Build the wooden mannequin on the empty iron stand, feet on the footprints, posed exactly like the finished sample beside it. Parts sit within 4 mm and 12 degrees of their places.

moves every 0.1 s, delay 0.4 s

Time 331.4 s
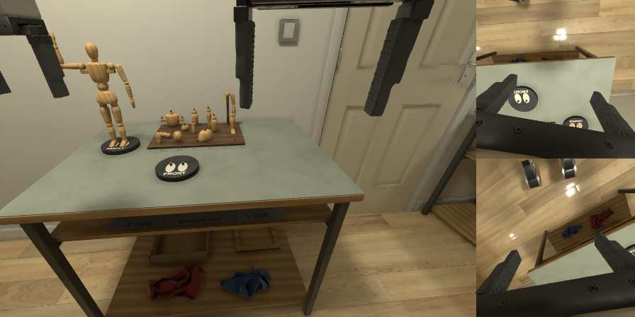C530 R517515302500600500402500521110e571474255 L415520338500600500402500520110e398487272 E511530

hold
R500498500 L500498500
R500492500e500492500 L500492500e500492500
R500485500e500484500 L500485500e499484500
R500479500e500479500 L500479500e500479500
R500475500e499479500 L500475500e502478500
R500475500e499479500 L500475500e502478501
R500478500e500479500 L500478500e501479500
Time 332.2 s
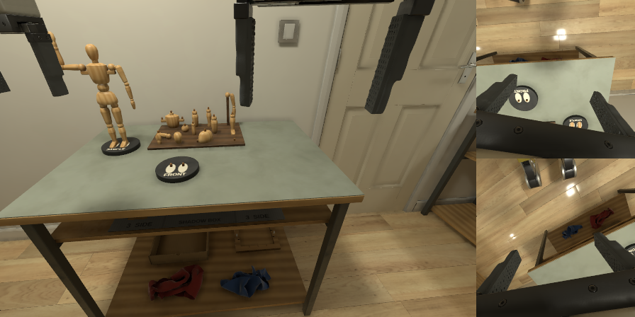C530 R517515302500600500402500521110e571475255 L415519338500600500402500521110e399488272 E511530

R500479500e500479500 L500479500e500479500
R500480500e500479500 L500480500e500479500
R500480500e500479500 L500480500e500479500
R500480500e500479500 L500480500e500479500
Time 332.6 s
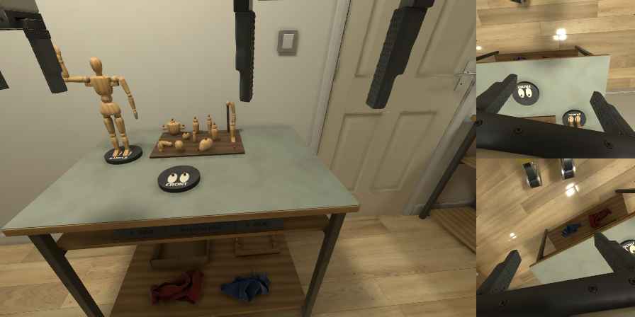C530 R517514302500600500402500521110e570475255 L415518338500600500402500521110e399488272 E511530

R500479500e500479500 L500479500e500479500
R500480500e500479500 L500480500e499480500
R500484500e502480500 L500484500e498481499
R500491500e502486500 L500491500e497487499
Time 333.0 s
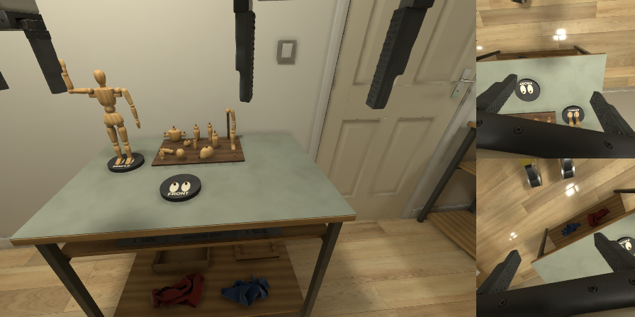C530 R517514302500600500402500521110e570475255 L415518338500600500402500520110e399488272 E511530

hold
hold
R500500500
hold
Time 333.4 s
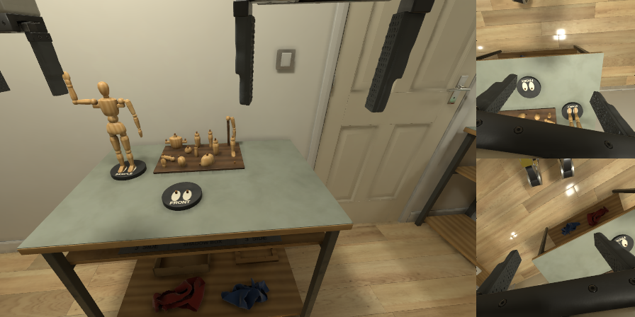C530 R517515302500600500402500521110e571474255 L415519338500600500402500520110e399488272 E511530

L500500500
B500500503
B500500513
B500500528
L499500499 B500500542
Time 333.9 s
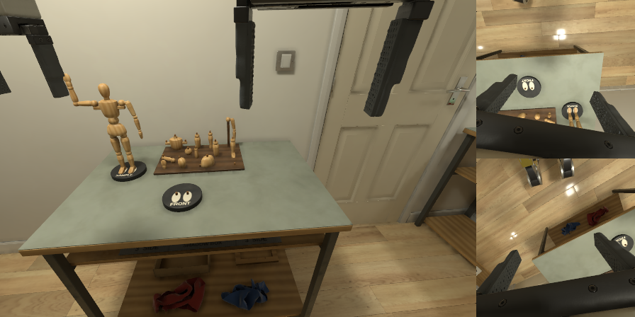C530 R517515302500600500402500521110e571474255 L415520338500600500402500520110e398487272 E511530

R499500500 L498500499 B500500553
R499500500 B500500562
B500500569
B500500572
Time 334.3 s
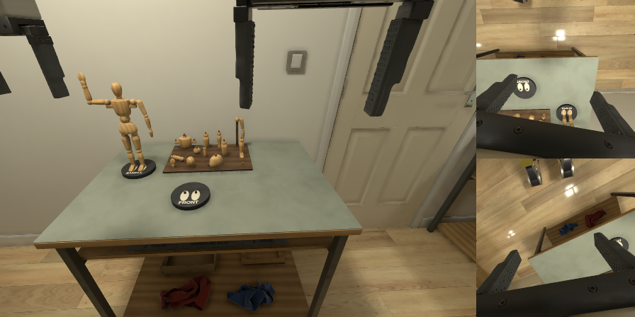C530 R517515302500600500402500521110e571474254 L415520338500600500402500520110e399487274 E511530

B500500572
B500500570
B500500564
B500500555
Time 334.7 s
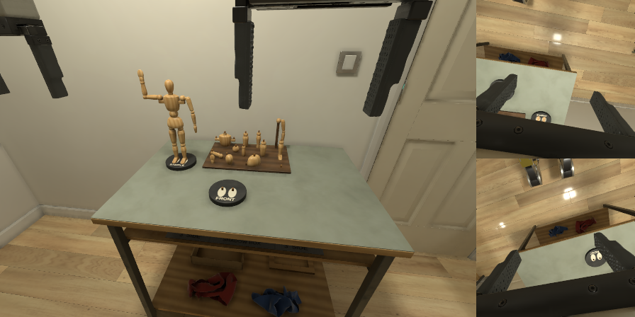C530 R517515302500600500402500521110e572474253 L415520338500600500402500520110e400488275 E511530

B500500543
B500500531
B500500516
R501500500 L502500501 B503500507
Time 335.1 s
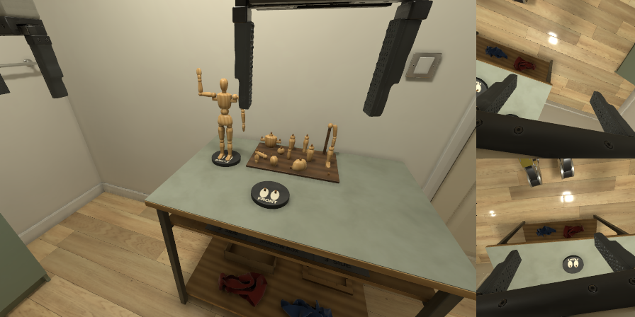C530 R517515302500600500402500521110e572474254 L415520338500600500402500520110e399488274 E511530

B511500507
L501500501 B522500516
B534501525
L499501501 B544502533
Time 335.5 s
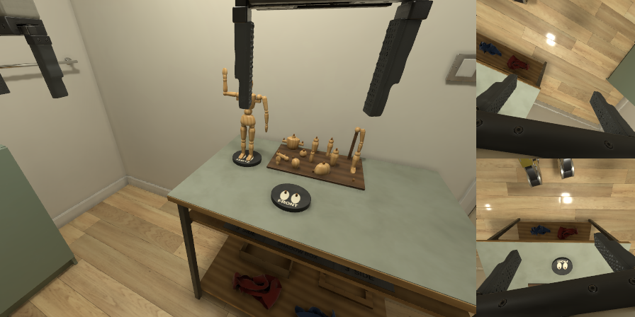C530 R517515302500600500402500521110e571474255 L415520338500600500402500521110e398488272 E511530

B552502540
L499500501 B559502545
R499500501 B563502547
B565503548
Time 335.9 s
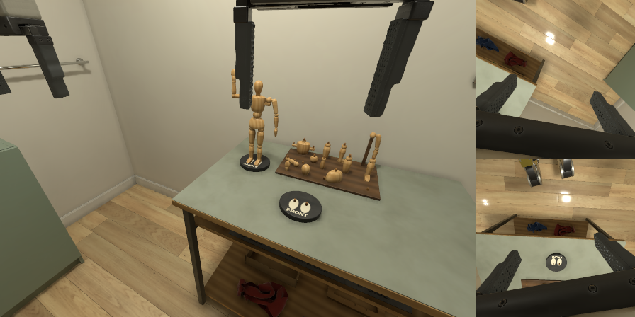C530 R517515302500600500402500521110e571474252 L415520338500600500402500520110e399487271 E511530

B564503549
B562503547
B557502544
L500500499 B551502539
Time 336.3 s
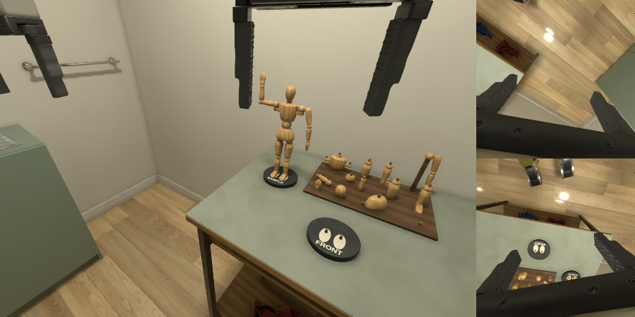C530 R517515302500600500402500521110e571474251 L415520338500600500402500520110e398487270 E511530

B542502532
B532501524
B521500516
R501499498 L501499499 B510500507
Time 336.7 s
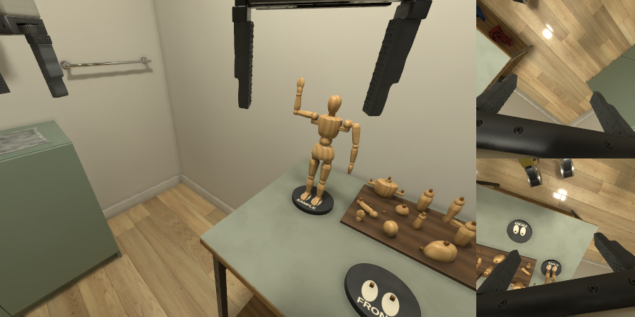C530 R517515302500600500402500521110e571474251 L415520338500600500402500520110e398487270 E511530

hold
hold
hold
hold
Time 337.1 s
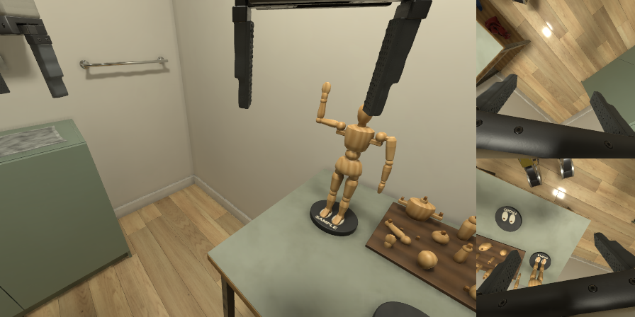C530 R517515302500600500402500521110e571474255 L415520338500600500402500520110e398487271 E511530

hold
E487502
E461506
E426512
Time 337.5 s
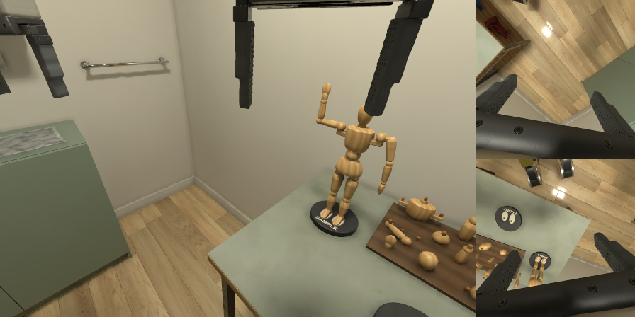C530 R517515302500600500402500521110e571474256 L415520338500600500402500520110e398487272 E511530

E395517
E373520
E366521
E373520
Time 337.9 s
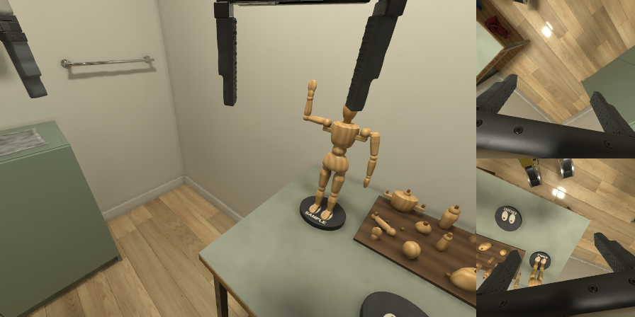C531 R511515303500600500401500512110e568473262 L406519330500600500401500512110e395487263 E506530

E395516
E429511
hold
hold
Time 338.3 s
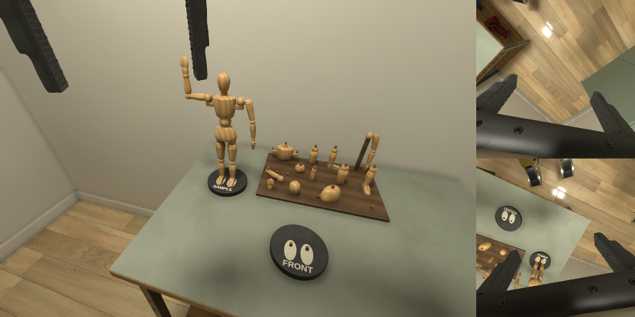C536 R471513299500600500408500460110e542472292 L367518270500600500408500460110e392485206 E476535

hold
hold
hold
hold
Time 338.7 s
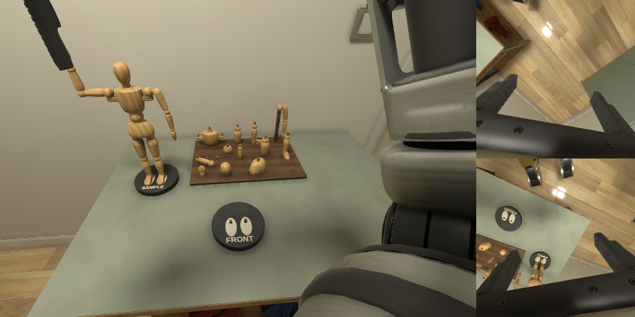C538 R452512288500600500425500434110e521471303 L361517228500600500425500434110e404484175 E458538

R501500501
R504500509
R509500520
R515503533
R519506543501501501500e523507520
R521510548501503501500e527508520
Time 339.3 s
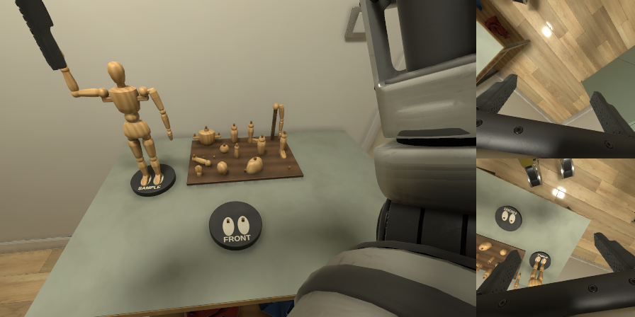C539 R451512288500600500425500433110e520471303 L361517227500600500425500433110e405484174 E458538

R521513548502504501492e527511520
R521516548503505502500e526513519
R520517547504506502485e526513517
R520518547504507503500e525513515
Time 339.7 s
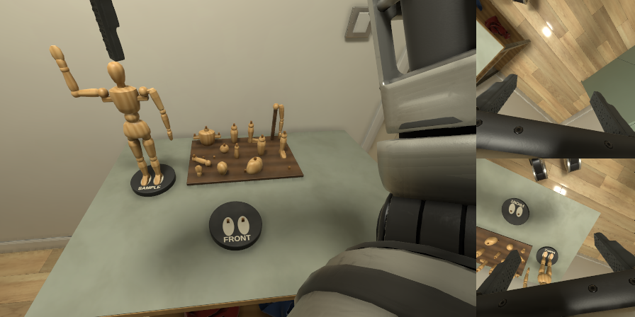C539 R458514303499600501425500434110e527473310 L361517227500600500425500433110e405484174 E458538

R520519547504508503485e525514513
R520520547505508503500e523516513
R520520547505508503485e521522517
R520521547505508502500e520523517
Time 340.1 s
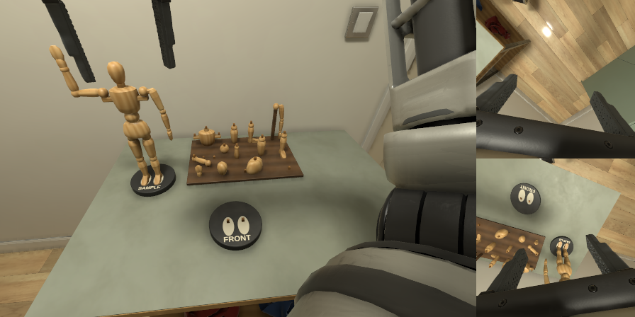C539 R467521324496600505419500441088e539478318 L361517227500600500425500433110e405484174 E458538

R520521547505508502486e518520512
R520521546506508502500e517521511
R520522546506508503493e516524512
R520523546505508503500
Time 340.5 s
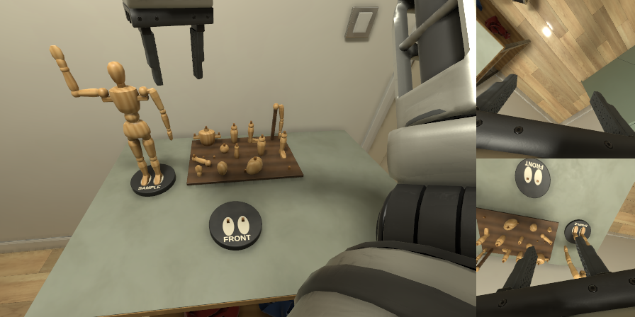C539 R476530344493599512413500451058e550486325 L361517227500600500425500433110e405484174 E458538

R520523546505508502500e511522509
R519523545506508501500e509522508
R519524545506508502500
R520524545506508502500
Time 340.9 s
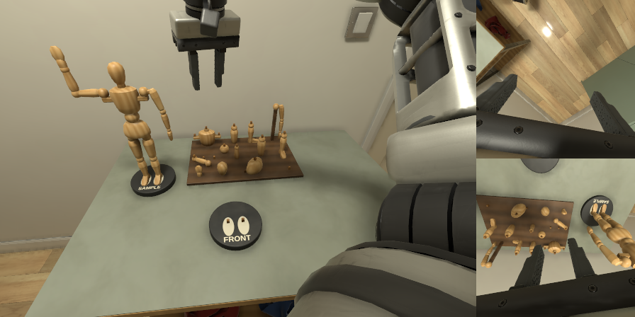C539 R485540365491597521408500462037e557496330 L361517227500600500425500433110e405484174 E458538

R520525545506508501500e503520507
R519526544505508501500
R519527544505507501500
R519527543504506501500
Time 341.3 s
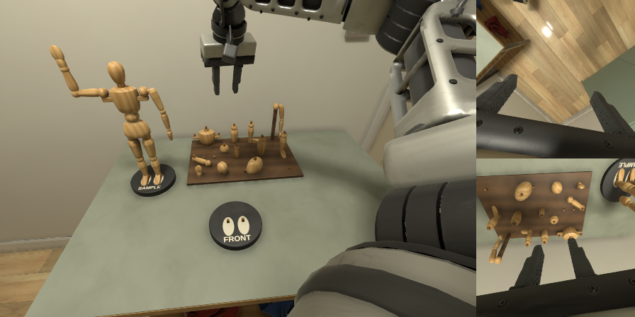C539 R494550384491595529404500473037e561505334 L361517227500600500425500433110e405484174 E458538

R519528542504505501500
R517530540503503500500
R516531538502502500500
R513531531
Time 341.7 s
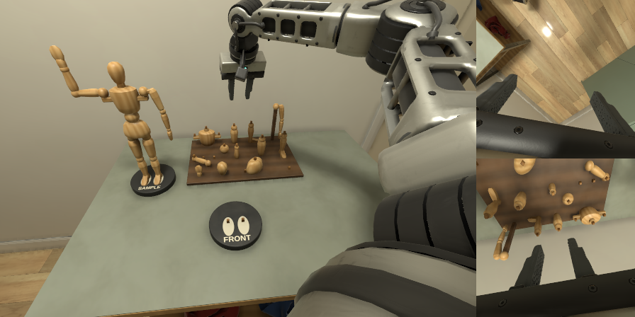C539 R503562404494593537401500484037e562513336 L361517227500600500425500433110e405484174 E458538

R509529523
R505525514
R502520507
R500511502
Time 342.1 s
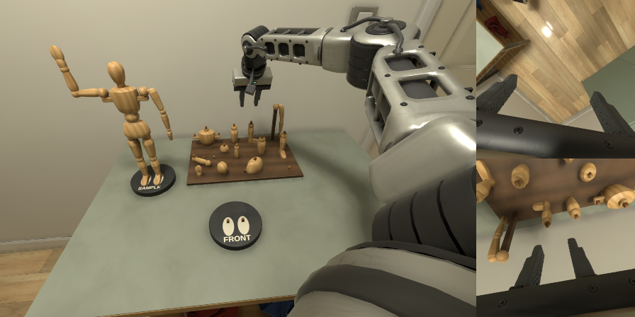C539 R511575421496592540401500489037e556519340 L361517227500600500425500433110e405484174 E458538

R499503500
hold
hold
R500506500500500500496
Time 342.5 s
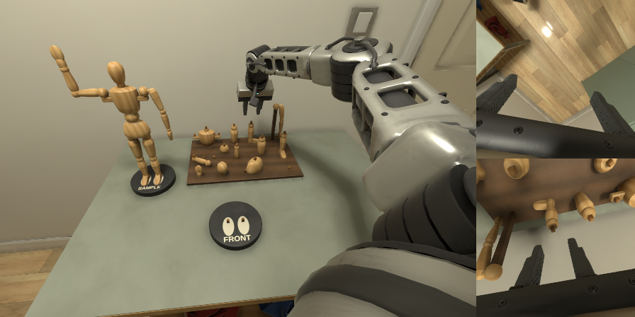C539 R513585426496591540401500489037e551525341 L361517227500600500425500433110e405484174 E458538

R500512500500501500494
R500515500
R500514500
R501512500
R500509500
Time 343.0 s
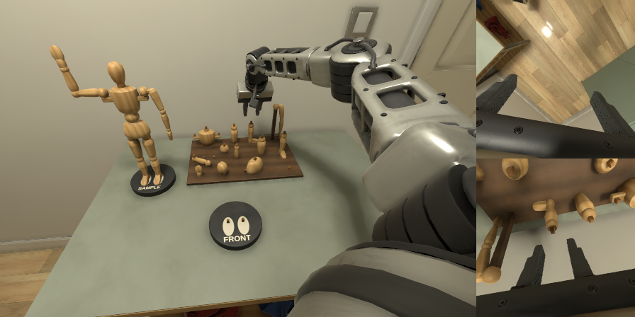C539 R513586426495591540401500489033e551526342 L361517227500600500425500433110e405484174 E458538

R500505500
hold
hold
R501499500500500500492
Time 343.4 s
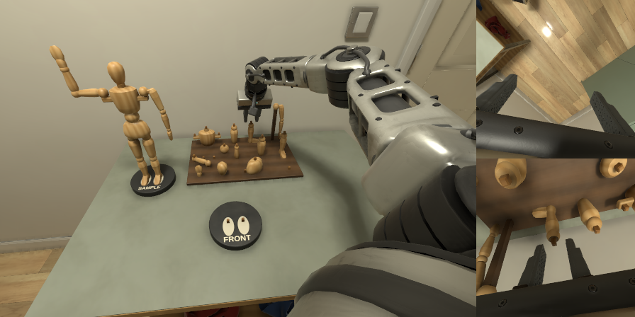C539 R513592426496591540401500490031e550528342 L361517227500600500425500433110e405484174 E458538

hold
R500500500
hold
R500500500500500500477
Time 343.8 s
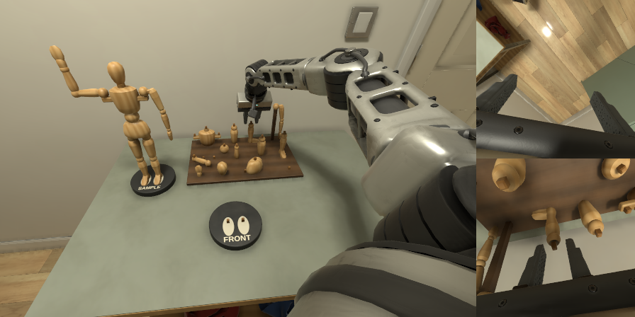C539 R513594426496591540401500490031e550529342 L361517227500600500425500433110e405484174 E458538

R500500500
hold
hold
R500499500
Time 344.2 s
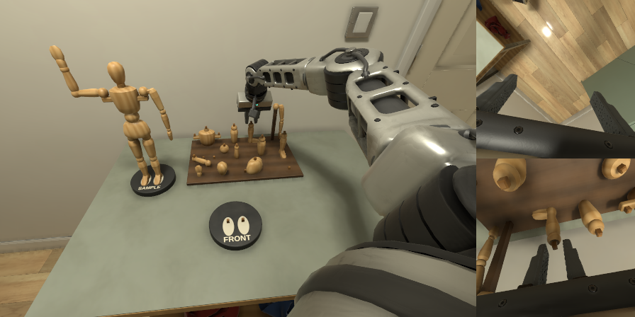C539 R513594426496591540401500490009e550529342 L361517227500600500425500433110e405484174 E458538

R500497500
R500494500
R500490500
R500488500
R500489500
R500492500
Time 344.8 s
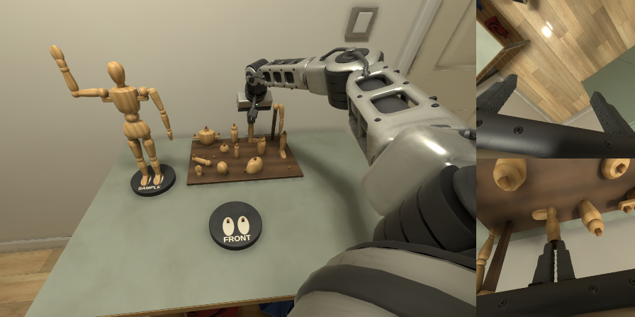C539 R513593426496591540401500490006e550529342 L361517227500600500425500433110e405484174 E458538

hold
hold
hold
R497493493e505491498
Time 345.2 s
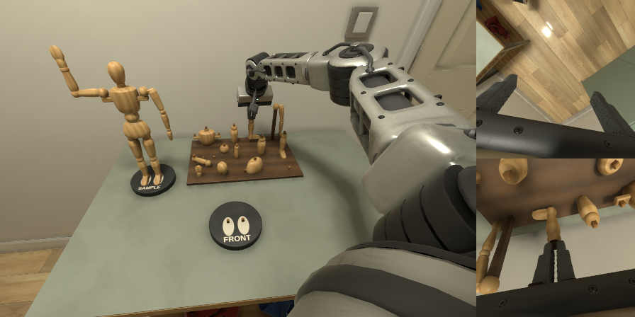C539 R513588426496591540401500490006e551527342 L361517227500600500425500433110e405484174 E458538

R494485484500501500500
R490474476500504500500
R486468471500509500500
R483466467500515500500e506485496
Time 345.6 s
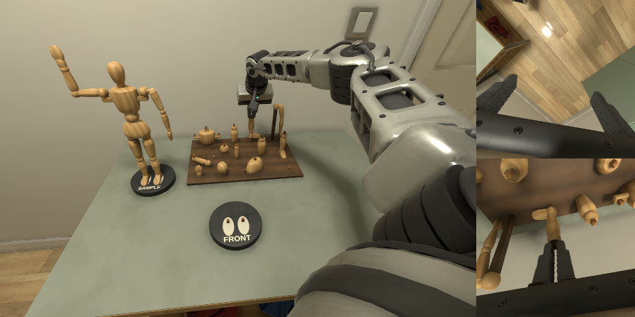C539 R513588426496591540401500490006e551527342 L361517227500600500425500433110e405484174 E458538

R483469463499522500500e500487497
R485473458499527500500
R488478454500530500500
R491485450500532500500
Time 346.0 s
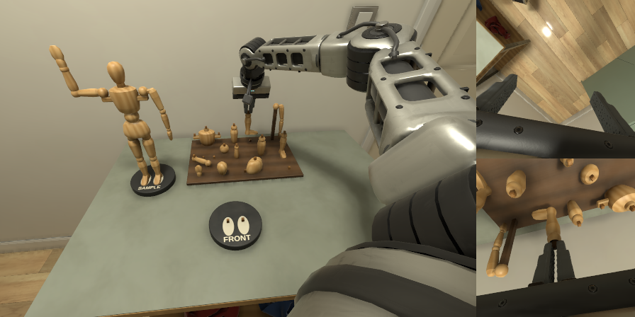C539 R509577416498591541400500496006e556519339 L361516227500600500425500433110e405484174 E458538

R493491447499532500500
R496497445499532500500
R499501444499533500500e492491498
R501505444499533500500
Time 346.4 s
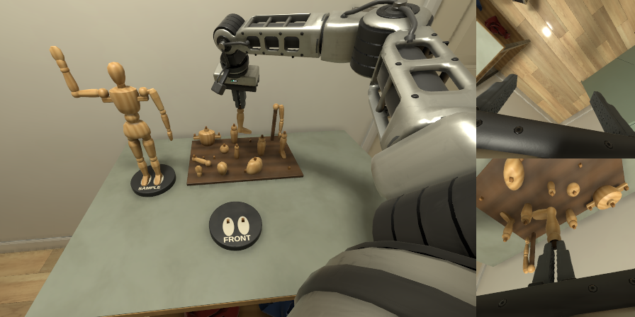C539 R503566399513591539406500533006e556513338 L361517227500600500425500433110e405484174 E458538

R502509444499532500500
R503513445499531500500
R504517445499530500500
R505520447499525500500
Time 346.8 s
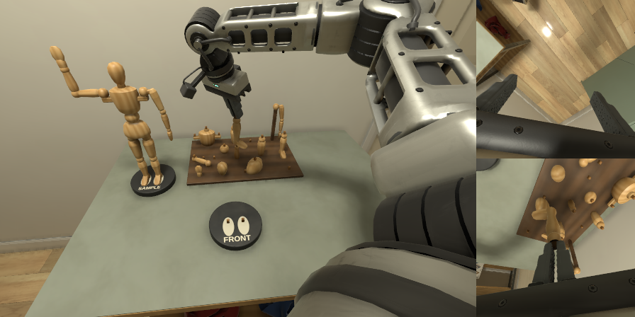C539 R501563375529591529432499573006e553509337 L361517227500600500425500433110e405484174 E458538

R506523450499519500500e500503501
R505525457499512500500
R504526466499507500500
R503525479
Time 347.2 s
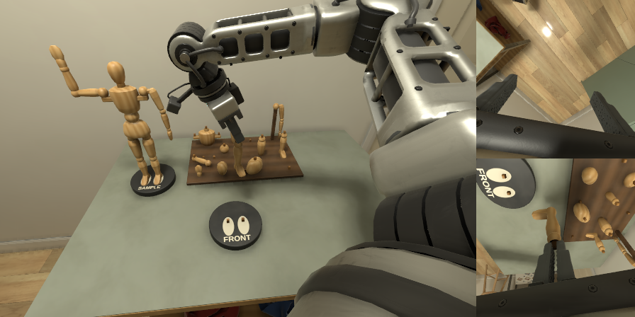C539 R502568352539591513471498596006e552509338 L361516227500600500425500433110e405484174 E458538

R502523489
R500519495
R500514499
R500507500
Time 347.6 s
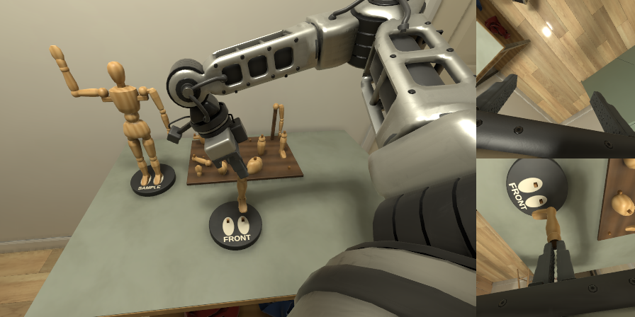C539 R504578333541591505491499600006e551511338 L361516227500600500425500433110e405484174 E458538

hold
hold
R500501500
R500502499
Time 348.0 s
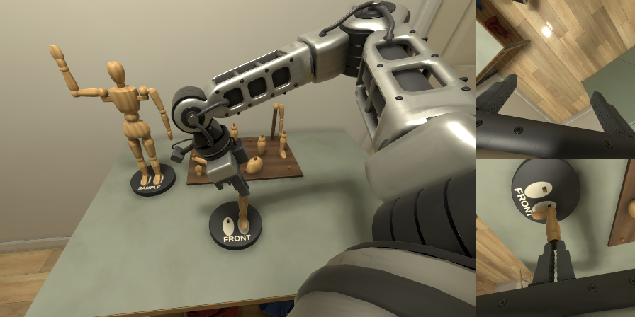C539 R505587330541591504492499600006e550514340 L361516227500600500425500433110e405484174 E458538

R500503499
R500504500
R500505500
R500505500
hold
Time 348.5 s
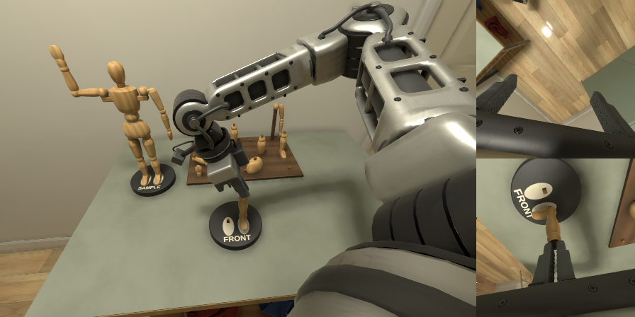C539 R505588330541591504492499600006e550514340 L361516227500600500425500433110e405484174 E458538

hold
hold
R500502500
R500504500
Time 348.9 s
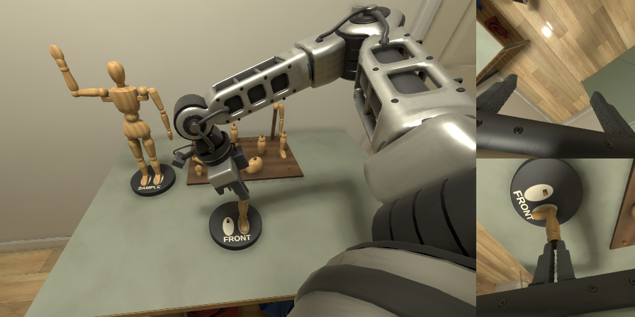C539 R505590330541591504492499600006e549515340 L361516227500600500425500433110e405484174 E458538

R500504500
R500502500500500500515
R500501500
hold
hold
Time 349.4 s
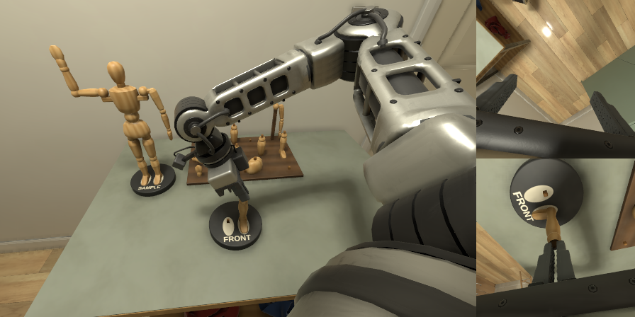C539 R505591330541591504492499600006e549516340 L361516227500600500425500433110e405484174 E458538

R500499500
R500492500
R501484501
R504478507e510490496
R507475514e515490495
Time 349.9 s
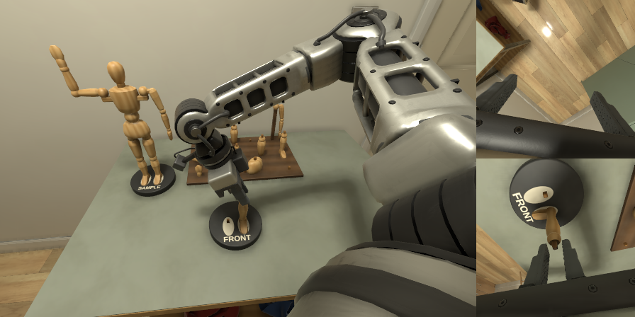C539 R504591330541591504492499600021e549516340 L361516227500600500425500433110e405484174 E458538

R511473524500500501500e522494494
R515472532499499502505e527498493
R519473539499499503500
R521477543500500503505
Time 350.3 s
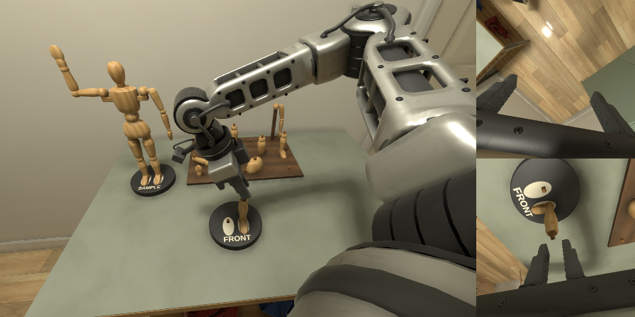C539 R505585331541591504492499600021e551514339 L361517227500600500425500433110e405484174 E458538

R522481545500500504500
R522485546500499504505
R523490547500499504500
R523493548500500504500e508502497
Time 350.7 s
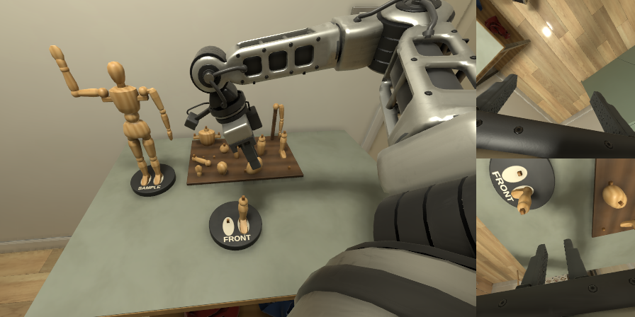C539 R512573344538593503491500600026e562513336 L361517227500600500425500433110e405484174 E458538

R523498549500500504500
R522502549500499504500
R522509548500499504500
R522513547501500504500
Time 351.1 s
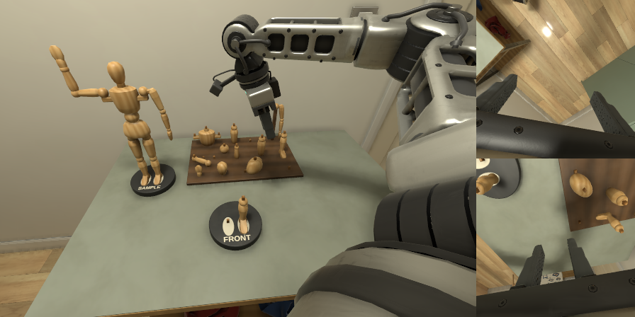C539 R521567364531595503490500600035e570516334 L361516227500600500425500433110e405484174 E458538

R521519546501500504500
R519524543
R515528534501499501500
R510530524
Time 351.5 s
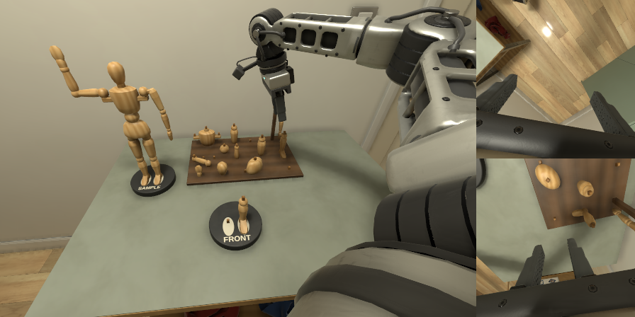C539 R532567385525597501490501600035e570517334 L361517227500600500425500433110e405484174 E458538

R505527514
R501522507
R500512502
R500504500
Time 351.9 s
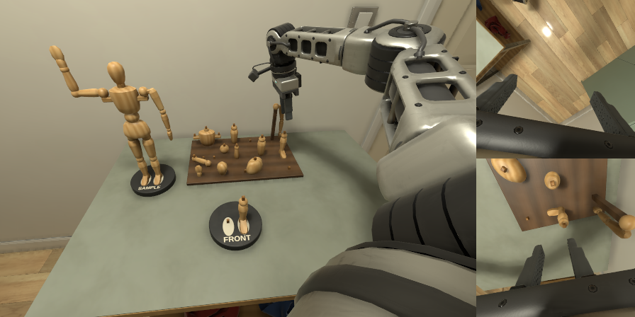C539 R541577402521598501490501600035e563521338 L361517227500600500425500433110e405484174 E458538

hold
hold
R500506501500500500497
R500512500500500500495
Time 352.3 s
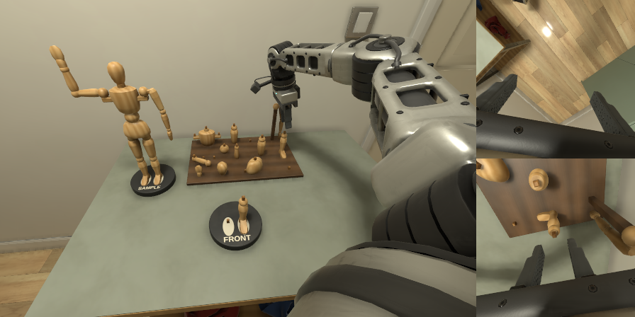C539 R542586406521598502490500599035e560524339 L361517227500600500425500433110e405484174 E458538

R500514500
R500513500
R500512500
R500509500
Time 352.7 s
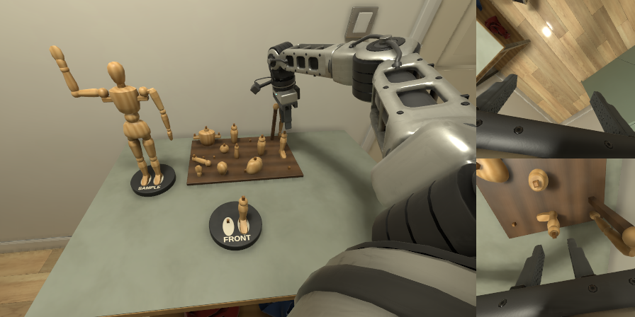C539 R542587406521598502490500599032e560525340 L361517227500600500425500433110e405484174 E458538

R500505500
hold
hold
R500499500500499500492
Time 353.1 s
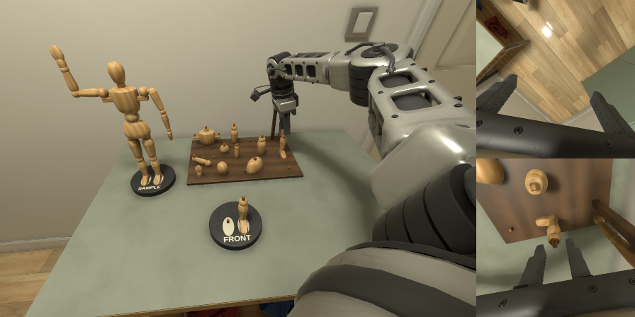C539 R542593406521598502490500599030e559527340 L361517227500600500425500433110e405484174 E458538

hold
R500500500
hold
R500500500500501500477
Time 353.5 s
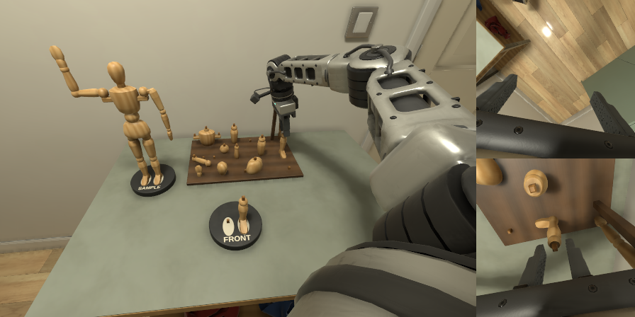C539 R542594406521598502490500599030e559528340 L361517227500600500425500433110e405484174 E458538

R500500500
hold
hold
hold
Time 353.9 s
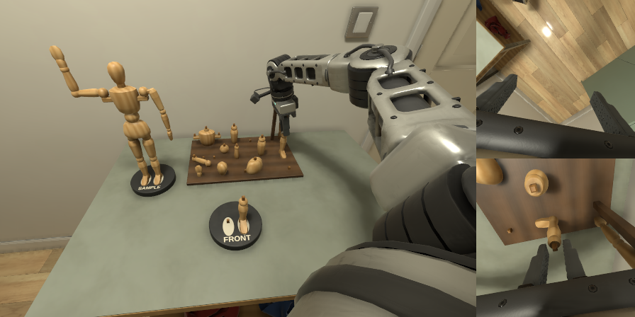C539 R542594406521598503489500599022e559527340 L361517227500600500425500433110e405484174 E458538

R500498500
R500496500
R500492500
R500489500
R500488500
R500489500
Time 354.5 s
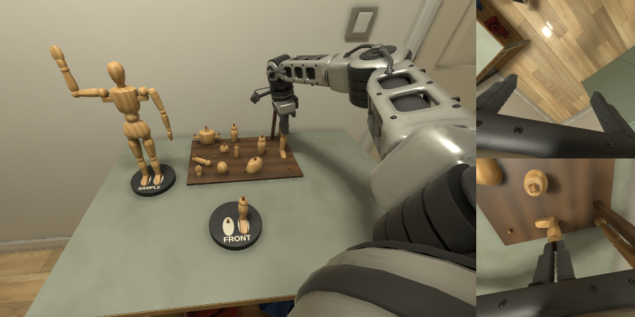C539 R542594406521598502489500599006e559527340 L361517227500600500425500433110e405484174 E458538

R500494500
hold
hold
R496492495
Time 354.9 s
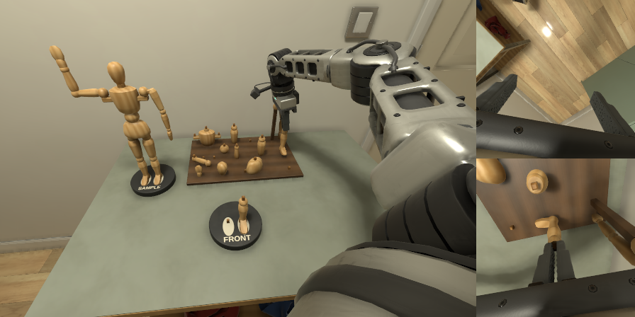C539 R542590406521598502489500599006e560526340 L361517227500600500425500433110e405484174 E458538

R491483488
R483476479
R476473472
R471472468
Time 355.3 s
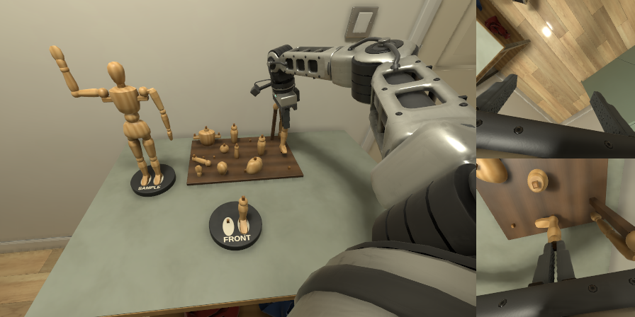C539 R542588406521598502489500599006e560525340 L361517227500600500425500433110e405484174 E458538

R468474466
R467477464
R467480463
R466483462
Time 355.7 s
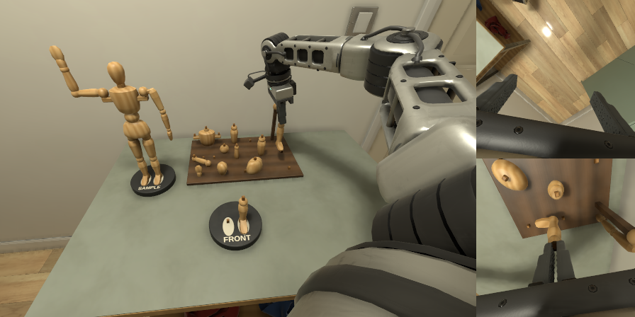C539 R535579398521598503489499599006e565521337 L361517227500600500425500433110e405484174 E458538

R466486461e492489500
R467488460e490488500
R468491458500501500500e488490501
R469496457e487492502
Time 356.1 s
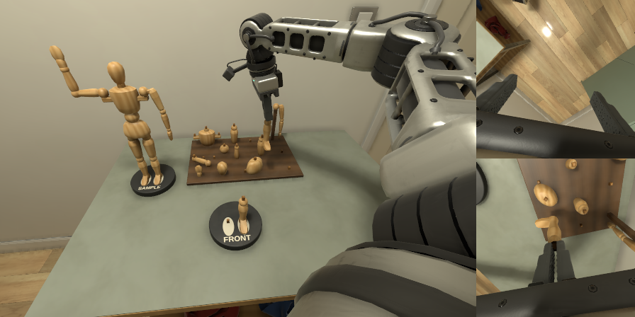C539 R521568383521598503489499599006e566518336 L361517227500600500425500433110e405484174 E458538

R471500456e486492502
R474507454e485494502
R478513454
R484521456
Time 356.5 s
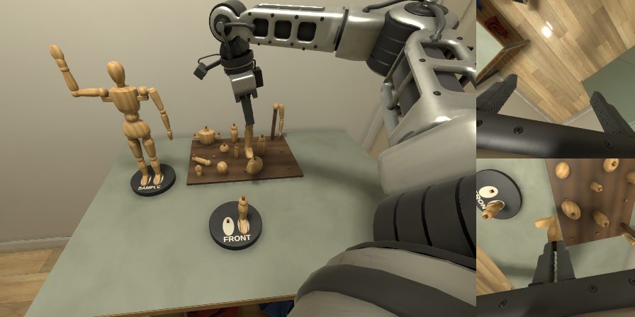C539 R506563365521598503490499599006e562513337 L361516227500600500425500433110e405484174 E458538

R491528459499501500500
R499532467
R504533476
R505529486
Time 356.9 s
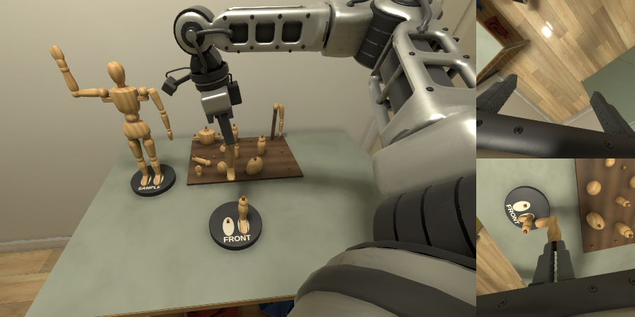C539 R495566346521598503490499599006e555511338 L361517227500600500425500433110e405484174 E458538

R503524494500500501500e501507502
R502519498e499504501
R501514499
R500507500
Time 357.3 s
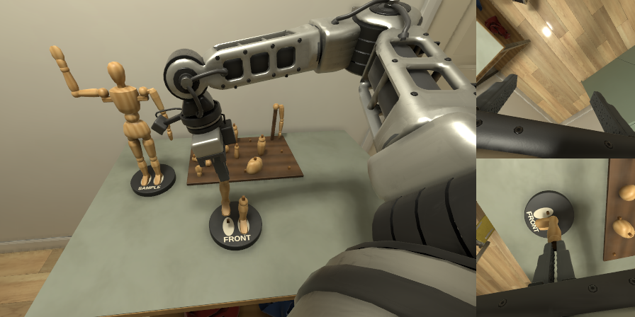C539 R494579331522598503491499600006e552514339 L361517227500600500425500433110e405484174 E458538

hold
hold
R500501500
R500503500
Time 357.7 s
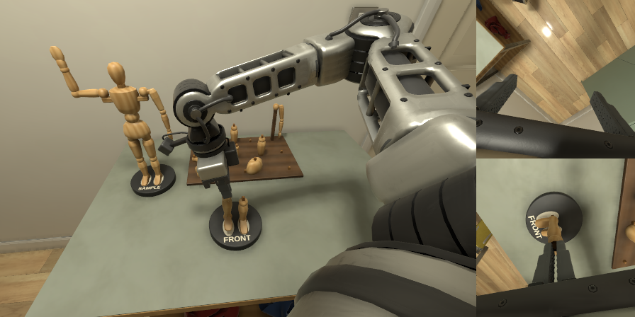C539 R494588329521598503491499600006e552517340 L361517227500600500425500433110e405484174 E458538

R501504500
R500504500
R500504500
R500504500
R500503500
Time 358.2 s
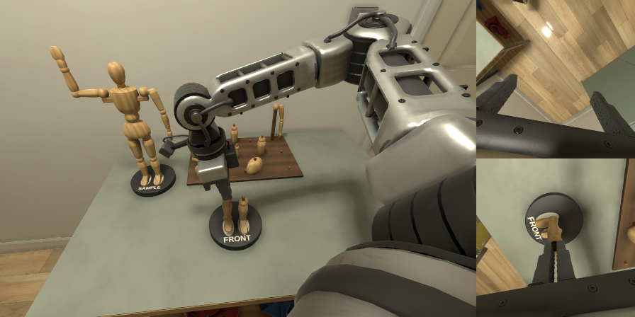C539 R495589329521598503491499600006e552517340 L361517227500600500425500433110e405484174 E458538

hold
hold
hold
R500502500
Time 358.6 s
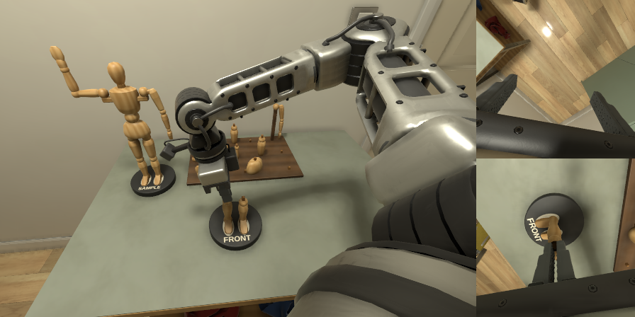C539 R495591329521598503491499600006e552518340 L361517227500600500425500433110e405484174 E458538

R500504500
R500504500
R500502500500500499515
hold
hold
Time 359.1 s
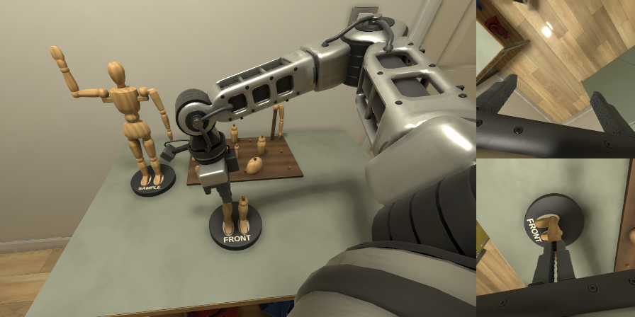C539 R495591329521598503491499600006e552518340 L361517227500600500425500433110e405484174 E458538

hold
R500499500
R500493500
R500485501
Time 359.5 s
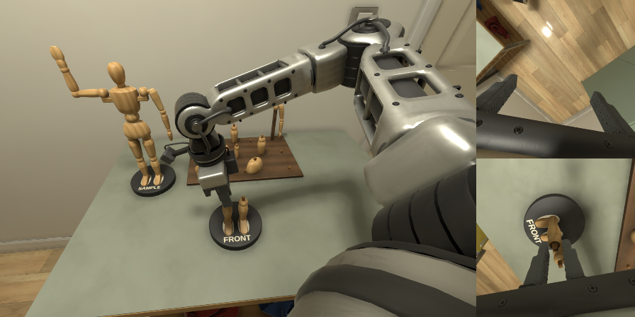C539 R495592329522598503491499600021e551519341 L361517227500600500425500433110e405484174 E458538

R502479506
R505476513500501501500
R508473522
R511472530500500502505
R514474537500499503500
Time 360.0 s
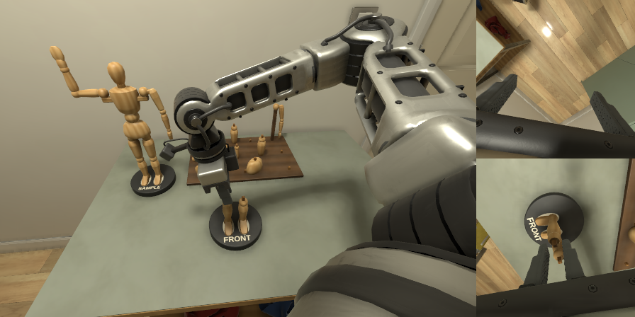C539 R495589329522598503491499600021e552518340 L361517227500600500425500433110e405484174 E458538

R515478542500499503505e521498493
R516481545499500504500
R516485546499500504505
R517490547500500505500
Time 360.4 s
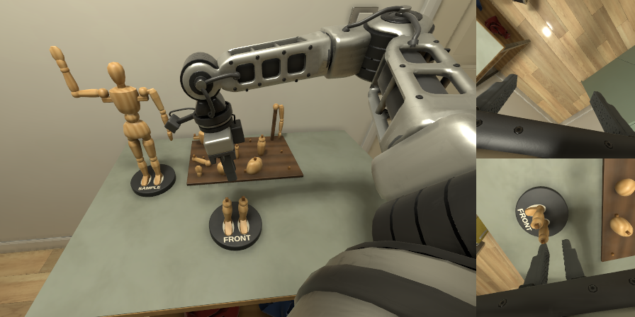C539 R498578338520598502492499600025e559516338 L361517227500600500425500433110e405484174 E458538

R517495548500500505500
R517500548500500505500
R516504548500499504500
R516509548500499504500
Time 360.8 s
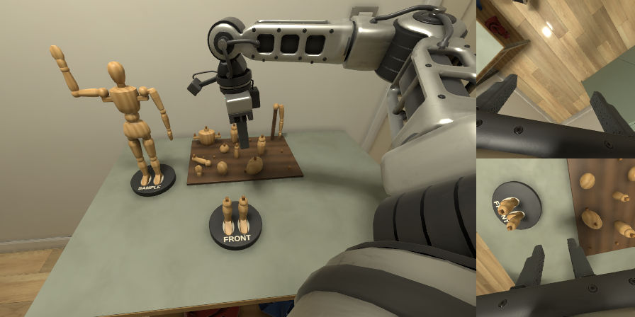C539 R505569357514599501491500600035e566516336 L361517227500600500425500433110e405484174 E458538

R516514546500500504500
R515521543500500504500
R513526539501499503500e483506507
R510529531
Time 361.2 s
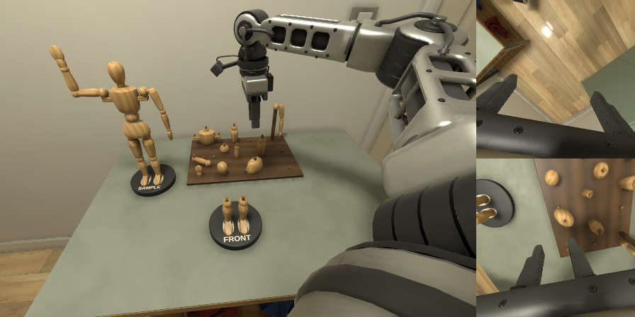C539 R513568378506600500491501600035e567519336 L361517227500600500425500433110e405484174 E458538

R507529522
R503526512500500500500
R500520505
R499512501
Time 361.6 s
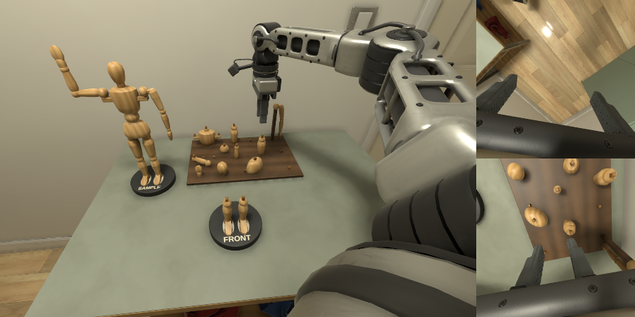C539 R520577397500600499490501600035e561522339 L361517227500600500425500433110e405484174 E458538

hold
hold
hold
R501505500500500500497
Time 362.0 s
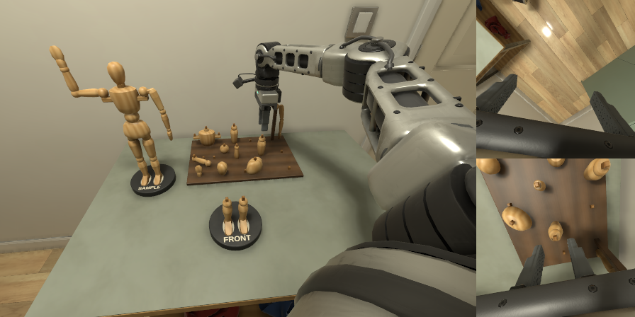C539 R522587403500600499490501600035e556526341 L361517227500600500425500433110e405484174 E458538

R501511499500500500495
R501515499
R500514500
R500511500
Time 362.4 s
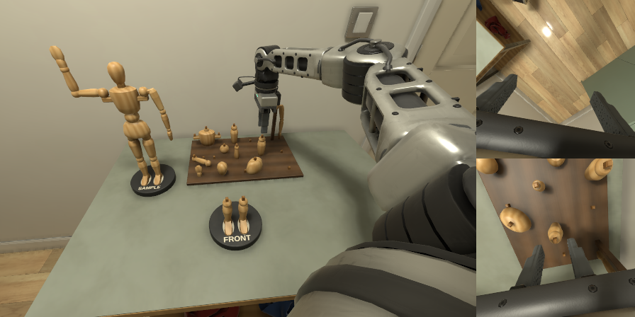C539 R522589403500600500490500600035e556526341 L361517227500600500425500433110e405484174 E458538

R500508500
R500505500
hold
hold
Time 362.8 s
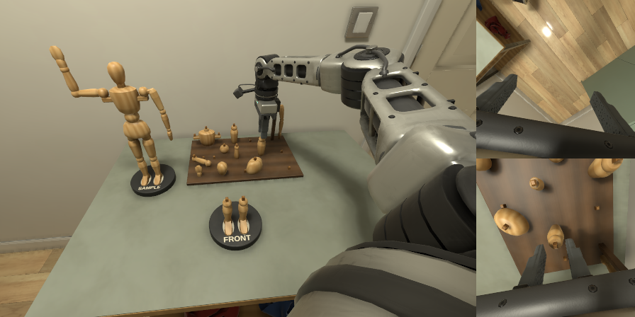C539 R522595403500600500490500600030e557528341 L361517227500600500425500433110e405484174 E458538

R500499500500500500492
hold
hold
hold
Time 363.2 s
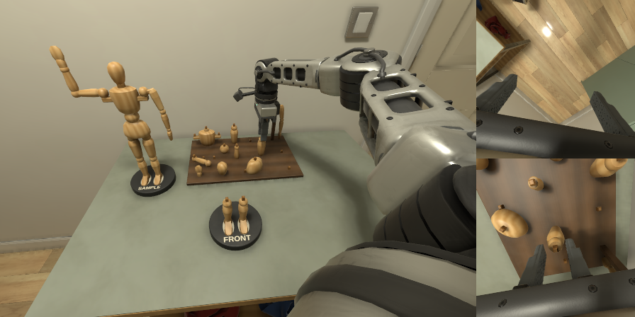C539 R522596403500600500490500600030e556529341 L361517227500600500425500433110e405484174 E458538

R500500500500500500477
hold
hold
hold
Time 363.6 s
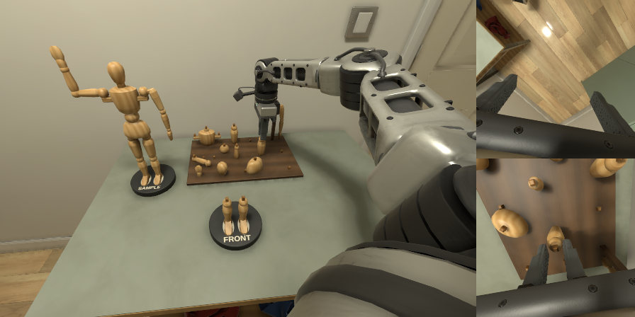C539 R522596403500600500490500600022e556529341 L361517227500600500425500433110e405484174 E458538

hold
R500498500
R500496500
R500492500
R500489500
R500488500
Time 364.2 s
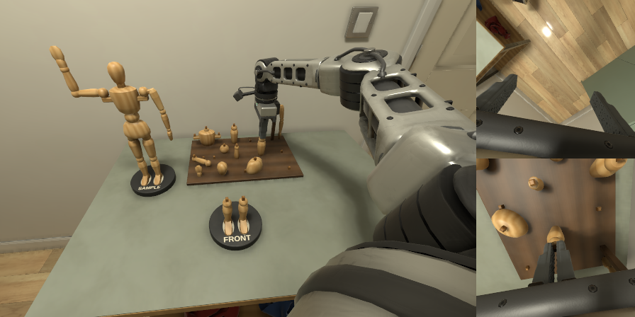C539 R522596403500600500490500600006e556529341 L361517227500600500425500433110e405484174 E458538

R500490500
R500494500
hold
hold
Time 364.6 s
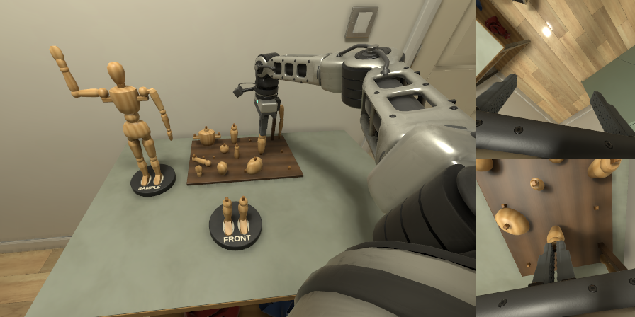C539 R522592403500600500490500600006e557528341 L361517227500600500425500433110e405484174 E458538

hold
R498492493
R496483485
R494472476
R493464469
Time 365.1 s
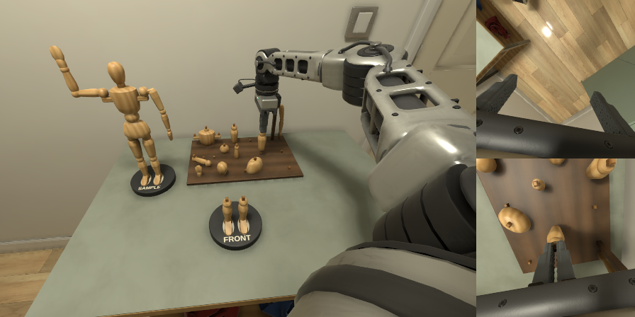C539 R522590403500600500490500600006e557527341 L361517227500600500425500433110e405484174 E458538

R492461464
R491463461e519489490
R490467458499501500500e516490491
R489470455
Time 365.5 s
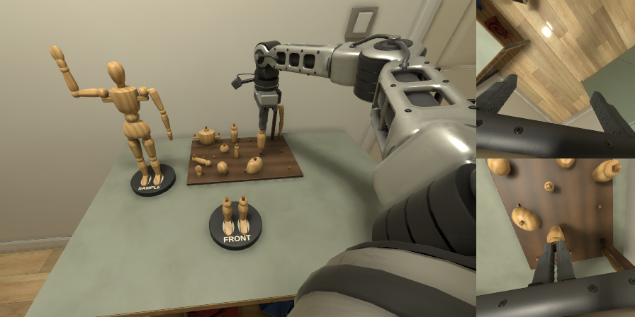C539 R520583397500600500490500600006e563524339 L361517227500600500425500433110e405484174 E458538

R488475452
R488480450
R487485448
R487490447
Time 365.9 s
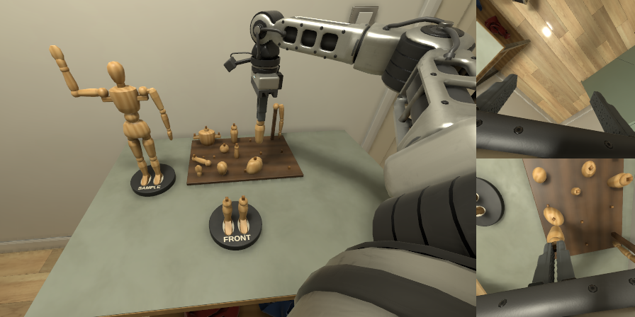C539 R516567380500600500491500600006e571520334 L361517227500600500425500433110e405484174 E458538

R487496447
R487502447
R488510453e499496500
R490516461e499495500
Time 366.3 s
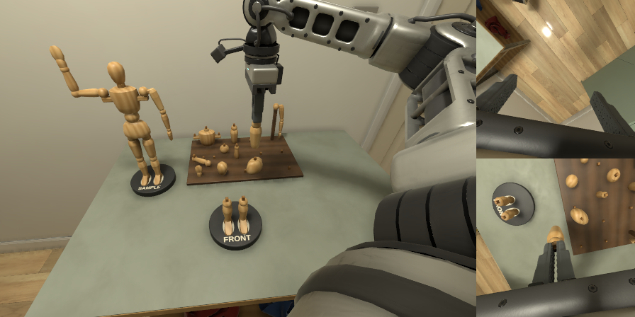C539 R511558359500600500491500600006e576519332 L361517227500600500425500433110e405484174 E458538

R493521474e497501502
R496522487e499505502
R498519495499500501500
R500514499
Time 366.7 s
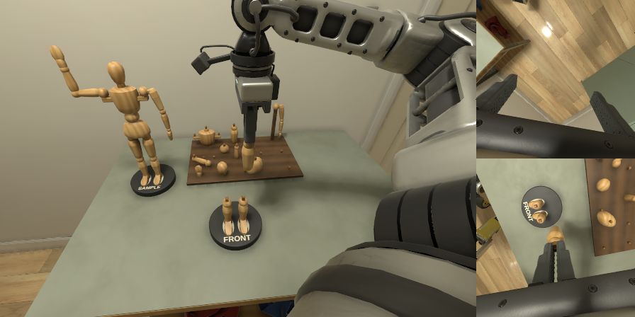C539 R506559338500600501491499600006e576518331 L361517227500600500425500433110e405484174 E458538

R500508500
hold
hold
hold
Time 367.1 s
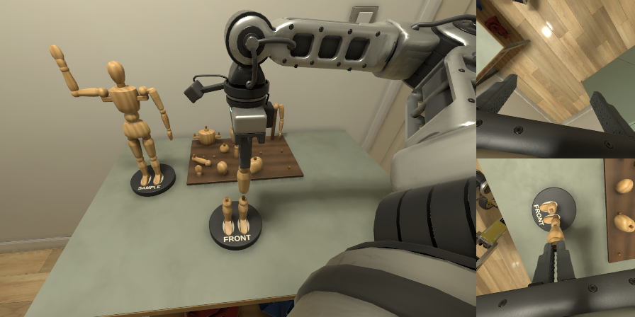C539 R503567330500600499491501600006e576519332 L361516227500600500425500433110e405484174 E458538

R500501500
R500502500
R501503500500500499500
R500504500
R500505500
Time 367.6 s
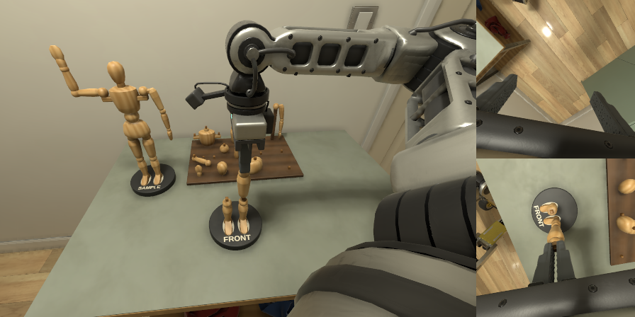C539 R503569330499600499491501600006e576520332 L361516227500600500425500433110e405484174 E458538

R500504500
R500502500
R500501500
hold
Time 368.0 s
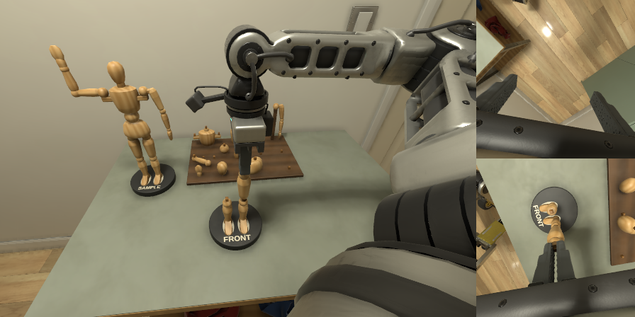C539 R504571330500600499491501600006e576520332 L361516227500600500425500433110e405484174 E458538

hold
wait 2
R500502500
R500504500
R500504500
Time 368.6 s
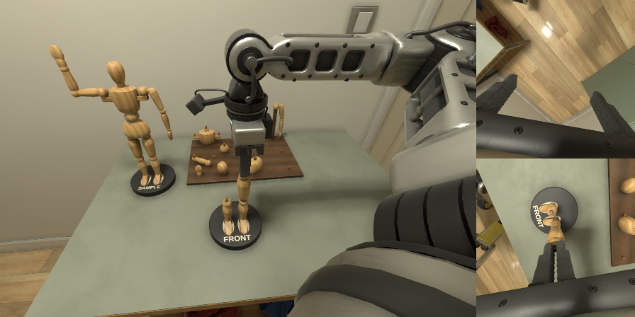C539 R504572330500600499491501600006e576520332 L361516227500600500425500433110e405484174 E458538

R500502500501500500515
R500501500
hold
hold
R500499500
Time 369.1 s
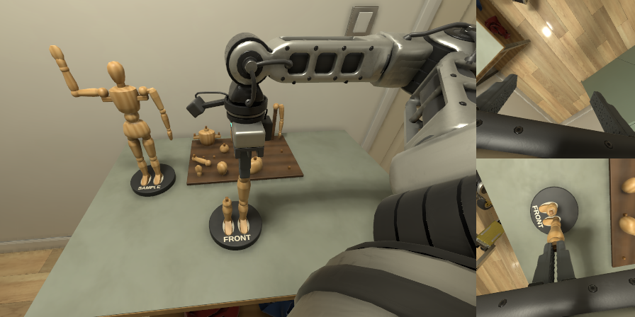C539 R504573330500600499491501600006e576521332 L361516227500600500425500433110e405484174 E458538

R500492500
R500484501
R500479506
R499477513499499500500
R498477525500495499500
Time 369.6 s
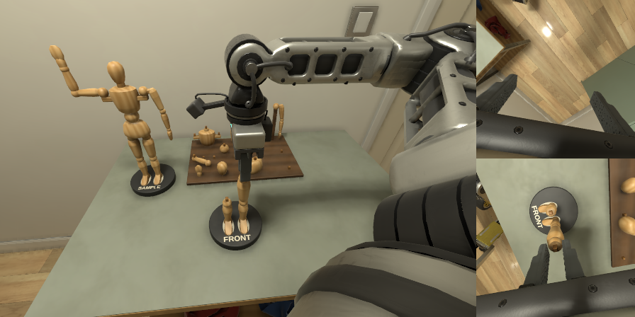C539 R504573330500600500491500600021e576521332 L361516227500600500425500433110e405484174 E458538

R498480536501490497503
R498486544501483495500e484488505
R498493550502476494505e480488506
R498498552504472493500
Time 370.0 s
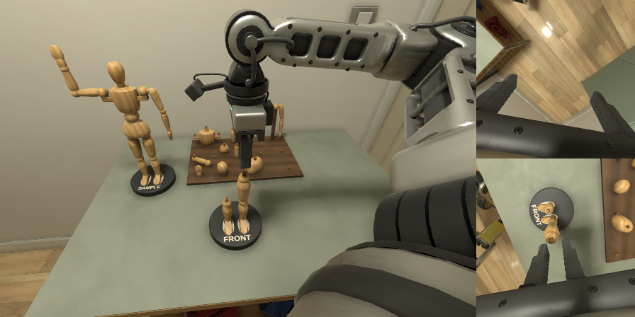C539 R503565333500600500490500600021e575519332 L361516227500600500425500433110e405484174 E458538

R498503552504470493505
R497506552505468493500
R497509553507468493503
R497511552508468494500
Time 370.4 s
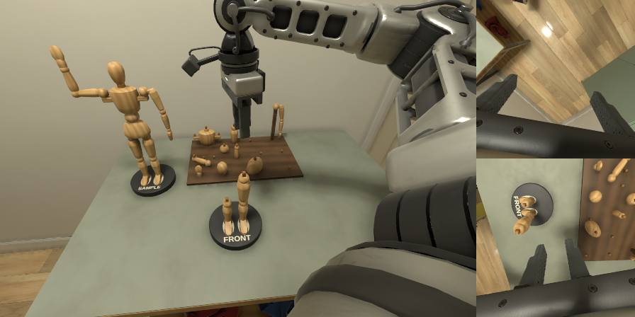C539 R503559351506600502467500594029e569514334 L361517227500600500425500433110e405484174 E458538

R496513552508468495500
R495515552508468496500
R494517551508468497500e491506503
R494519550509469499500e492508504
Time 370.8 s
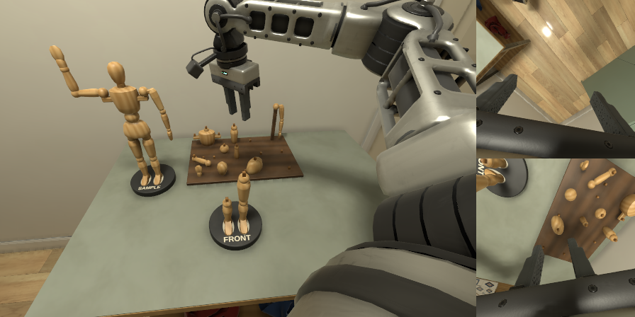C539 R502561374513598513428501570037e560514337 L361517227500600500425500433110e405484174 E458538

R494521549509471499500
R495524547507477500500
R494526544505483501500
R496526537504490501500
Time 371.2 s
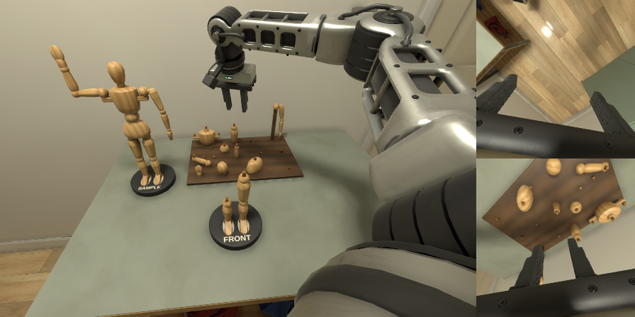C539 R500567396509595529404501529037e554516339 L361517227500600500425500433110e405484174 E458538

R497525528503495500500
R498523517
R498520508
R499512502
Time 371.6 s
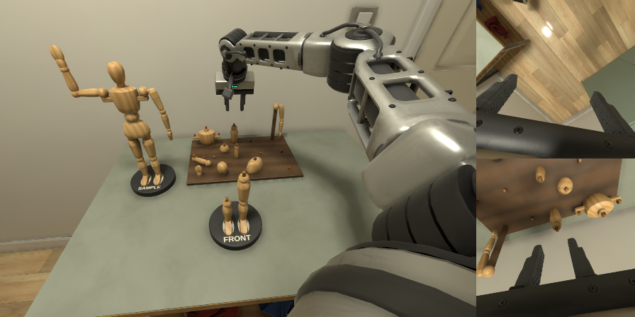C539 R498577416498592539400500495037e548522342 L361517227500600500425500433110e405484174 E458538

hold
hold
hold
R501506501500500500496
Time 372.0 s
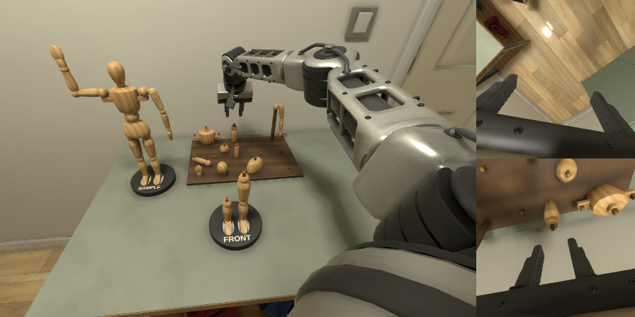C539 R497586424496591541400500490037e540528343 L361517227500600500425500433110e405484174 E458538

R501512500500500500494
R500514500
R500514500
R500512500
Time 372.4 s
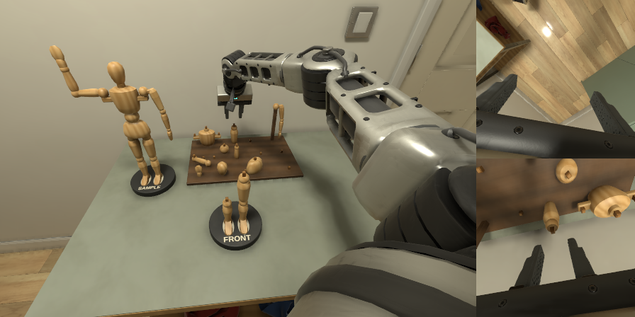C539 R497587424496591541400500490037e540529343 L361517227500600500425500433110e405484174 E458538

R500509500
R500505500
hold
hold
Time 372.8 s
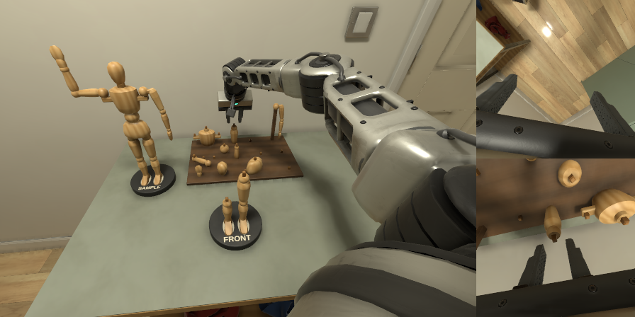C539 R497593424496591541400500490031e539531343 L361517227500600500425500433110e405484174 E458538

R500499500500500500492
hold
R500500500
hold
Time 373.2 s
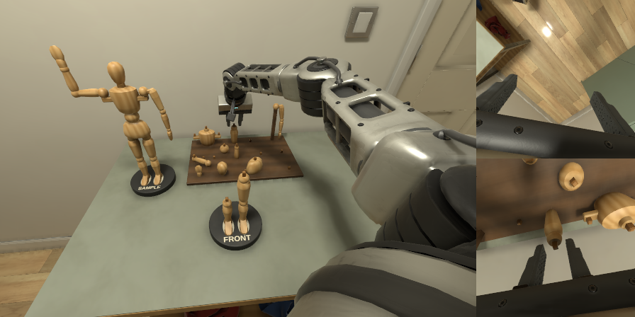C539 R497595425496591541400500490031e539533343 L361517227500600500425500433110e405484174 E458538

R500500500500500500477
hold
hold
hold
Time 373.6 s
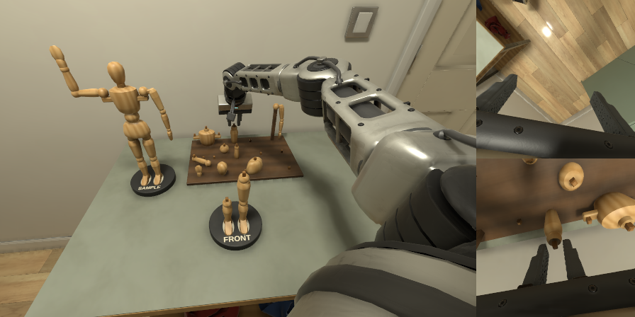C539 R497595424496591541400500490023e539533343 L361517227500600500425500433110e405484174 E458538

hold
R500498500
R500496500
R500492500
R500489500
R500488500
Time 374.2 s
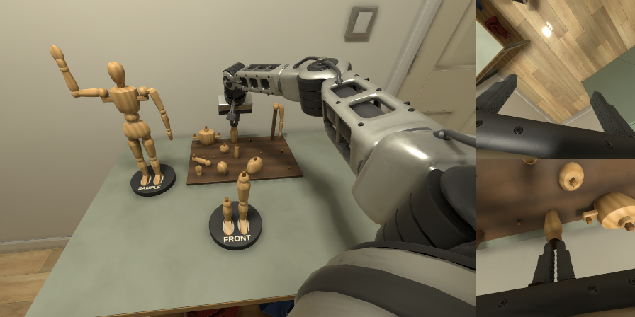C539 R497595424496591541400500490006e539533343 L361517227500600500425500433110e405484174 E458538

R500490500
R500494500
hold
hold
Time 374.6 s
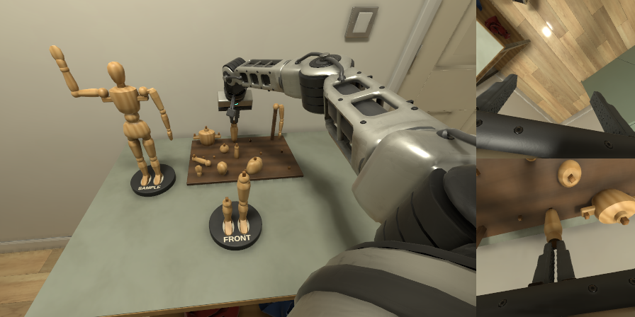C539 R497591425496591541400500490006e539531343 L361517227500600500425500433110e405484174 E458538

R500494492
R500487483
R500477472
R499472464
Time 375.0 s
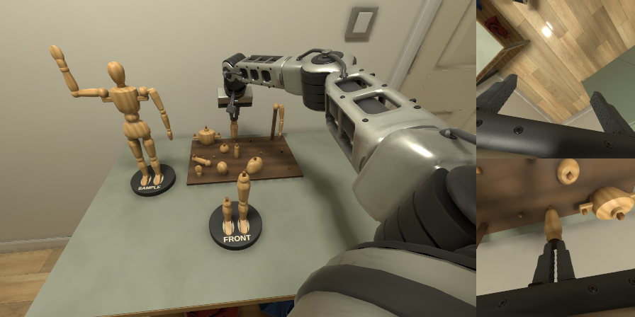C539 R497589425496591541400500490006e540530343 L361517227500600500425500433110e405484174 E458538

R499469459
R499469457e526483492
R498470456
R499472455
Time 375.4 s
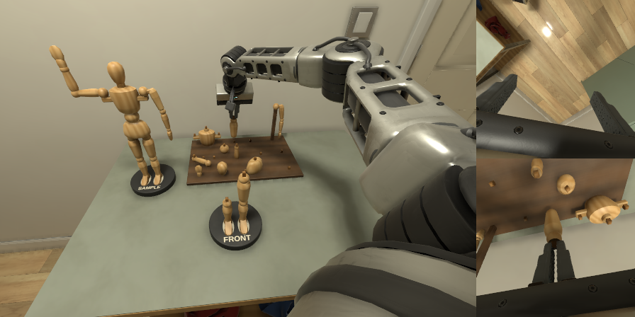C539 R497582415496591541400500490006e548526342 L361517227500600500425500433110e405484174 E458538

R499473454
R499475453499501500500
R498477452
R498480451
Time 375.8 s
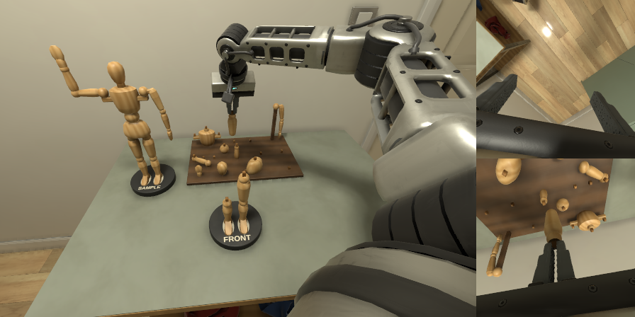C539 R496569397496591542400500490006e560519339 L361517227500600500425500433110e405484174 E458538

R498483450
R498486449e503490496
R498490448
R498495447
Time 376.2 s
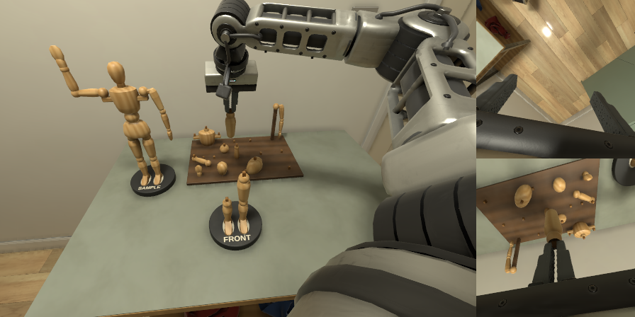C539 R495558376496591541400500491006e567516336 L361517227500600500425500433110e405484174 E458538

R498503447499500499500
R498510450
R498517458
R499522467e488495502
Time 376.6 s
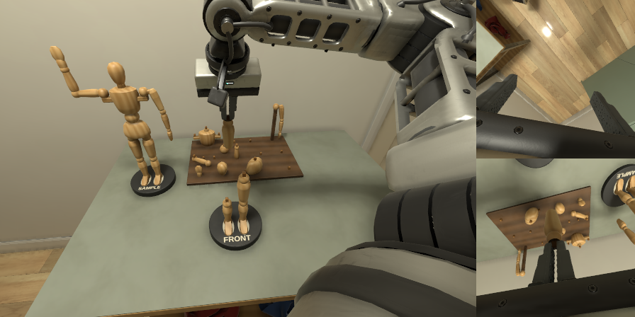C539 R495553354496591542400500491006e569513334 L361517227500600500425500433110e405484174 E458538

R499524480
R499523491
R500519497
R500514499500500500500
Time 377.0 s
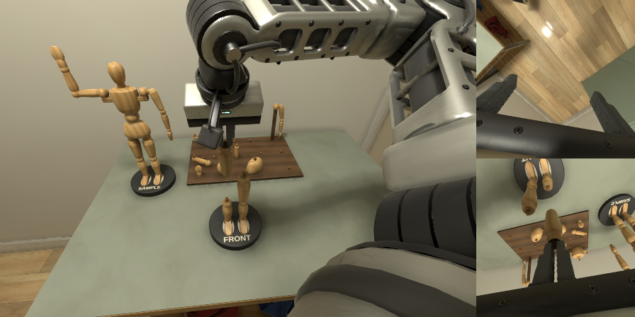C539 R494558335497591541400500491006e565510334 L361517227500600500425500433110e405484174 E458538

R500507500
hold
hold
R500501499
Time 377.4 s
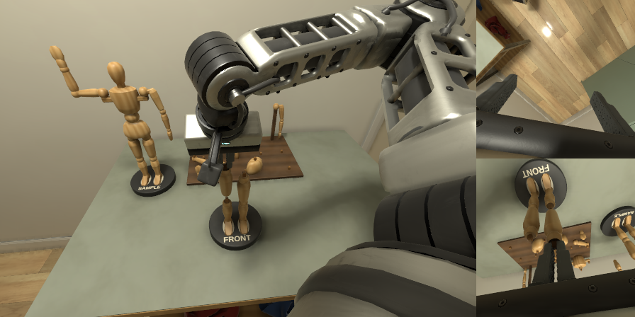C539 R494567331497591541400500491006e562511336 L361517227500600500425500433110e405484174 E458538

R500502499
R500504499
R500504499
R500504500
R500504500
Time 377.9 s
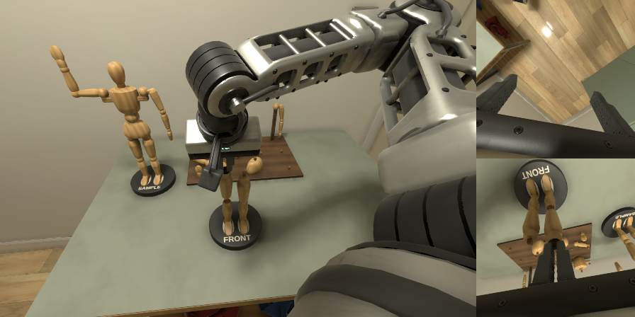C539 R494569330497591541400501491006e562512336 L361517227500600500425500433110e405484174 E458538

R500503500
hold
hold
R500502500
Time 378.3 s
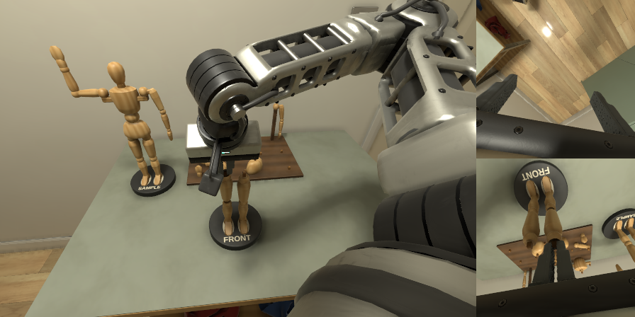C539 R494571330497591541400501491006e561512336 L361517227500600500425500433110e405484174 E458538

R500504500
R501504500
R500502500500500500515
R500501500
hold
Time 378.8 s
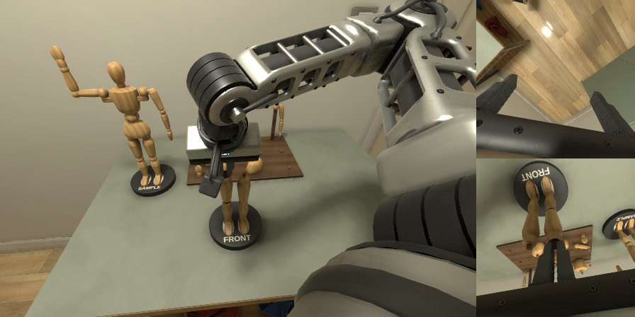C539 R494572330497591541400501491006e561513337 L361517227500600500425500433110e405484174 E458538

hold
R500499500
R500492500
R500484501
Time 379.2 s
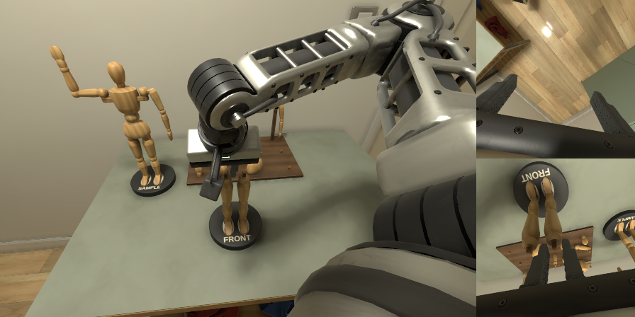C539 R494573330497591541400501491021e561513337 L361517227500600500425500433110e405484174 E458538

R503480507
R506479515499502500500
R510482526497506500500
R514488534495510500506e518504493
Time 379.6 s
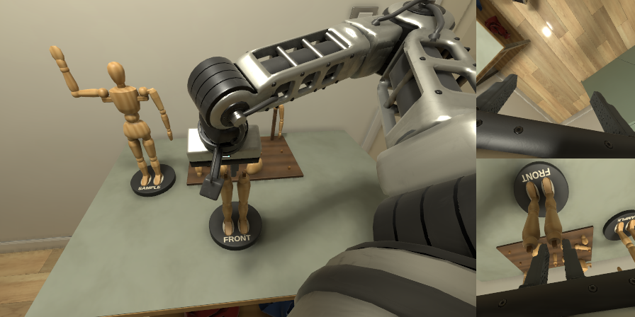C539 R494571330497591541400501491021e561513337 L361517227500600500425500433110e405484174 E458538

R515496536494514500500e515505495
R514502533493516500504
R513508531492516501500
R512511530492516501505
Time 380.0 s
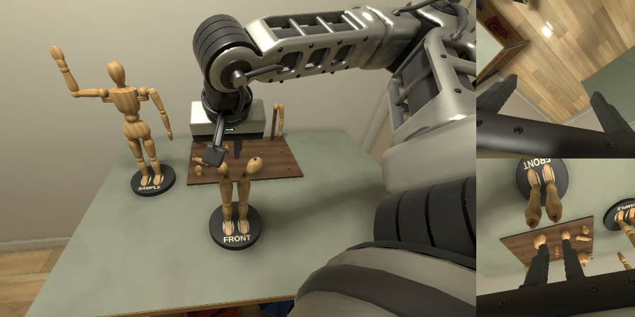C539 R496563337498592539400500495021e567513335 L361517227500600500425500433110e405484174 E458538

R512514528493516502500
R511516527493516503500
R510518526493516503500
R509520525493516503500
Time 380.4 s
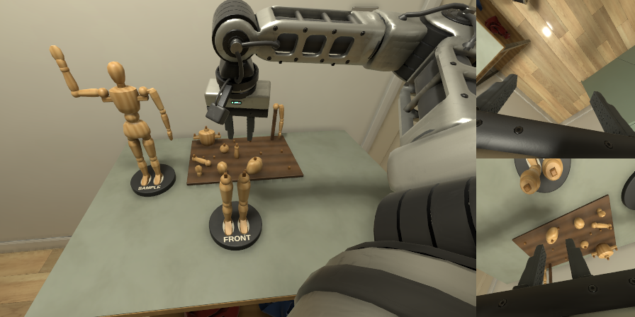C539 R503563351505596528402500517031e572516333 L361517227500600500425500433110e405484174 E458538

R508522524493516504500
R509523524494516504500
R509527525494516504500
R508532525495514505500
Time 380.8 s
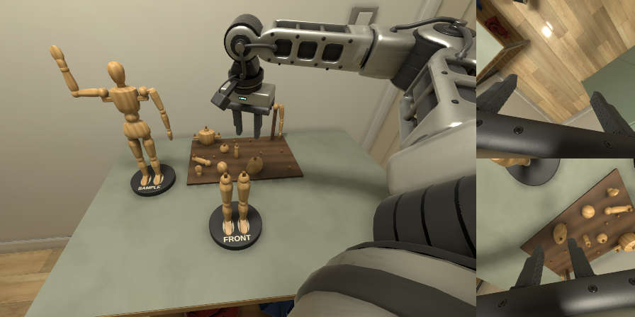C539 R508570363507599515409500541036e573520334 L361517227500600500425500433110e405484174 E458538

R507533522497510504500
R507531518499505502500
R504525512e494503503
R502520506500500500500
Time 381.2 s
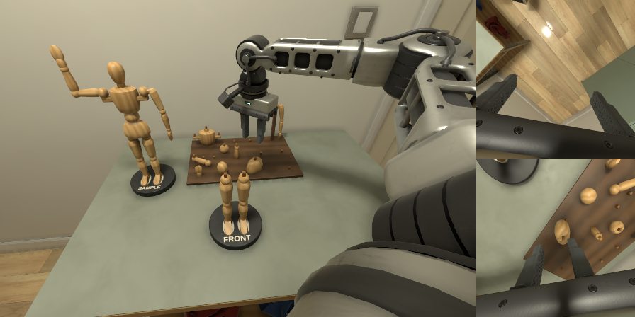C539 R512580374503600503421501562036e571523335 L361517227500600500425500433110e405484174 E458538

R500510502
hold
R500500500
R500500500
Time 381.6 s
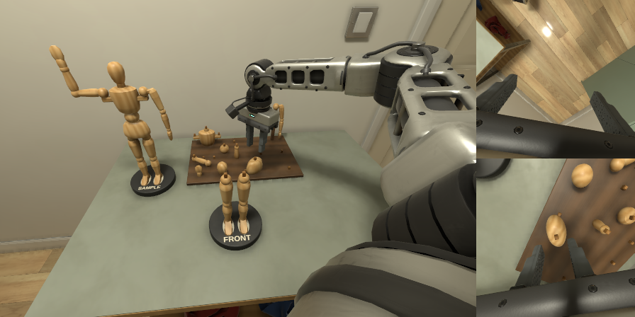C539 R514594382500600500428500569036e569526336 L361517227500600500425500433110e405484174 E458538

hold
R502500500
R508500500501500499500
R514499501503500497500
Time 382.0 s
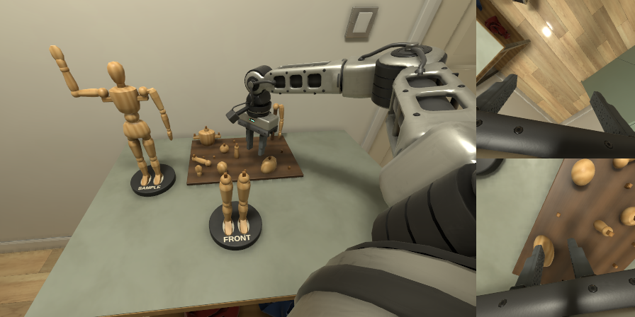C539 R514597382500600500428500569036e568527337 L361517227500600500425500433110e405484174 E458538

R517499502506499495500
R518499503508499493500
R518499502507499493500
R517499502506499494500
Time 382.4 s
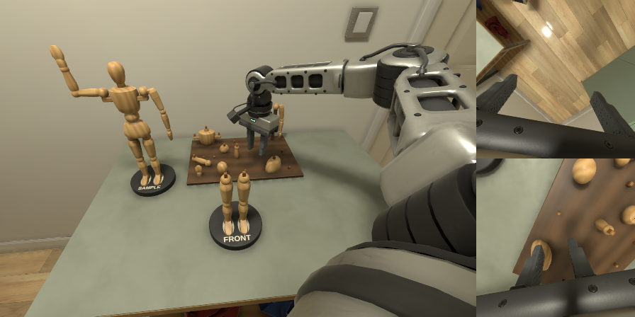C539 R516597382500600501428500569036e570527336 L361517227500600500425500433110e405484174 E458538

R516500502505499495500
R514500501503500497500
hold
R502500500
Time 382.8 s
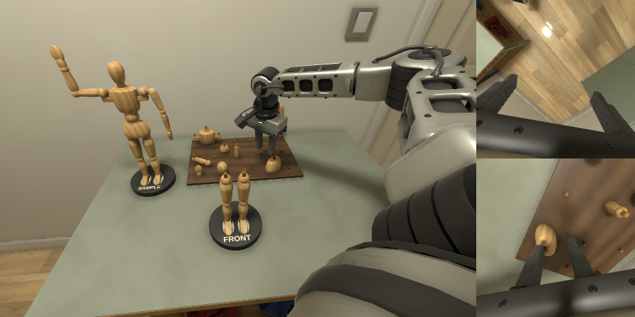C539 R524596383509599510427500568036e574527334 L361517227500600500425500433110e405484174 E458538

hold
hold
R502506499500499500497
R504511499500499500495
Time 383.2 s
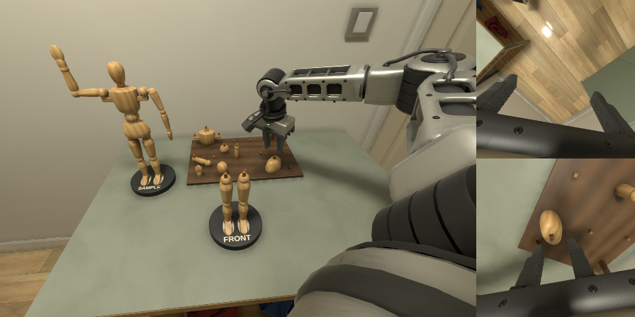C539 R529596384514598515427500568036e577528332 L361517227500600500425500433110e405484174 E458538

R504514500500499500500
R503514500
R501512500
R501509500
R500505500
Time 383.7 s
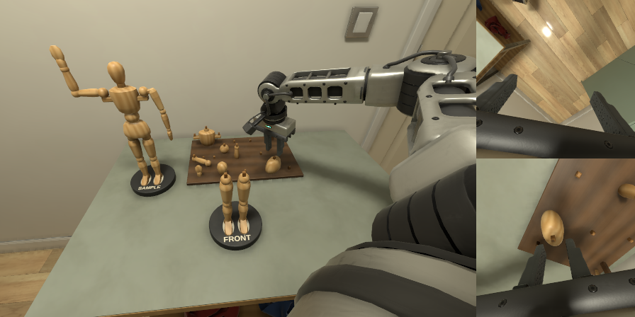C539 R530598384514598515426500567031e578529332 L361517227500600500425500433110e405484174 E458538

hold
hold
R500499500500500500492
hold
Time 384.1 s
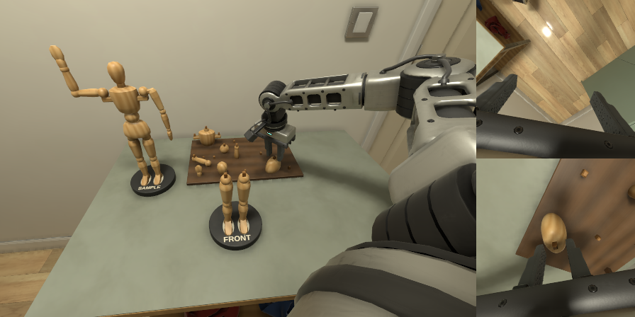C539 R531604384514598515426500567031e578530332 L361517227500600500425500433110e405484174 E458538

R500500500
hold
R500500500500500500477
hold
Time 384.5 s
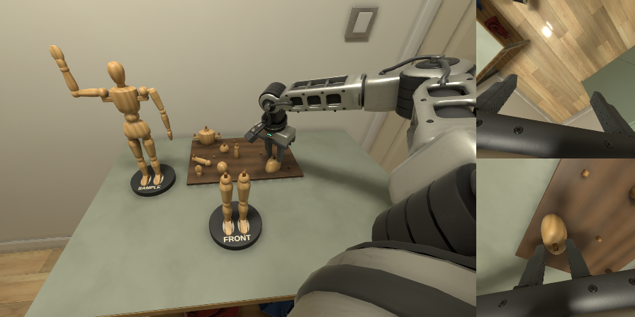C539 R531604384514598516426500567022e578530332 L361517227500600500425500433110e405484174 E458538

hold
hold
hold
R500498500
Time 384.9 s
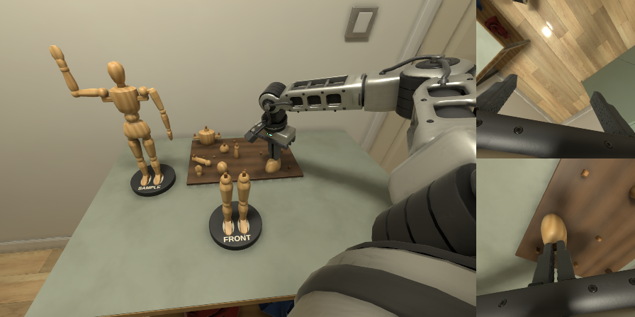C539 R531604384514598516426500567006e578530332 L361517227500600500425500433110e405484174 E458538

R500496500
R500492500
R500489500
R500488500
R500489500
R500494500
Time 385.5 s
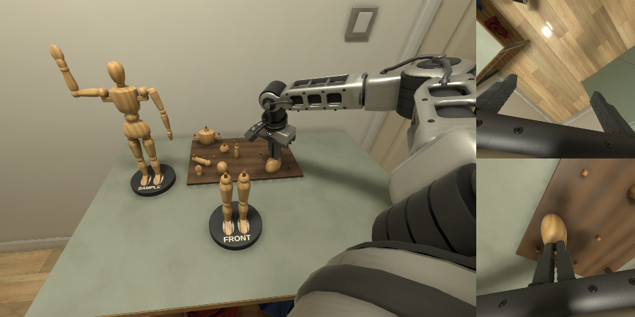C539 R531603384514598515426500567006e578530332 L361517227500600500425500433110e405484174 E458538

R500498500
hold
hold
R497491495
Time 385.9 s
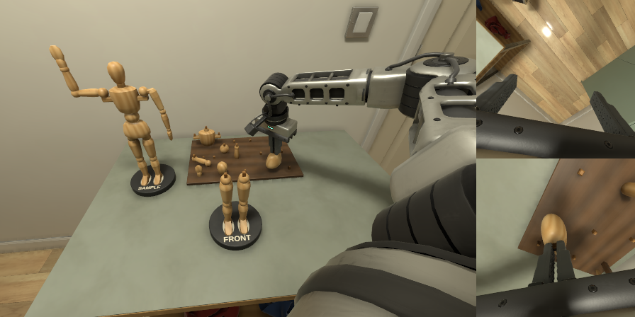C539 R531598384514598516426500567006e579529332 L361517227500600500425500433110e405484174 E458538

R493480489500501500500
R491467484500503500500
R489458481500507500500e501489498
R488453479500512500500
R487452476499516499500
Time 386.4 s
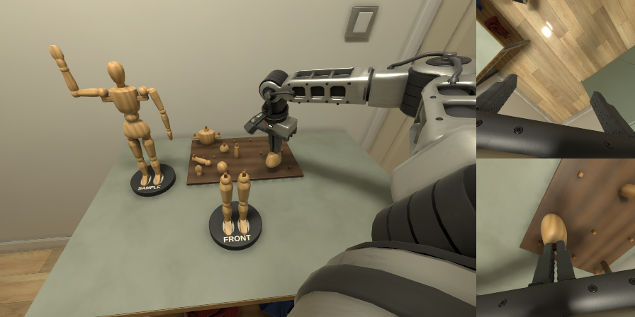C539 R530595382514598516426500567006e579529331 L361517227500600500425500433110e405484174 E458538

R485454474499518499500
R484456472500518500500
R482459469500518500500
R481462465499519500500
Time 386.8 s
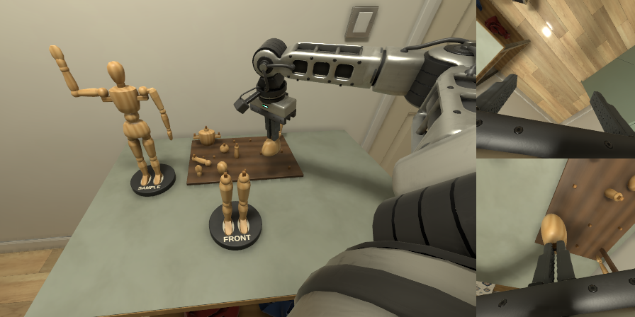C539 R525577374515598514435499576006e580525331 L361516227500600500425500433110e405484174 E458538

R478467462499519500500e483478503
R476473460500518500500e482472500
R475481457500517500500e481473499
R474490455500515500500e481477499
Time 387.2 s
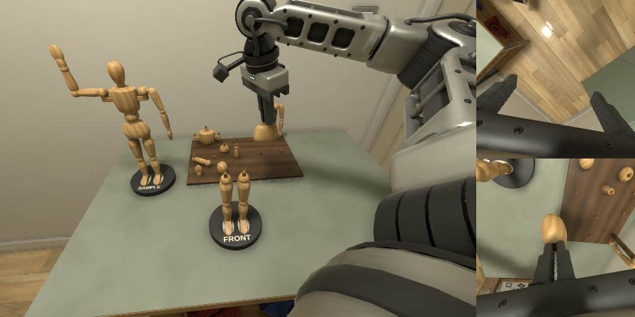C539 R517558361519598509458500591006e575519332 L361516227500600500425500433110e405484174 E458538

R476502459499510500500
R480513467499506500500
R487520479
R493522490
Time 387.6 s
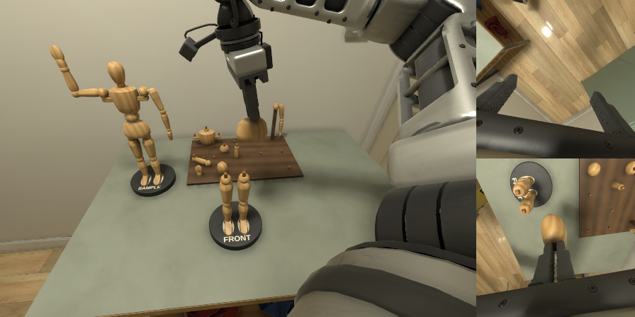C539 R507548343521598504483499599006e567508333 L361517227500600500425500433110e405484174 E458538

R497520496
R499515499
R500507500500500501500
hold
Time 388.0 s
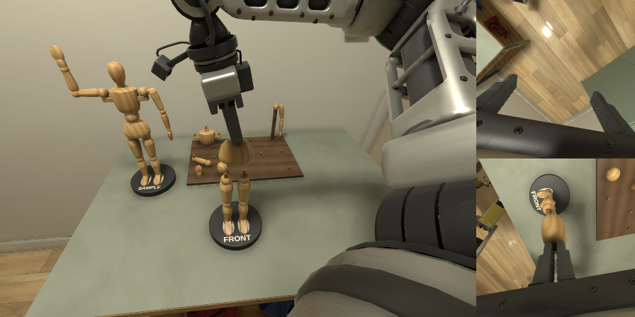C539 R500553331522598502491500600006e560504334 L361517227500600500425500433110e405484174 E458538

hold
hold
R500502500
R500503499
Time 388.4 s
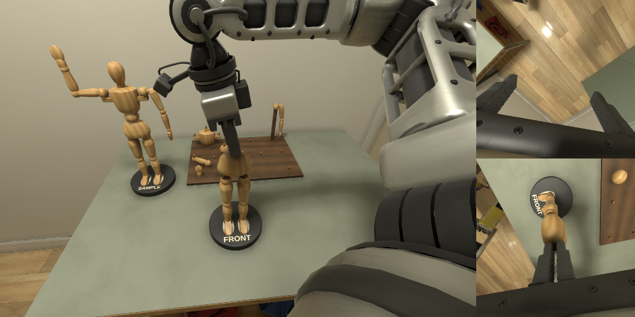C539 R499559330521598502491500600006e560506335 L361517227500600500425500433110e405484174 E458538

R500504499
R500504500
R500504500
R500504500
hold
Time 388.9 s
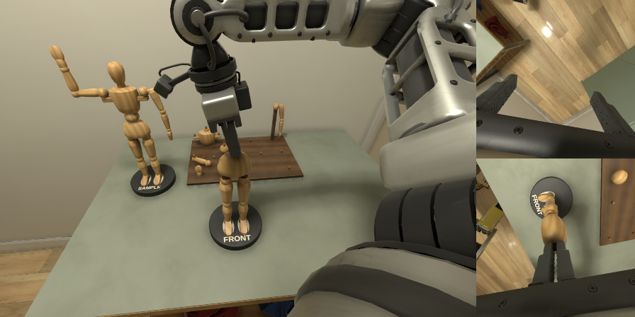C539 R499559330521598502491500600006e560507335 L361517227500600500425500433110e405484174 E458538

hold
hold
R500502500
R500504500
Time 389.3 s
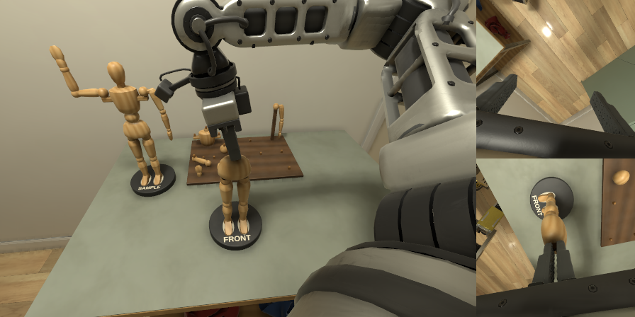C539 R499561330521598502491500600006e560507335 L361517227500600500425500433110e405484174 E458538

R500504500
R500503500500500500515
hold
hold
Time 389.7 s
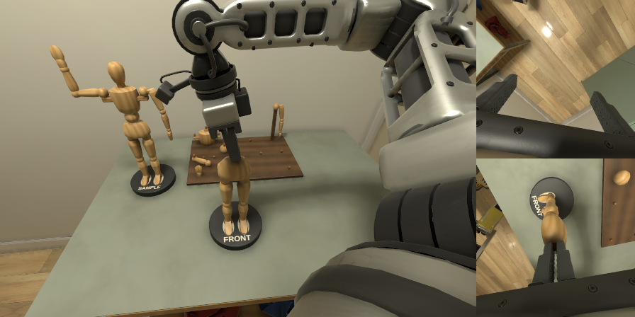C539 R499562330521598502491500600006e560508335 L361517227500600500425500433110e405484174 E458538

hold
R500498500
R500492500
R500484502
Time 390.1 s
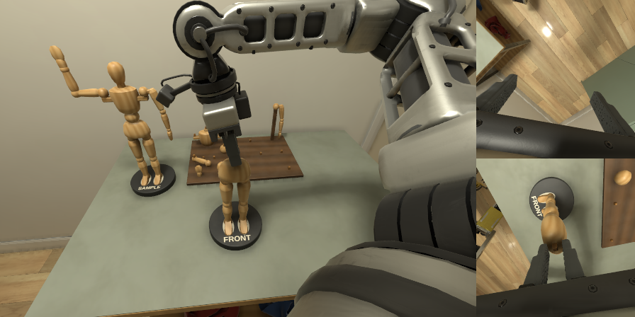C539 R499563330521598502491500600021e560508335 L361517227500600500425500433110e405484174 E458538

R499479509500499499500e499490496
R497477518500497500500
R496483532500492500500
R494492544500487500505
R493502552500479500500
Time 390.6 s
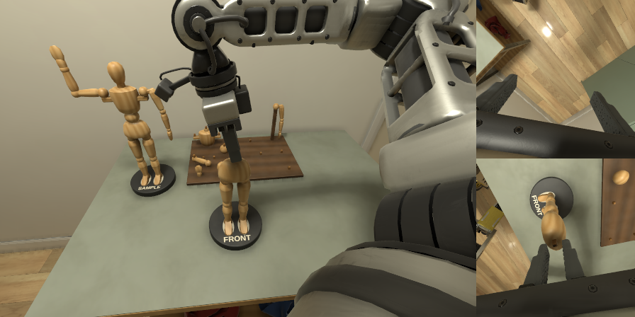C539 R499559330521598502491500600021e560507335 L361517227500600500425500433110e405484174 E458538

R493509554501471500505
R493515553501467500500e492507505
R492518552501465500505
R492522551501465500500
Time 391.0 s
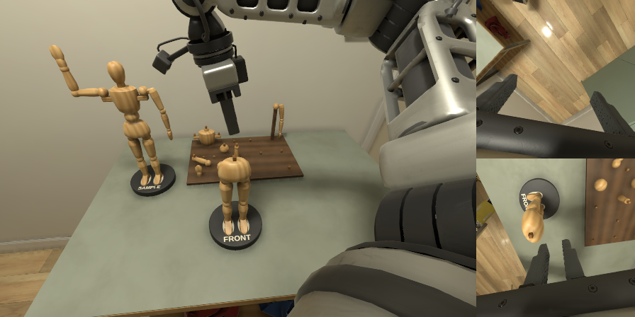C539 R498552343520598504480500598025e558505335 L361516227500600500425500433110e405484174 E458538

R492526549501465500500
R492528548501465501500
R492530546500465501500
R492533544501465500500
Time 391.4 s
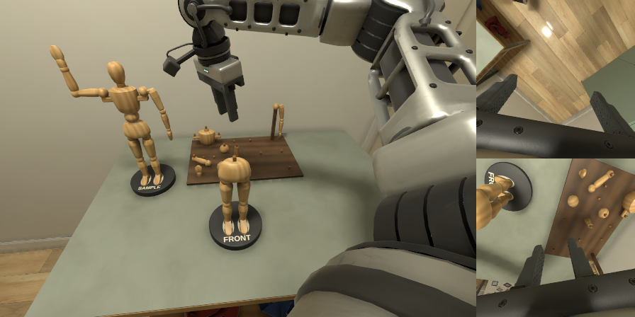C539 R495558366517598513438500578035e554509337 L361517227500600500425500433110e405484174 E458538

R492536542501466500500
R493539539501471500500
R494541534501478501500
R495540526501487501500
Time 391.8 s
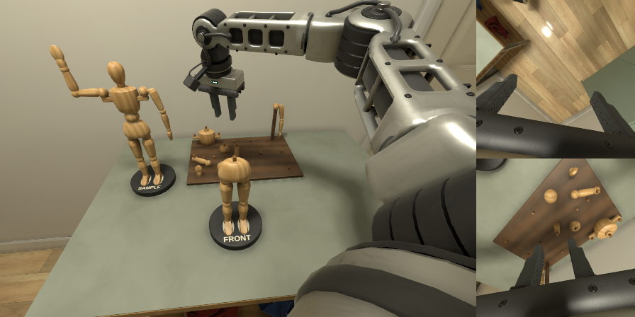C539 R492569387508598518407500538035e550516340 L361517227500600500425500433110e405484174 E458538

R496537518501494500500
R497531510500497500500
R499524504
R500513501
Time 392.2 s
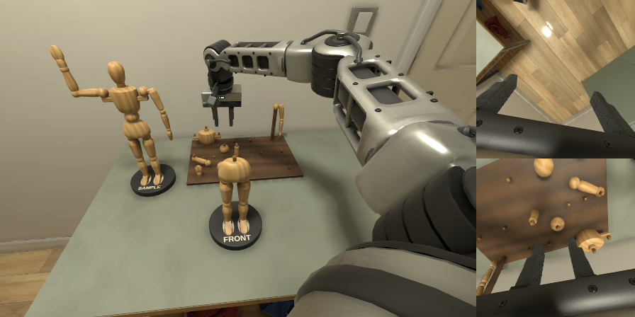C539 R489586403500598520400500496035e541525342 L361517227500600500425500433110e405484174 E458538

hold
hold
hold
R500502500500495500500
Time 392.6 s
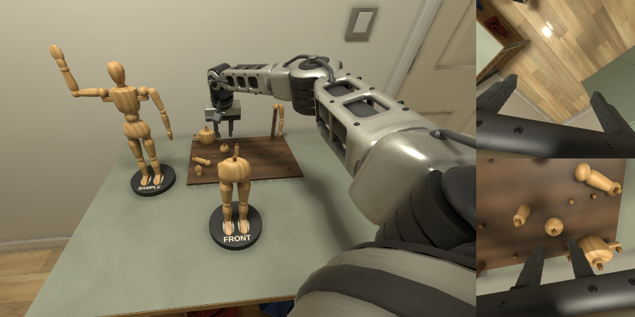C539 R488599408498598520401500490035e535532343 L361517227500600500425500433110e405484174 E458538

R500504500500490500500
R500505500500486500500
R499505500500484500497
R499505500500484501500
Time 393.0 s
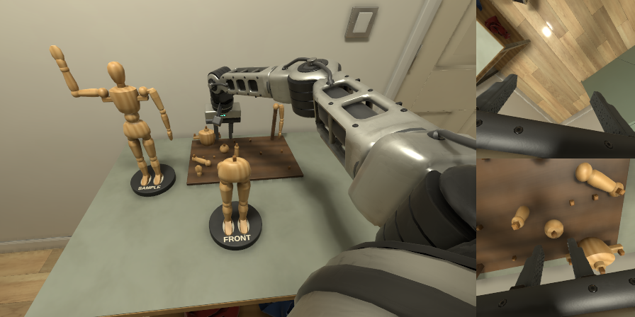C539 R488600408498598520401500489035e535533343 L361517227500600500425500433110e405484174 E458538

R500504500500484501500
R500503500500485500500
R499504499500486500500
R498507499500488500500e502511499
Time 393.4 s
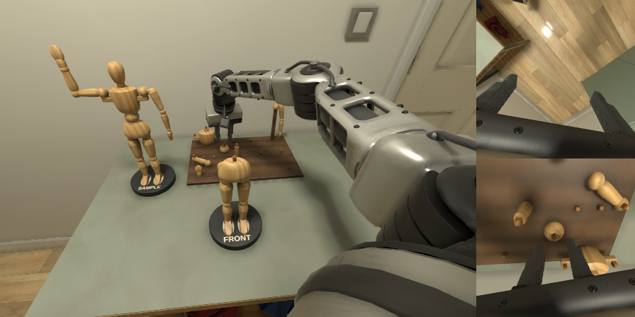C539 R488602408494598519405500468032e536534343 L361517227500600500425500433110e405484174 E458538

R500508499500491500500e502518500
R502510500e503516498
R502509500501499500500
R500506500
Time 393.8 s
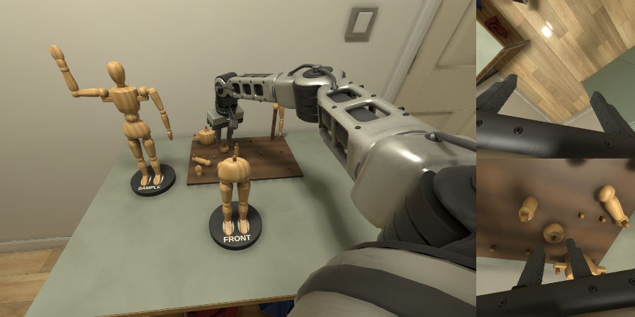C539 R488604408489598518415500448032e537536343 L361517227500600500425500433110e405484174 E458538

hold
hold
R500500500500500500490
hold
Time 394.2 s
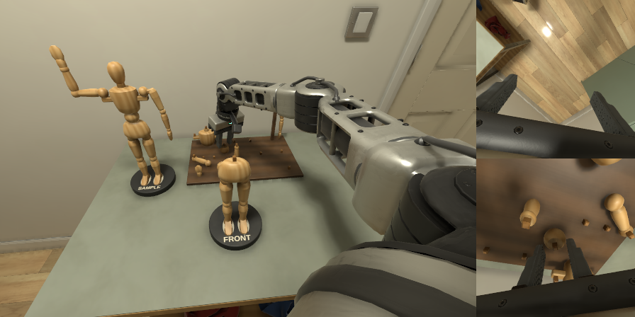C539 R488608408488598517418500443032e538542342 L361517227500600500425500433110e405484174 E458538

hold
hold
R500500500500500500477
hold
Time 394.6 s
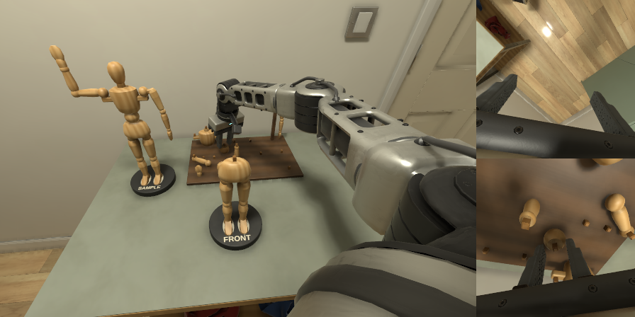C539 R488608408488598518418500443022e538542343 L361517227500600500425500433110e405484174 E458538

hold
hold
R500499500
R500498500
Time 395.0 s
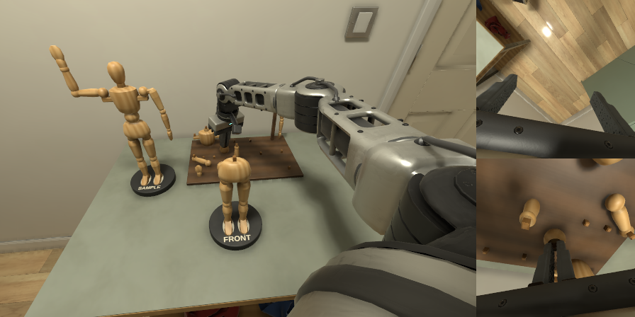C539 R488608408488598518418500443006e538542343 L361517227500600500425500433110e405484174 E458538

R500496500
R500492500
R500489501
R500488501499500500500
R500490500
R499494499
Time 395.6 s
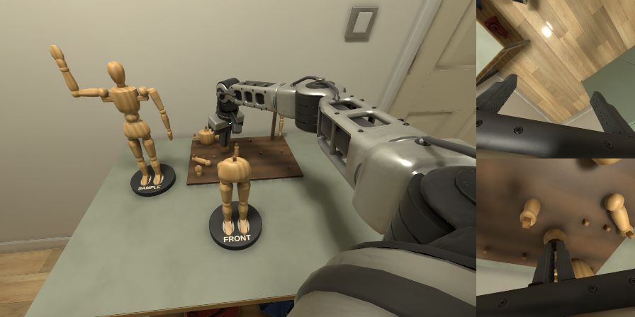C539 R488607408488598518418500443006e539541343 L361517227500600500425500433110e405484174 E458538

R500498500
hold
hold
R500492495
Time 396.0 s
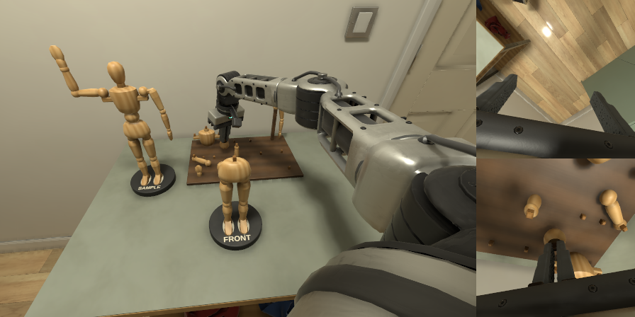C539 R488602408488598517418500443006e539539343 L361517227500600500425500433110e405484174 E458538

R501482489
R503470481500502500500
R504461475500503500500
R505457471500505500500
R505457469499507500500
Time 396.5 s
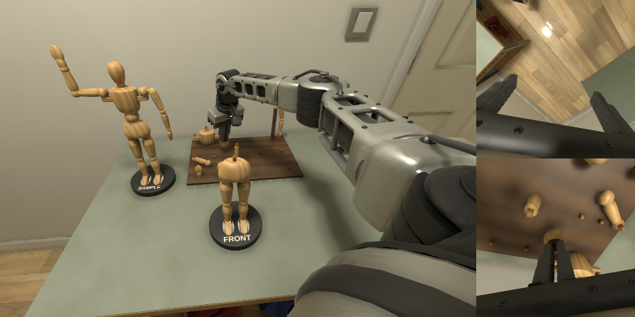C539 R488601407488598517418500443006e540539343 L361517227500600500425500433110e405484174 E458538

R505458468499509500500
R505459467499510500500
R505460465499510500500
R505461464499511500500
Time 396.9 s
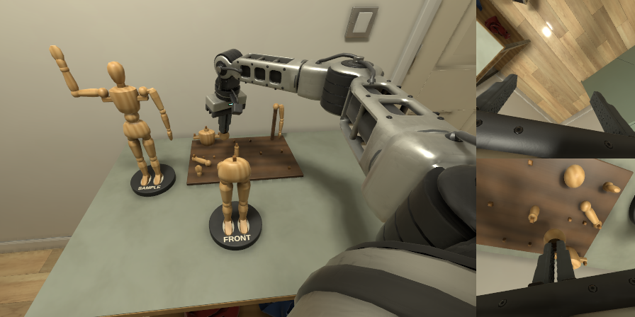C539 R489585398489598518416500446006e552532342 L361517227500600500425500433110e405484174 E458538

R505463463499511499500
R505464461499510499500
R506466459499510500500
R507469458500511500500
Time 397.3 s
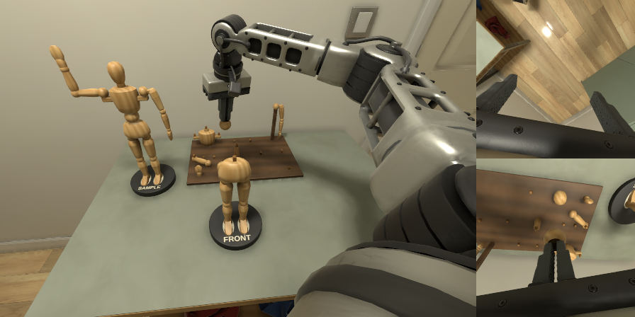C539 R491567383491598519409500459006e560526340 L361517227500600500425500433110e405484174 E458538

R507472456499511500500e503486496
R506475453499510500500e502485496
R506482450499508500500e503484495
R506490450499506500500e504483494
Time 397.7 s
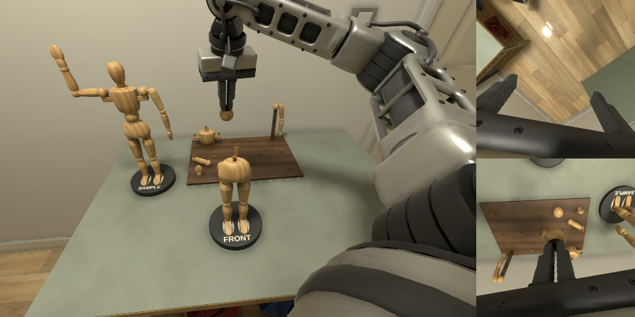C539 R494552366494598520404500473006e563522338 L361517227500600500425500433110e405484174 E458538

R506503456e506488494
R504514465499502500500e505495496
R502520478
R501521490
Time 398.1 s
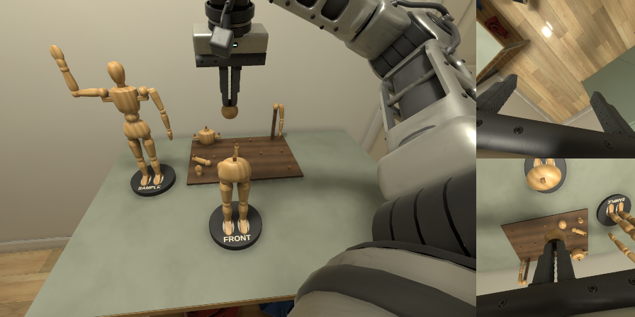C539 R497542346497598521401500488006e565516336 L361517227500600500425500433110e405484174 E458538

R500519497
R500514499
R500507500
hold
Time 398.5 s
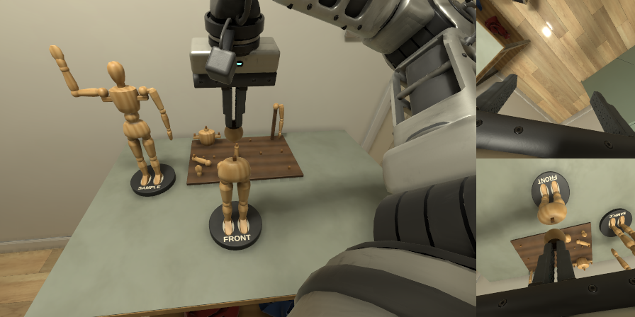C539 R498546331498598521400500491006e567513334 L361516227500600500425500433110e405484174 E458538

R500500500
hold
hold
R500501499500499499500
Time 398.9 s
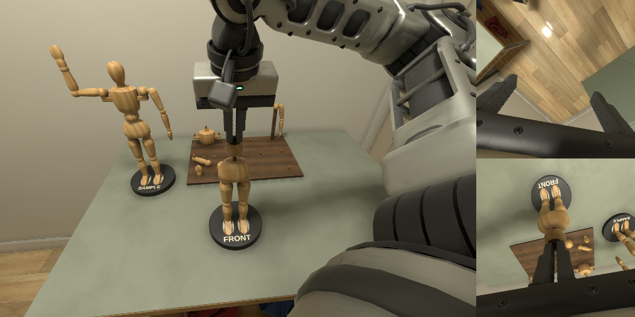C539 R499552330498598521400500491006e568515335 L361516227500600500425500433110e405484174 E458538

R500503499
R500505499
R500505500
R500504500
R500504500
hold
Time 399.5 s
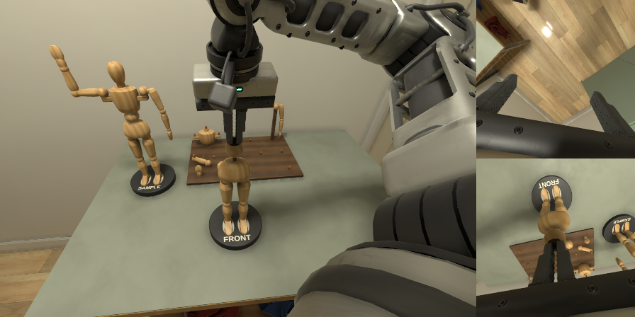C539 R499552330498598521400500490006e568515335 L361516227500600500425500433110e405484174 E458538

hold
hold
R500502500
R500504500
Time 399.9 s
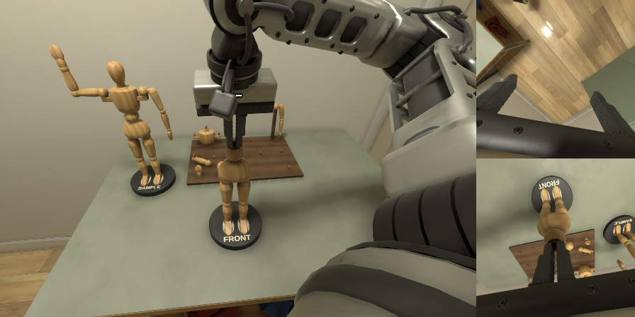C539 R499554330499598521400501490006e568516335 L361516227500600500425500433110e405484174 E458538

R500504500
R500502500499500500515
R500501500
hold
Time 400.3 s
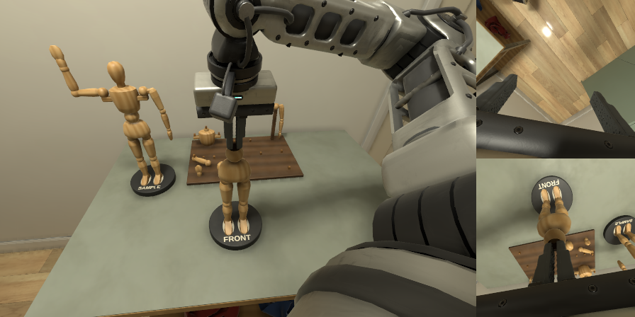C539 R499555330498598521400500490006e568516335 L361516227500600500425500433110e405484174 E458538

hold
R500499500
R500492500
R499484502
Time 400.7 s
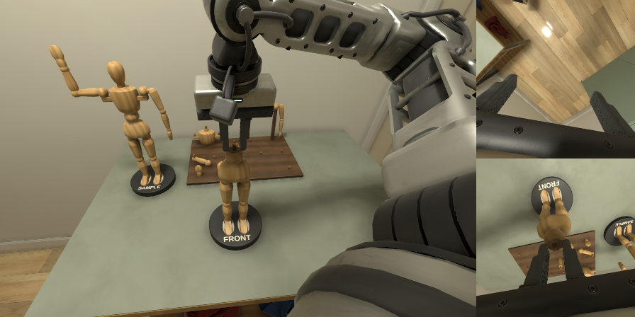C539 R499556330498598520400500490021e568517335 L361516227500600500425500433110e405484174 E458538

R497478508
R495477517501500500500
R491481530502500500500
R487486542503500500503e489493502
R485494550504500500500e488495503
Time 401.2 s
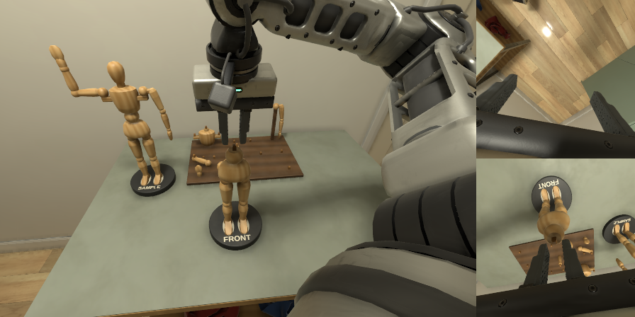C539 R498551331498598520400500490021e568516335 L361516227500600500425500433110e405484174 E458538

R484501553506500501507e487499504
R483507554507500501500
R483511554508500501505
R484514553508500501500
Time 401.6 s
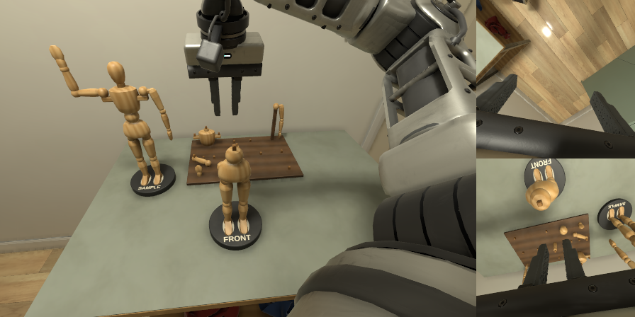C539 R494544346498597523400501491024e564513336 L361516227500600500425500433110e405484174 E458538

R484517552509500501503
R484519551509500501500
R484521550508499501500
R484524550508499501500
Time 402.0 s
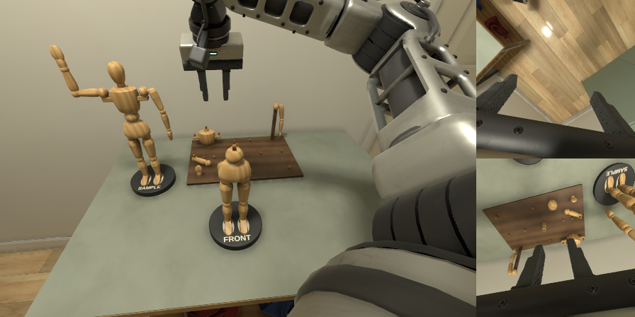C539 R487547369498595532400500491034e558514338 L361517227500600500425500433110e405484174 E458538

R485526549509500502500
R485529546508500502500e477509503
R486531544507500501500e474512502
R486534542506499501500
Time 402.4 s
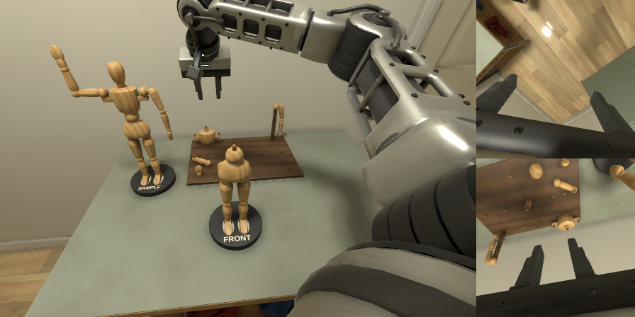C539 R481556391497591542400501491037e550517340 L361517227500600500425500433110e405484174 E458538

R488538537505499501500
R490538529
R493535520502500501500
R495530510
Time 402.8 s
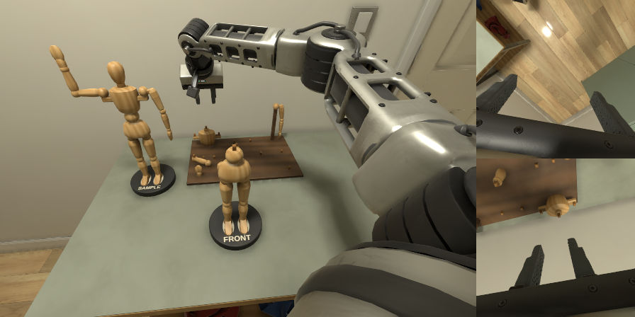C539 R475568411496586551400500491037e539521342 L361516227500600500425500433110e405484174 E458538

R498523504
R499513501
hold
R499500500
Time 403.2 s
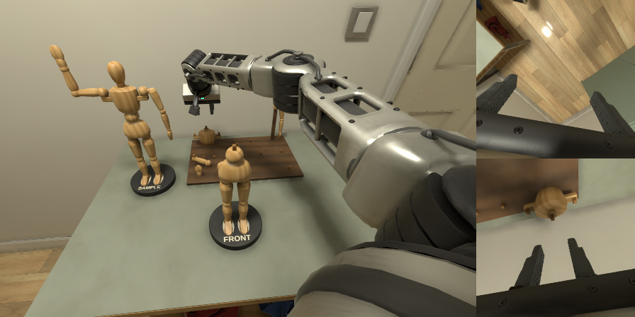C539 R471583422495584554400500490037e526531342 L361516227500600500425500433110e405484174 E458538

hold
R500501500500500500496
R500506500
R500511499500500500497
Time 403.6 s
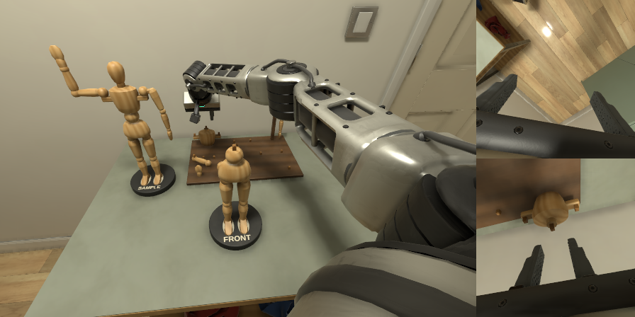C539 R471588422495584554400500490037e525534341 L361516227500600500425500433110e405484174 E458538

R500514499
R500514500
R500512500
R500509500
R501505500
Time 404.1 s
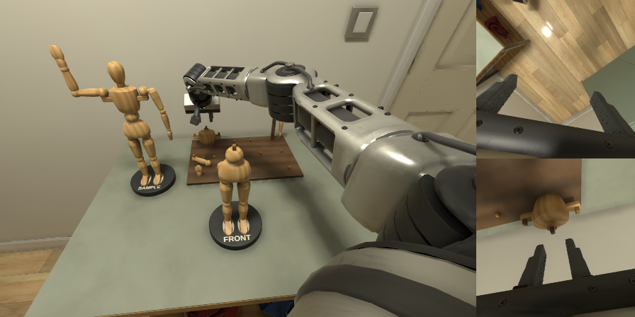C539 R471590422494584554400500490030e524535341 L361516227500600500425500433110e405484174 E458538

hold
hold
R500500500500500500492
hold
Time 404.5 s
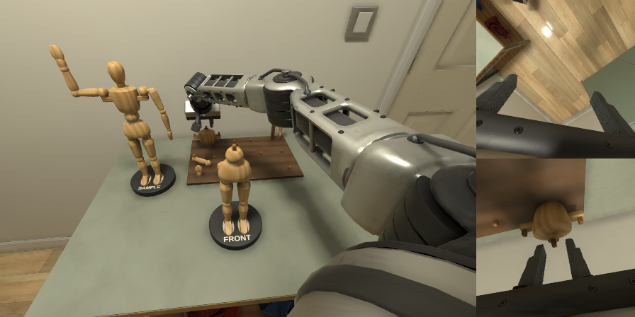C539 R471596422494584554400500490030e524538341 L361516227500600500425500433110e405484174 E458538

hold
hold
R500500500500500500477
hold
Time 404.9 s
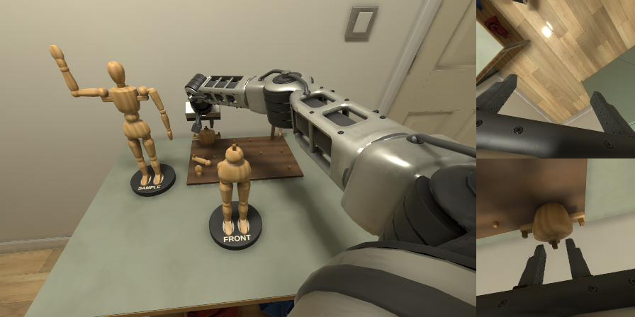C539 R471596422494584554400500490022e524538341 L361516227500600500425500433110e405484174 E458538

hold
hold
R500499500
R500498500
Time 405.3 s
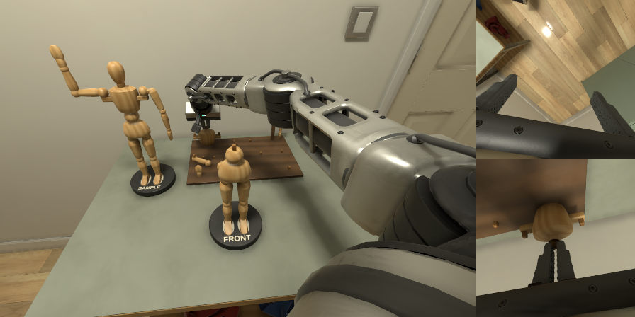C539 R471596422494584554400500490006e524538341 L361516227500600500425500433110e405484174 E458538

R500495501
R500491500
R499488500
R500488500
R500490500
R500494500
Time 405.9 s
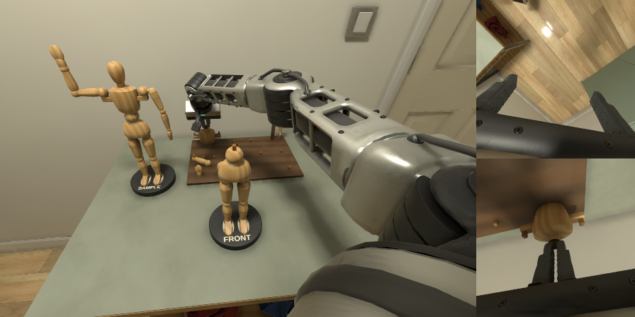C539 R471595422495584554400500490006e524537341 L361516227500600500425500433110e405484174 E458538

hold
hold
R502491494
R504481487
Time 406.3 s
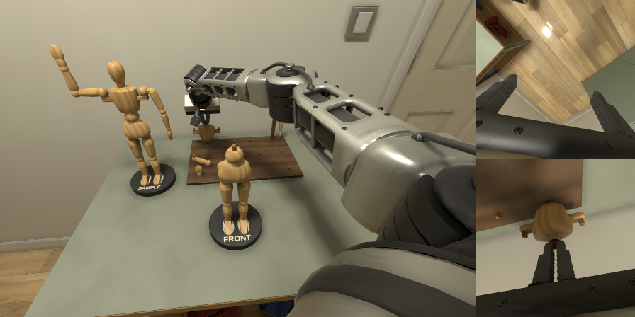C539 R471590422494584554400500490006e524535341 L361516227500600500425500433110e405484174 E458538

R507470479
R509463472
R510459469
R511458467
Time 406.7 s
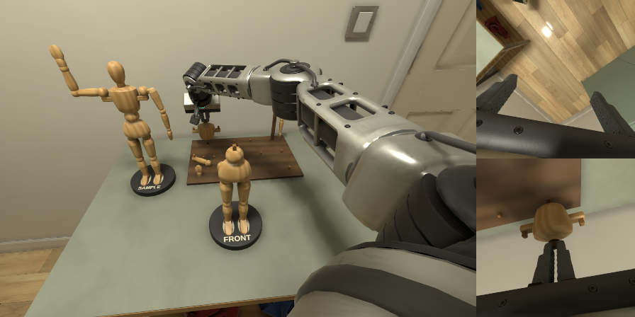C539 R472588420494584555400500490006e526534342 L361516227500600500425500433110e405484174 E458538

R511459466
R511459465
R511460464
R511461463
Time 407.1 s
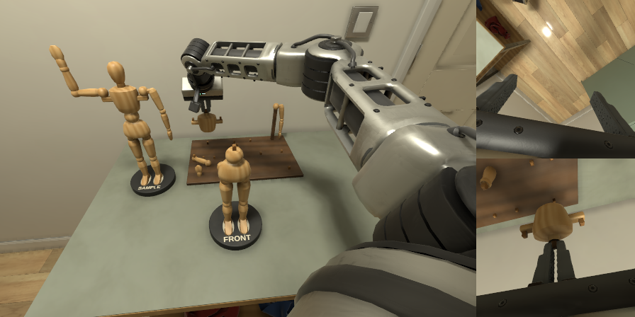C539 R475572408494584555400500490006e539525342 L361516227500600500425500433110e405484174 E458538

R512463461500501499500e517483493
R512464460
R512466459500500500500
R513467459
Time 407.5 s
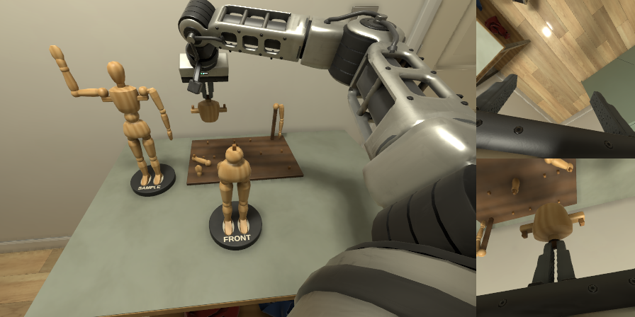C539 R480554393494583555400500490006e550518341 L361516227500600500425500433110e405484174 E458538

R513469458
R513471456
R514474454e508483491
R515477452e510475486
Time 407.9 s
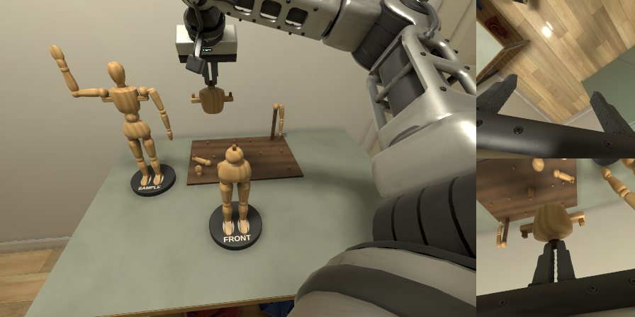C539 R485539376495583556400500491006e557512338 L361517227500600500425500433110e405484174 E458538

R515482450e512473483
R515489450500501500500e510476483
R514500455e508486489
R511510462e505494494
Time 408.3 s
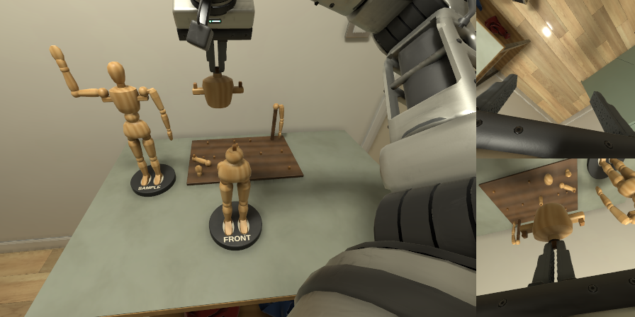C539 R491527356495583556400500491006e561507334 L361517227500600500425500433110e405484174 E458538

R507518476
R503521488
R501519496
R500514499
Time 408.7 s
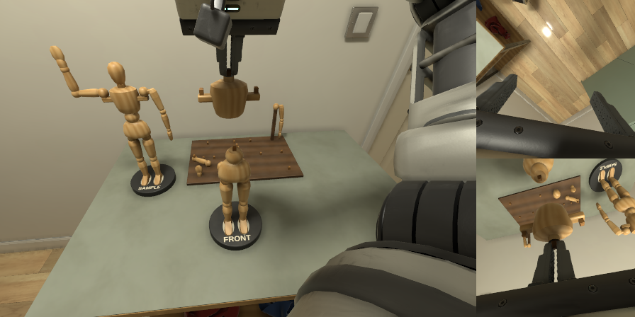C538 R497524336495582556400500491006e566498328 L361517227500600500425500433110e405484174 E458538

R500508499
hold
hold
hold
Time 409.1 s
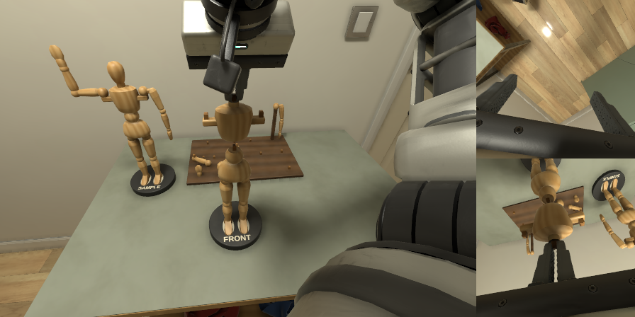C539 R499532331495583556400500492006e567499328 L361516227500600500425500433110e405484174 E458538

R499501500
R499502500499499499500
R500503499
R500504499500500500500
R500505500
R500504500
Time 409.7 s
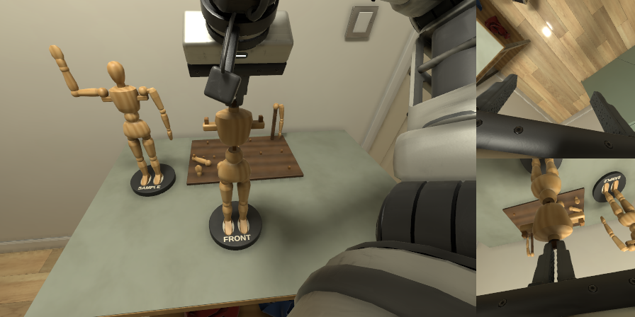C539 R498534331495583556400500492006e567500329 L361516227500600500425500433110e405484174 E458538

R500502500
hold
hold
R500502500
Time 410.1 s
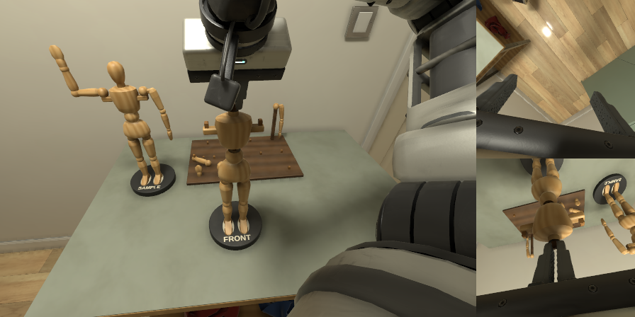C539 R498536331495583555400500491006e566500329 L361516227500600500425500433110e405484174 E458538

R500504500
R500504500
R500502500500500500515
hold
hold
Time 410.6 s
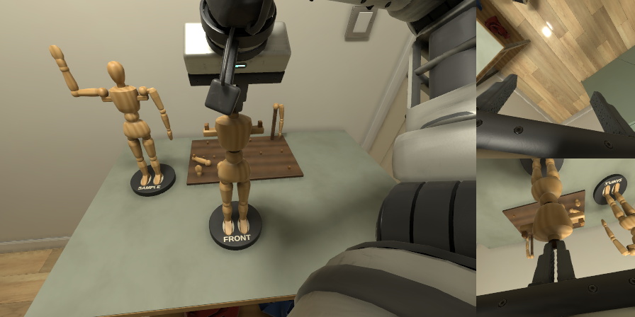C539 R498537331495583555400500491006e566501329 L361516227500600500425500433110e405484174 E458538

hold
R500499500
R500493500
R500485501
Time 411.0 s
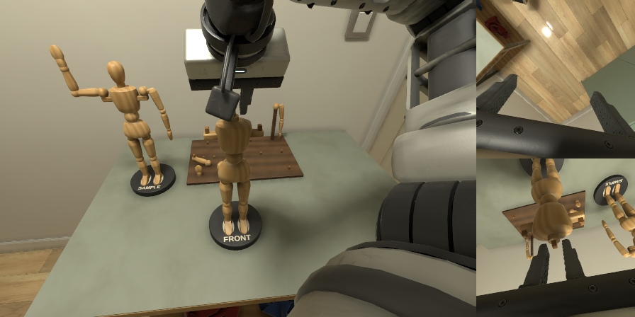C539 R498538331495583555400500491021e566501330 L361516227500600500425500433110e405484174 E458538

R499480505
R497479513500499500500e502495497
R495482525499497500500
R492488535498495500507
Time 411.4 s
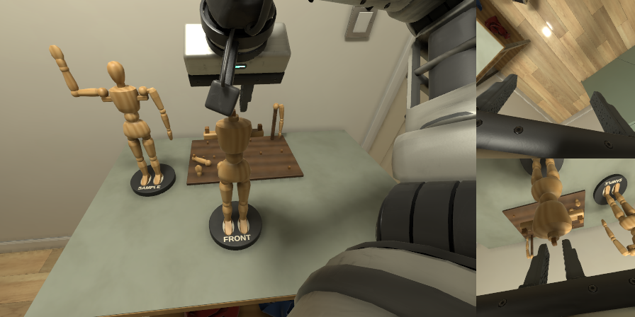C539 R498536331495583555400500491021e566501330 L361516227500600500425500433110e405484174 E458538

R490500542496492499500
R489512544495488499513
R490522541494486499500
R491529537493485498513
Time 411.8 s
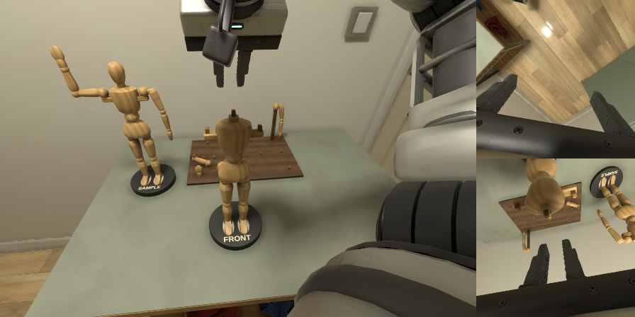C538 R497527339493584554401500488021e567500329 L361517227500600500425500433110e405484174 E458538

R492535532493484497500e503515505
R492540528494484497508e502514504
R493542524494484497500e500515505
R494544521494484497500e497515506
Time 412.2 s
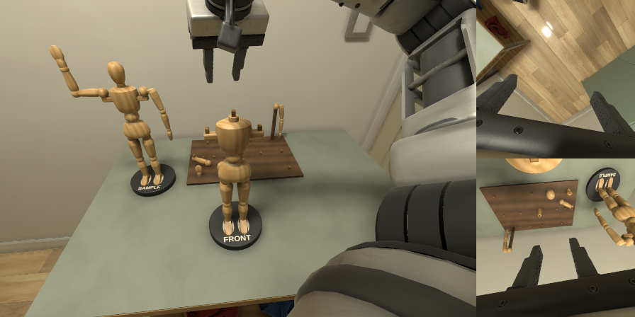C539 R492534357486589544404500471053e568507332 L361517227500600500425500433110e405484174 E458538

R495545518494484497500e495513506
R497547515494484496500e493512506
R497547512495485495500
R498548510495486495500
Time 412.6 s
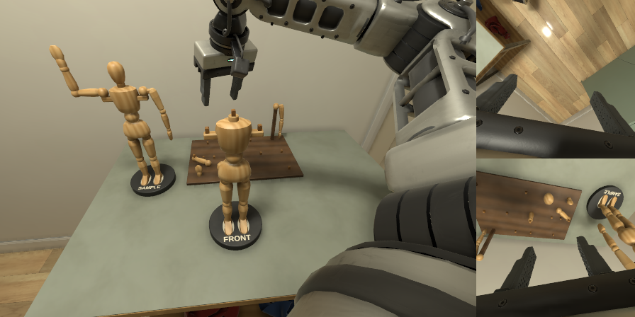C539 R489551369482593531414500449062e568513334 L361517227500600500425500433110e405484174 E458538

R498549508496488497500
R499547506498492498500
R499542504499496498500
R500535503500498499500
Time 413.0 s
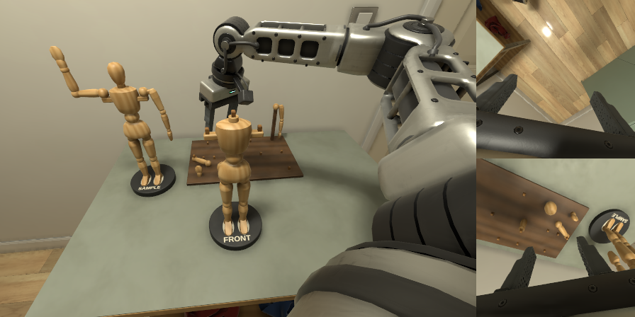C539 R488572375482597518428500430062e565519337 L361517227500600500425500433110e405484174 E458538

R500527501
R500519500e497503501
R500510500
hold
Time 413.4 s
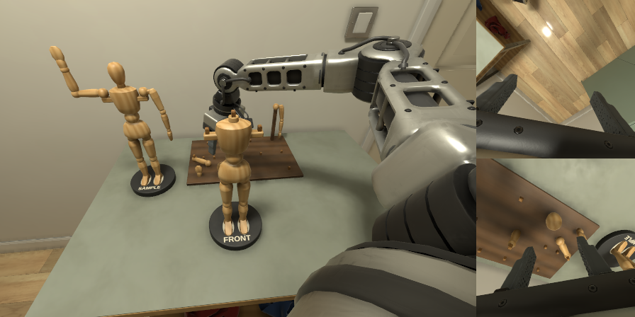C539 R488591378484598513436500423062e561525339 L361517227500600500425500433110e405484174 E458538

R500500500
hold
R500501500500500500496
R500506499
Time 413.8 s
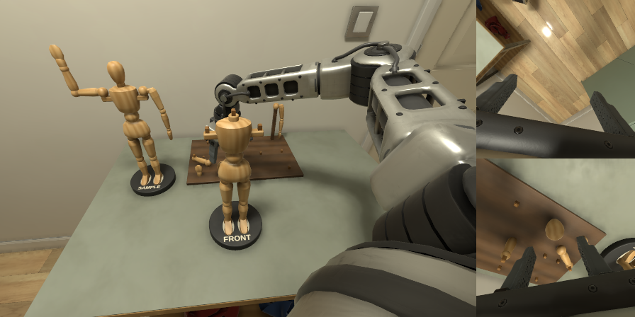C539 R488598378484598513436500423062e559527340 L361516227500600500425500433110e405484174 E458538

R500511499
R500515499
R500516499
R500515499
R500513500500500500497
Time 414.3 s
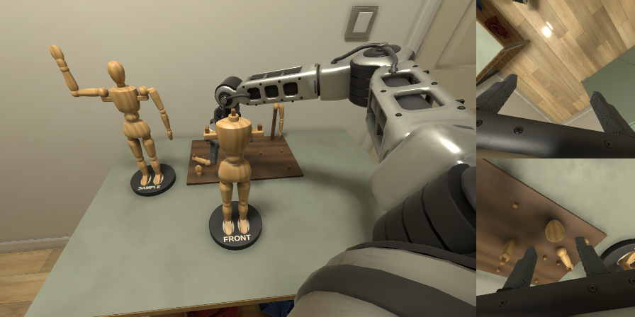C539 R488600378484598513436500423058e559527340 L361516227500600500425500433110e405484174 E458538

R500512500
R500511500
R500509500
R500507500
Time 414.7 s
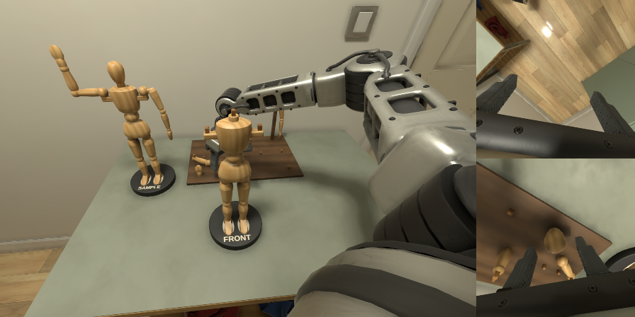C539 R488606377484598513436500423058e558529340 L361516227500600500425500433110e405484174 E458538

hold
R500501500
R500500500500500500493
hold
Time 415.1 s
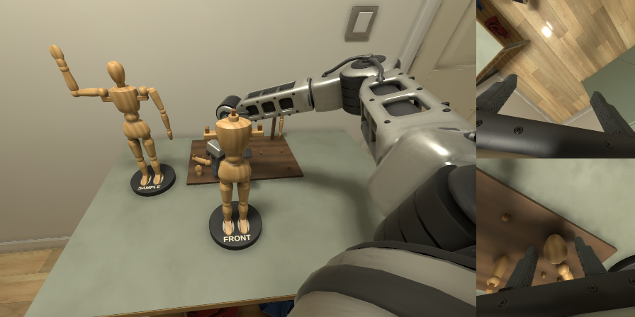C539 R488611377484598513436500423055e557531341 L361516227500600500425500433110e405484174 E458538

hold
hold
R500500500500500500474
hold
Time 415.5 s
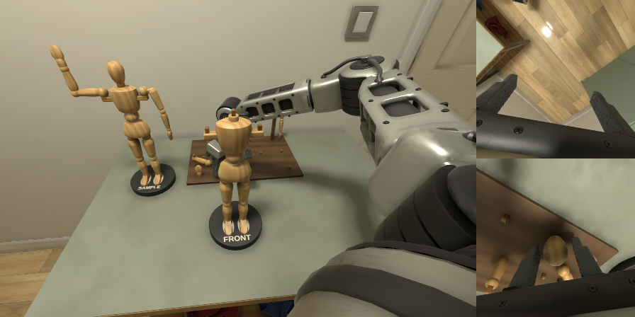C539 R488611377484598513436500423048e557531341 L361516227500600500425500433110e405484174 E458538

hold
hold
hold
R500498500
R500496500
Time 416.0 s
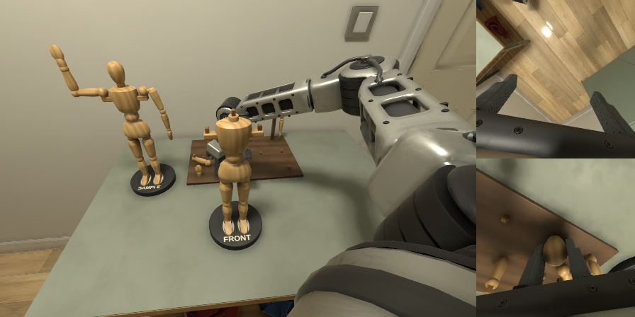C539 R488611377484598513436500423031e557531341 L361516227500600500425500433110e405484174 E458538

R500492500
R500489500
R500488500
R500490500
R499494500
hold
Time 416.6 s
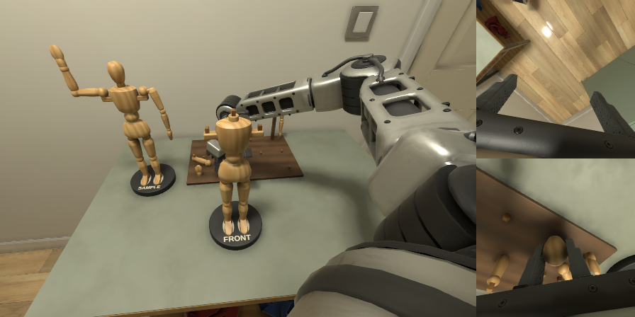C539 R488609377484598513436500423031e557531341 L361516227500600500425500433110e405484174 E458538

R500500500
hold
hold
hold
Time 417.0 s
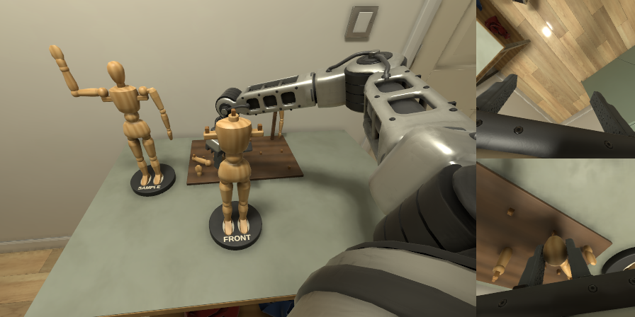C539 R488605377484598513436500423031e558530340 L361516227500600500425500433110e405484174 E458538

R501490498
R501477496
R501463494e510487496
R502454492e511483495
R502449491e509483495
R502447490e508485495
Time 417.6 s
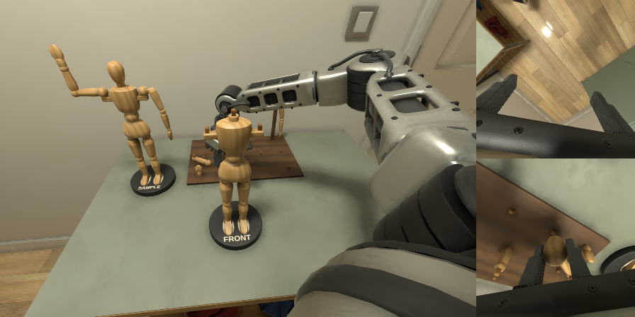C539 R488602377484598513436500423031e559529340 L361516227500600500425500433110e405484174 E458538

R502447489e506484495
R502447489
R503448488
R503449487
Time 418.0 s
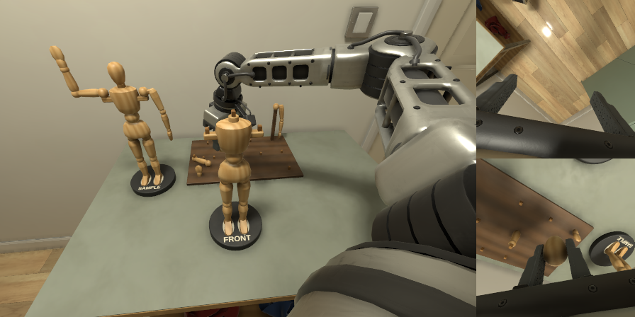C539 R488582373484598514436500423031e563523338 L361517227500600500425500433110e405484174 E458538

R504449484
R504450482
R504452479499500499500
R505453475e499480493
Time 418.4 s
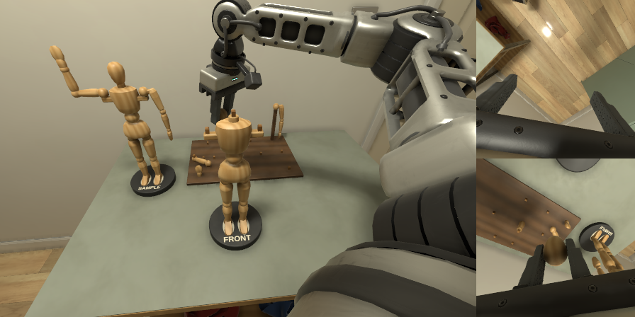C539 R490559368484598514436500423031e565517336 L361517227500600500425500433110e405484174 E458538

R507456470
R508461466
R509470460
R510479456
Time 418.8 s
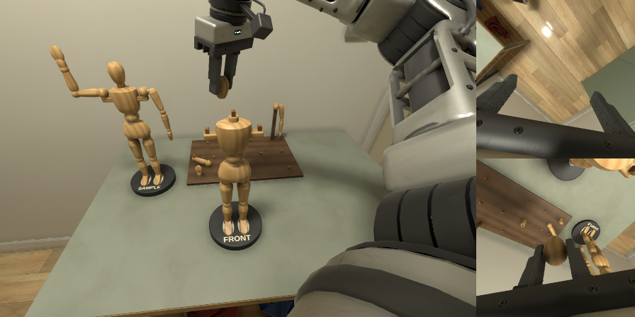C539 R491538360484598513436500423031e565510334 L361517227500600500425500433110e405484174 E458538

R510495458
R508510465e512502495
R505520478
R502523489
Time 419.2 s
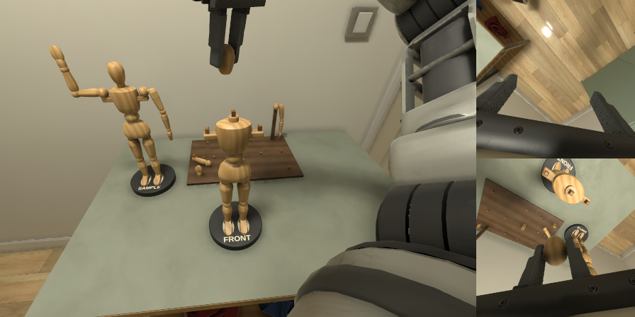C539 R495522344485598513436500423031e566503331 L361517227500600500425500433110e405484174 E458538

R501520496
R500514499
R500508500
hold
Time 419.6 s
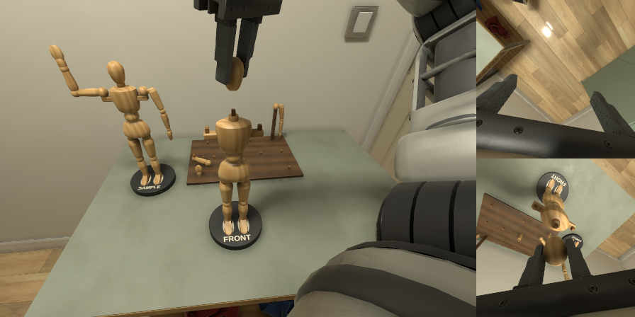C539 R498526331485598513436500423031e570504329 L361516227500600500425500433110e405484174 E458538

hold
hold
R499501500500501500500
R499502499
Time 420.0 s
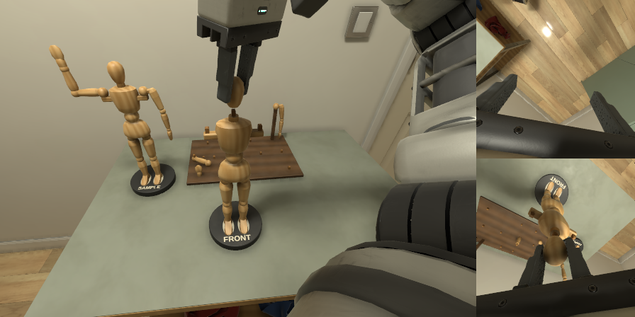C539 R498532330485598513436500423031e572507330 L361516227500600500425500433110e405484174 E458538

R499503500
R499504500
R500505500
R500505500
hold
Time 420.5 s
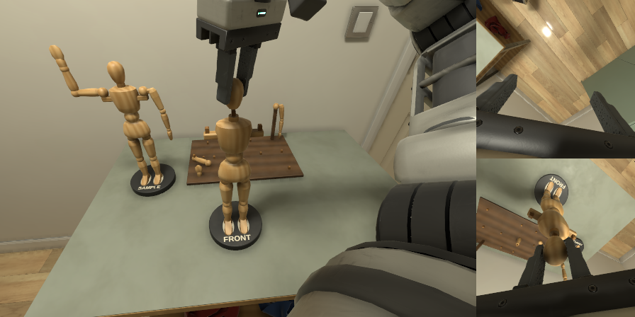C539 R498532330485598513436500424031e572507330 L361516227500600500425500433110e405484174 E458538

hold
hold
R500502500
R500504500
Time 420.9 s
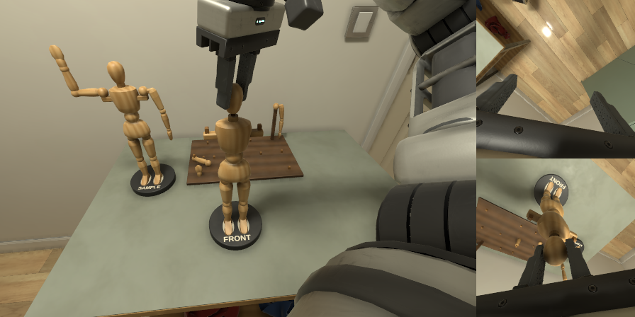C539 R498534330485598513436500423031e572508330 L361516227500600500425500433110e405484174 E458538

R501504500
R501502500500500499517
R500501500
hold
hold
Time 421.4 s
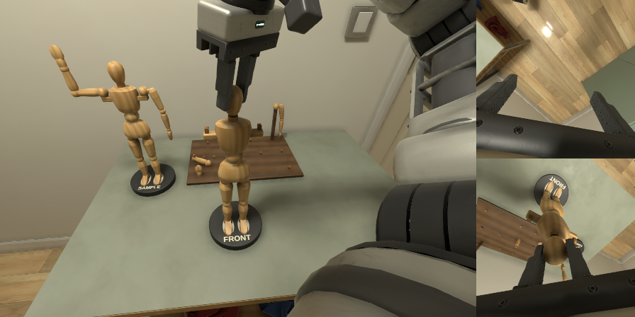C539 R498535330485598513436500424031e573508330 L361516227500600500425500433110e405484174 E458538

R500499500
R500492500
R500484500
R500480500
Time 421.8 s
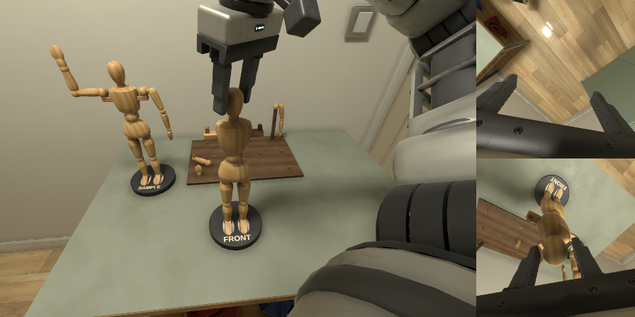C539 R498536330486598513436500424048e572508330 L361516227500600500425500433110e405484174 E458538

R499478500
R498477505e494487497
R495477512
R490484524500501500500
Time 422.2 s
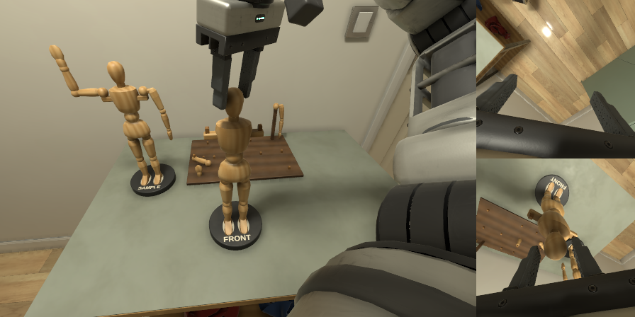C539 R498532330486598513436500424048e572507330 L361516227500600500425500433110e405484174 E458538

R485493536
R483505543499502499500
R482515544499503498497e481500507
R483524543498504498500e481502507
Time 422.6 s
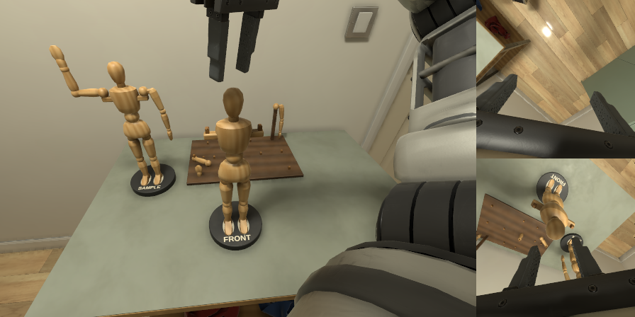C539 R497522333486598513436500424048e568502329 L361516227500600500425500433110e405484174 E458538

R484530541498505498500
R485535537498505498500
R486539534499505498497
R487542531499505498500
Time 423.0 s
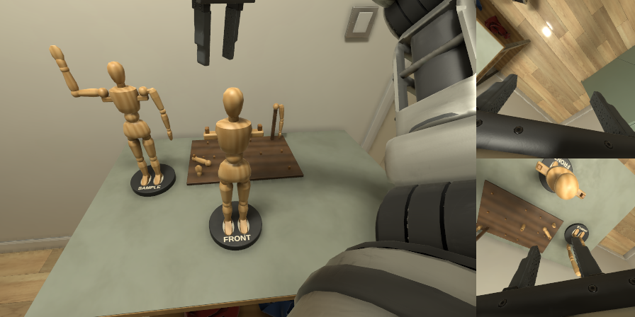C539 R490523350488599511433500425044e560501332 L361517227500600500425500433110e405484174 E458538

R489544529498505498500
R490545526497505498500
R491547523498504498500e481514507
R492548520498504498500e482515506
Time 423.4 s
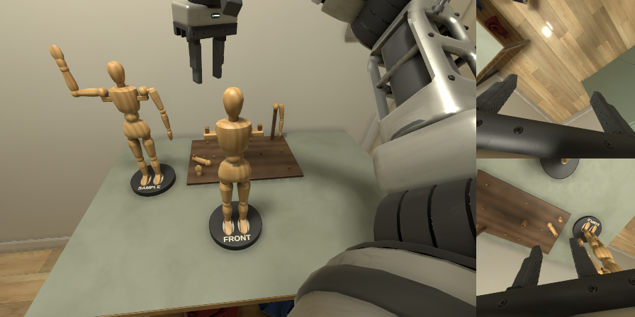C539 R484538366492599508428500430042e552505336 L361516227500600500425500433110e405484174 E458538

R493548518498505498500e481519506
R494550516498505498500e481521505
R494551514498504498500e482522503
R495550511498503499500e482522503
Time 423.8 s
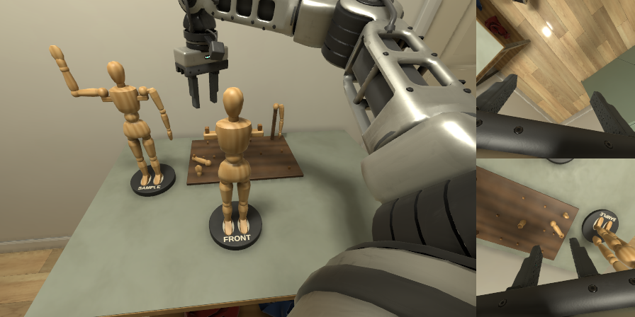C539 R479557378496600505423500436042e544511339 L361516227500600500425500433110e405484174 E458538

R496549509
R498545506500501500500
R498538504
R499529503
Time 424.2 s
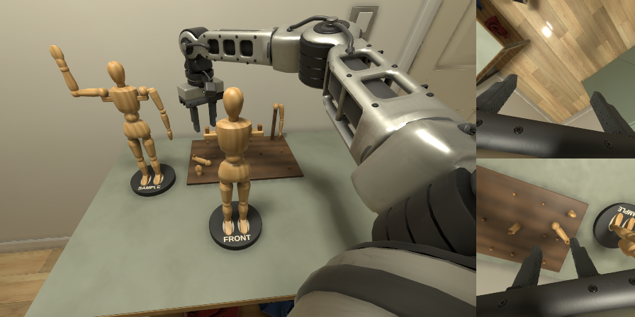C539 R476579385499600501419500441042e535520342 L361517227500600500425500433110e405484174 E458538

R499521501
R500511500
hold
hold
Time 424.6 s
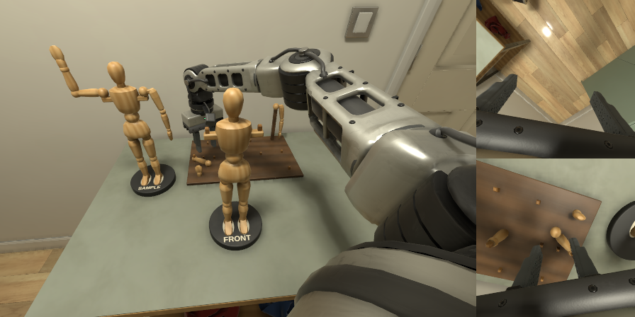C539 R475599388500600500418500443042e530530342 L361517227500600500425500433110e405484174 E458538

hold
hold
R500505500500500500496
R500511500500499500494
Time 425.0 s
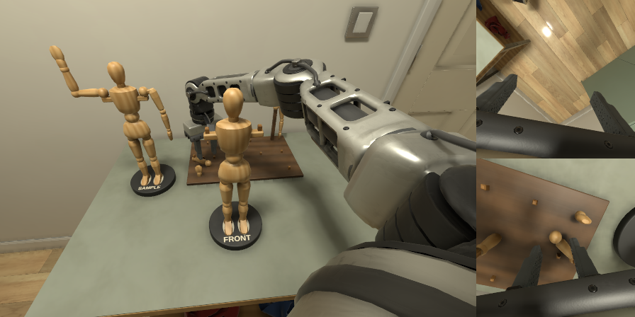C539 R475605388500600500418500442042e529533342 L361517227500600500425500433110e405484174 E458538

R500515499
R500515499
R500513500
R500512500
R500509500
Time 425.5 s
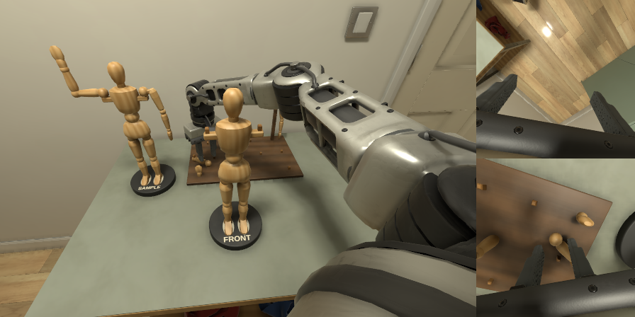C539 R475608388500600500419500442036e528534342 L361517227500600500425500433110e405484174 E458538

R500507500
R500504500
hold
R500500500
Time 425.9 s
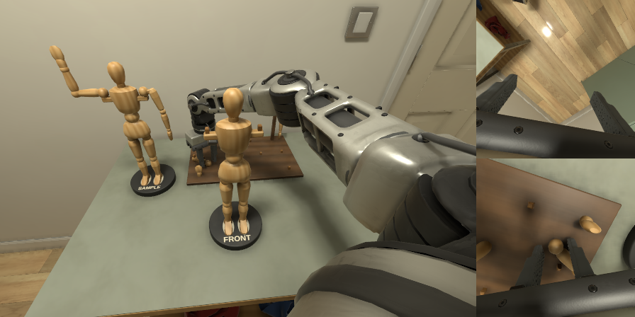C539 R475613388500600500419500442036e527537342 L361517227500600500425500433110e405484174 E458538

R500500500500500500492
hold
hold
hold
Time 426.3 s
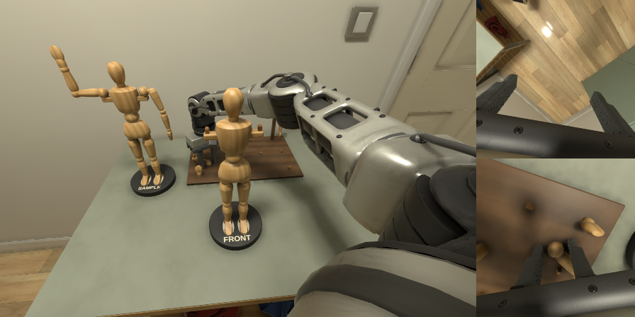C539 R475615388500600500419500442036e527538342 L361517227500600500425500433110e405484174 E458538

R500500500500500500483
hold
hold
hold
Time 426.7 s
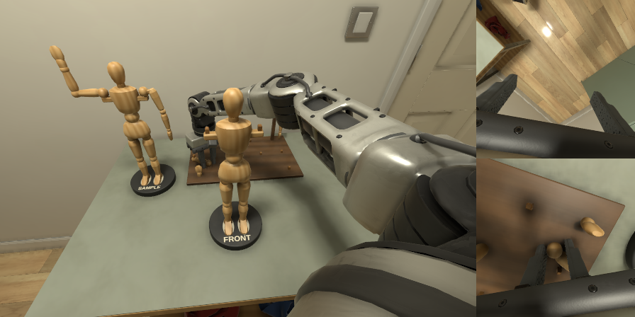C539 R475615388500600500419500442028e527538342 L361517227500600500425500433110e405484174 E458538

R500499500
R500497500
R500493500
R500490500
R500489500
R500489500
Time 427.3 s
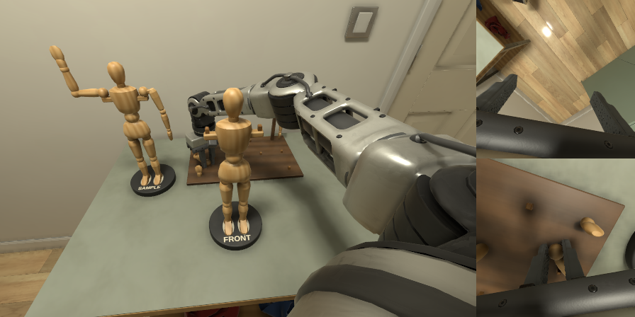C539 R475615388500600500419500442020e527538342 L361517227500600500425500433110e405484174 E458538

R500491500
hold
hold
hold
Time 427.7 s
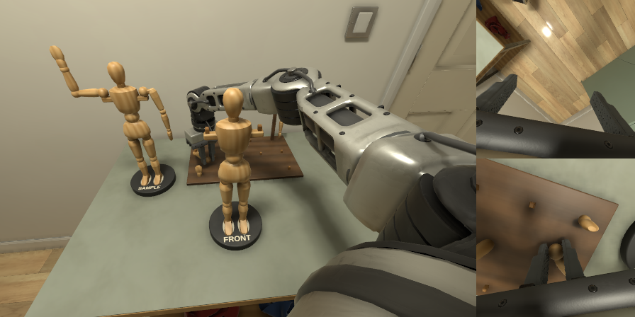C539 R475610388500600500419500442020e528536342 L361517227500600500425500433110e405484174 E458538

hold
R501491496
R502480492500499500500
R502466489500498500500
R503456486500496500500
R503450485500492500500e517474499
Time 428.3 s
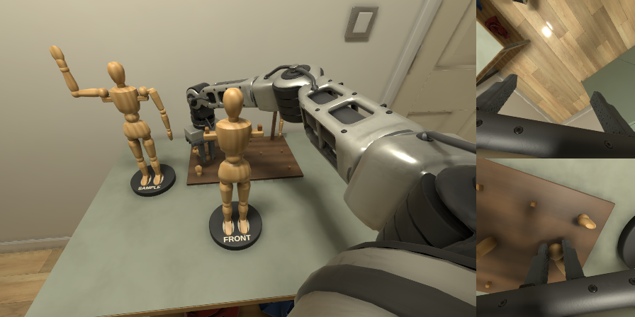C539 R475609388500600500419500442020e528535342 L361517227500600500425500433110e405484174 E458538

R504450484500489500500e516473497
R504450483500487500500
R504451482500486500500
R504451480500485501500
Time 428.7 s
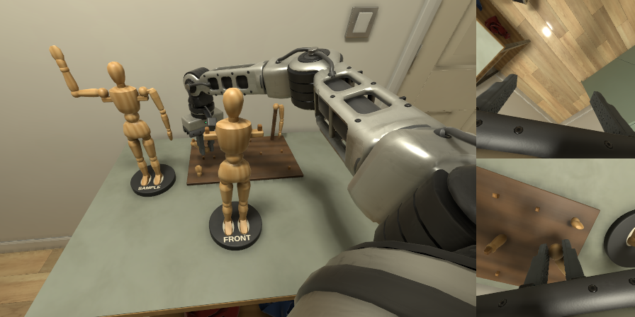C539 R476595383500600501421500439020e535528343 L361517227500600500425500433110e405484174 E458538

R504452479500485501500
R505453476500484500500
R505455474500484500500
R506457471500485501500e510482493
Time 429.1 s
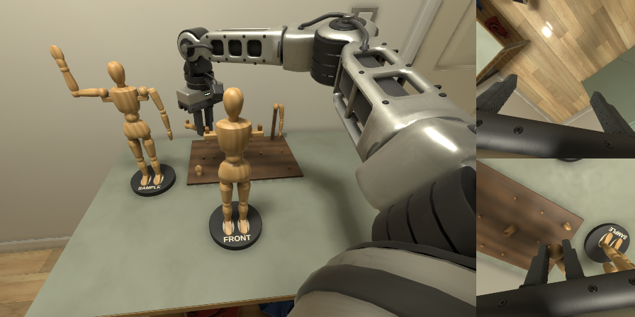C539 R478573376499600501433500425020e542517341 L361517227500600500425500433110e405484174 E458538

R507459468499485501500e510485493
R508463464499485500500e510491495
R508468460500486500500
R509476456500489501500
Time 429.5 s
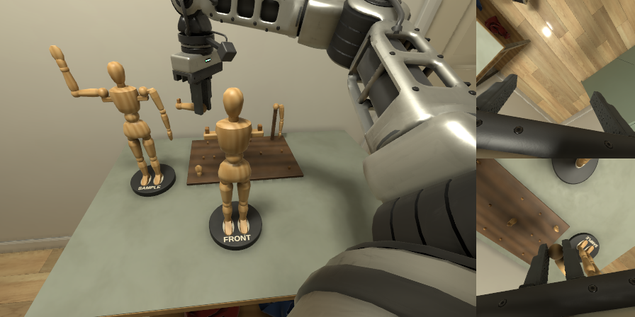C539 R480553365497600501453500412020e547510339 L361517227500600500425500433110e405484174 E458538

R510485454499491501500
R509498458499495500500
R507510465499498500500
R504519477
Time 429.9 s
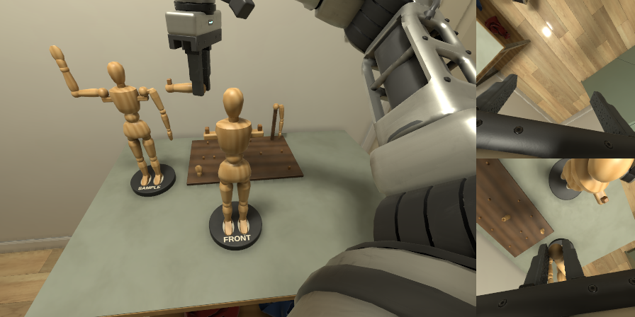C539 R483536350496600501474500404020e552505336 L361517227500600500425500433110e405484174 E458538

R502522489e506505500
R500519497
R500514500500500500500
R500508500
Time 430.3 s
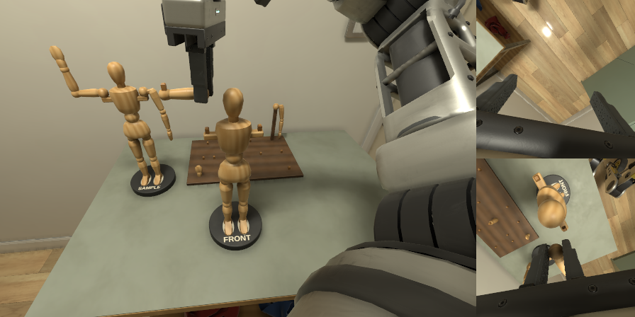C539 R487534332495600501483500402020e557505335 L361517227500600500425500433110e405484174 E458538

hold
hold
R500501500500500501500
R501503499500499501500
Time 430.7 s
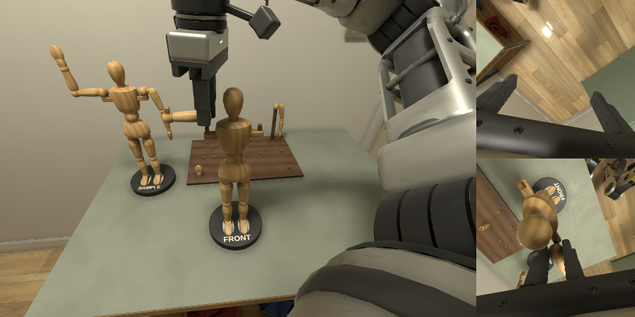C539 R487542329495600500483499402020e559507335 L361516227500600500425500433110e405484174 E458538

R501504499500499501500
R500504500
R500505500
R500505500
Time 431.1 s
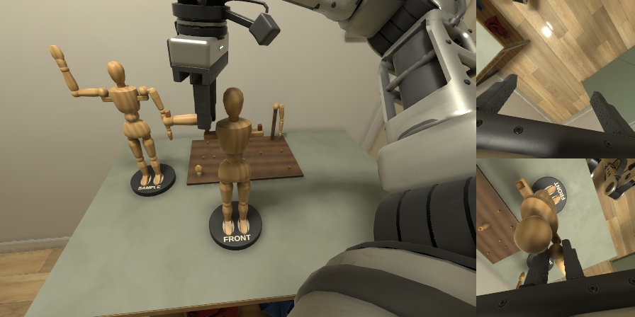C539 R487543329495600500483499402020e559507335 L361516227500600500425500433110e405484174 E458538

R500503500
hold
hold
R500502500
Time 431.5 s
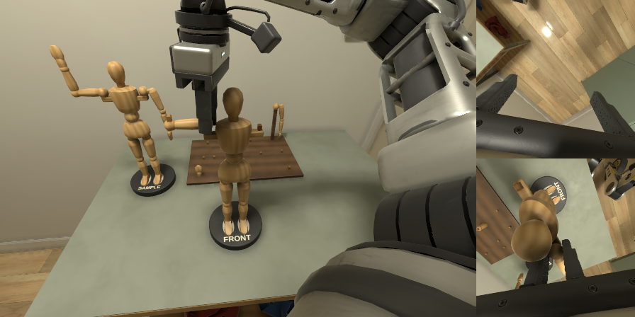C539 R488545329494600500483499401020e560508335 L361516227500600500425500433110e405484174 E458538

R500503500
hold
R500501500
R500501500
R500501500500500500516
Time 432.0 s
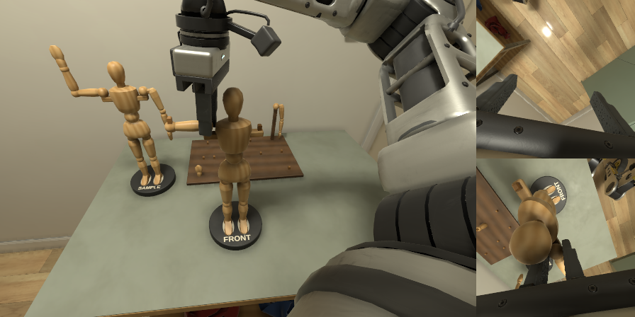C539 R487546329494600500483499401020e560509335 L361516227500600500425500433110e405484174 E458538

hold
hold
hold
R500498500
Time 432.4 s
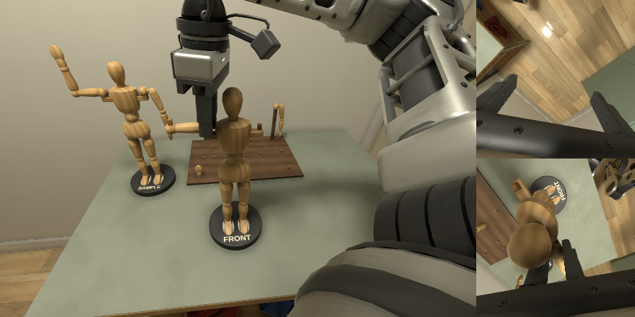C539 R487547329494600500483499401020e560509336 L361516227500600500425500433110e405484174 E458538

R500492500
R500484500
R500479501
R500477505
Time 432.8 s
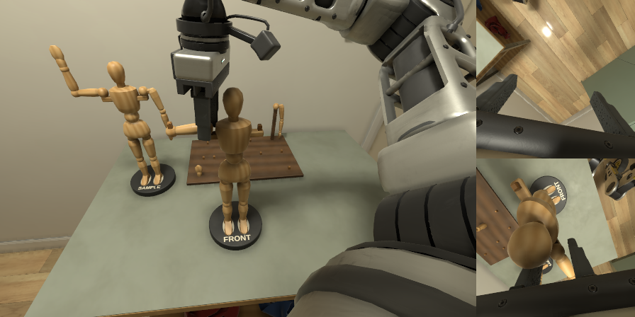C539 R487547329494600500483499401036e560509336 L361516227500600500425500433110e405484174 E458538

R501475514500503500500
R502473524500506500500e497490497
R505476536499513500500e498492497
R508482544497521500503e499495498
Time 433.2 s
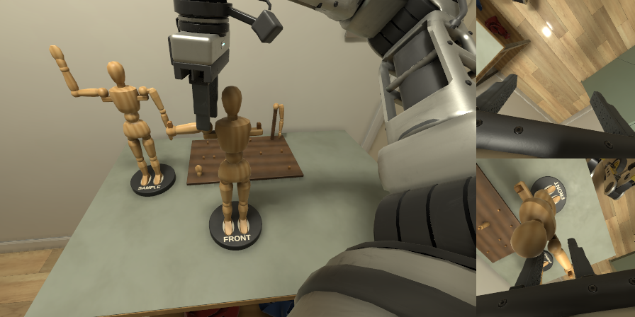C539 R488541329494600500483499401036e560507335 L361516227500600500425500433110e405484174 E458538

R510489546496527501500
R510494543497531501500
R511498539497533502500
R510500536497533502504
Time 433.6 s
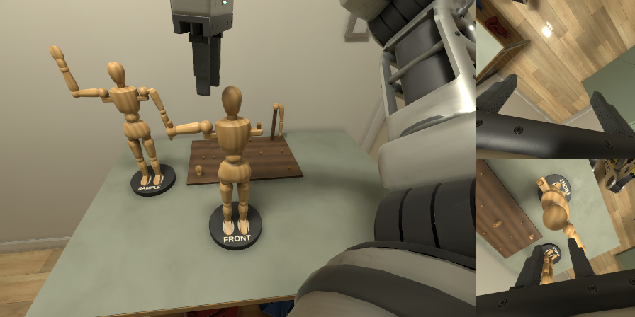C538 R489530339494600500473498404036e558504334 L361517227500600500425500433110e405484174 E458538

R511503536497533503500
R511505535497533503503
R513506535498533503500
R513507534499533504500e504502500
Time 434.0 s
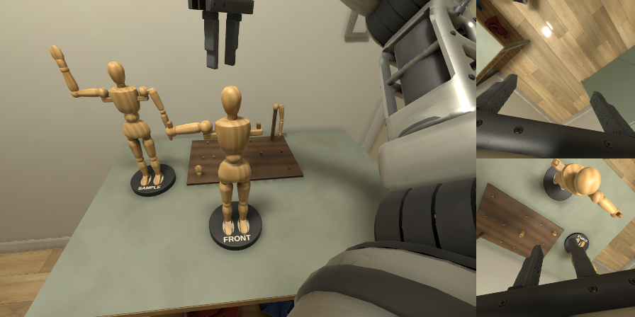C539 R493527357491600497435492425039e558504334 L361517227500600500425500433110e405484174 E458538

R513509534499533504500e505502499
R514509533499533504504
R515511533500533504500
R516512533501533504500
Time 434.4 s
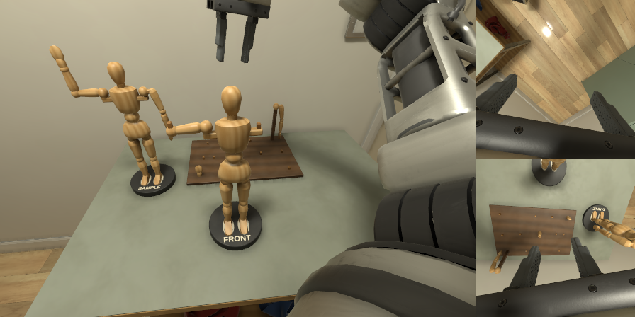C539 R498528373485599498407486466046e558506335 L361517227500600500425500433110e405484174 E458538

R517513532501533504500
R517514531502532505500
R518515531502532504500
R519516530502533504500
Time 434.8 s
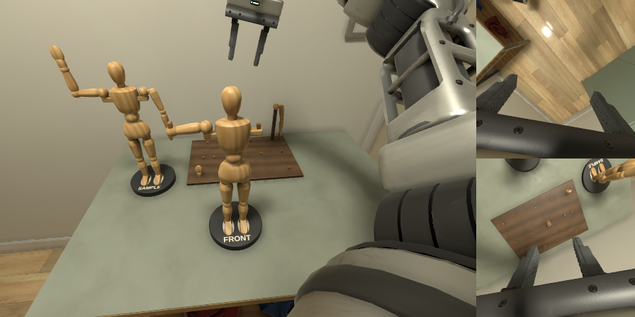C539 R505532387480598505403479515050e560507335 L361517227500600500425500433110e405484174 E458538

R519517529503533503500
R521519529504533503500
R523523531504532503500
R526527532504531502500e497506503
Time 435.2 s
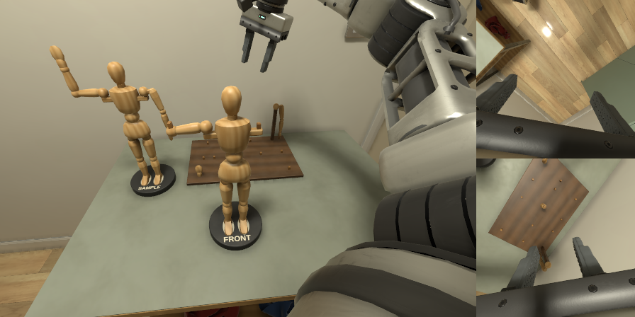C539 R513539401479596517424473559050e562511336 L361517227500600500425500433110e405484174 E458538

R527531531503525501500e493507504
R526533529503518501500
R522533523502511501500
R516531516
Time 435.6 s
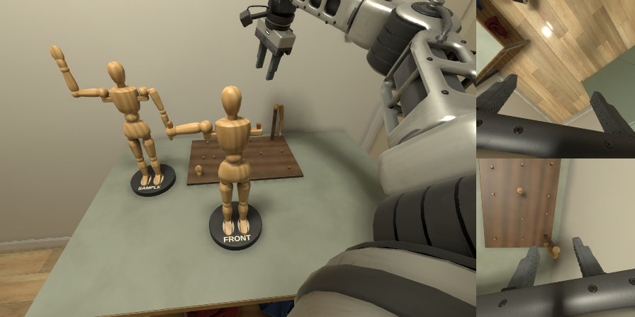C539 R522547414487594531462467586050e563514337 L361517227500600500425500433110e405484174 E458538

R509526509
R504520504
R501511502500500500500
hold
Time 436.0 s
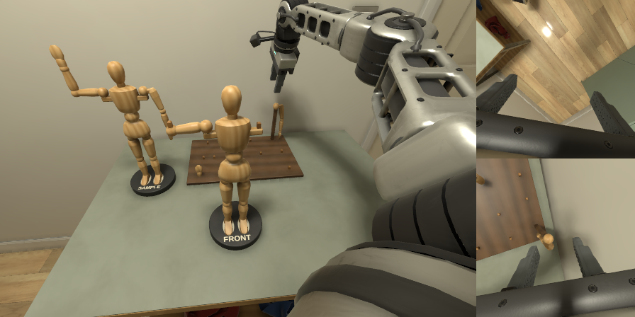C539 R533561426495593537489463592050e559518339 L361516227500600500425500433110e405484174 E458538

hold
hold
R500505499500500500496
R500511499500500500494
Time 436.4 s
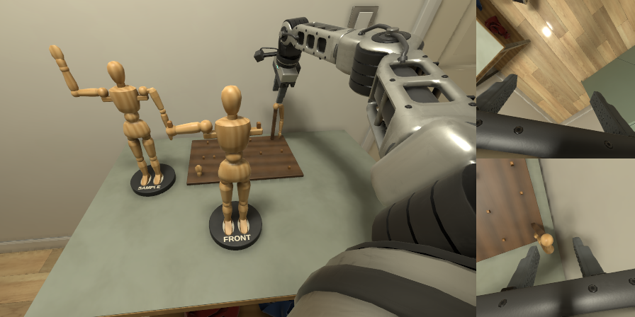C539 R536570429496593537490463592050e559522340 L361516227500600500425500433110e405484174 E458538

R501514499
R500515499500501500500
R500513500
R500512500
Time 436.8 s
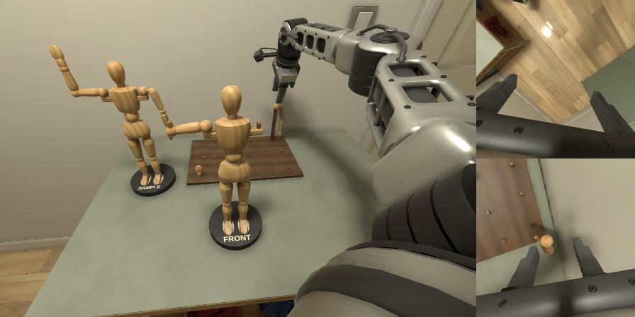C539 R535571429495593537490463592046e559523340 L361516227500600500425500433110e405484174 E458538

R500509500
R500507500
R500504500
hold
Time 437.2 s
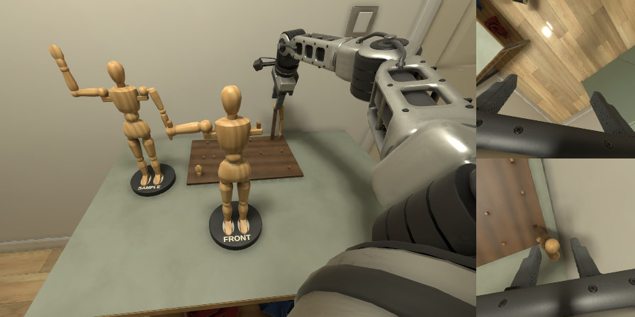C539 R536577429496593537490463592044e560525340 L361516227500600500425500433110e405484174 E458538

R500500500
R500500500500500500492
hold
hold
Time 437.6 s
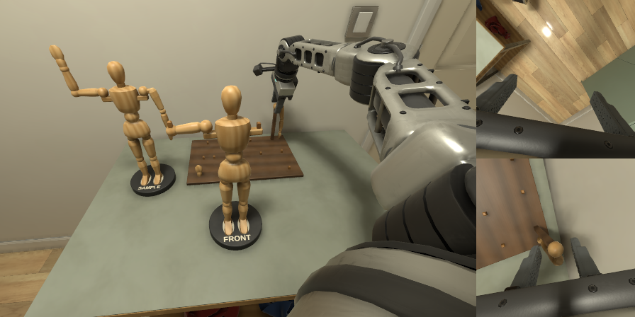C539 R536580429496593537490463592044e560526340 L361516227500600500425500433110e405484174 E458538

hold
R500500500500500500474
hold
hold
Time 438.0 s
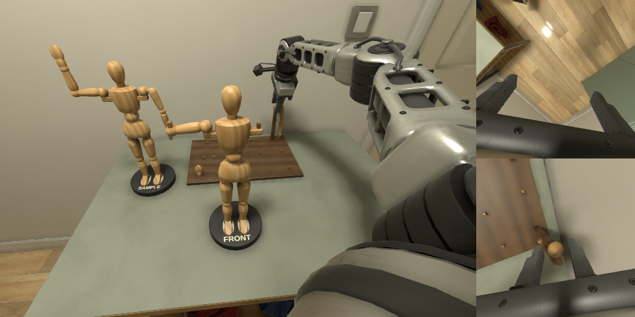C539 R536580429496593537490463592036e560526340 L361516227500600500425500433110e405484174 E458538

hold
R500499500
R500497500
R500493500
R500490500
R500489500
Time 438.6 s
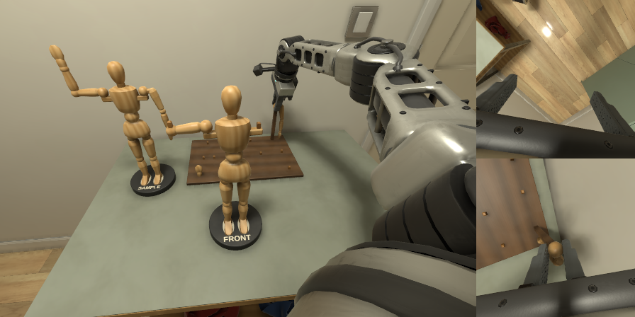C539 R536580429496593537490463592021e560526340 L361516227500600500425500433110e405484174 E458538

R500489500
R500491500
hold
hold
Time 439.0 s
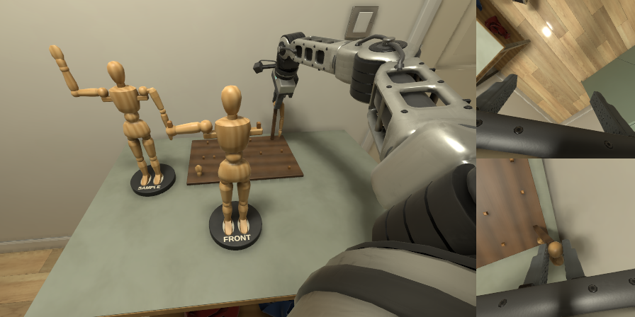C539 R536577429496593537490463592021e560525340 L361516227500600500425500433110e405484174 E458538

hold
hold
R498495492
R496488484
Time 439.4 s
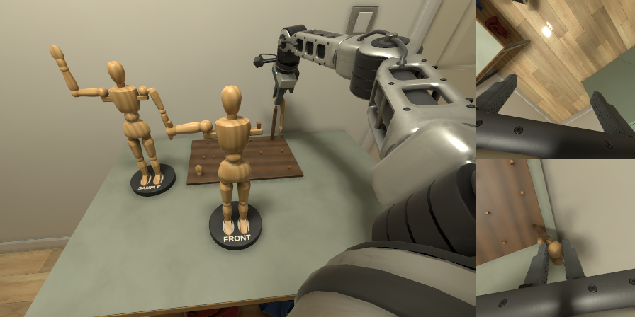C539 R536574429496593537490463592021e560524340 L361516227500600500425500433110e405484174 E458538

R493478474
R491472467
R490468462499500499500
R490468461
R489468460499500498500e515493491
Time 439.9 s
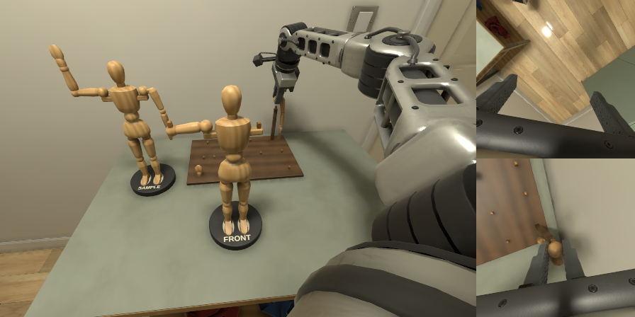C539 R535572425496593537490463592021e564523338 L361516227500600500425500433110e405484174 E458538

R489469460498500498500e511492492
R489471459498500498500
R490472458498501498500
R489472457498501498500
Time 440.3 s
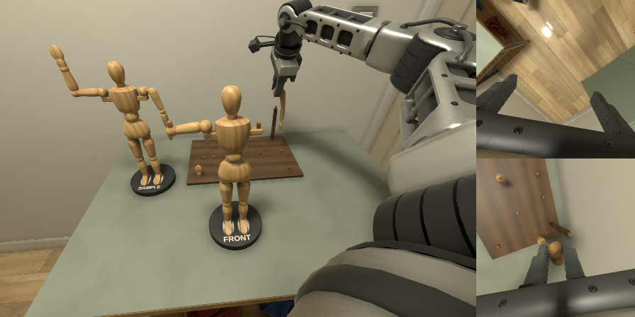C539 R530559410497593537490463592021e575520333 L361516227500600500425500433110e405484174 E458538

R488474456498500498500
R488476456498500498500
R488478455
R487480453498500498500e497487498
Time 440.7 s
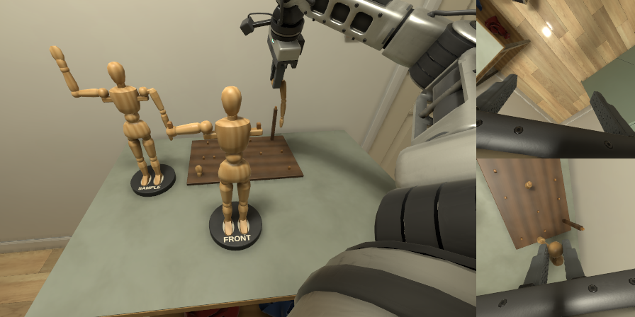C539 R526546392499593536489464593021e579518330 L361517227500600500425500433110e405484174 E458538

R487483452498500498500e495485498
R487486451498500498500e494485498
R486490451498500498500
R486497451
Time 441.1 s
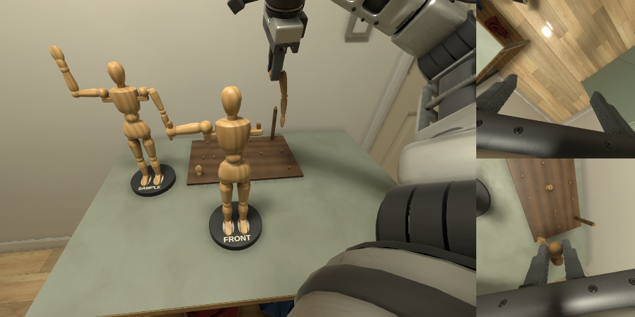C539 R521535373502594534489466593021e579516329 L361517227500600500425500433110e405484174 E458538

R486503452
R489511459
R491518468
R494522480
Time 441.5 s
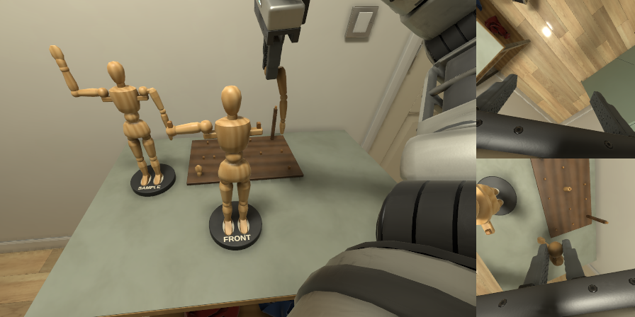C539 R515529352505594533488468594021e577509328 L361516227500600500425500433110e405484174 E458538

R497522491
R499518497e502503500
R500513499
R500506500
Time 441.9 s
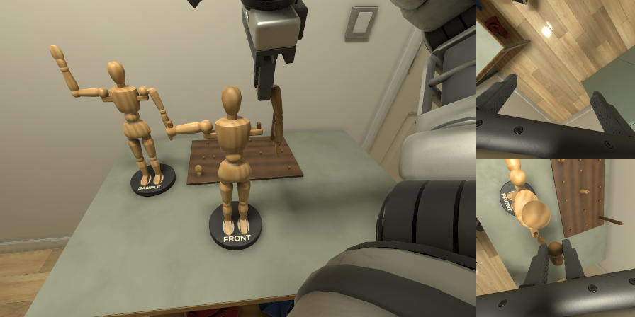C539 R510533335505594533488468594021e574506328 L361516227500600500425500433110e405484174 E458538

R500502500
hold
R500500500
hold
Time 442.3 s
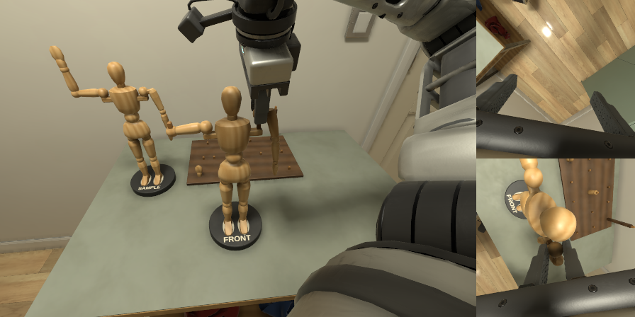C539 R509541333505595532488469594021e575508329 L361517227500600500425500433110e405484174 E458538

R500501500499501499500
R500502500498502498500
R500503500
R500504500
R500505500
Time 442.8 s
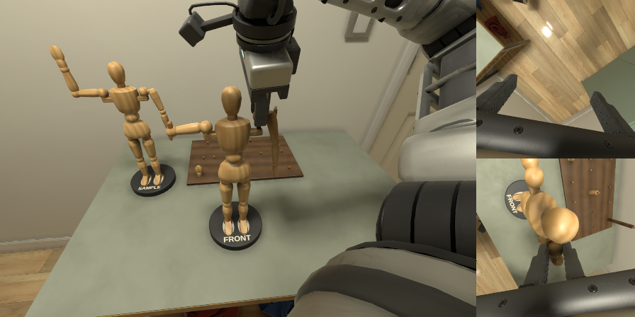C539 R509542333505595532488469594021e575508329 L361517227500600500425500433110e405484174 E458538

R500505500
R500503500
hold
hold
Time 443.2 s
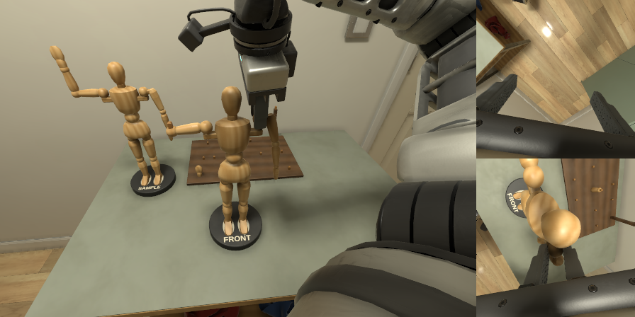C539 R509544333507595530489471595021e574508329 L361517227500600500425500433110e405484174 E458538

R500501499
R500503499
R500503500
R500502500
R501501499502500500500
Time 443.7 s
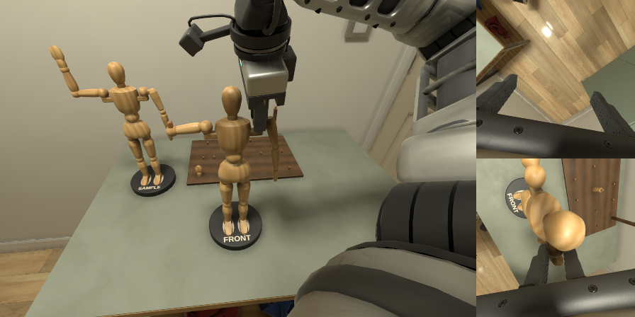C539 R509545333507595530489471595021e575509329 L361517227500600500425500433110e405484174 E458538

R501500497504500500500
R500499497505500500500
R500499497505500501500
hold
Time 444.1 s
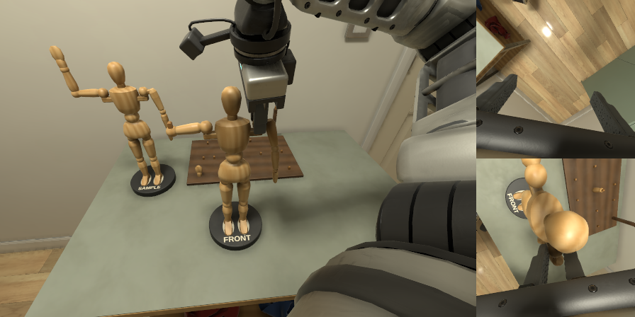C539 R509546332507595531489470595021e575509329 L361517227500600500425500433110e405484174 E458538

R500500499501500500515
hold
hold
hold
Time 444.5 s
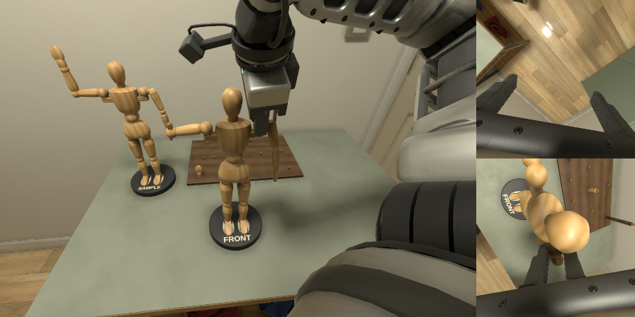C539 R510546331506593537489463592021e575508329 L361517227500600500425500433110e405484174 E458538

R500499500
R500492500
R500484501
R500479502
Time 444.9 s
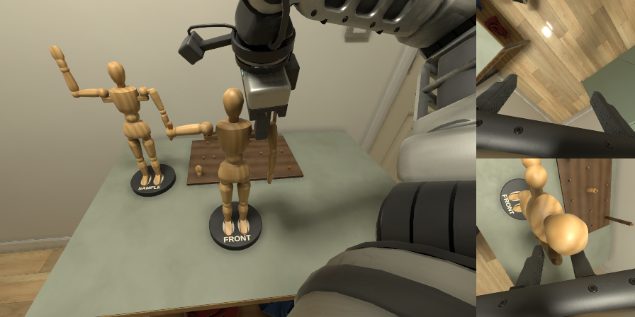C539 R510546331507592538489463592036e574508329 L361517227500600500425500433110e405484174 E458538

R499477506500501500500
R498477518499503500500
R496480530498506500500e495492499
R495491541497512501500e493490498
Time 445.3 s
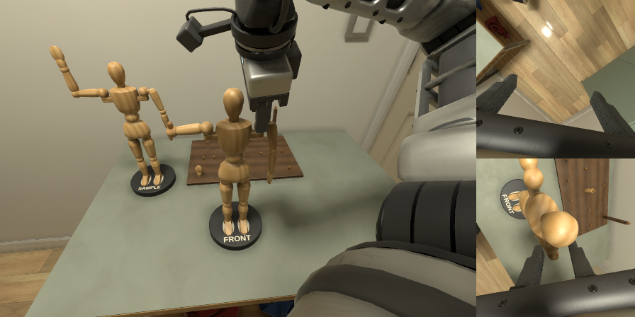C539 R510541331507592538489463592036e574507329 L361517227500600500425500433110e405484174 E458538

R494502548496519501500e489493502
R494512550495526502500e484498507
R494520549494530503500e481501509
R494526546494532505500
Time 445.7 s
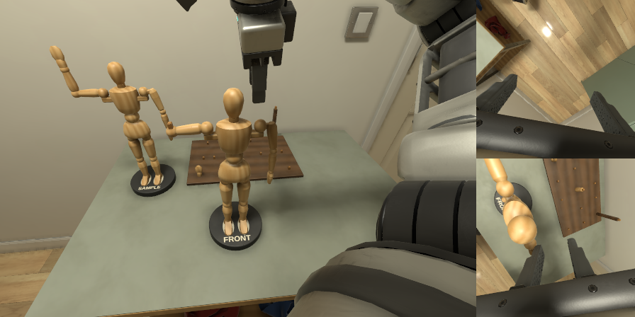C539 R508532341509593535496465594036e572504328 L361517227500600500425500433110e405484174 E458538

R494529544495533506500
R494533542496533506500
R493536540496533507500
R493540537497533507500
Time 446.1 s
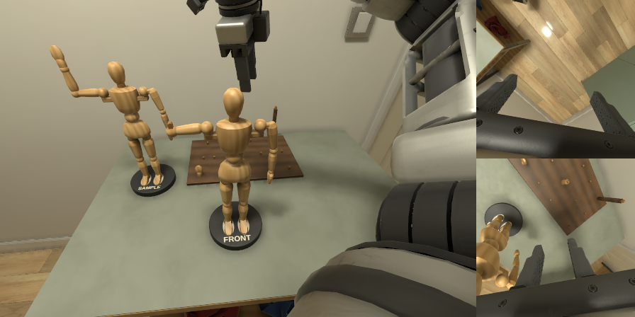C539 R506538362516596521534475591036e566502331 L361517227500600500425500433110e405484174 E458538

R493542535498533508500
R493545532499533508500
R493547529499531508500
R494549525500525506500
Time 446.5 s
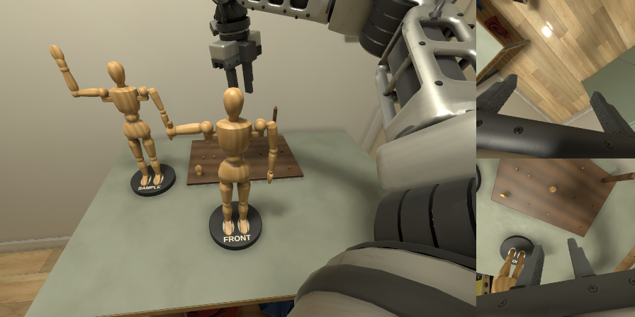C539 R503552380514599506575486564036e556506336 L361517227500600500425500433110e405484174 E458538

R495550521501518505500
R497547515501511503500
R498540509501505502500
R499531504
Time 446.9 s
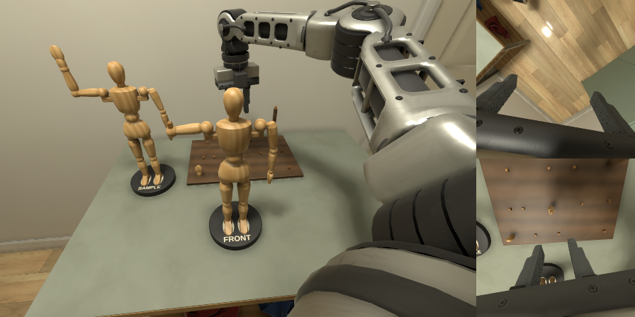C539 R501571393504600499597497524036e549514340 L361517227500600500425500433110e405484174 E458538

R500523501
R500513500500500500500
hold
hold
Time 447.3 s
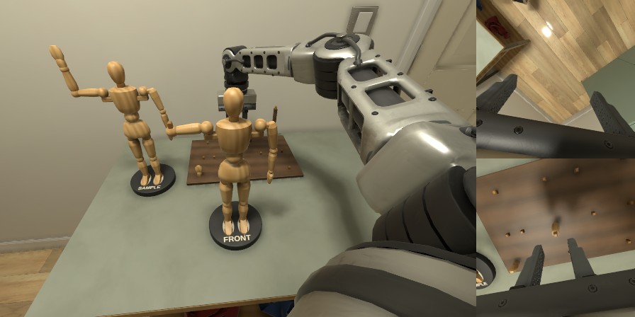C539 R500590399500600500600500510036e544524342 L361517227500600500425500433110e405484174 E458538

hold
hold
R500505500500500500497
R500511499
R500515499
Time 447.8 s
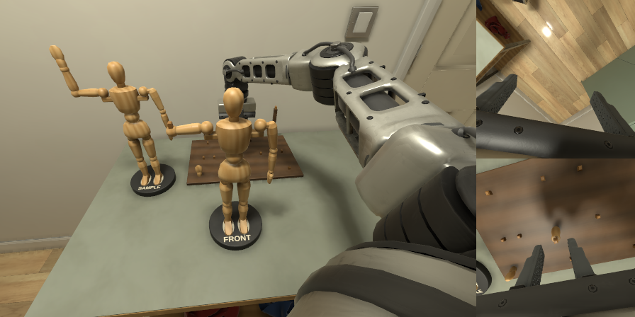C539 R500594399500600500600500510036e543527343 L361517227500600500425500433110e405484174 E458538

R501514499
R500511500
R500509500
R500505500500500500497
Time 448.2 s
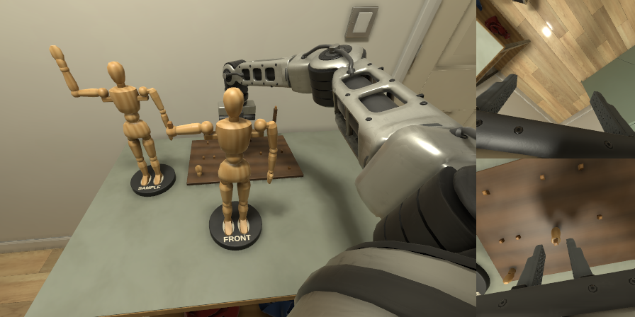C539 R500597398500600500600500510033e543528343 L361517227500600500425500433110e405484174 E458538

hold
R500500500500500500493
hold
R500500500500500500477
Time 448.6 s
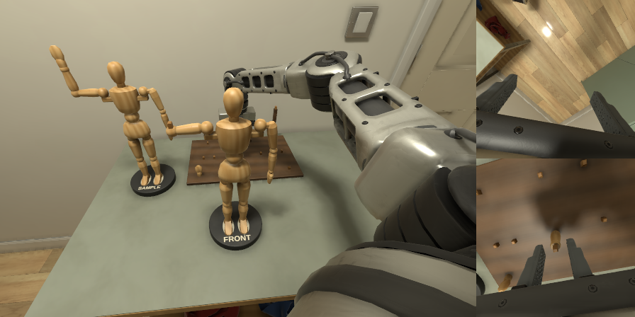C539 R500602398500600500600500510031e543530343 L361517227500600500425500433110e405484174 E458538

hold
hold
hold
hold
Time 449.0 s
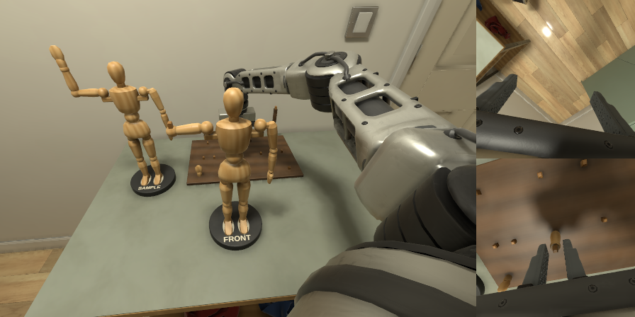C539 R500602398500600500600500510009e543530343 L361517227500600500425500433110e405484174 E458538

R500498500
R500496500
R500492500
R500489500
R500488500
R500490500
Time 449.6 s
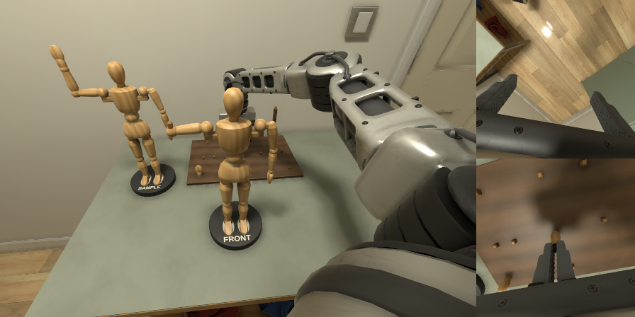C539 R500602398500600500600500510006e543530343 L361517227500600500425500433110e405484174 E458538

R500494500
hold
hold
R498491497
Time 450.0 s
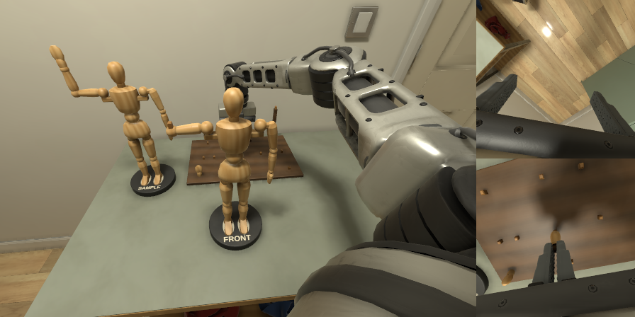C539 R500597398500600500600500510006e543528343 L361517227500600500425500433110e405484174 E458538

R497479493
R495466487e509480497
R493457483
R492453480500500499500
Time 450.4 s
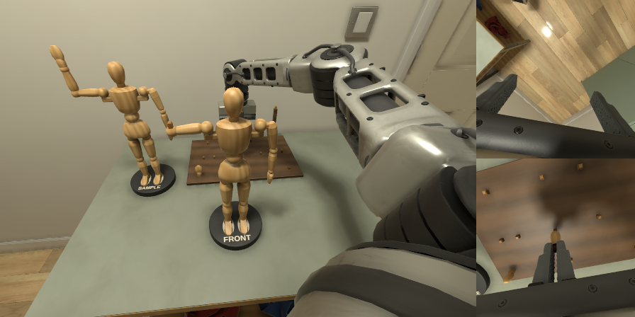C539 R500596398500600500600500510006e544528343 L361517227500600500425500433110e405484174 E458538

R492453478500500498500
R491453477
R490453476500500498500
R489455474
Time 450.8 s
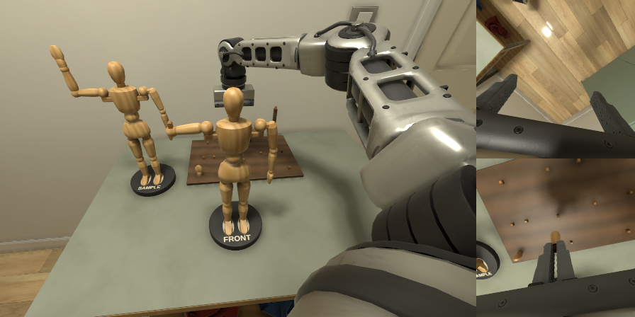C539 R497580392500600500600500510006e547520341 L361516227500600500425500433110e405484174 E458538

R489456473499500498500
R489457472499500498500e494478492
R487458470500500498500
R487460468500501498500
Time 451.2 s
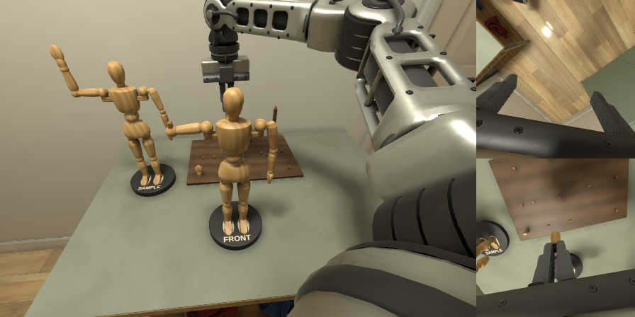C539 R493560382503600501599497510006e549511339 L361516227500600500425500433110e405484174 E458538

R486461467500500498500
R486463465500500498500
R485465463e488475486
R484468461500500498500e487473483
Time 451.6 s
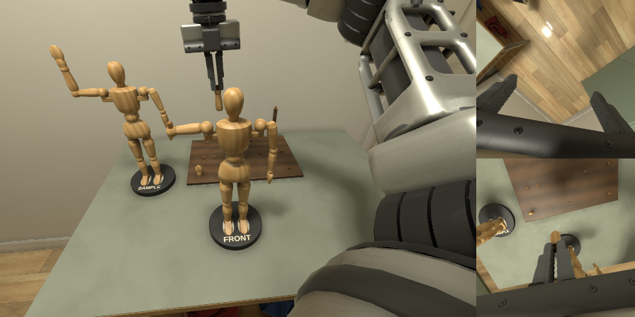C539 R488541369505600501599495510006e547502336 L361516227500600500425500433110e405484174 E458538

R483472459e486477484
R482479456e486481485
R481486456499500499500e488479481
R483498460e490484485
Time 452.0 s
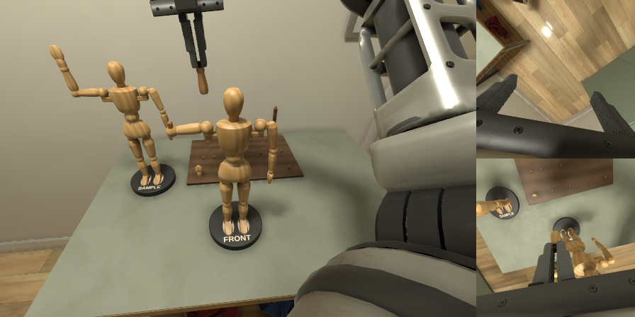C539 R481525354508600501599492509006e543493331 L361517227500600500425500433110e405484174 E458538

R486510467e494493493
R492519480
R496522491
R499519498
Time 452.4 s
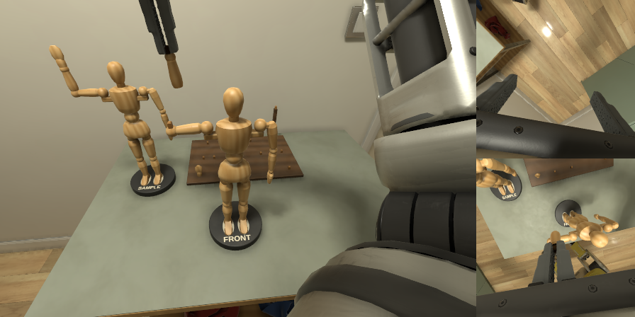C539 R473517335510599501599490509006e537483323 L361517227500600500425500433110e405484174 E458538

R500514500
R500507500
hold
hold
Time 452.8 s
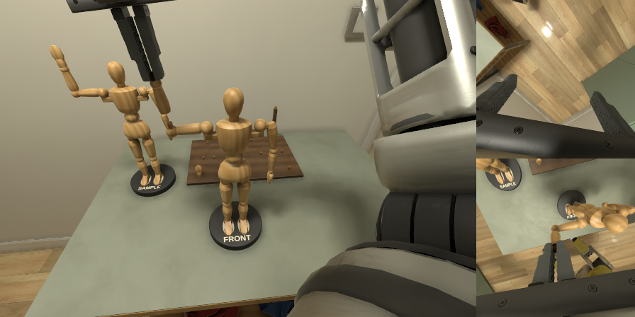C539 R470525327510599501599490509006e535482322 L361517227500600500425500433110e405484174 E458538

R502499500500500502500
R503498500500499503500
hold
R501501500
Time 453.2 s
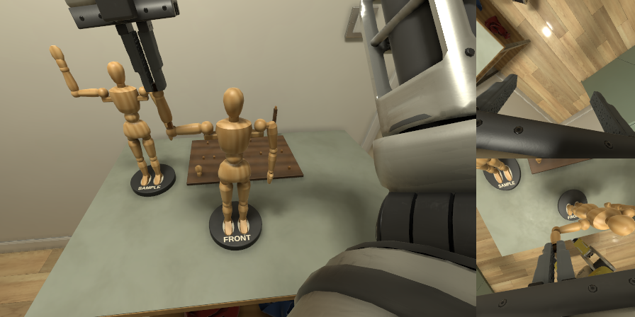C539 R470528327510600501599490509006e536483323 L361517227500600500425500433110e405484174 E458538

R500503500
R501504500
R501505500
R500505500
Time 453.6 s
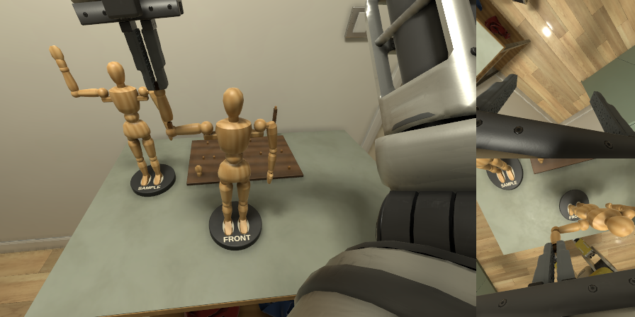C539 R471527327507600501599493510006e538484324 L361517227500600500425500433110e405484174 E458538

R500503500
hold
hold
R500496500
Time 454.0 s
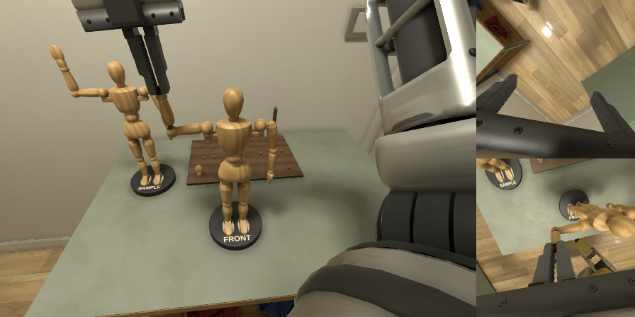C539 R471529327507600501599493510006e539484324 L361517227500600500425500433110e405484174 E458538

R500493500
R499493500
R499495500
hold
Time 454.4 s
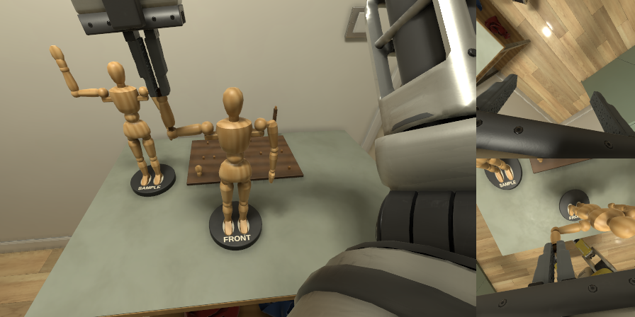C539 R471529327507600501599493510006e539484324 L361517227500600500425500433110e405484174 E458538

hold
hold
R500500499502500500500
R500500498503500500500
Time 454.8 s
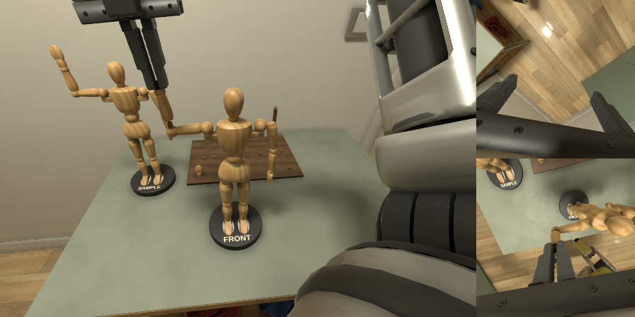C539 R471527327507600501599493510006e538484324 L361517227500600500425500433110e405484174 E458538

R500500498504500500500
R501501499503500500500
R501501499502501500500
R500501500
R500502500
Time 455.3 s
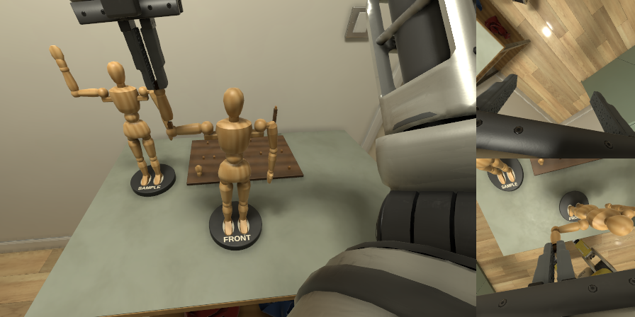C539 R471527327507600503599492510006e538483323 L361517227500600500425500433110e405484174 E458538

R500504500
R500505500
R500505500
R500504500
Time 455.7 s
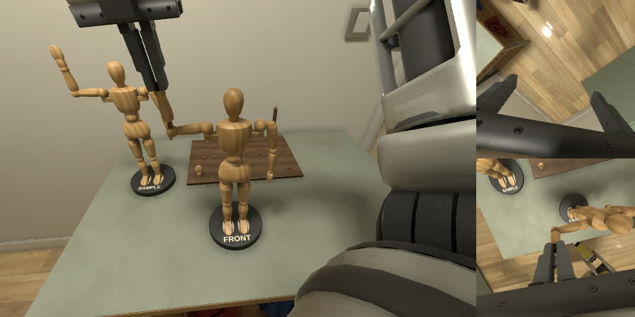C539 R471527327507600507599492509006e539483323 L361517227500600500425500433110e405484174 E458538

hold
hold
hold
R501501500
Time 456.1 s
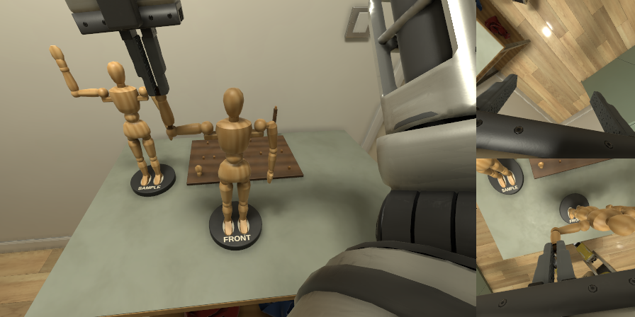C539 R471529327507600507599492509006e539483323 L361517227500600500425500433110e405484174 E458538

R501502500
R500502500
R500502500
hold
R500501500500500500515
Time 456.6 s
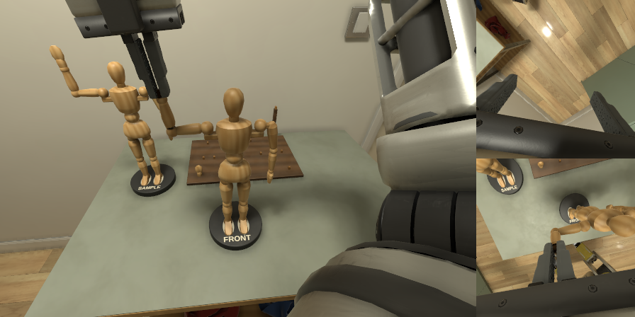C539 R471530327507600507599492509006e539483323 L361517227500600500425500433110e405484174 E458538

hold
hold
hold
R500498500
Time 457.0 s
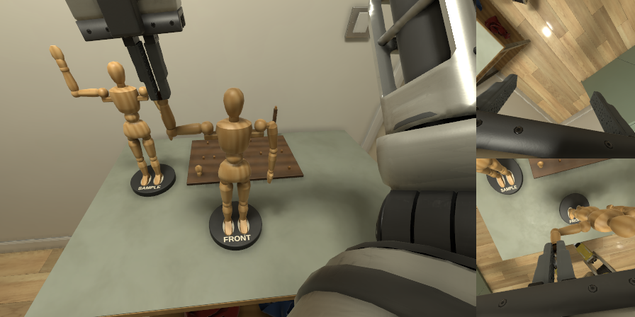C539 R471530327507600507599492509008e539484324 L361517227500600500425500433110e405484174 E458538

R500492500
R500485501
R500480507
R500480516500501500500
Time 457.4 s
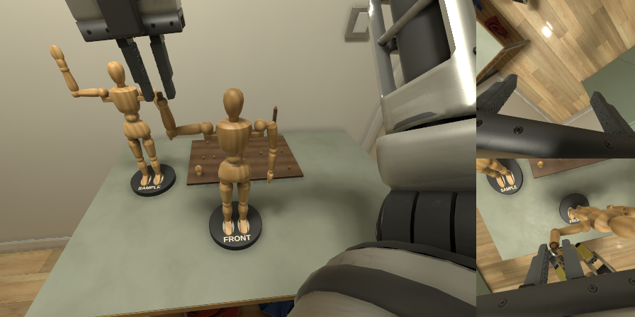C539 R471530327507600506599492509021e539484324 L361517227500600500425500433110e405484174 E458538

R500488529499505500500e495500500
R500499539497510500504
R500513543494517501500
R500524542493524502506
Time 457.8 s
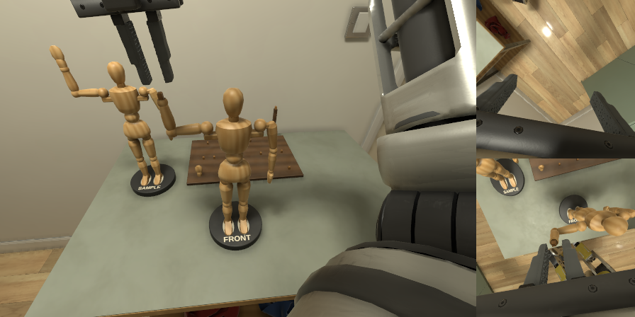C539 R471524329507600507599492509021e539483323 L361517227500600500425500433110e405484174 E458538

R500532538493528503500
R499536533492530504505
R498539529492531505500
R497542527493531506504
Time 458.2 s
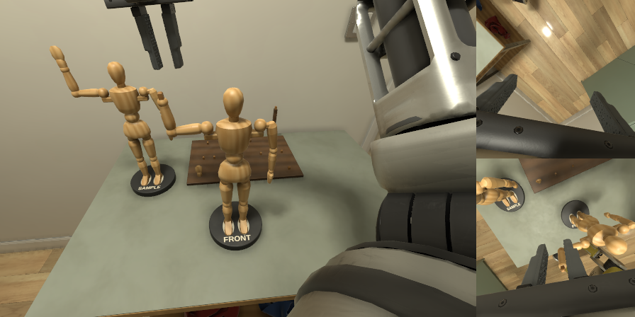C539 R472525345507600498599493490031e536485325 L361517227500600500425500433110e405484174 E458538

R497544524494531507500
R497545521494531508500e516526514
R497545519495531509500e520527512
R496546518496531509500e521529511
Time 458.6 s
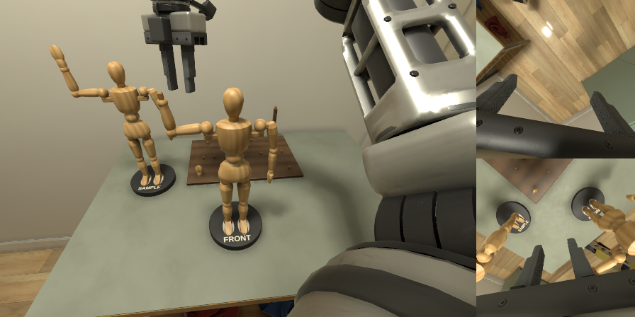C539 R471541359497599485585495447040e535494332 L361517227500600500425500433110e405484174 E458538

R497548516498530509500e522528509
R497549514499528508500e520522505
R498549511499522507500
R498548509500516506500
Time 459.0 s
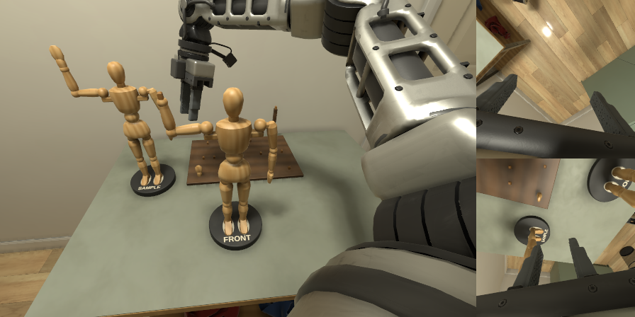C539 R470561368477596483552498415040e541505337 L361516227500600500425500433110e405484174 E458538

R499544507500510503500
R499536504e499519503
R500528502501501501500e499517503
R501521501
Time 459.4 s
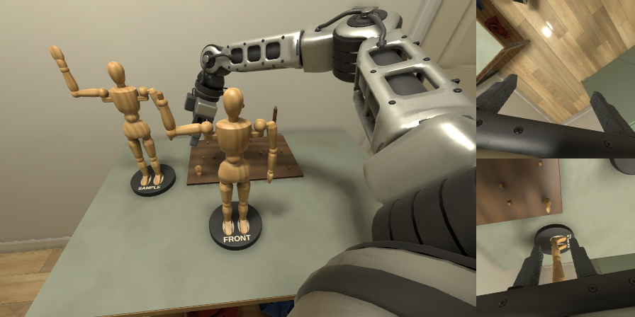C539 R469583374462592493517499401040e549516340 L361517227500600500425500433110e405484174 E458538

R500511500500500500500
hold
hold
hold
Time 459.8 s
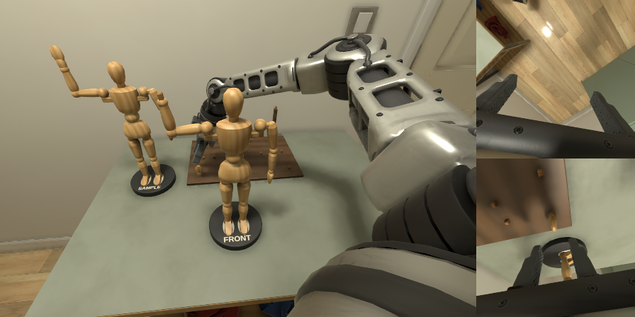C539 R469598376459591496511500401040e549524342 L361517227500600500425500433110e405484174 E458538

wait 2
R501507499500501500496
R501513499500501500494
R501517499500501500500
R500517499
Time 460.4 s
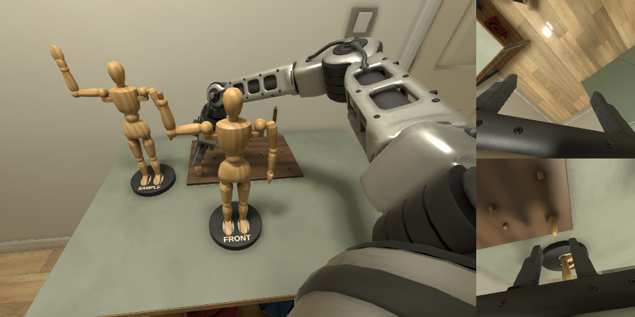C539 R468599376459591496511500401040e548525342 L361517227500600500425500433110e405484174 E458538

R500516499500501500500
R500513500
R500511500
R500508500
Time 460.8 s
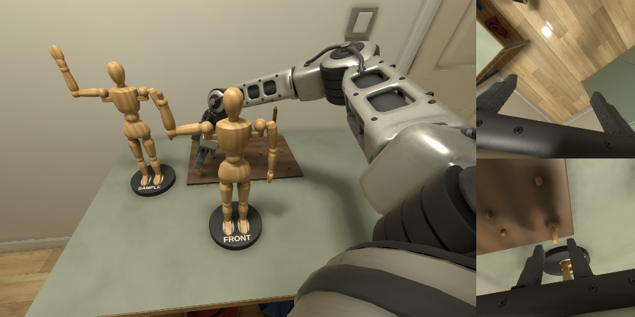C539 R469604375459591496510500400034e548527342 L361517227500600500425500433110e405484174 E458538

R500505500
hold
hold
R500499500500500500492
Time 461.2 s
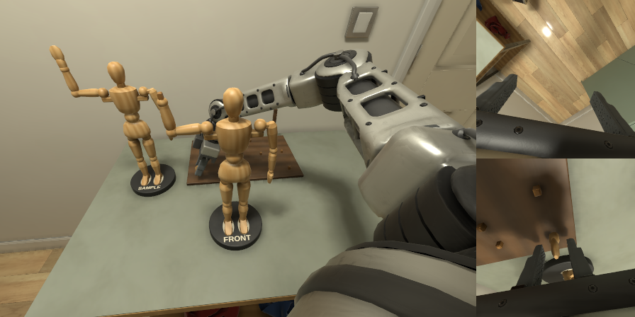C539 R469610375459591496509500400034e547530342 L361517227500600500425500433110e405484174 E458538

hold
R500500500
hold
R500500500500500500474
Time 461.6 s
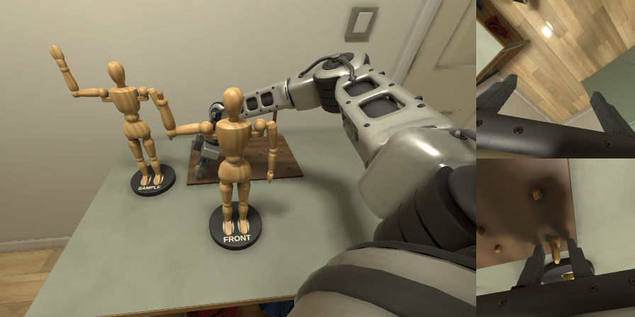C539 R469612375459591496509500400034e547531343 L361517227500600500425500433110e405484174 E458538

hold
hold
hold
hold
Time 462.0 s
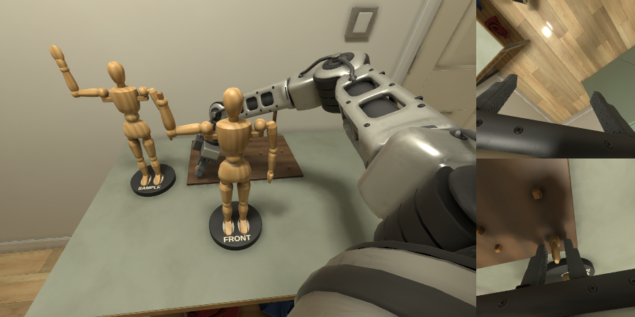C539 R469611375459591496509500400013e547530343 L361517227500600500425500433110e405484174 E458538

R499499500
R499497500
R499492500
R500488500
R500488500
R500490500
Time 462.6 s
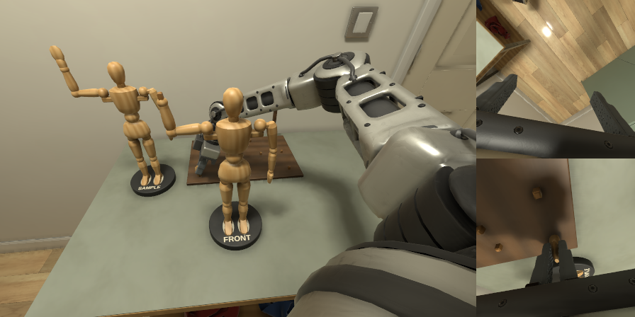C539 R469611375459591496509500400010e547530343 L361517227500600500425500433110e405484174 E458538

R500494500
hold
hold
hold
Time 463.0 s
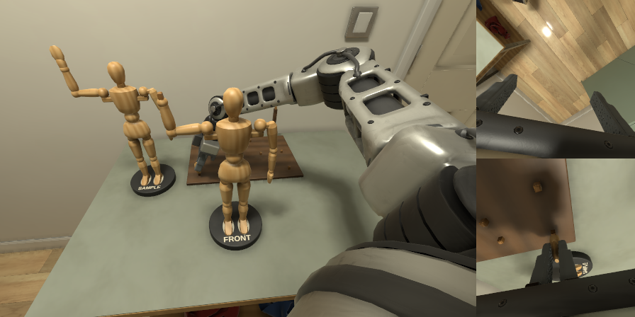C539 R469607375459591497509500400010e548528342 L361517227500600500425500433110e405484174 E458538

R500491498
R500479496
R500466494
R500457493
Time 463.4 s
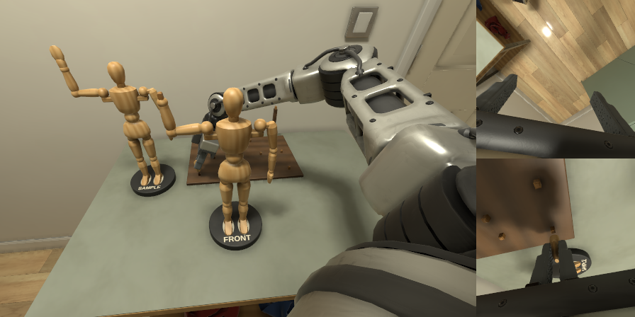C539 R469605375459591496509500400010e548528342 L361517227500600500425500433110e405484174 E458538

R501451491500500499500
R501449491
R500449491500499498500
R500450490e502478494
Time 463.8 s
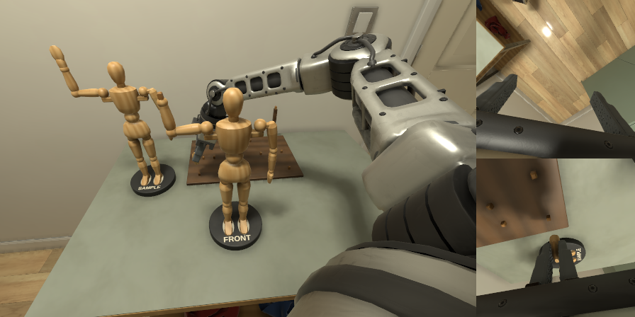C539 R469594373459591497509500400010e551524341 L361517227500600500425500433110e405484174 E458538

R500450489500500498500
R501450488500500498500
R500451486
R500451485500500499500
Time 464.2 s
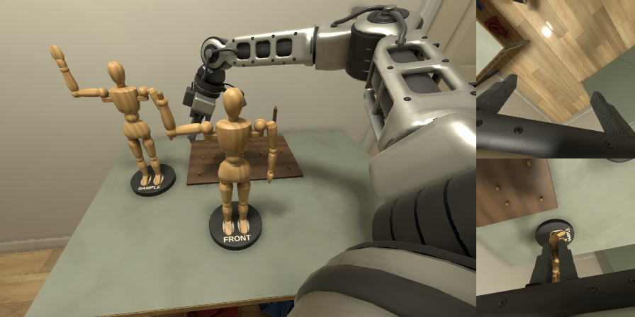C539 R469572369461592497509500400010e554515339 L361517227500600500425500433110e405484174 E458538

R501452483500500498500
R500452481
R500454478500499498500
R501456476e496478488
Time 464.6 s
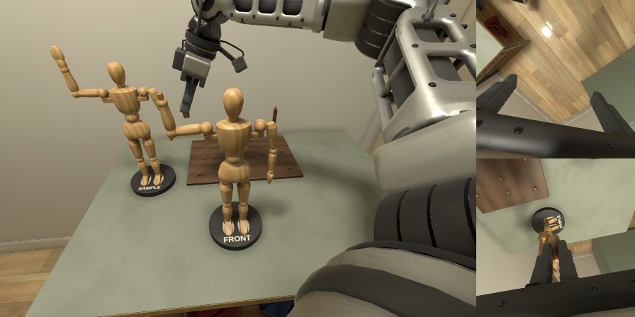C539 R469551364463593497509500400010e555507336 L361517227500600500425500433110e405484174 E458538

R501458471500500499500
R501462466500500499500
R500470461
R500479458500500499500
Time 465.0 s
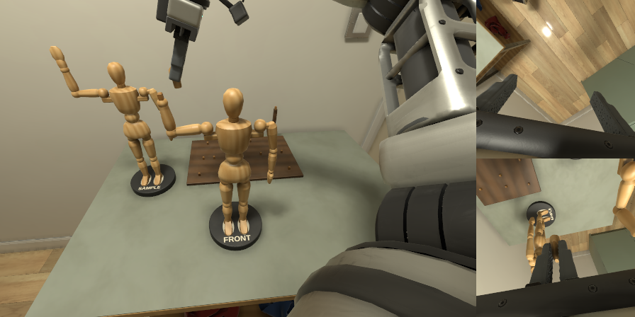C539 R469530355465594497510501400010e554499333 L361517227500600500425500433110e405484174 E458538

R501494460
R501508467e508491491
R500517480e509492491
R500520491499500500500e507496494
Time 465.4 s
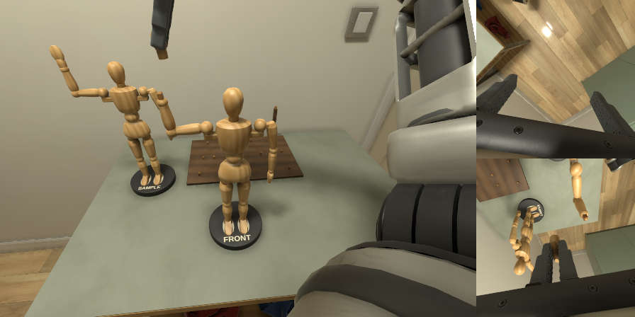C539 R469515339466594498510501400010e554490327 L361517227500600500425500433110e405484174 E458538

R500518498e505500498
R500513500e503501500
R500507500
hold
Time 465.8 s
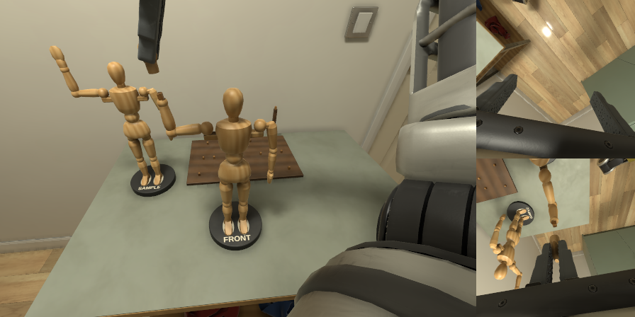C538 R470519327467594498509501400010e557486323 L361517227500600500425500433110e405484174 E458538

hold
hold
R500501500500500499500
R500503500499500499500
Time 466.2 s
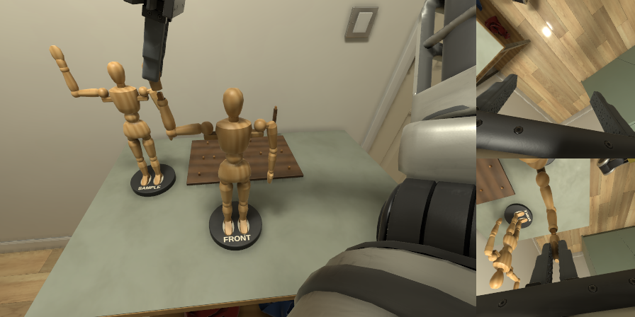C539 R470523327467594497510500400010e558486323 L361517227500600500425500433110e405484174 E458538

R500504500499500499500
R500505501
R500505500
R500505500
hold
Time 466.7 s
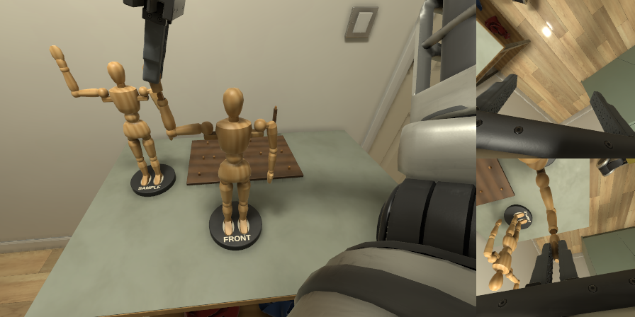C539 R470524327468595496509499400010e558486323 L361517227500600500425500433110e405484174 E458538

hold
R500500500
hold
hold
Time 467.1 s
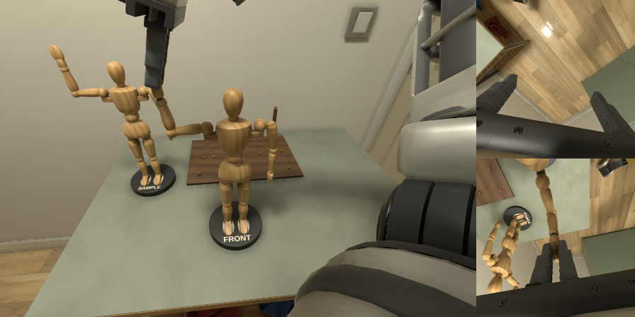C539 R470526327468595496510499400010e558487323 L361517227500600500425500433110e405484174 E458538

hold
R501502500e501497497
R501503500
R500502500
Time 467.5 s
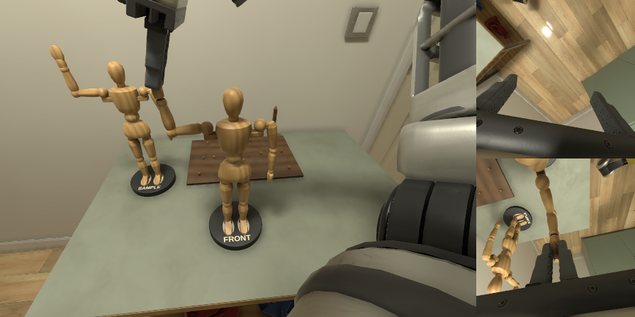C539 R470526327468595496510499400010e558487323 L361517227500600500425500433110e405484174 E458538

R500502500
hold
R500500499501500500516
hold
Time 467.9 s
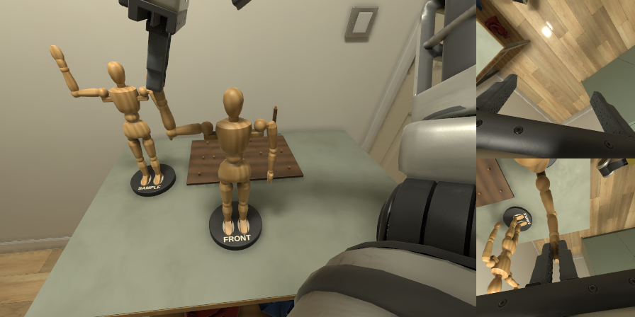C539 R470527327468595496510499400010e558486323 L361517227500600500425500433110e405484174 E458538

hold
hold
R500499500
R500492500
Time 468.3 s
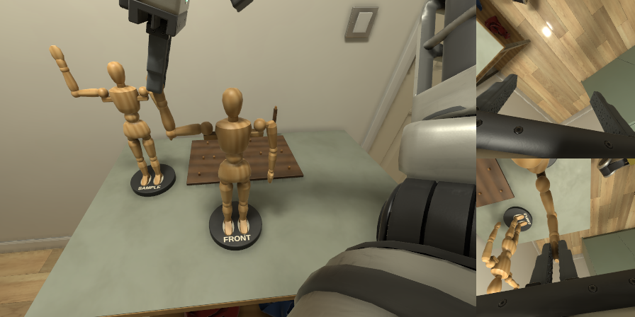C539 R470527327468595497510500400023e558486323 L361517227500600500425500433110e405484174 E458538

R500485500
R500480500
R498477500500500500507
R489477503
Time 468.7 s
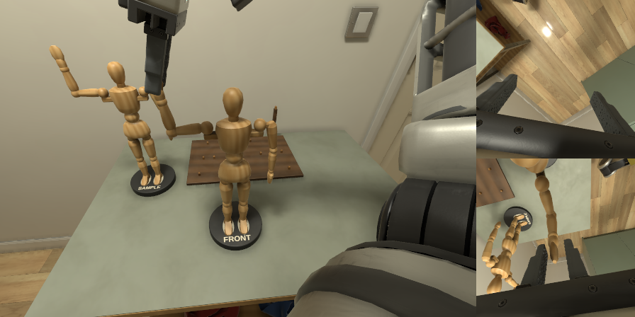C539 R470527327468595497510500400026e558486323 L361517227500600500425500433110e405484174 E458538

R477479507500500500512
R466484511
R459487513500500500510
R457489513
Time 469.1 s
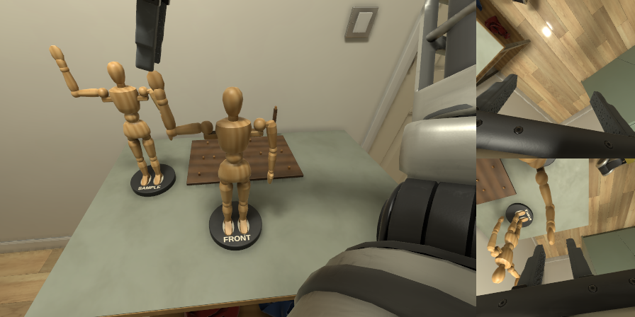C539 R469518327468595497509500400033e557484321 L361517227500600500425500433110e405484174 E458538

R460490512500500500505
R468492510
R478494507
R489497504
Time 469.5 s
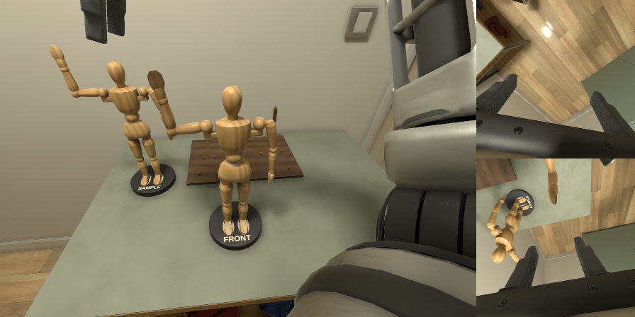C539 R454511332469595497510500400054e541480320 L361517227500600500425500433110e405484174 E458538

hold
hold
R500499500
hold
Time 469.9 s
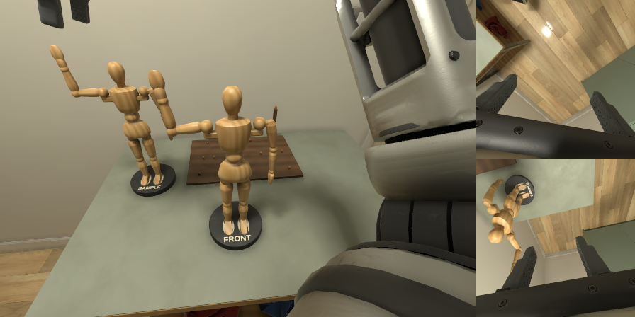C539 R442508336469595496510500400059e524480318 L361517227500600500425500433110e405484174 E458538

R501499500
R509497500
R521494499
R536494498500498497500
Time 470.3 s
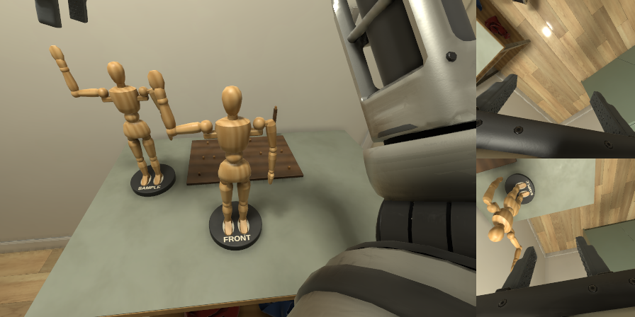C539 R441507336468595497510500400059e523480318 L361517227500600500425500433110e405484174 E458538

R547497497501496494500e535494499
R553501497502495491500
R555505496502494489500
R555509497502493488500
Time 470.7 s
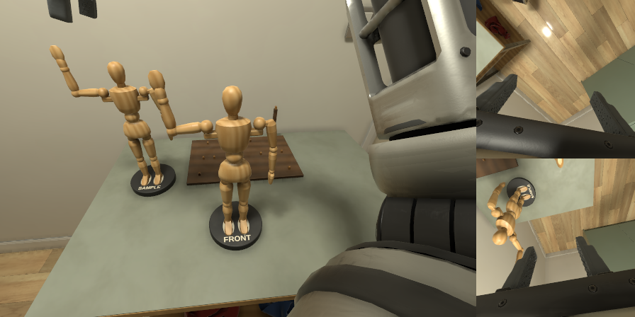C539 R448506336469595497510500400059e528480318 L361517227500600500425500433110e405484174 E458538

R554512498502492488500
R552516498502493489500
R549520498502494490500
R540523498502496492500
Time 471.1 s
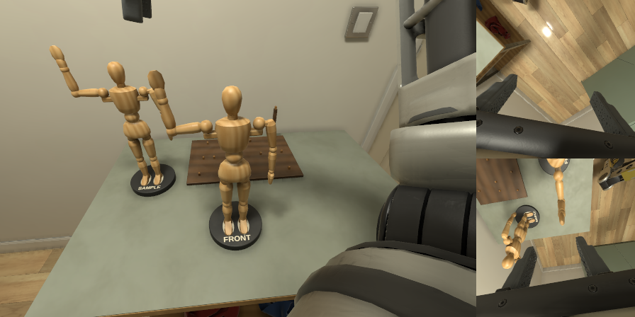C539 R470507334482598497518501402059e543478318 L361517227500600500425500433110e405484174 E458538

R528524498501498495500
R515523499500499498500
R506520500e509515509
R502512500e503511508
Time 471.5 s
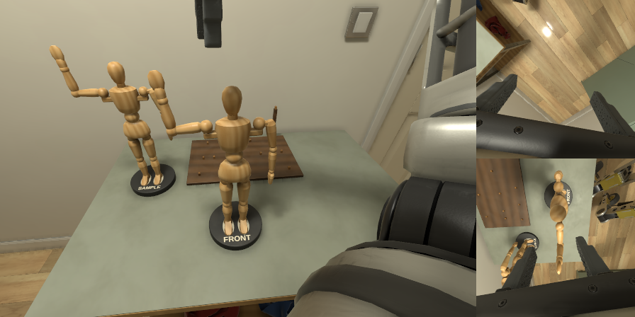C539 R492514333497600500528500404059e559483319 L361517227500600500425500433110e405484174 E458538

hold
hold
hold
hold
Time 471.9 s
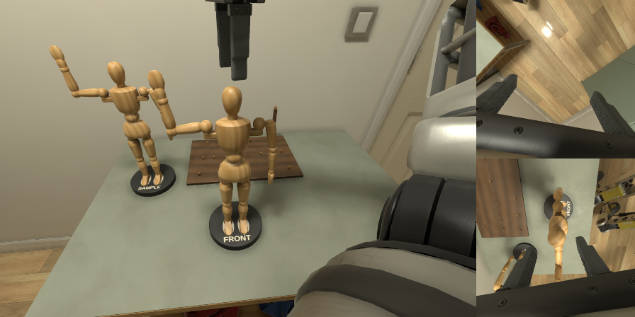C539 R498524332500600500529500404059e566489322 L361517227500600500425500433110e405484174 E458538

R499506500
R499512500500500500495
R500516500
R500517500500500500494
R499516499
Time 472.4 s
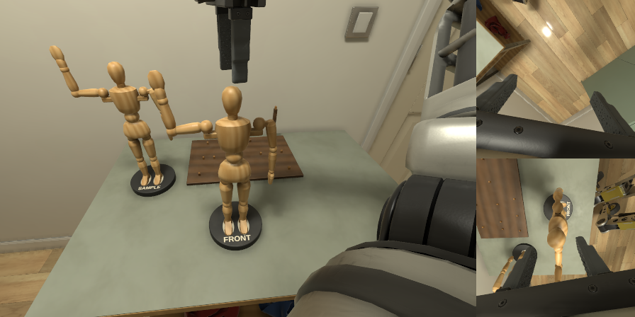C539 R498524332500600500529500404059e567490323 L361517227500600500425500433110e405484174 E458538

R499514499500500500497
R500512500
R500509500500500500494
R500505499
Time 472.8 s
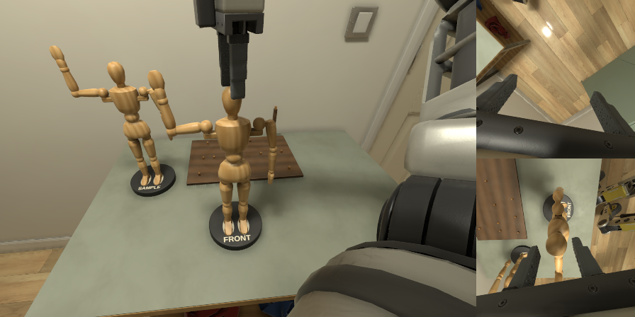C539 R498531332500600500529500404048e568493324 L361517227500600500425500433110e405484174 E458538

R500502498500500500496
R500500497
R500500496
R500500496
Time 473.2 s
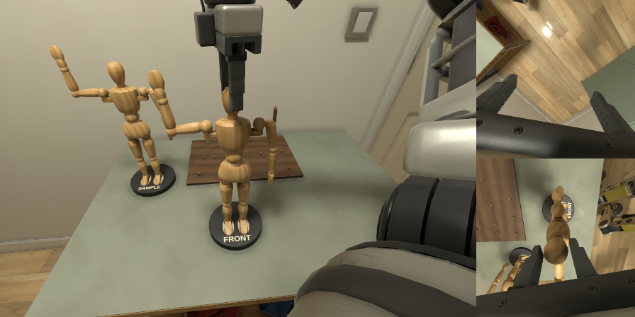C539 R498536332500600500529500404039e568495325 L361517227500600500425500433110e405484174 E458538

R501500496
R501500497
R500500498
hold
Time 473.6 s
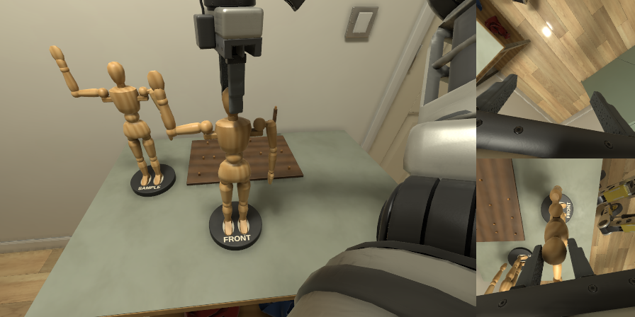C539 R498536331500600500529500404035e568495325 L361517227500600500425500433110e405484174 E458538

hold
hold
hold
hold
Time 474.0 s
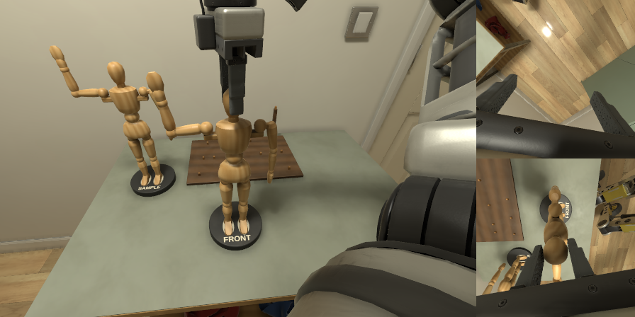C539 R498536330500600500529500404035e569495325 L361517227500600500425500433110e405484174 E458538

hold
hold
hold
hold
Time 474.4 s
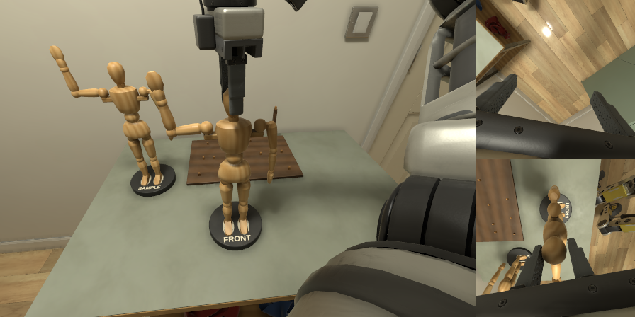C539 R498536330500600500529500404035e569495325 L361517227500600500425500433110e405484174 E458538

hold
hold
hold
hold
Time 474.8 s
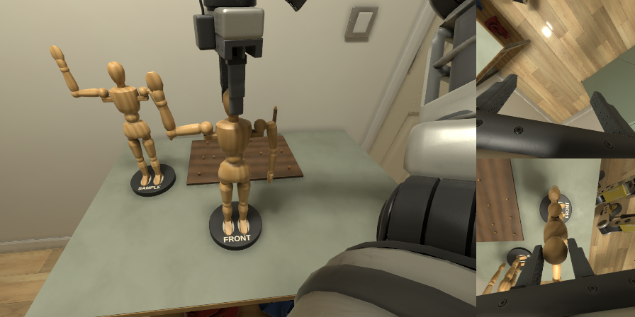C539 R498536330500600500529500404035e569495325 L361517227500600500425500433110e405484174 E458538

hold
hold
hold
hold
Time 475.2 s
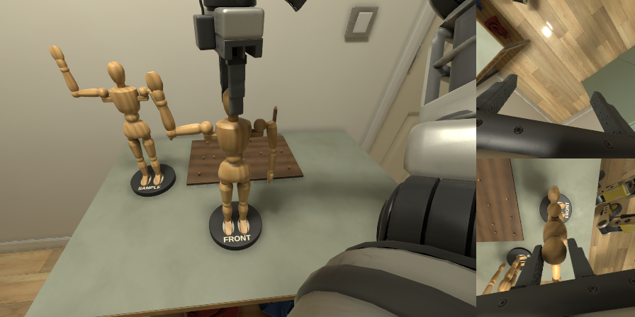C539 R498536330500600500529500404035e569495325 L361517227500600500425500433110e405484174 E458538

hold
hold
hold
hold
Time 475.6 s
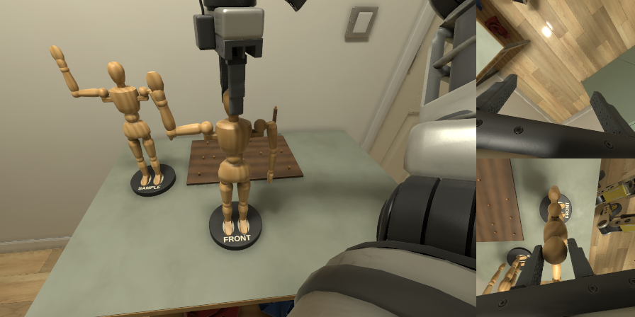C539 R498536330500600500529500404035e569495325 L361517227500600500425500433110e405484174 E458538

hold
hold
hold
hold
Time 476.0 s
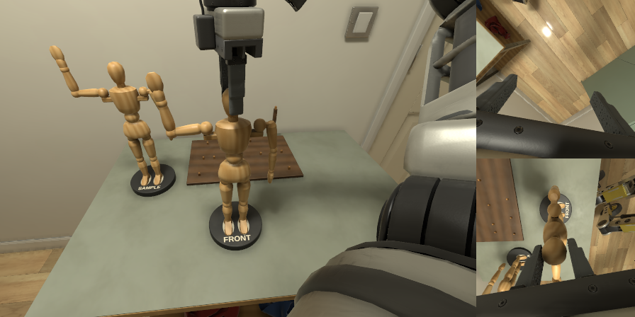C539 R498536330500600500529500404035e569495325 L361517227500600500425500433110e405484174 E458538

hold
hold
hold
hold
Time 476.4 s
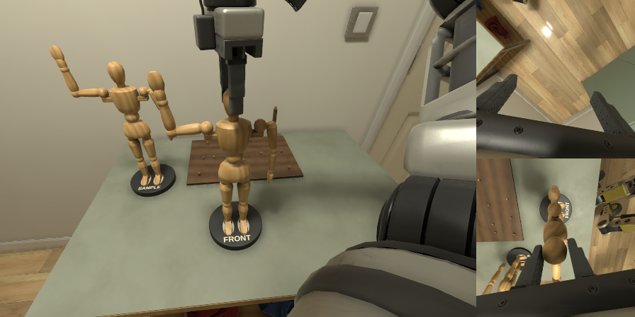C539 R498536330500600500529500404035e569495325 L361517227500600500425500433110e405484174 E458538

hold
hold
R500500500500500500508
hold
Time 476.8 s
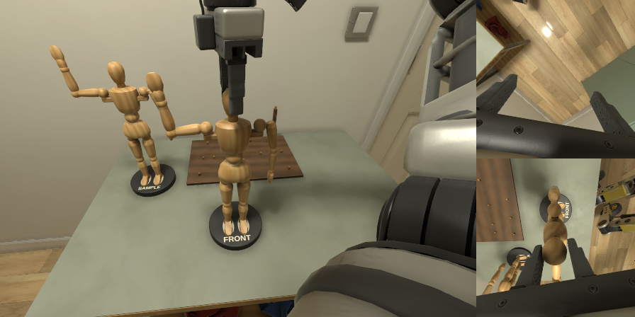C539 R498536330500600500529500404035e569495325 L361517227500600500425500433110e405484174 E458538

R500500500500500500512
R500499500
R500498500
R500493500
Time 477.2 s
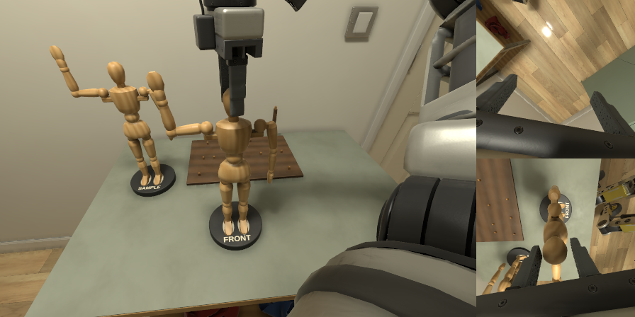C539 R498536330500600500529500404043e569495325 L361517227500600500425500433110e405484174 E458538

R500486500
R500480500
R500477499
R504476504
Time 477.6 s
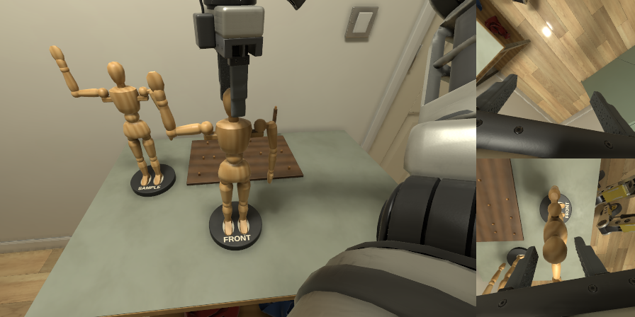C539 R498535330500600500529500404055e569495325 L361517227500600500425500433110e405484174 E458538

R510476512500500500503
R518479522e507500497
R525485531e511505498
R529488535
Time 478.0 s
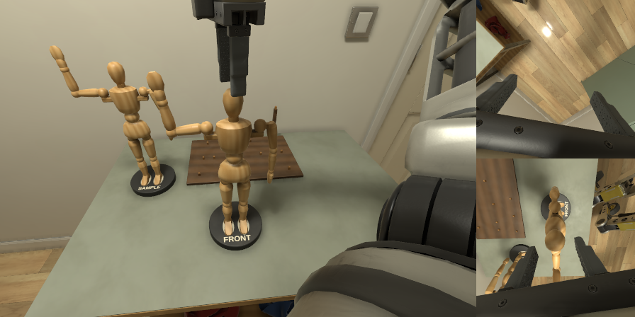C539 R498526330500600500529500404055e567492324 L361517227500600500425500433110e405484174 E458538

R530489536
R525490530e507500496
R519493522e505493492
R511495513e502494494
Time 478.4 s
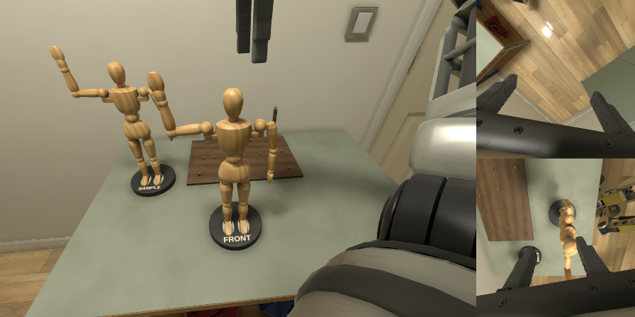C538 R507518340500600500529500404058e570492322 L361517227500600500425500433110e405484174 E458538

R505499506e500498498
hold
hold
hold
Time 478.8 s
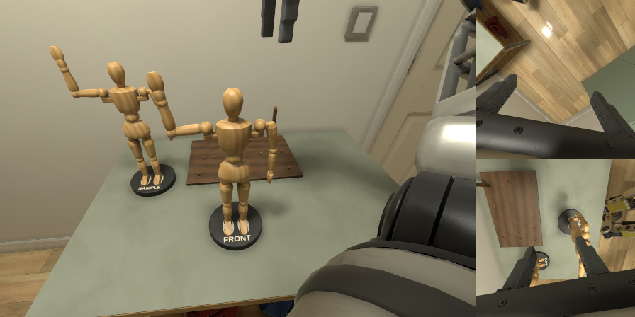C539 R517514352500600500529500404058e573493321 L361517227500600500425500433110e405484174 E458538

hold
hold
hold
hold
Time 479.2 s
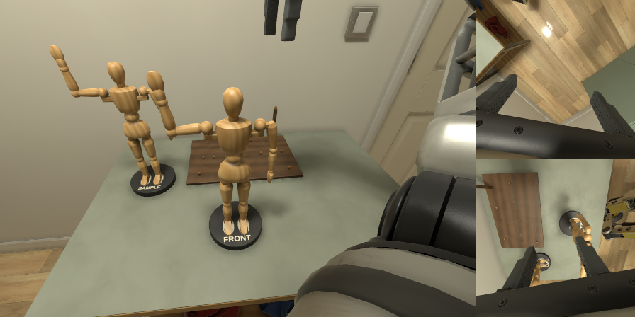C539 R518514352500600500529500404058e573492321 L361516227500600500425500433110e405484174 E458538

hold
hold
hold
hold
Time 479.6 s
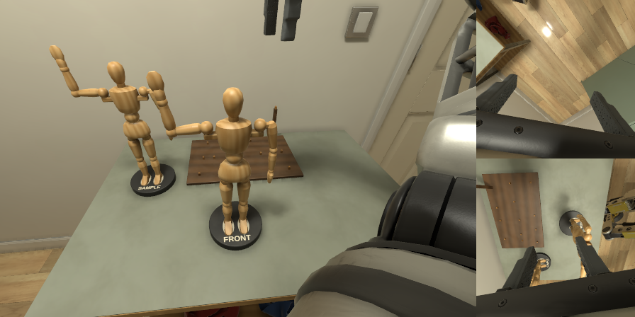C539 R518514352500600500529500404058e573492321 L361517227500600500425500433110e405484174 E458538

hold
hold
hold
hold
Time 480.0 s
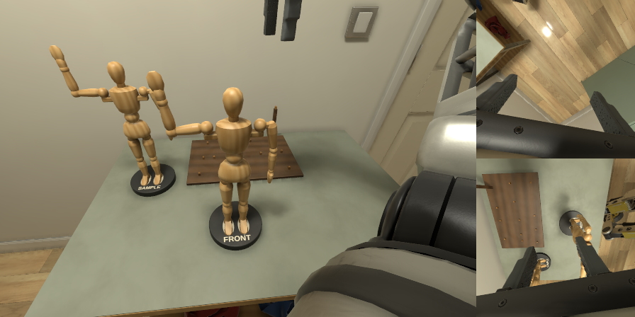C539 R518514352500600500529500404058e573492321 L361517227500600500425500433110e405484174 E458538

done
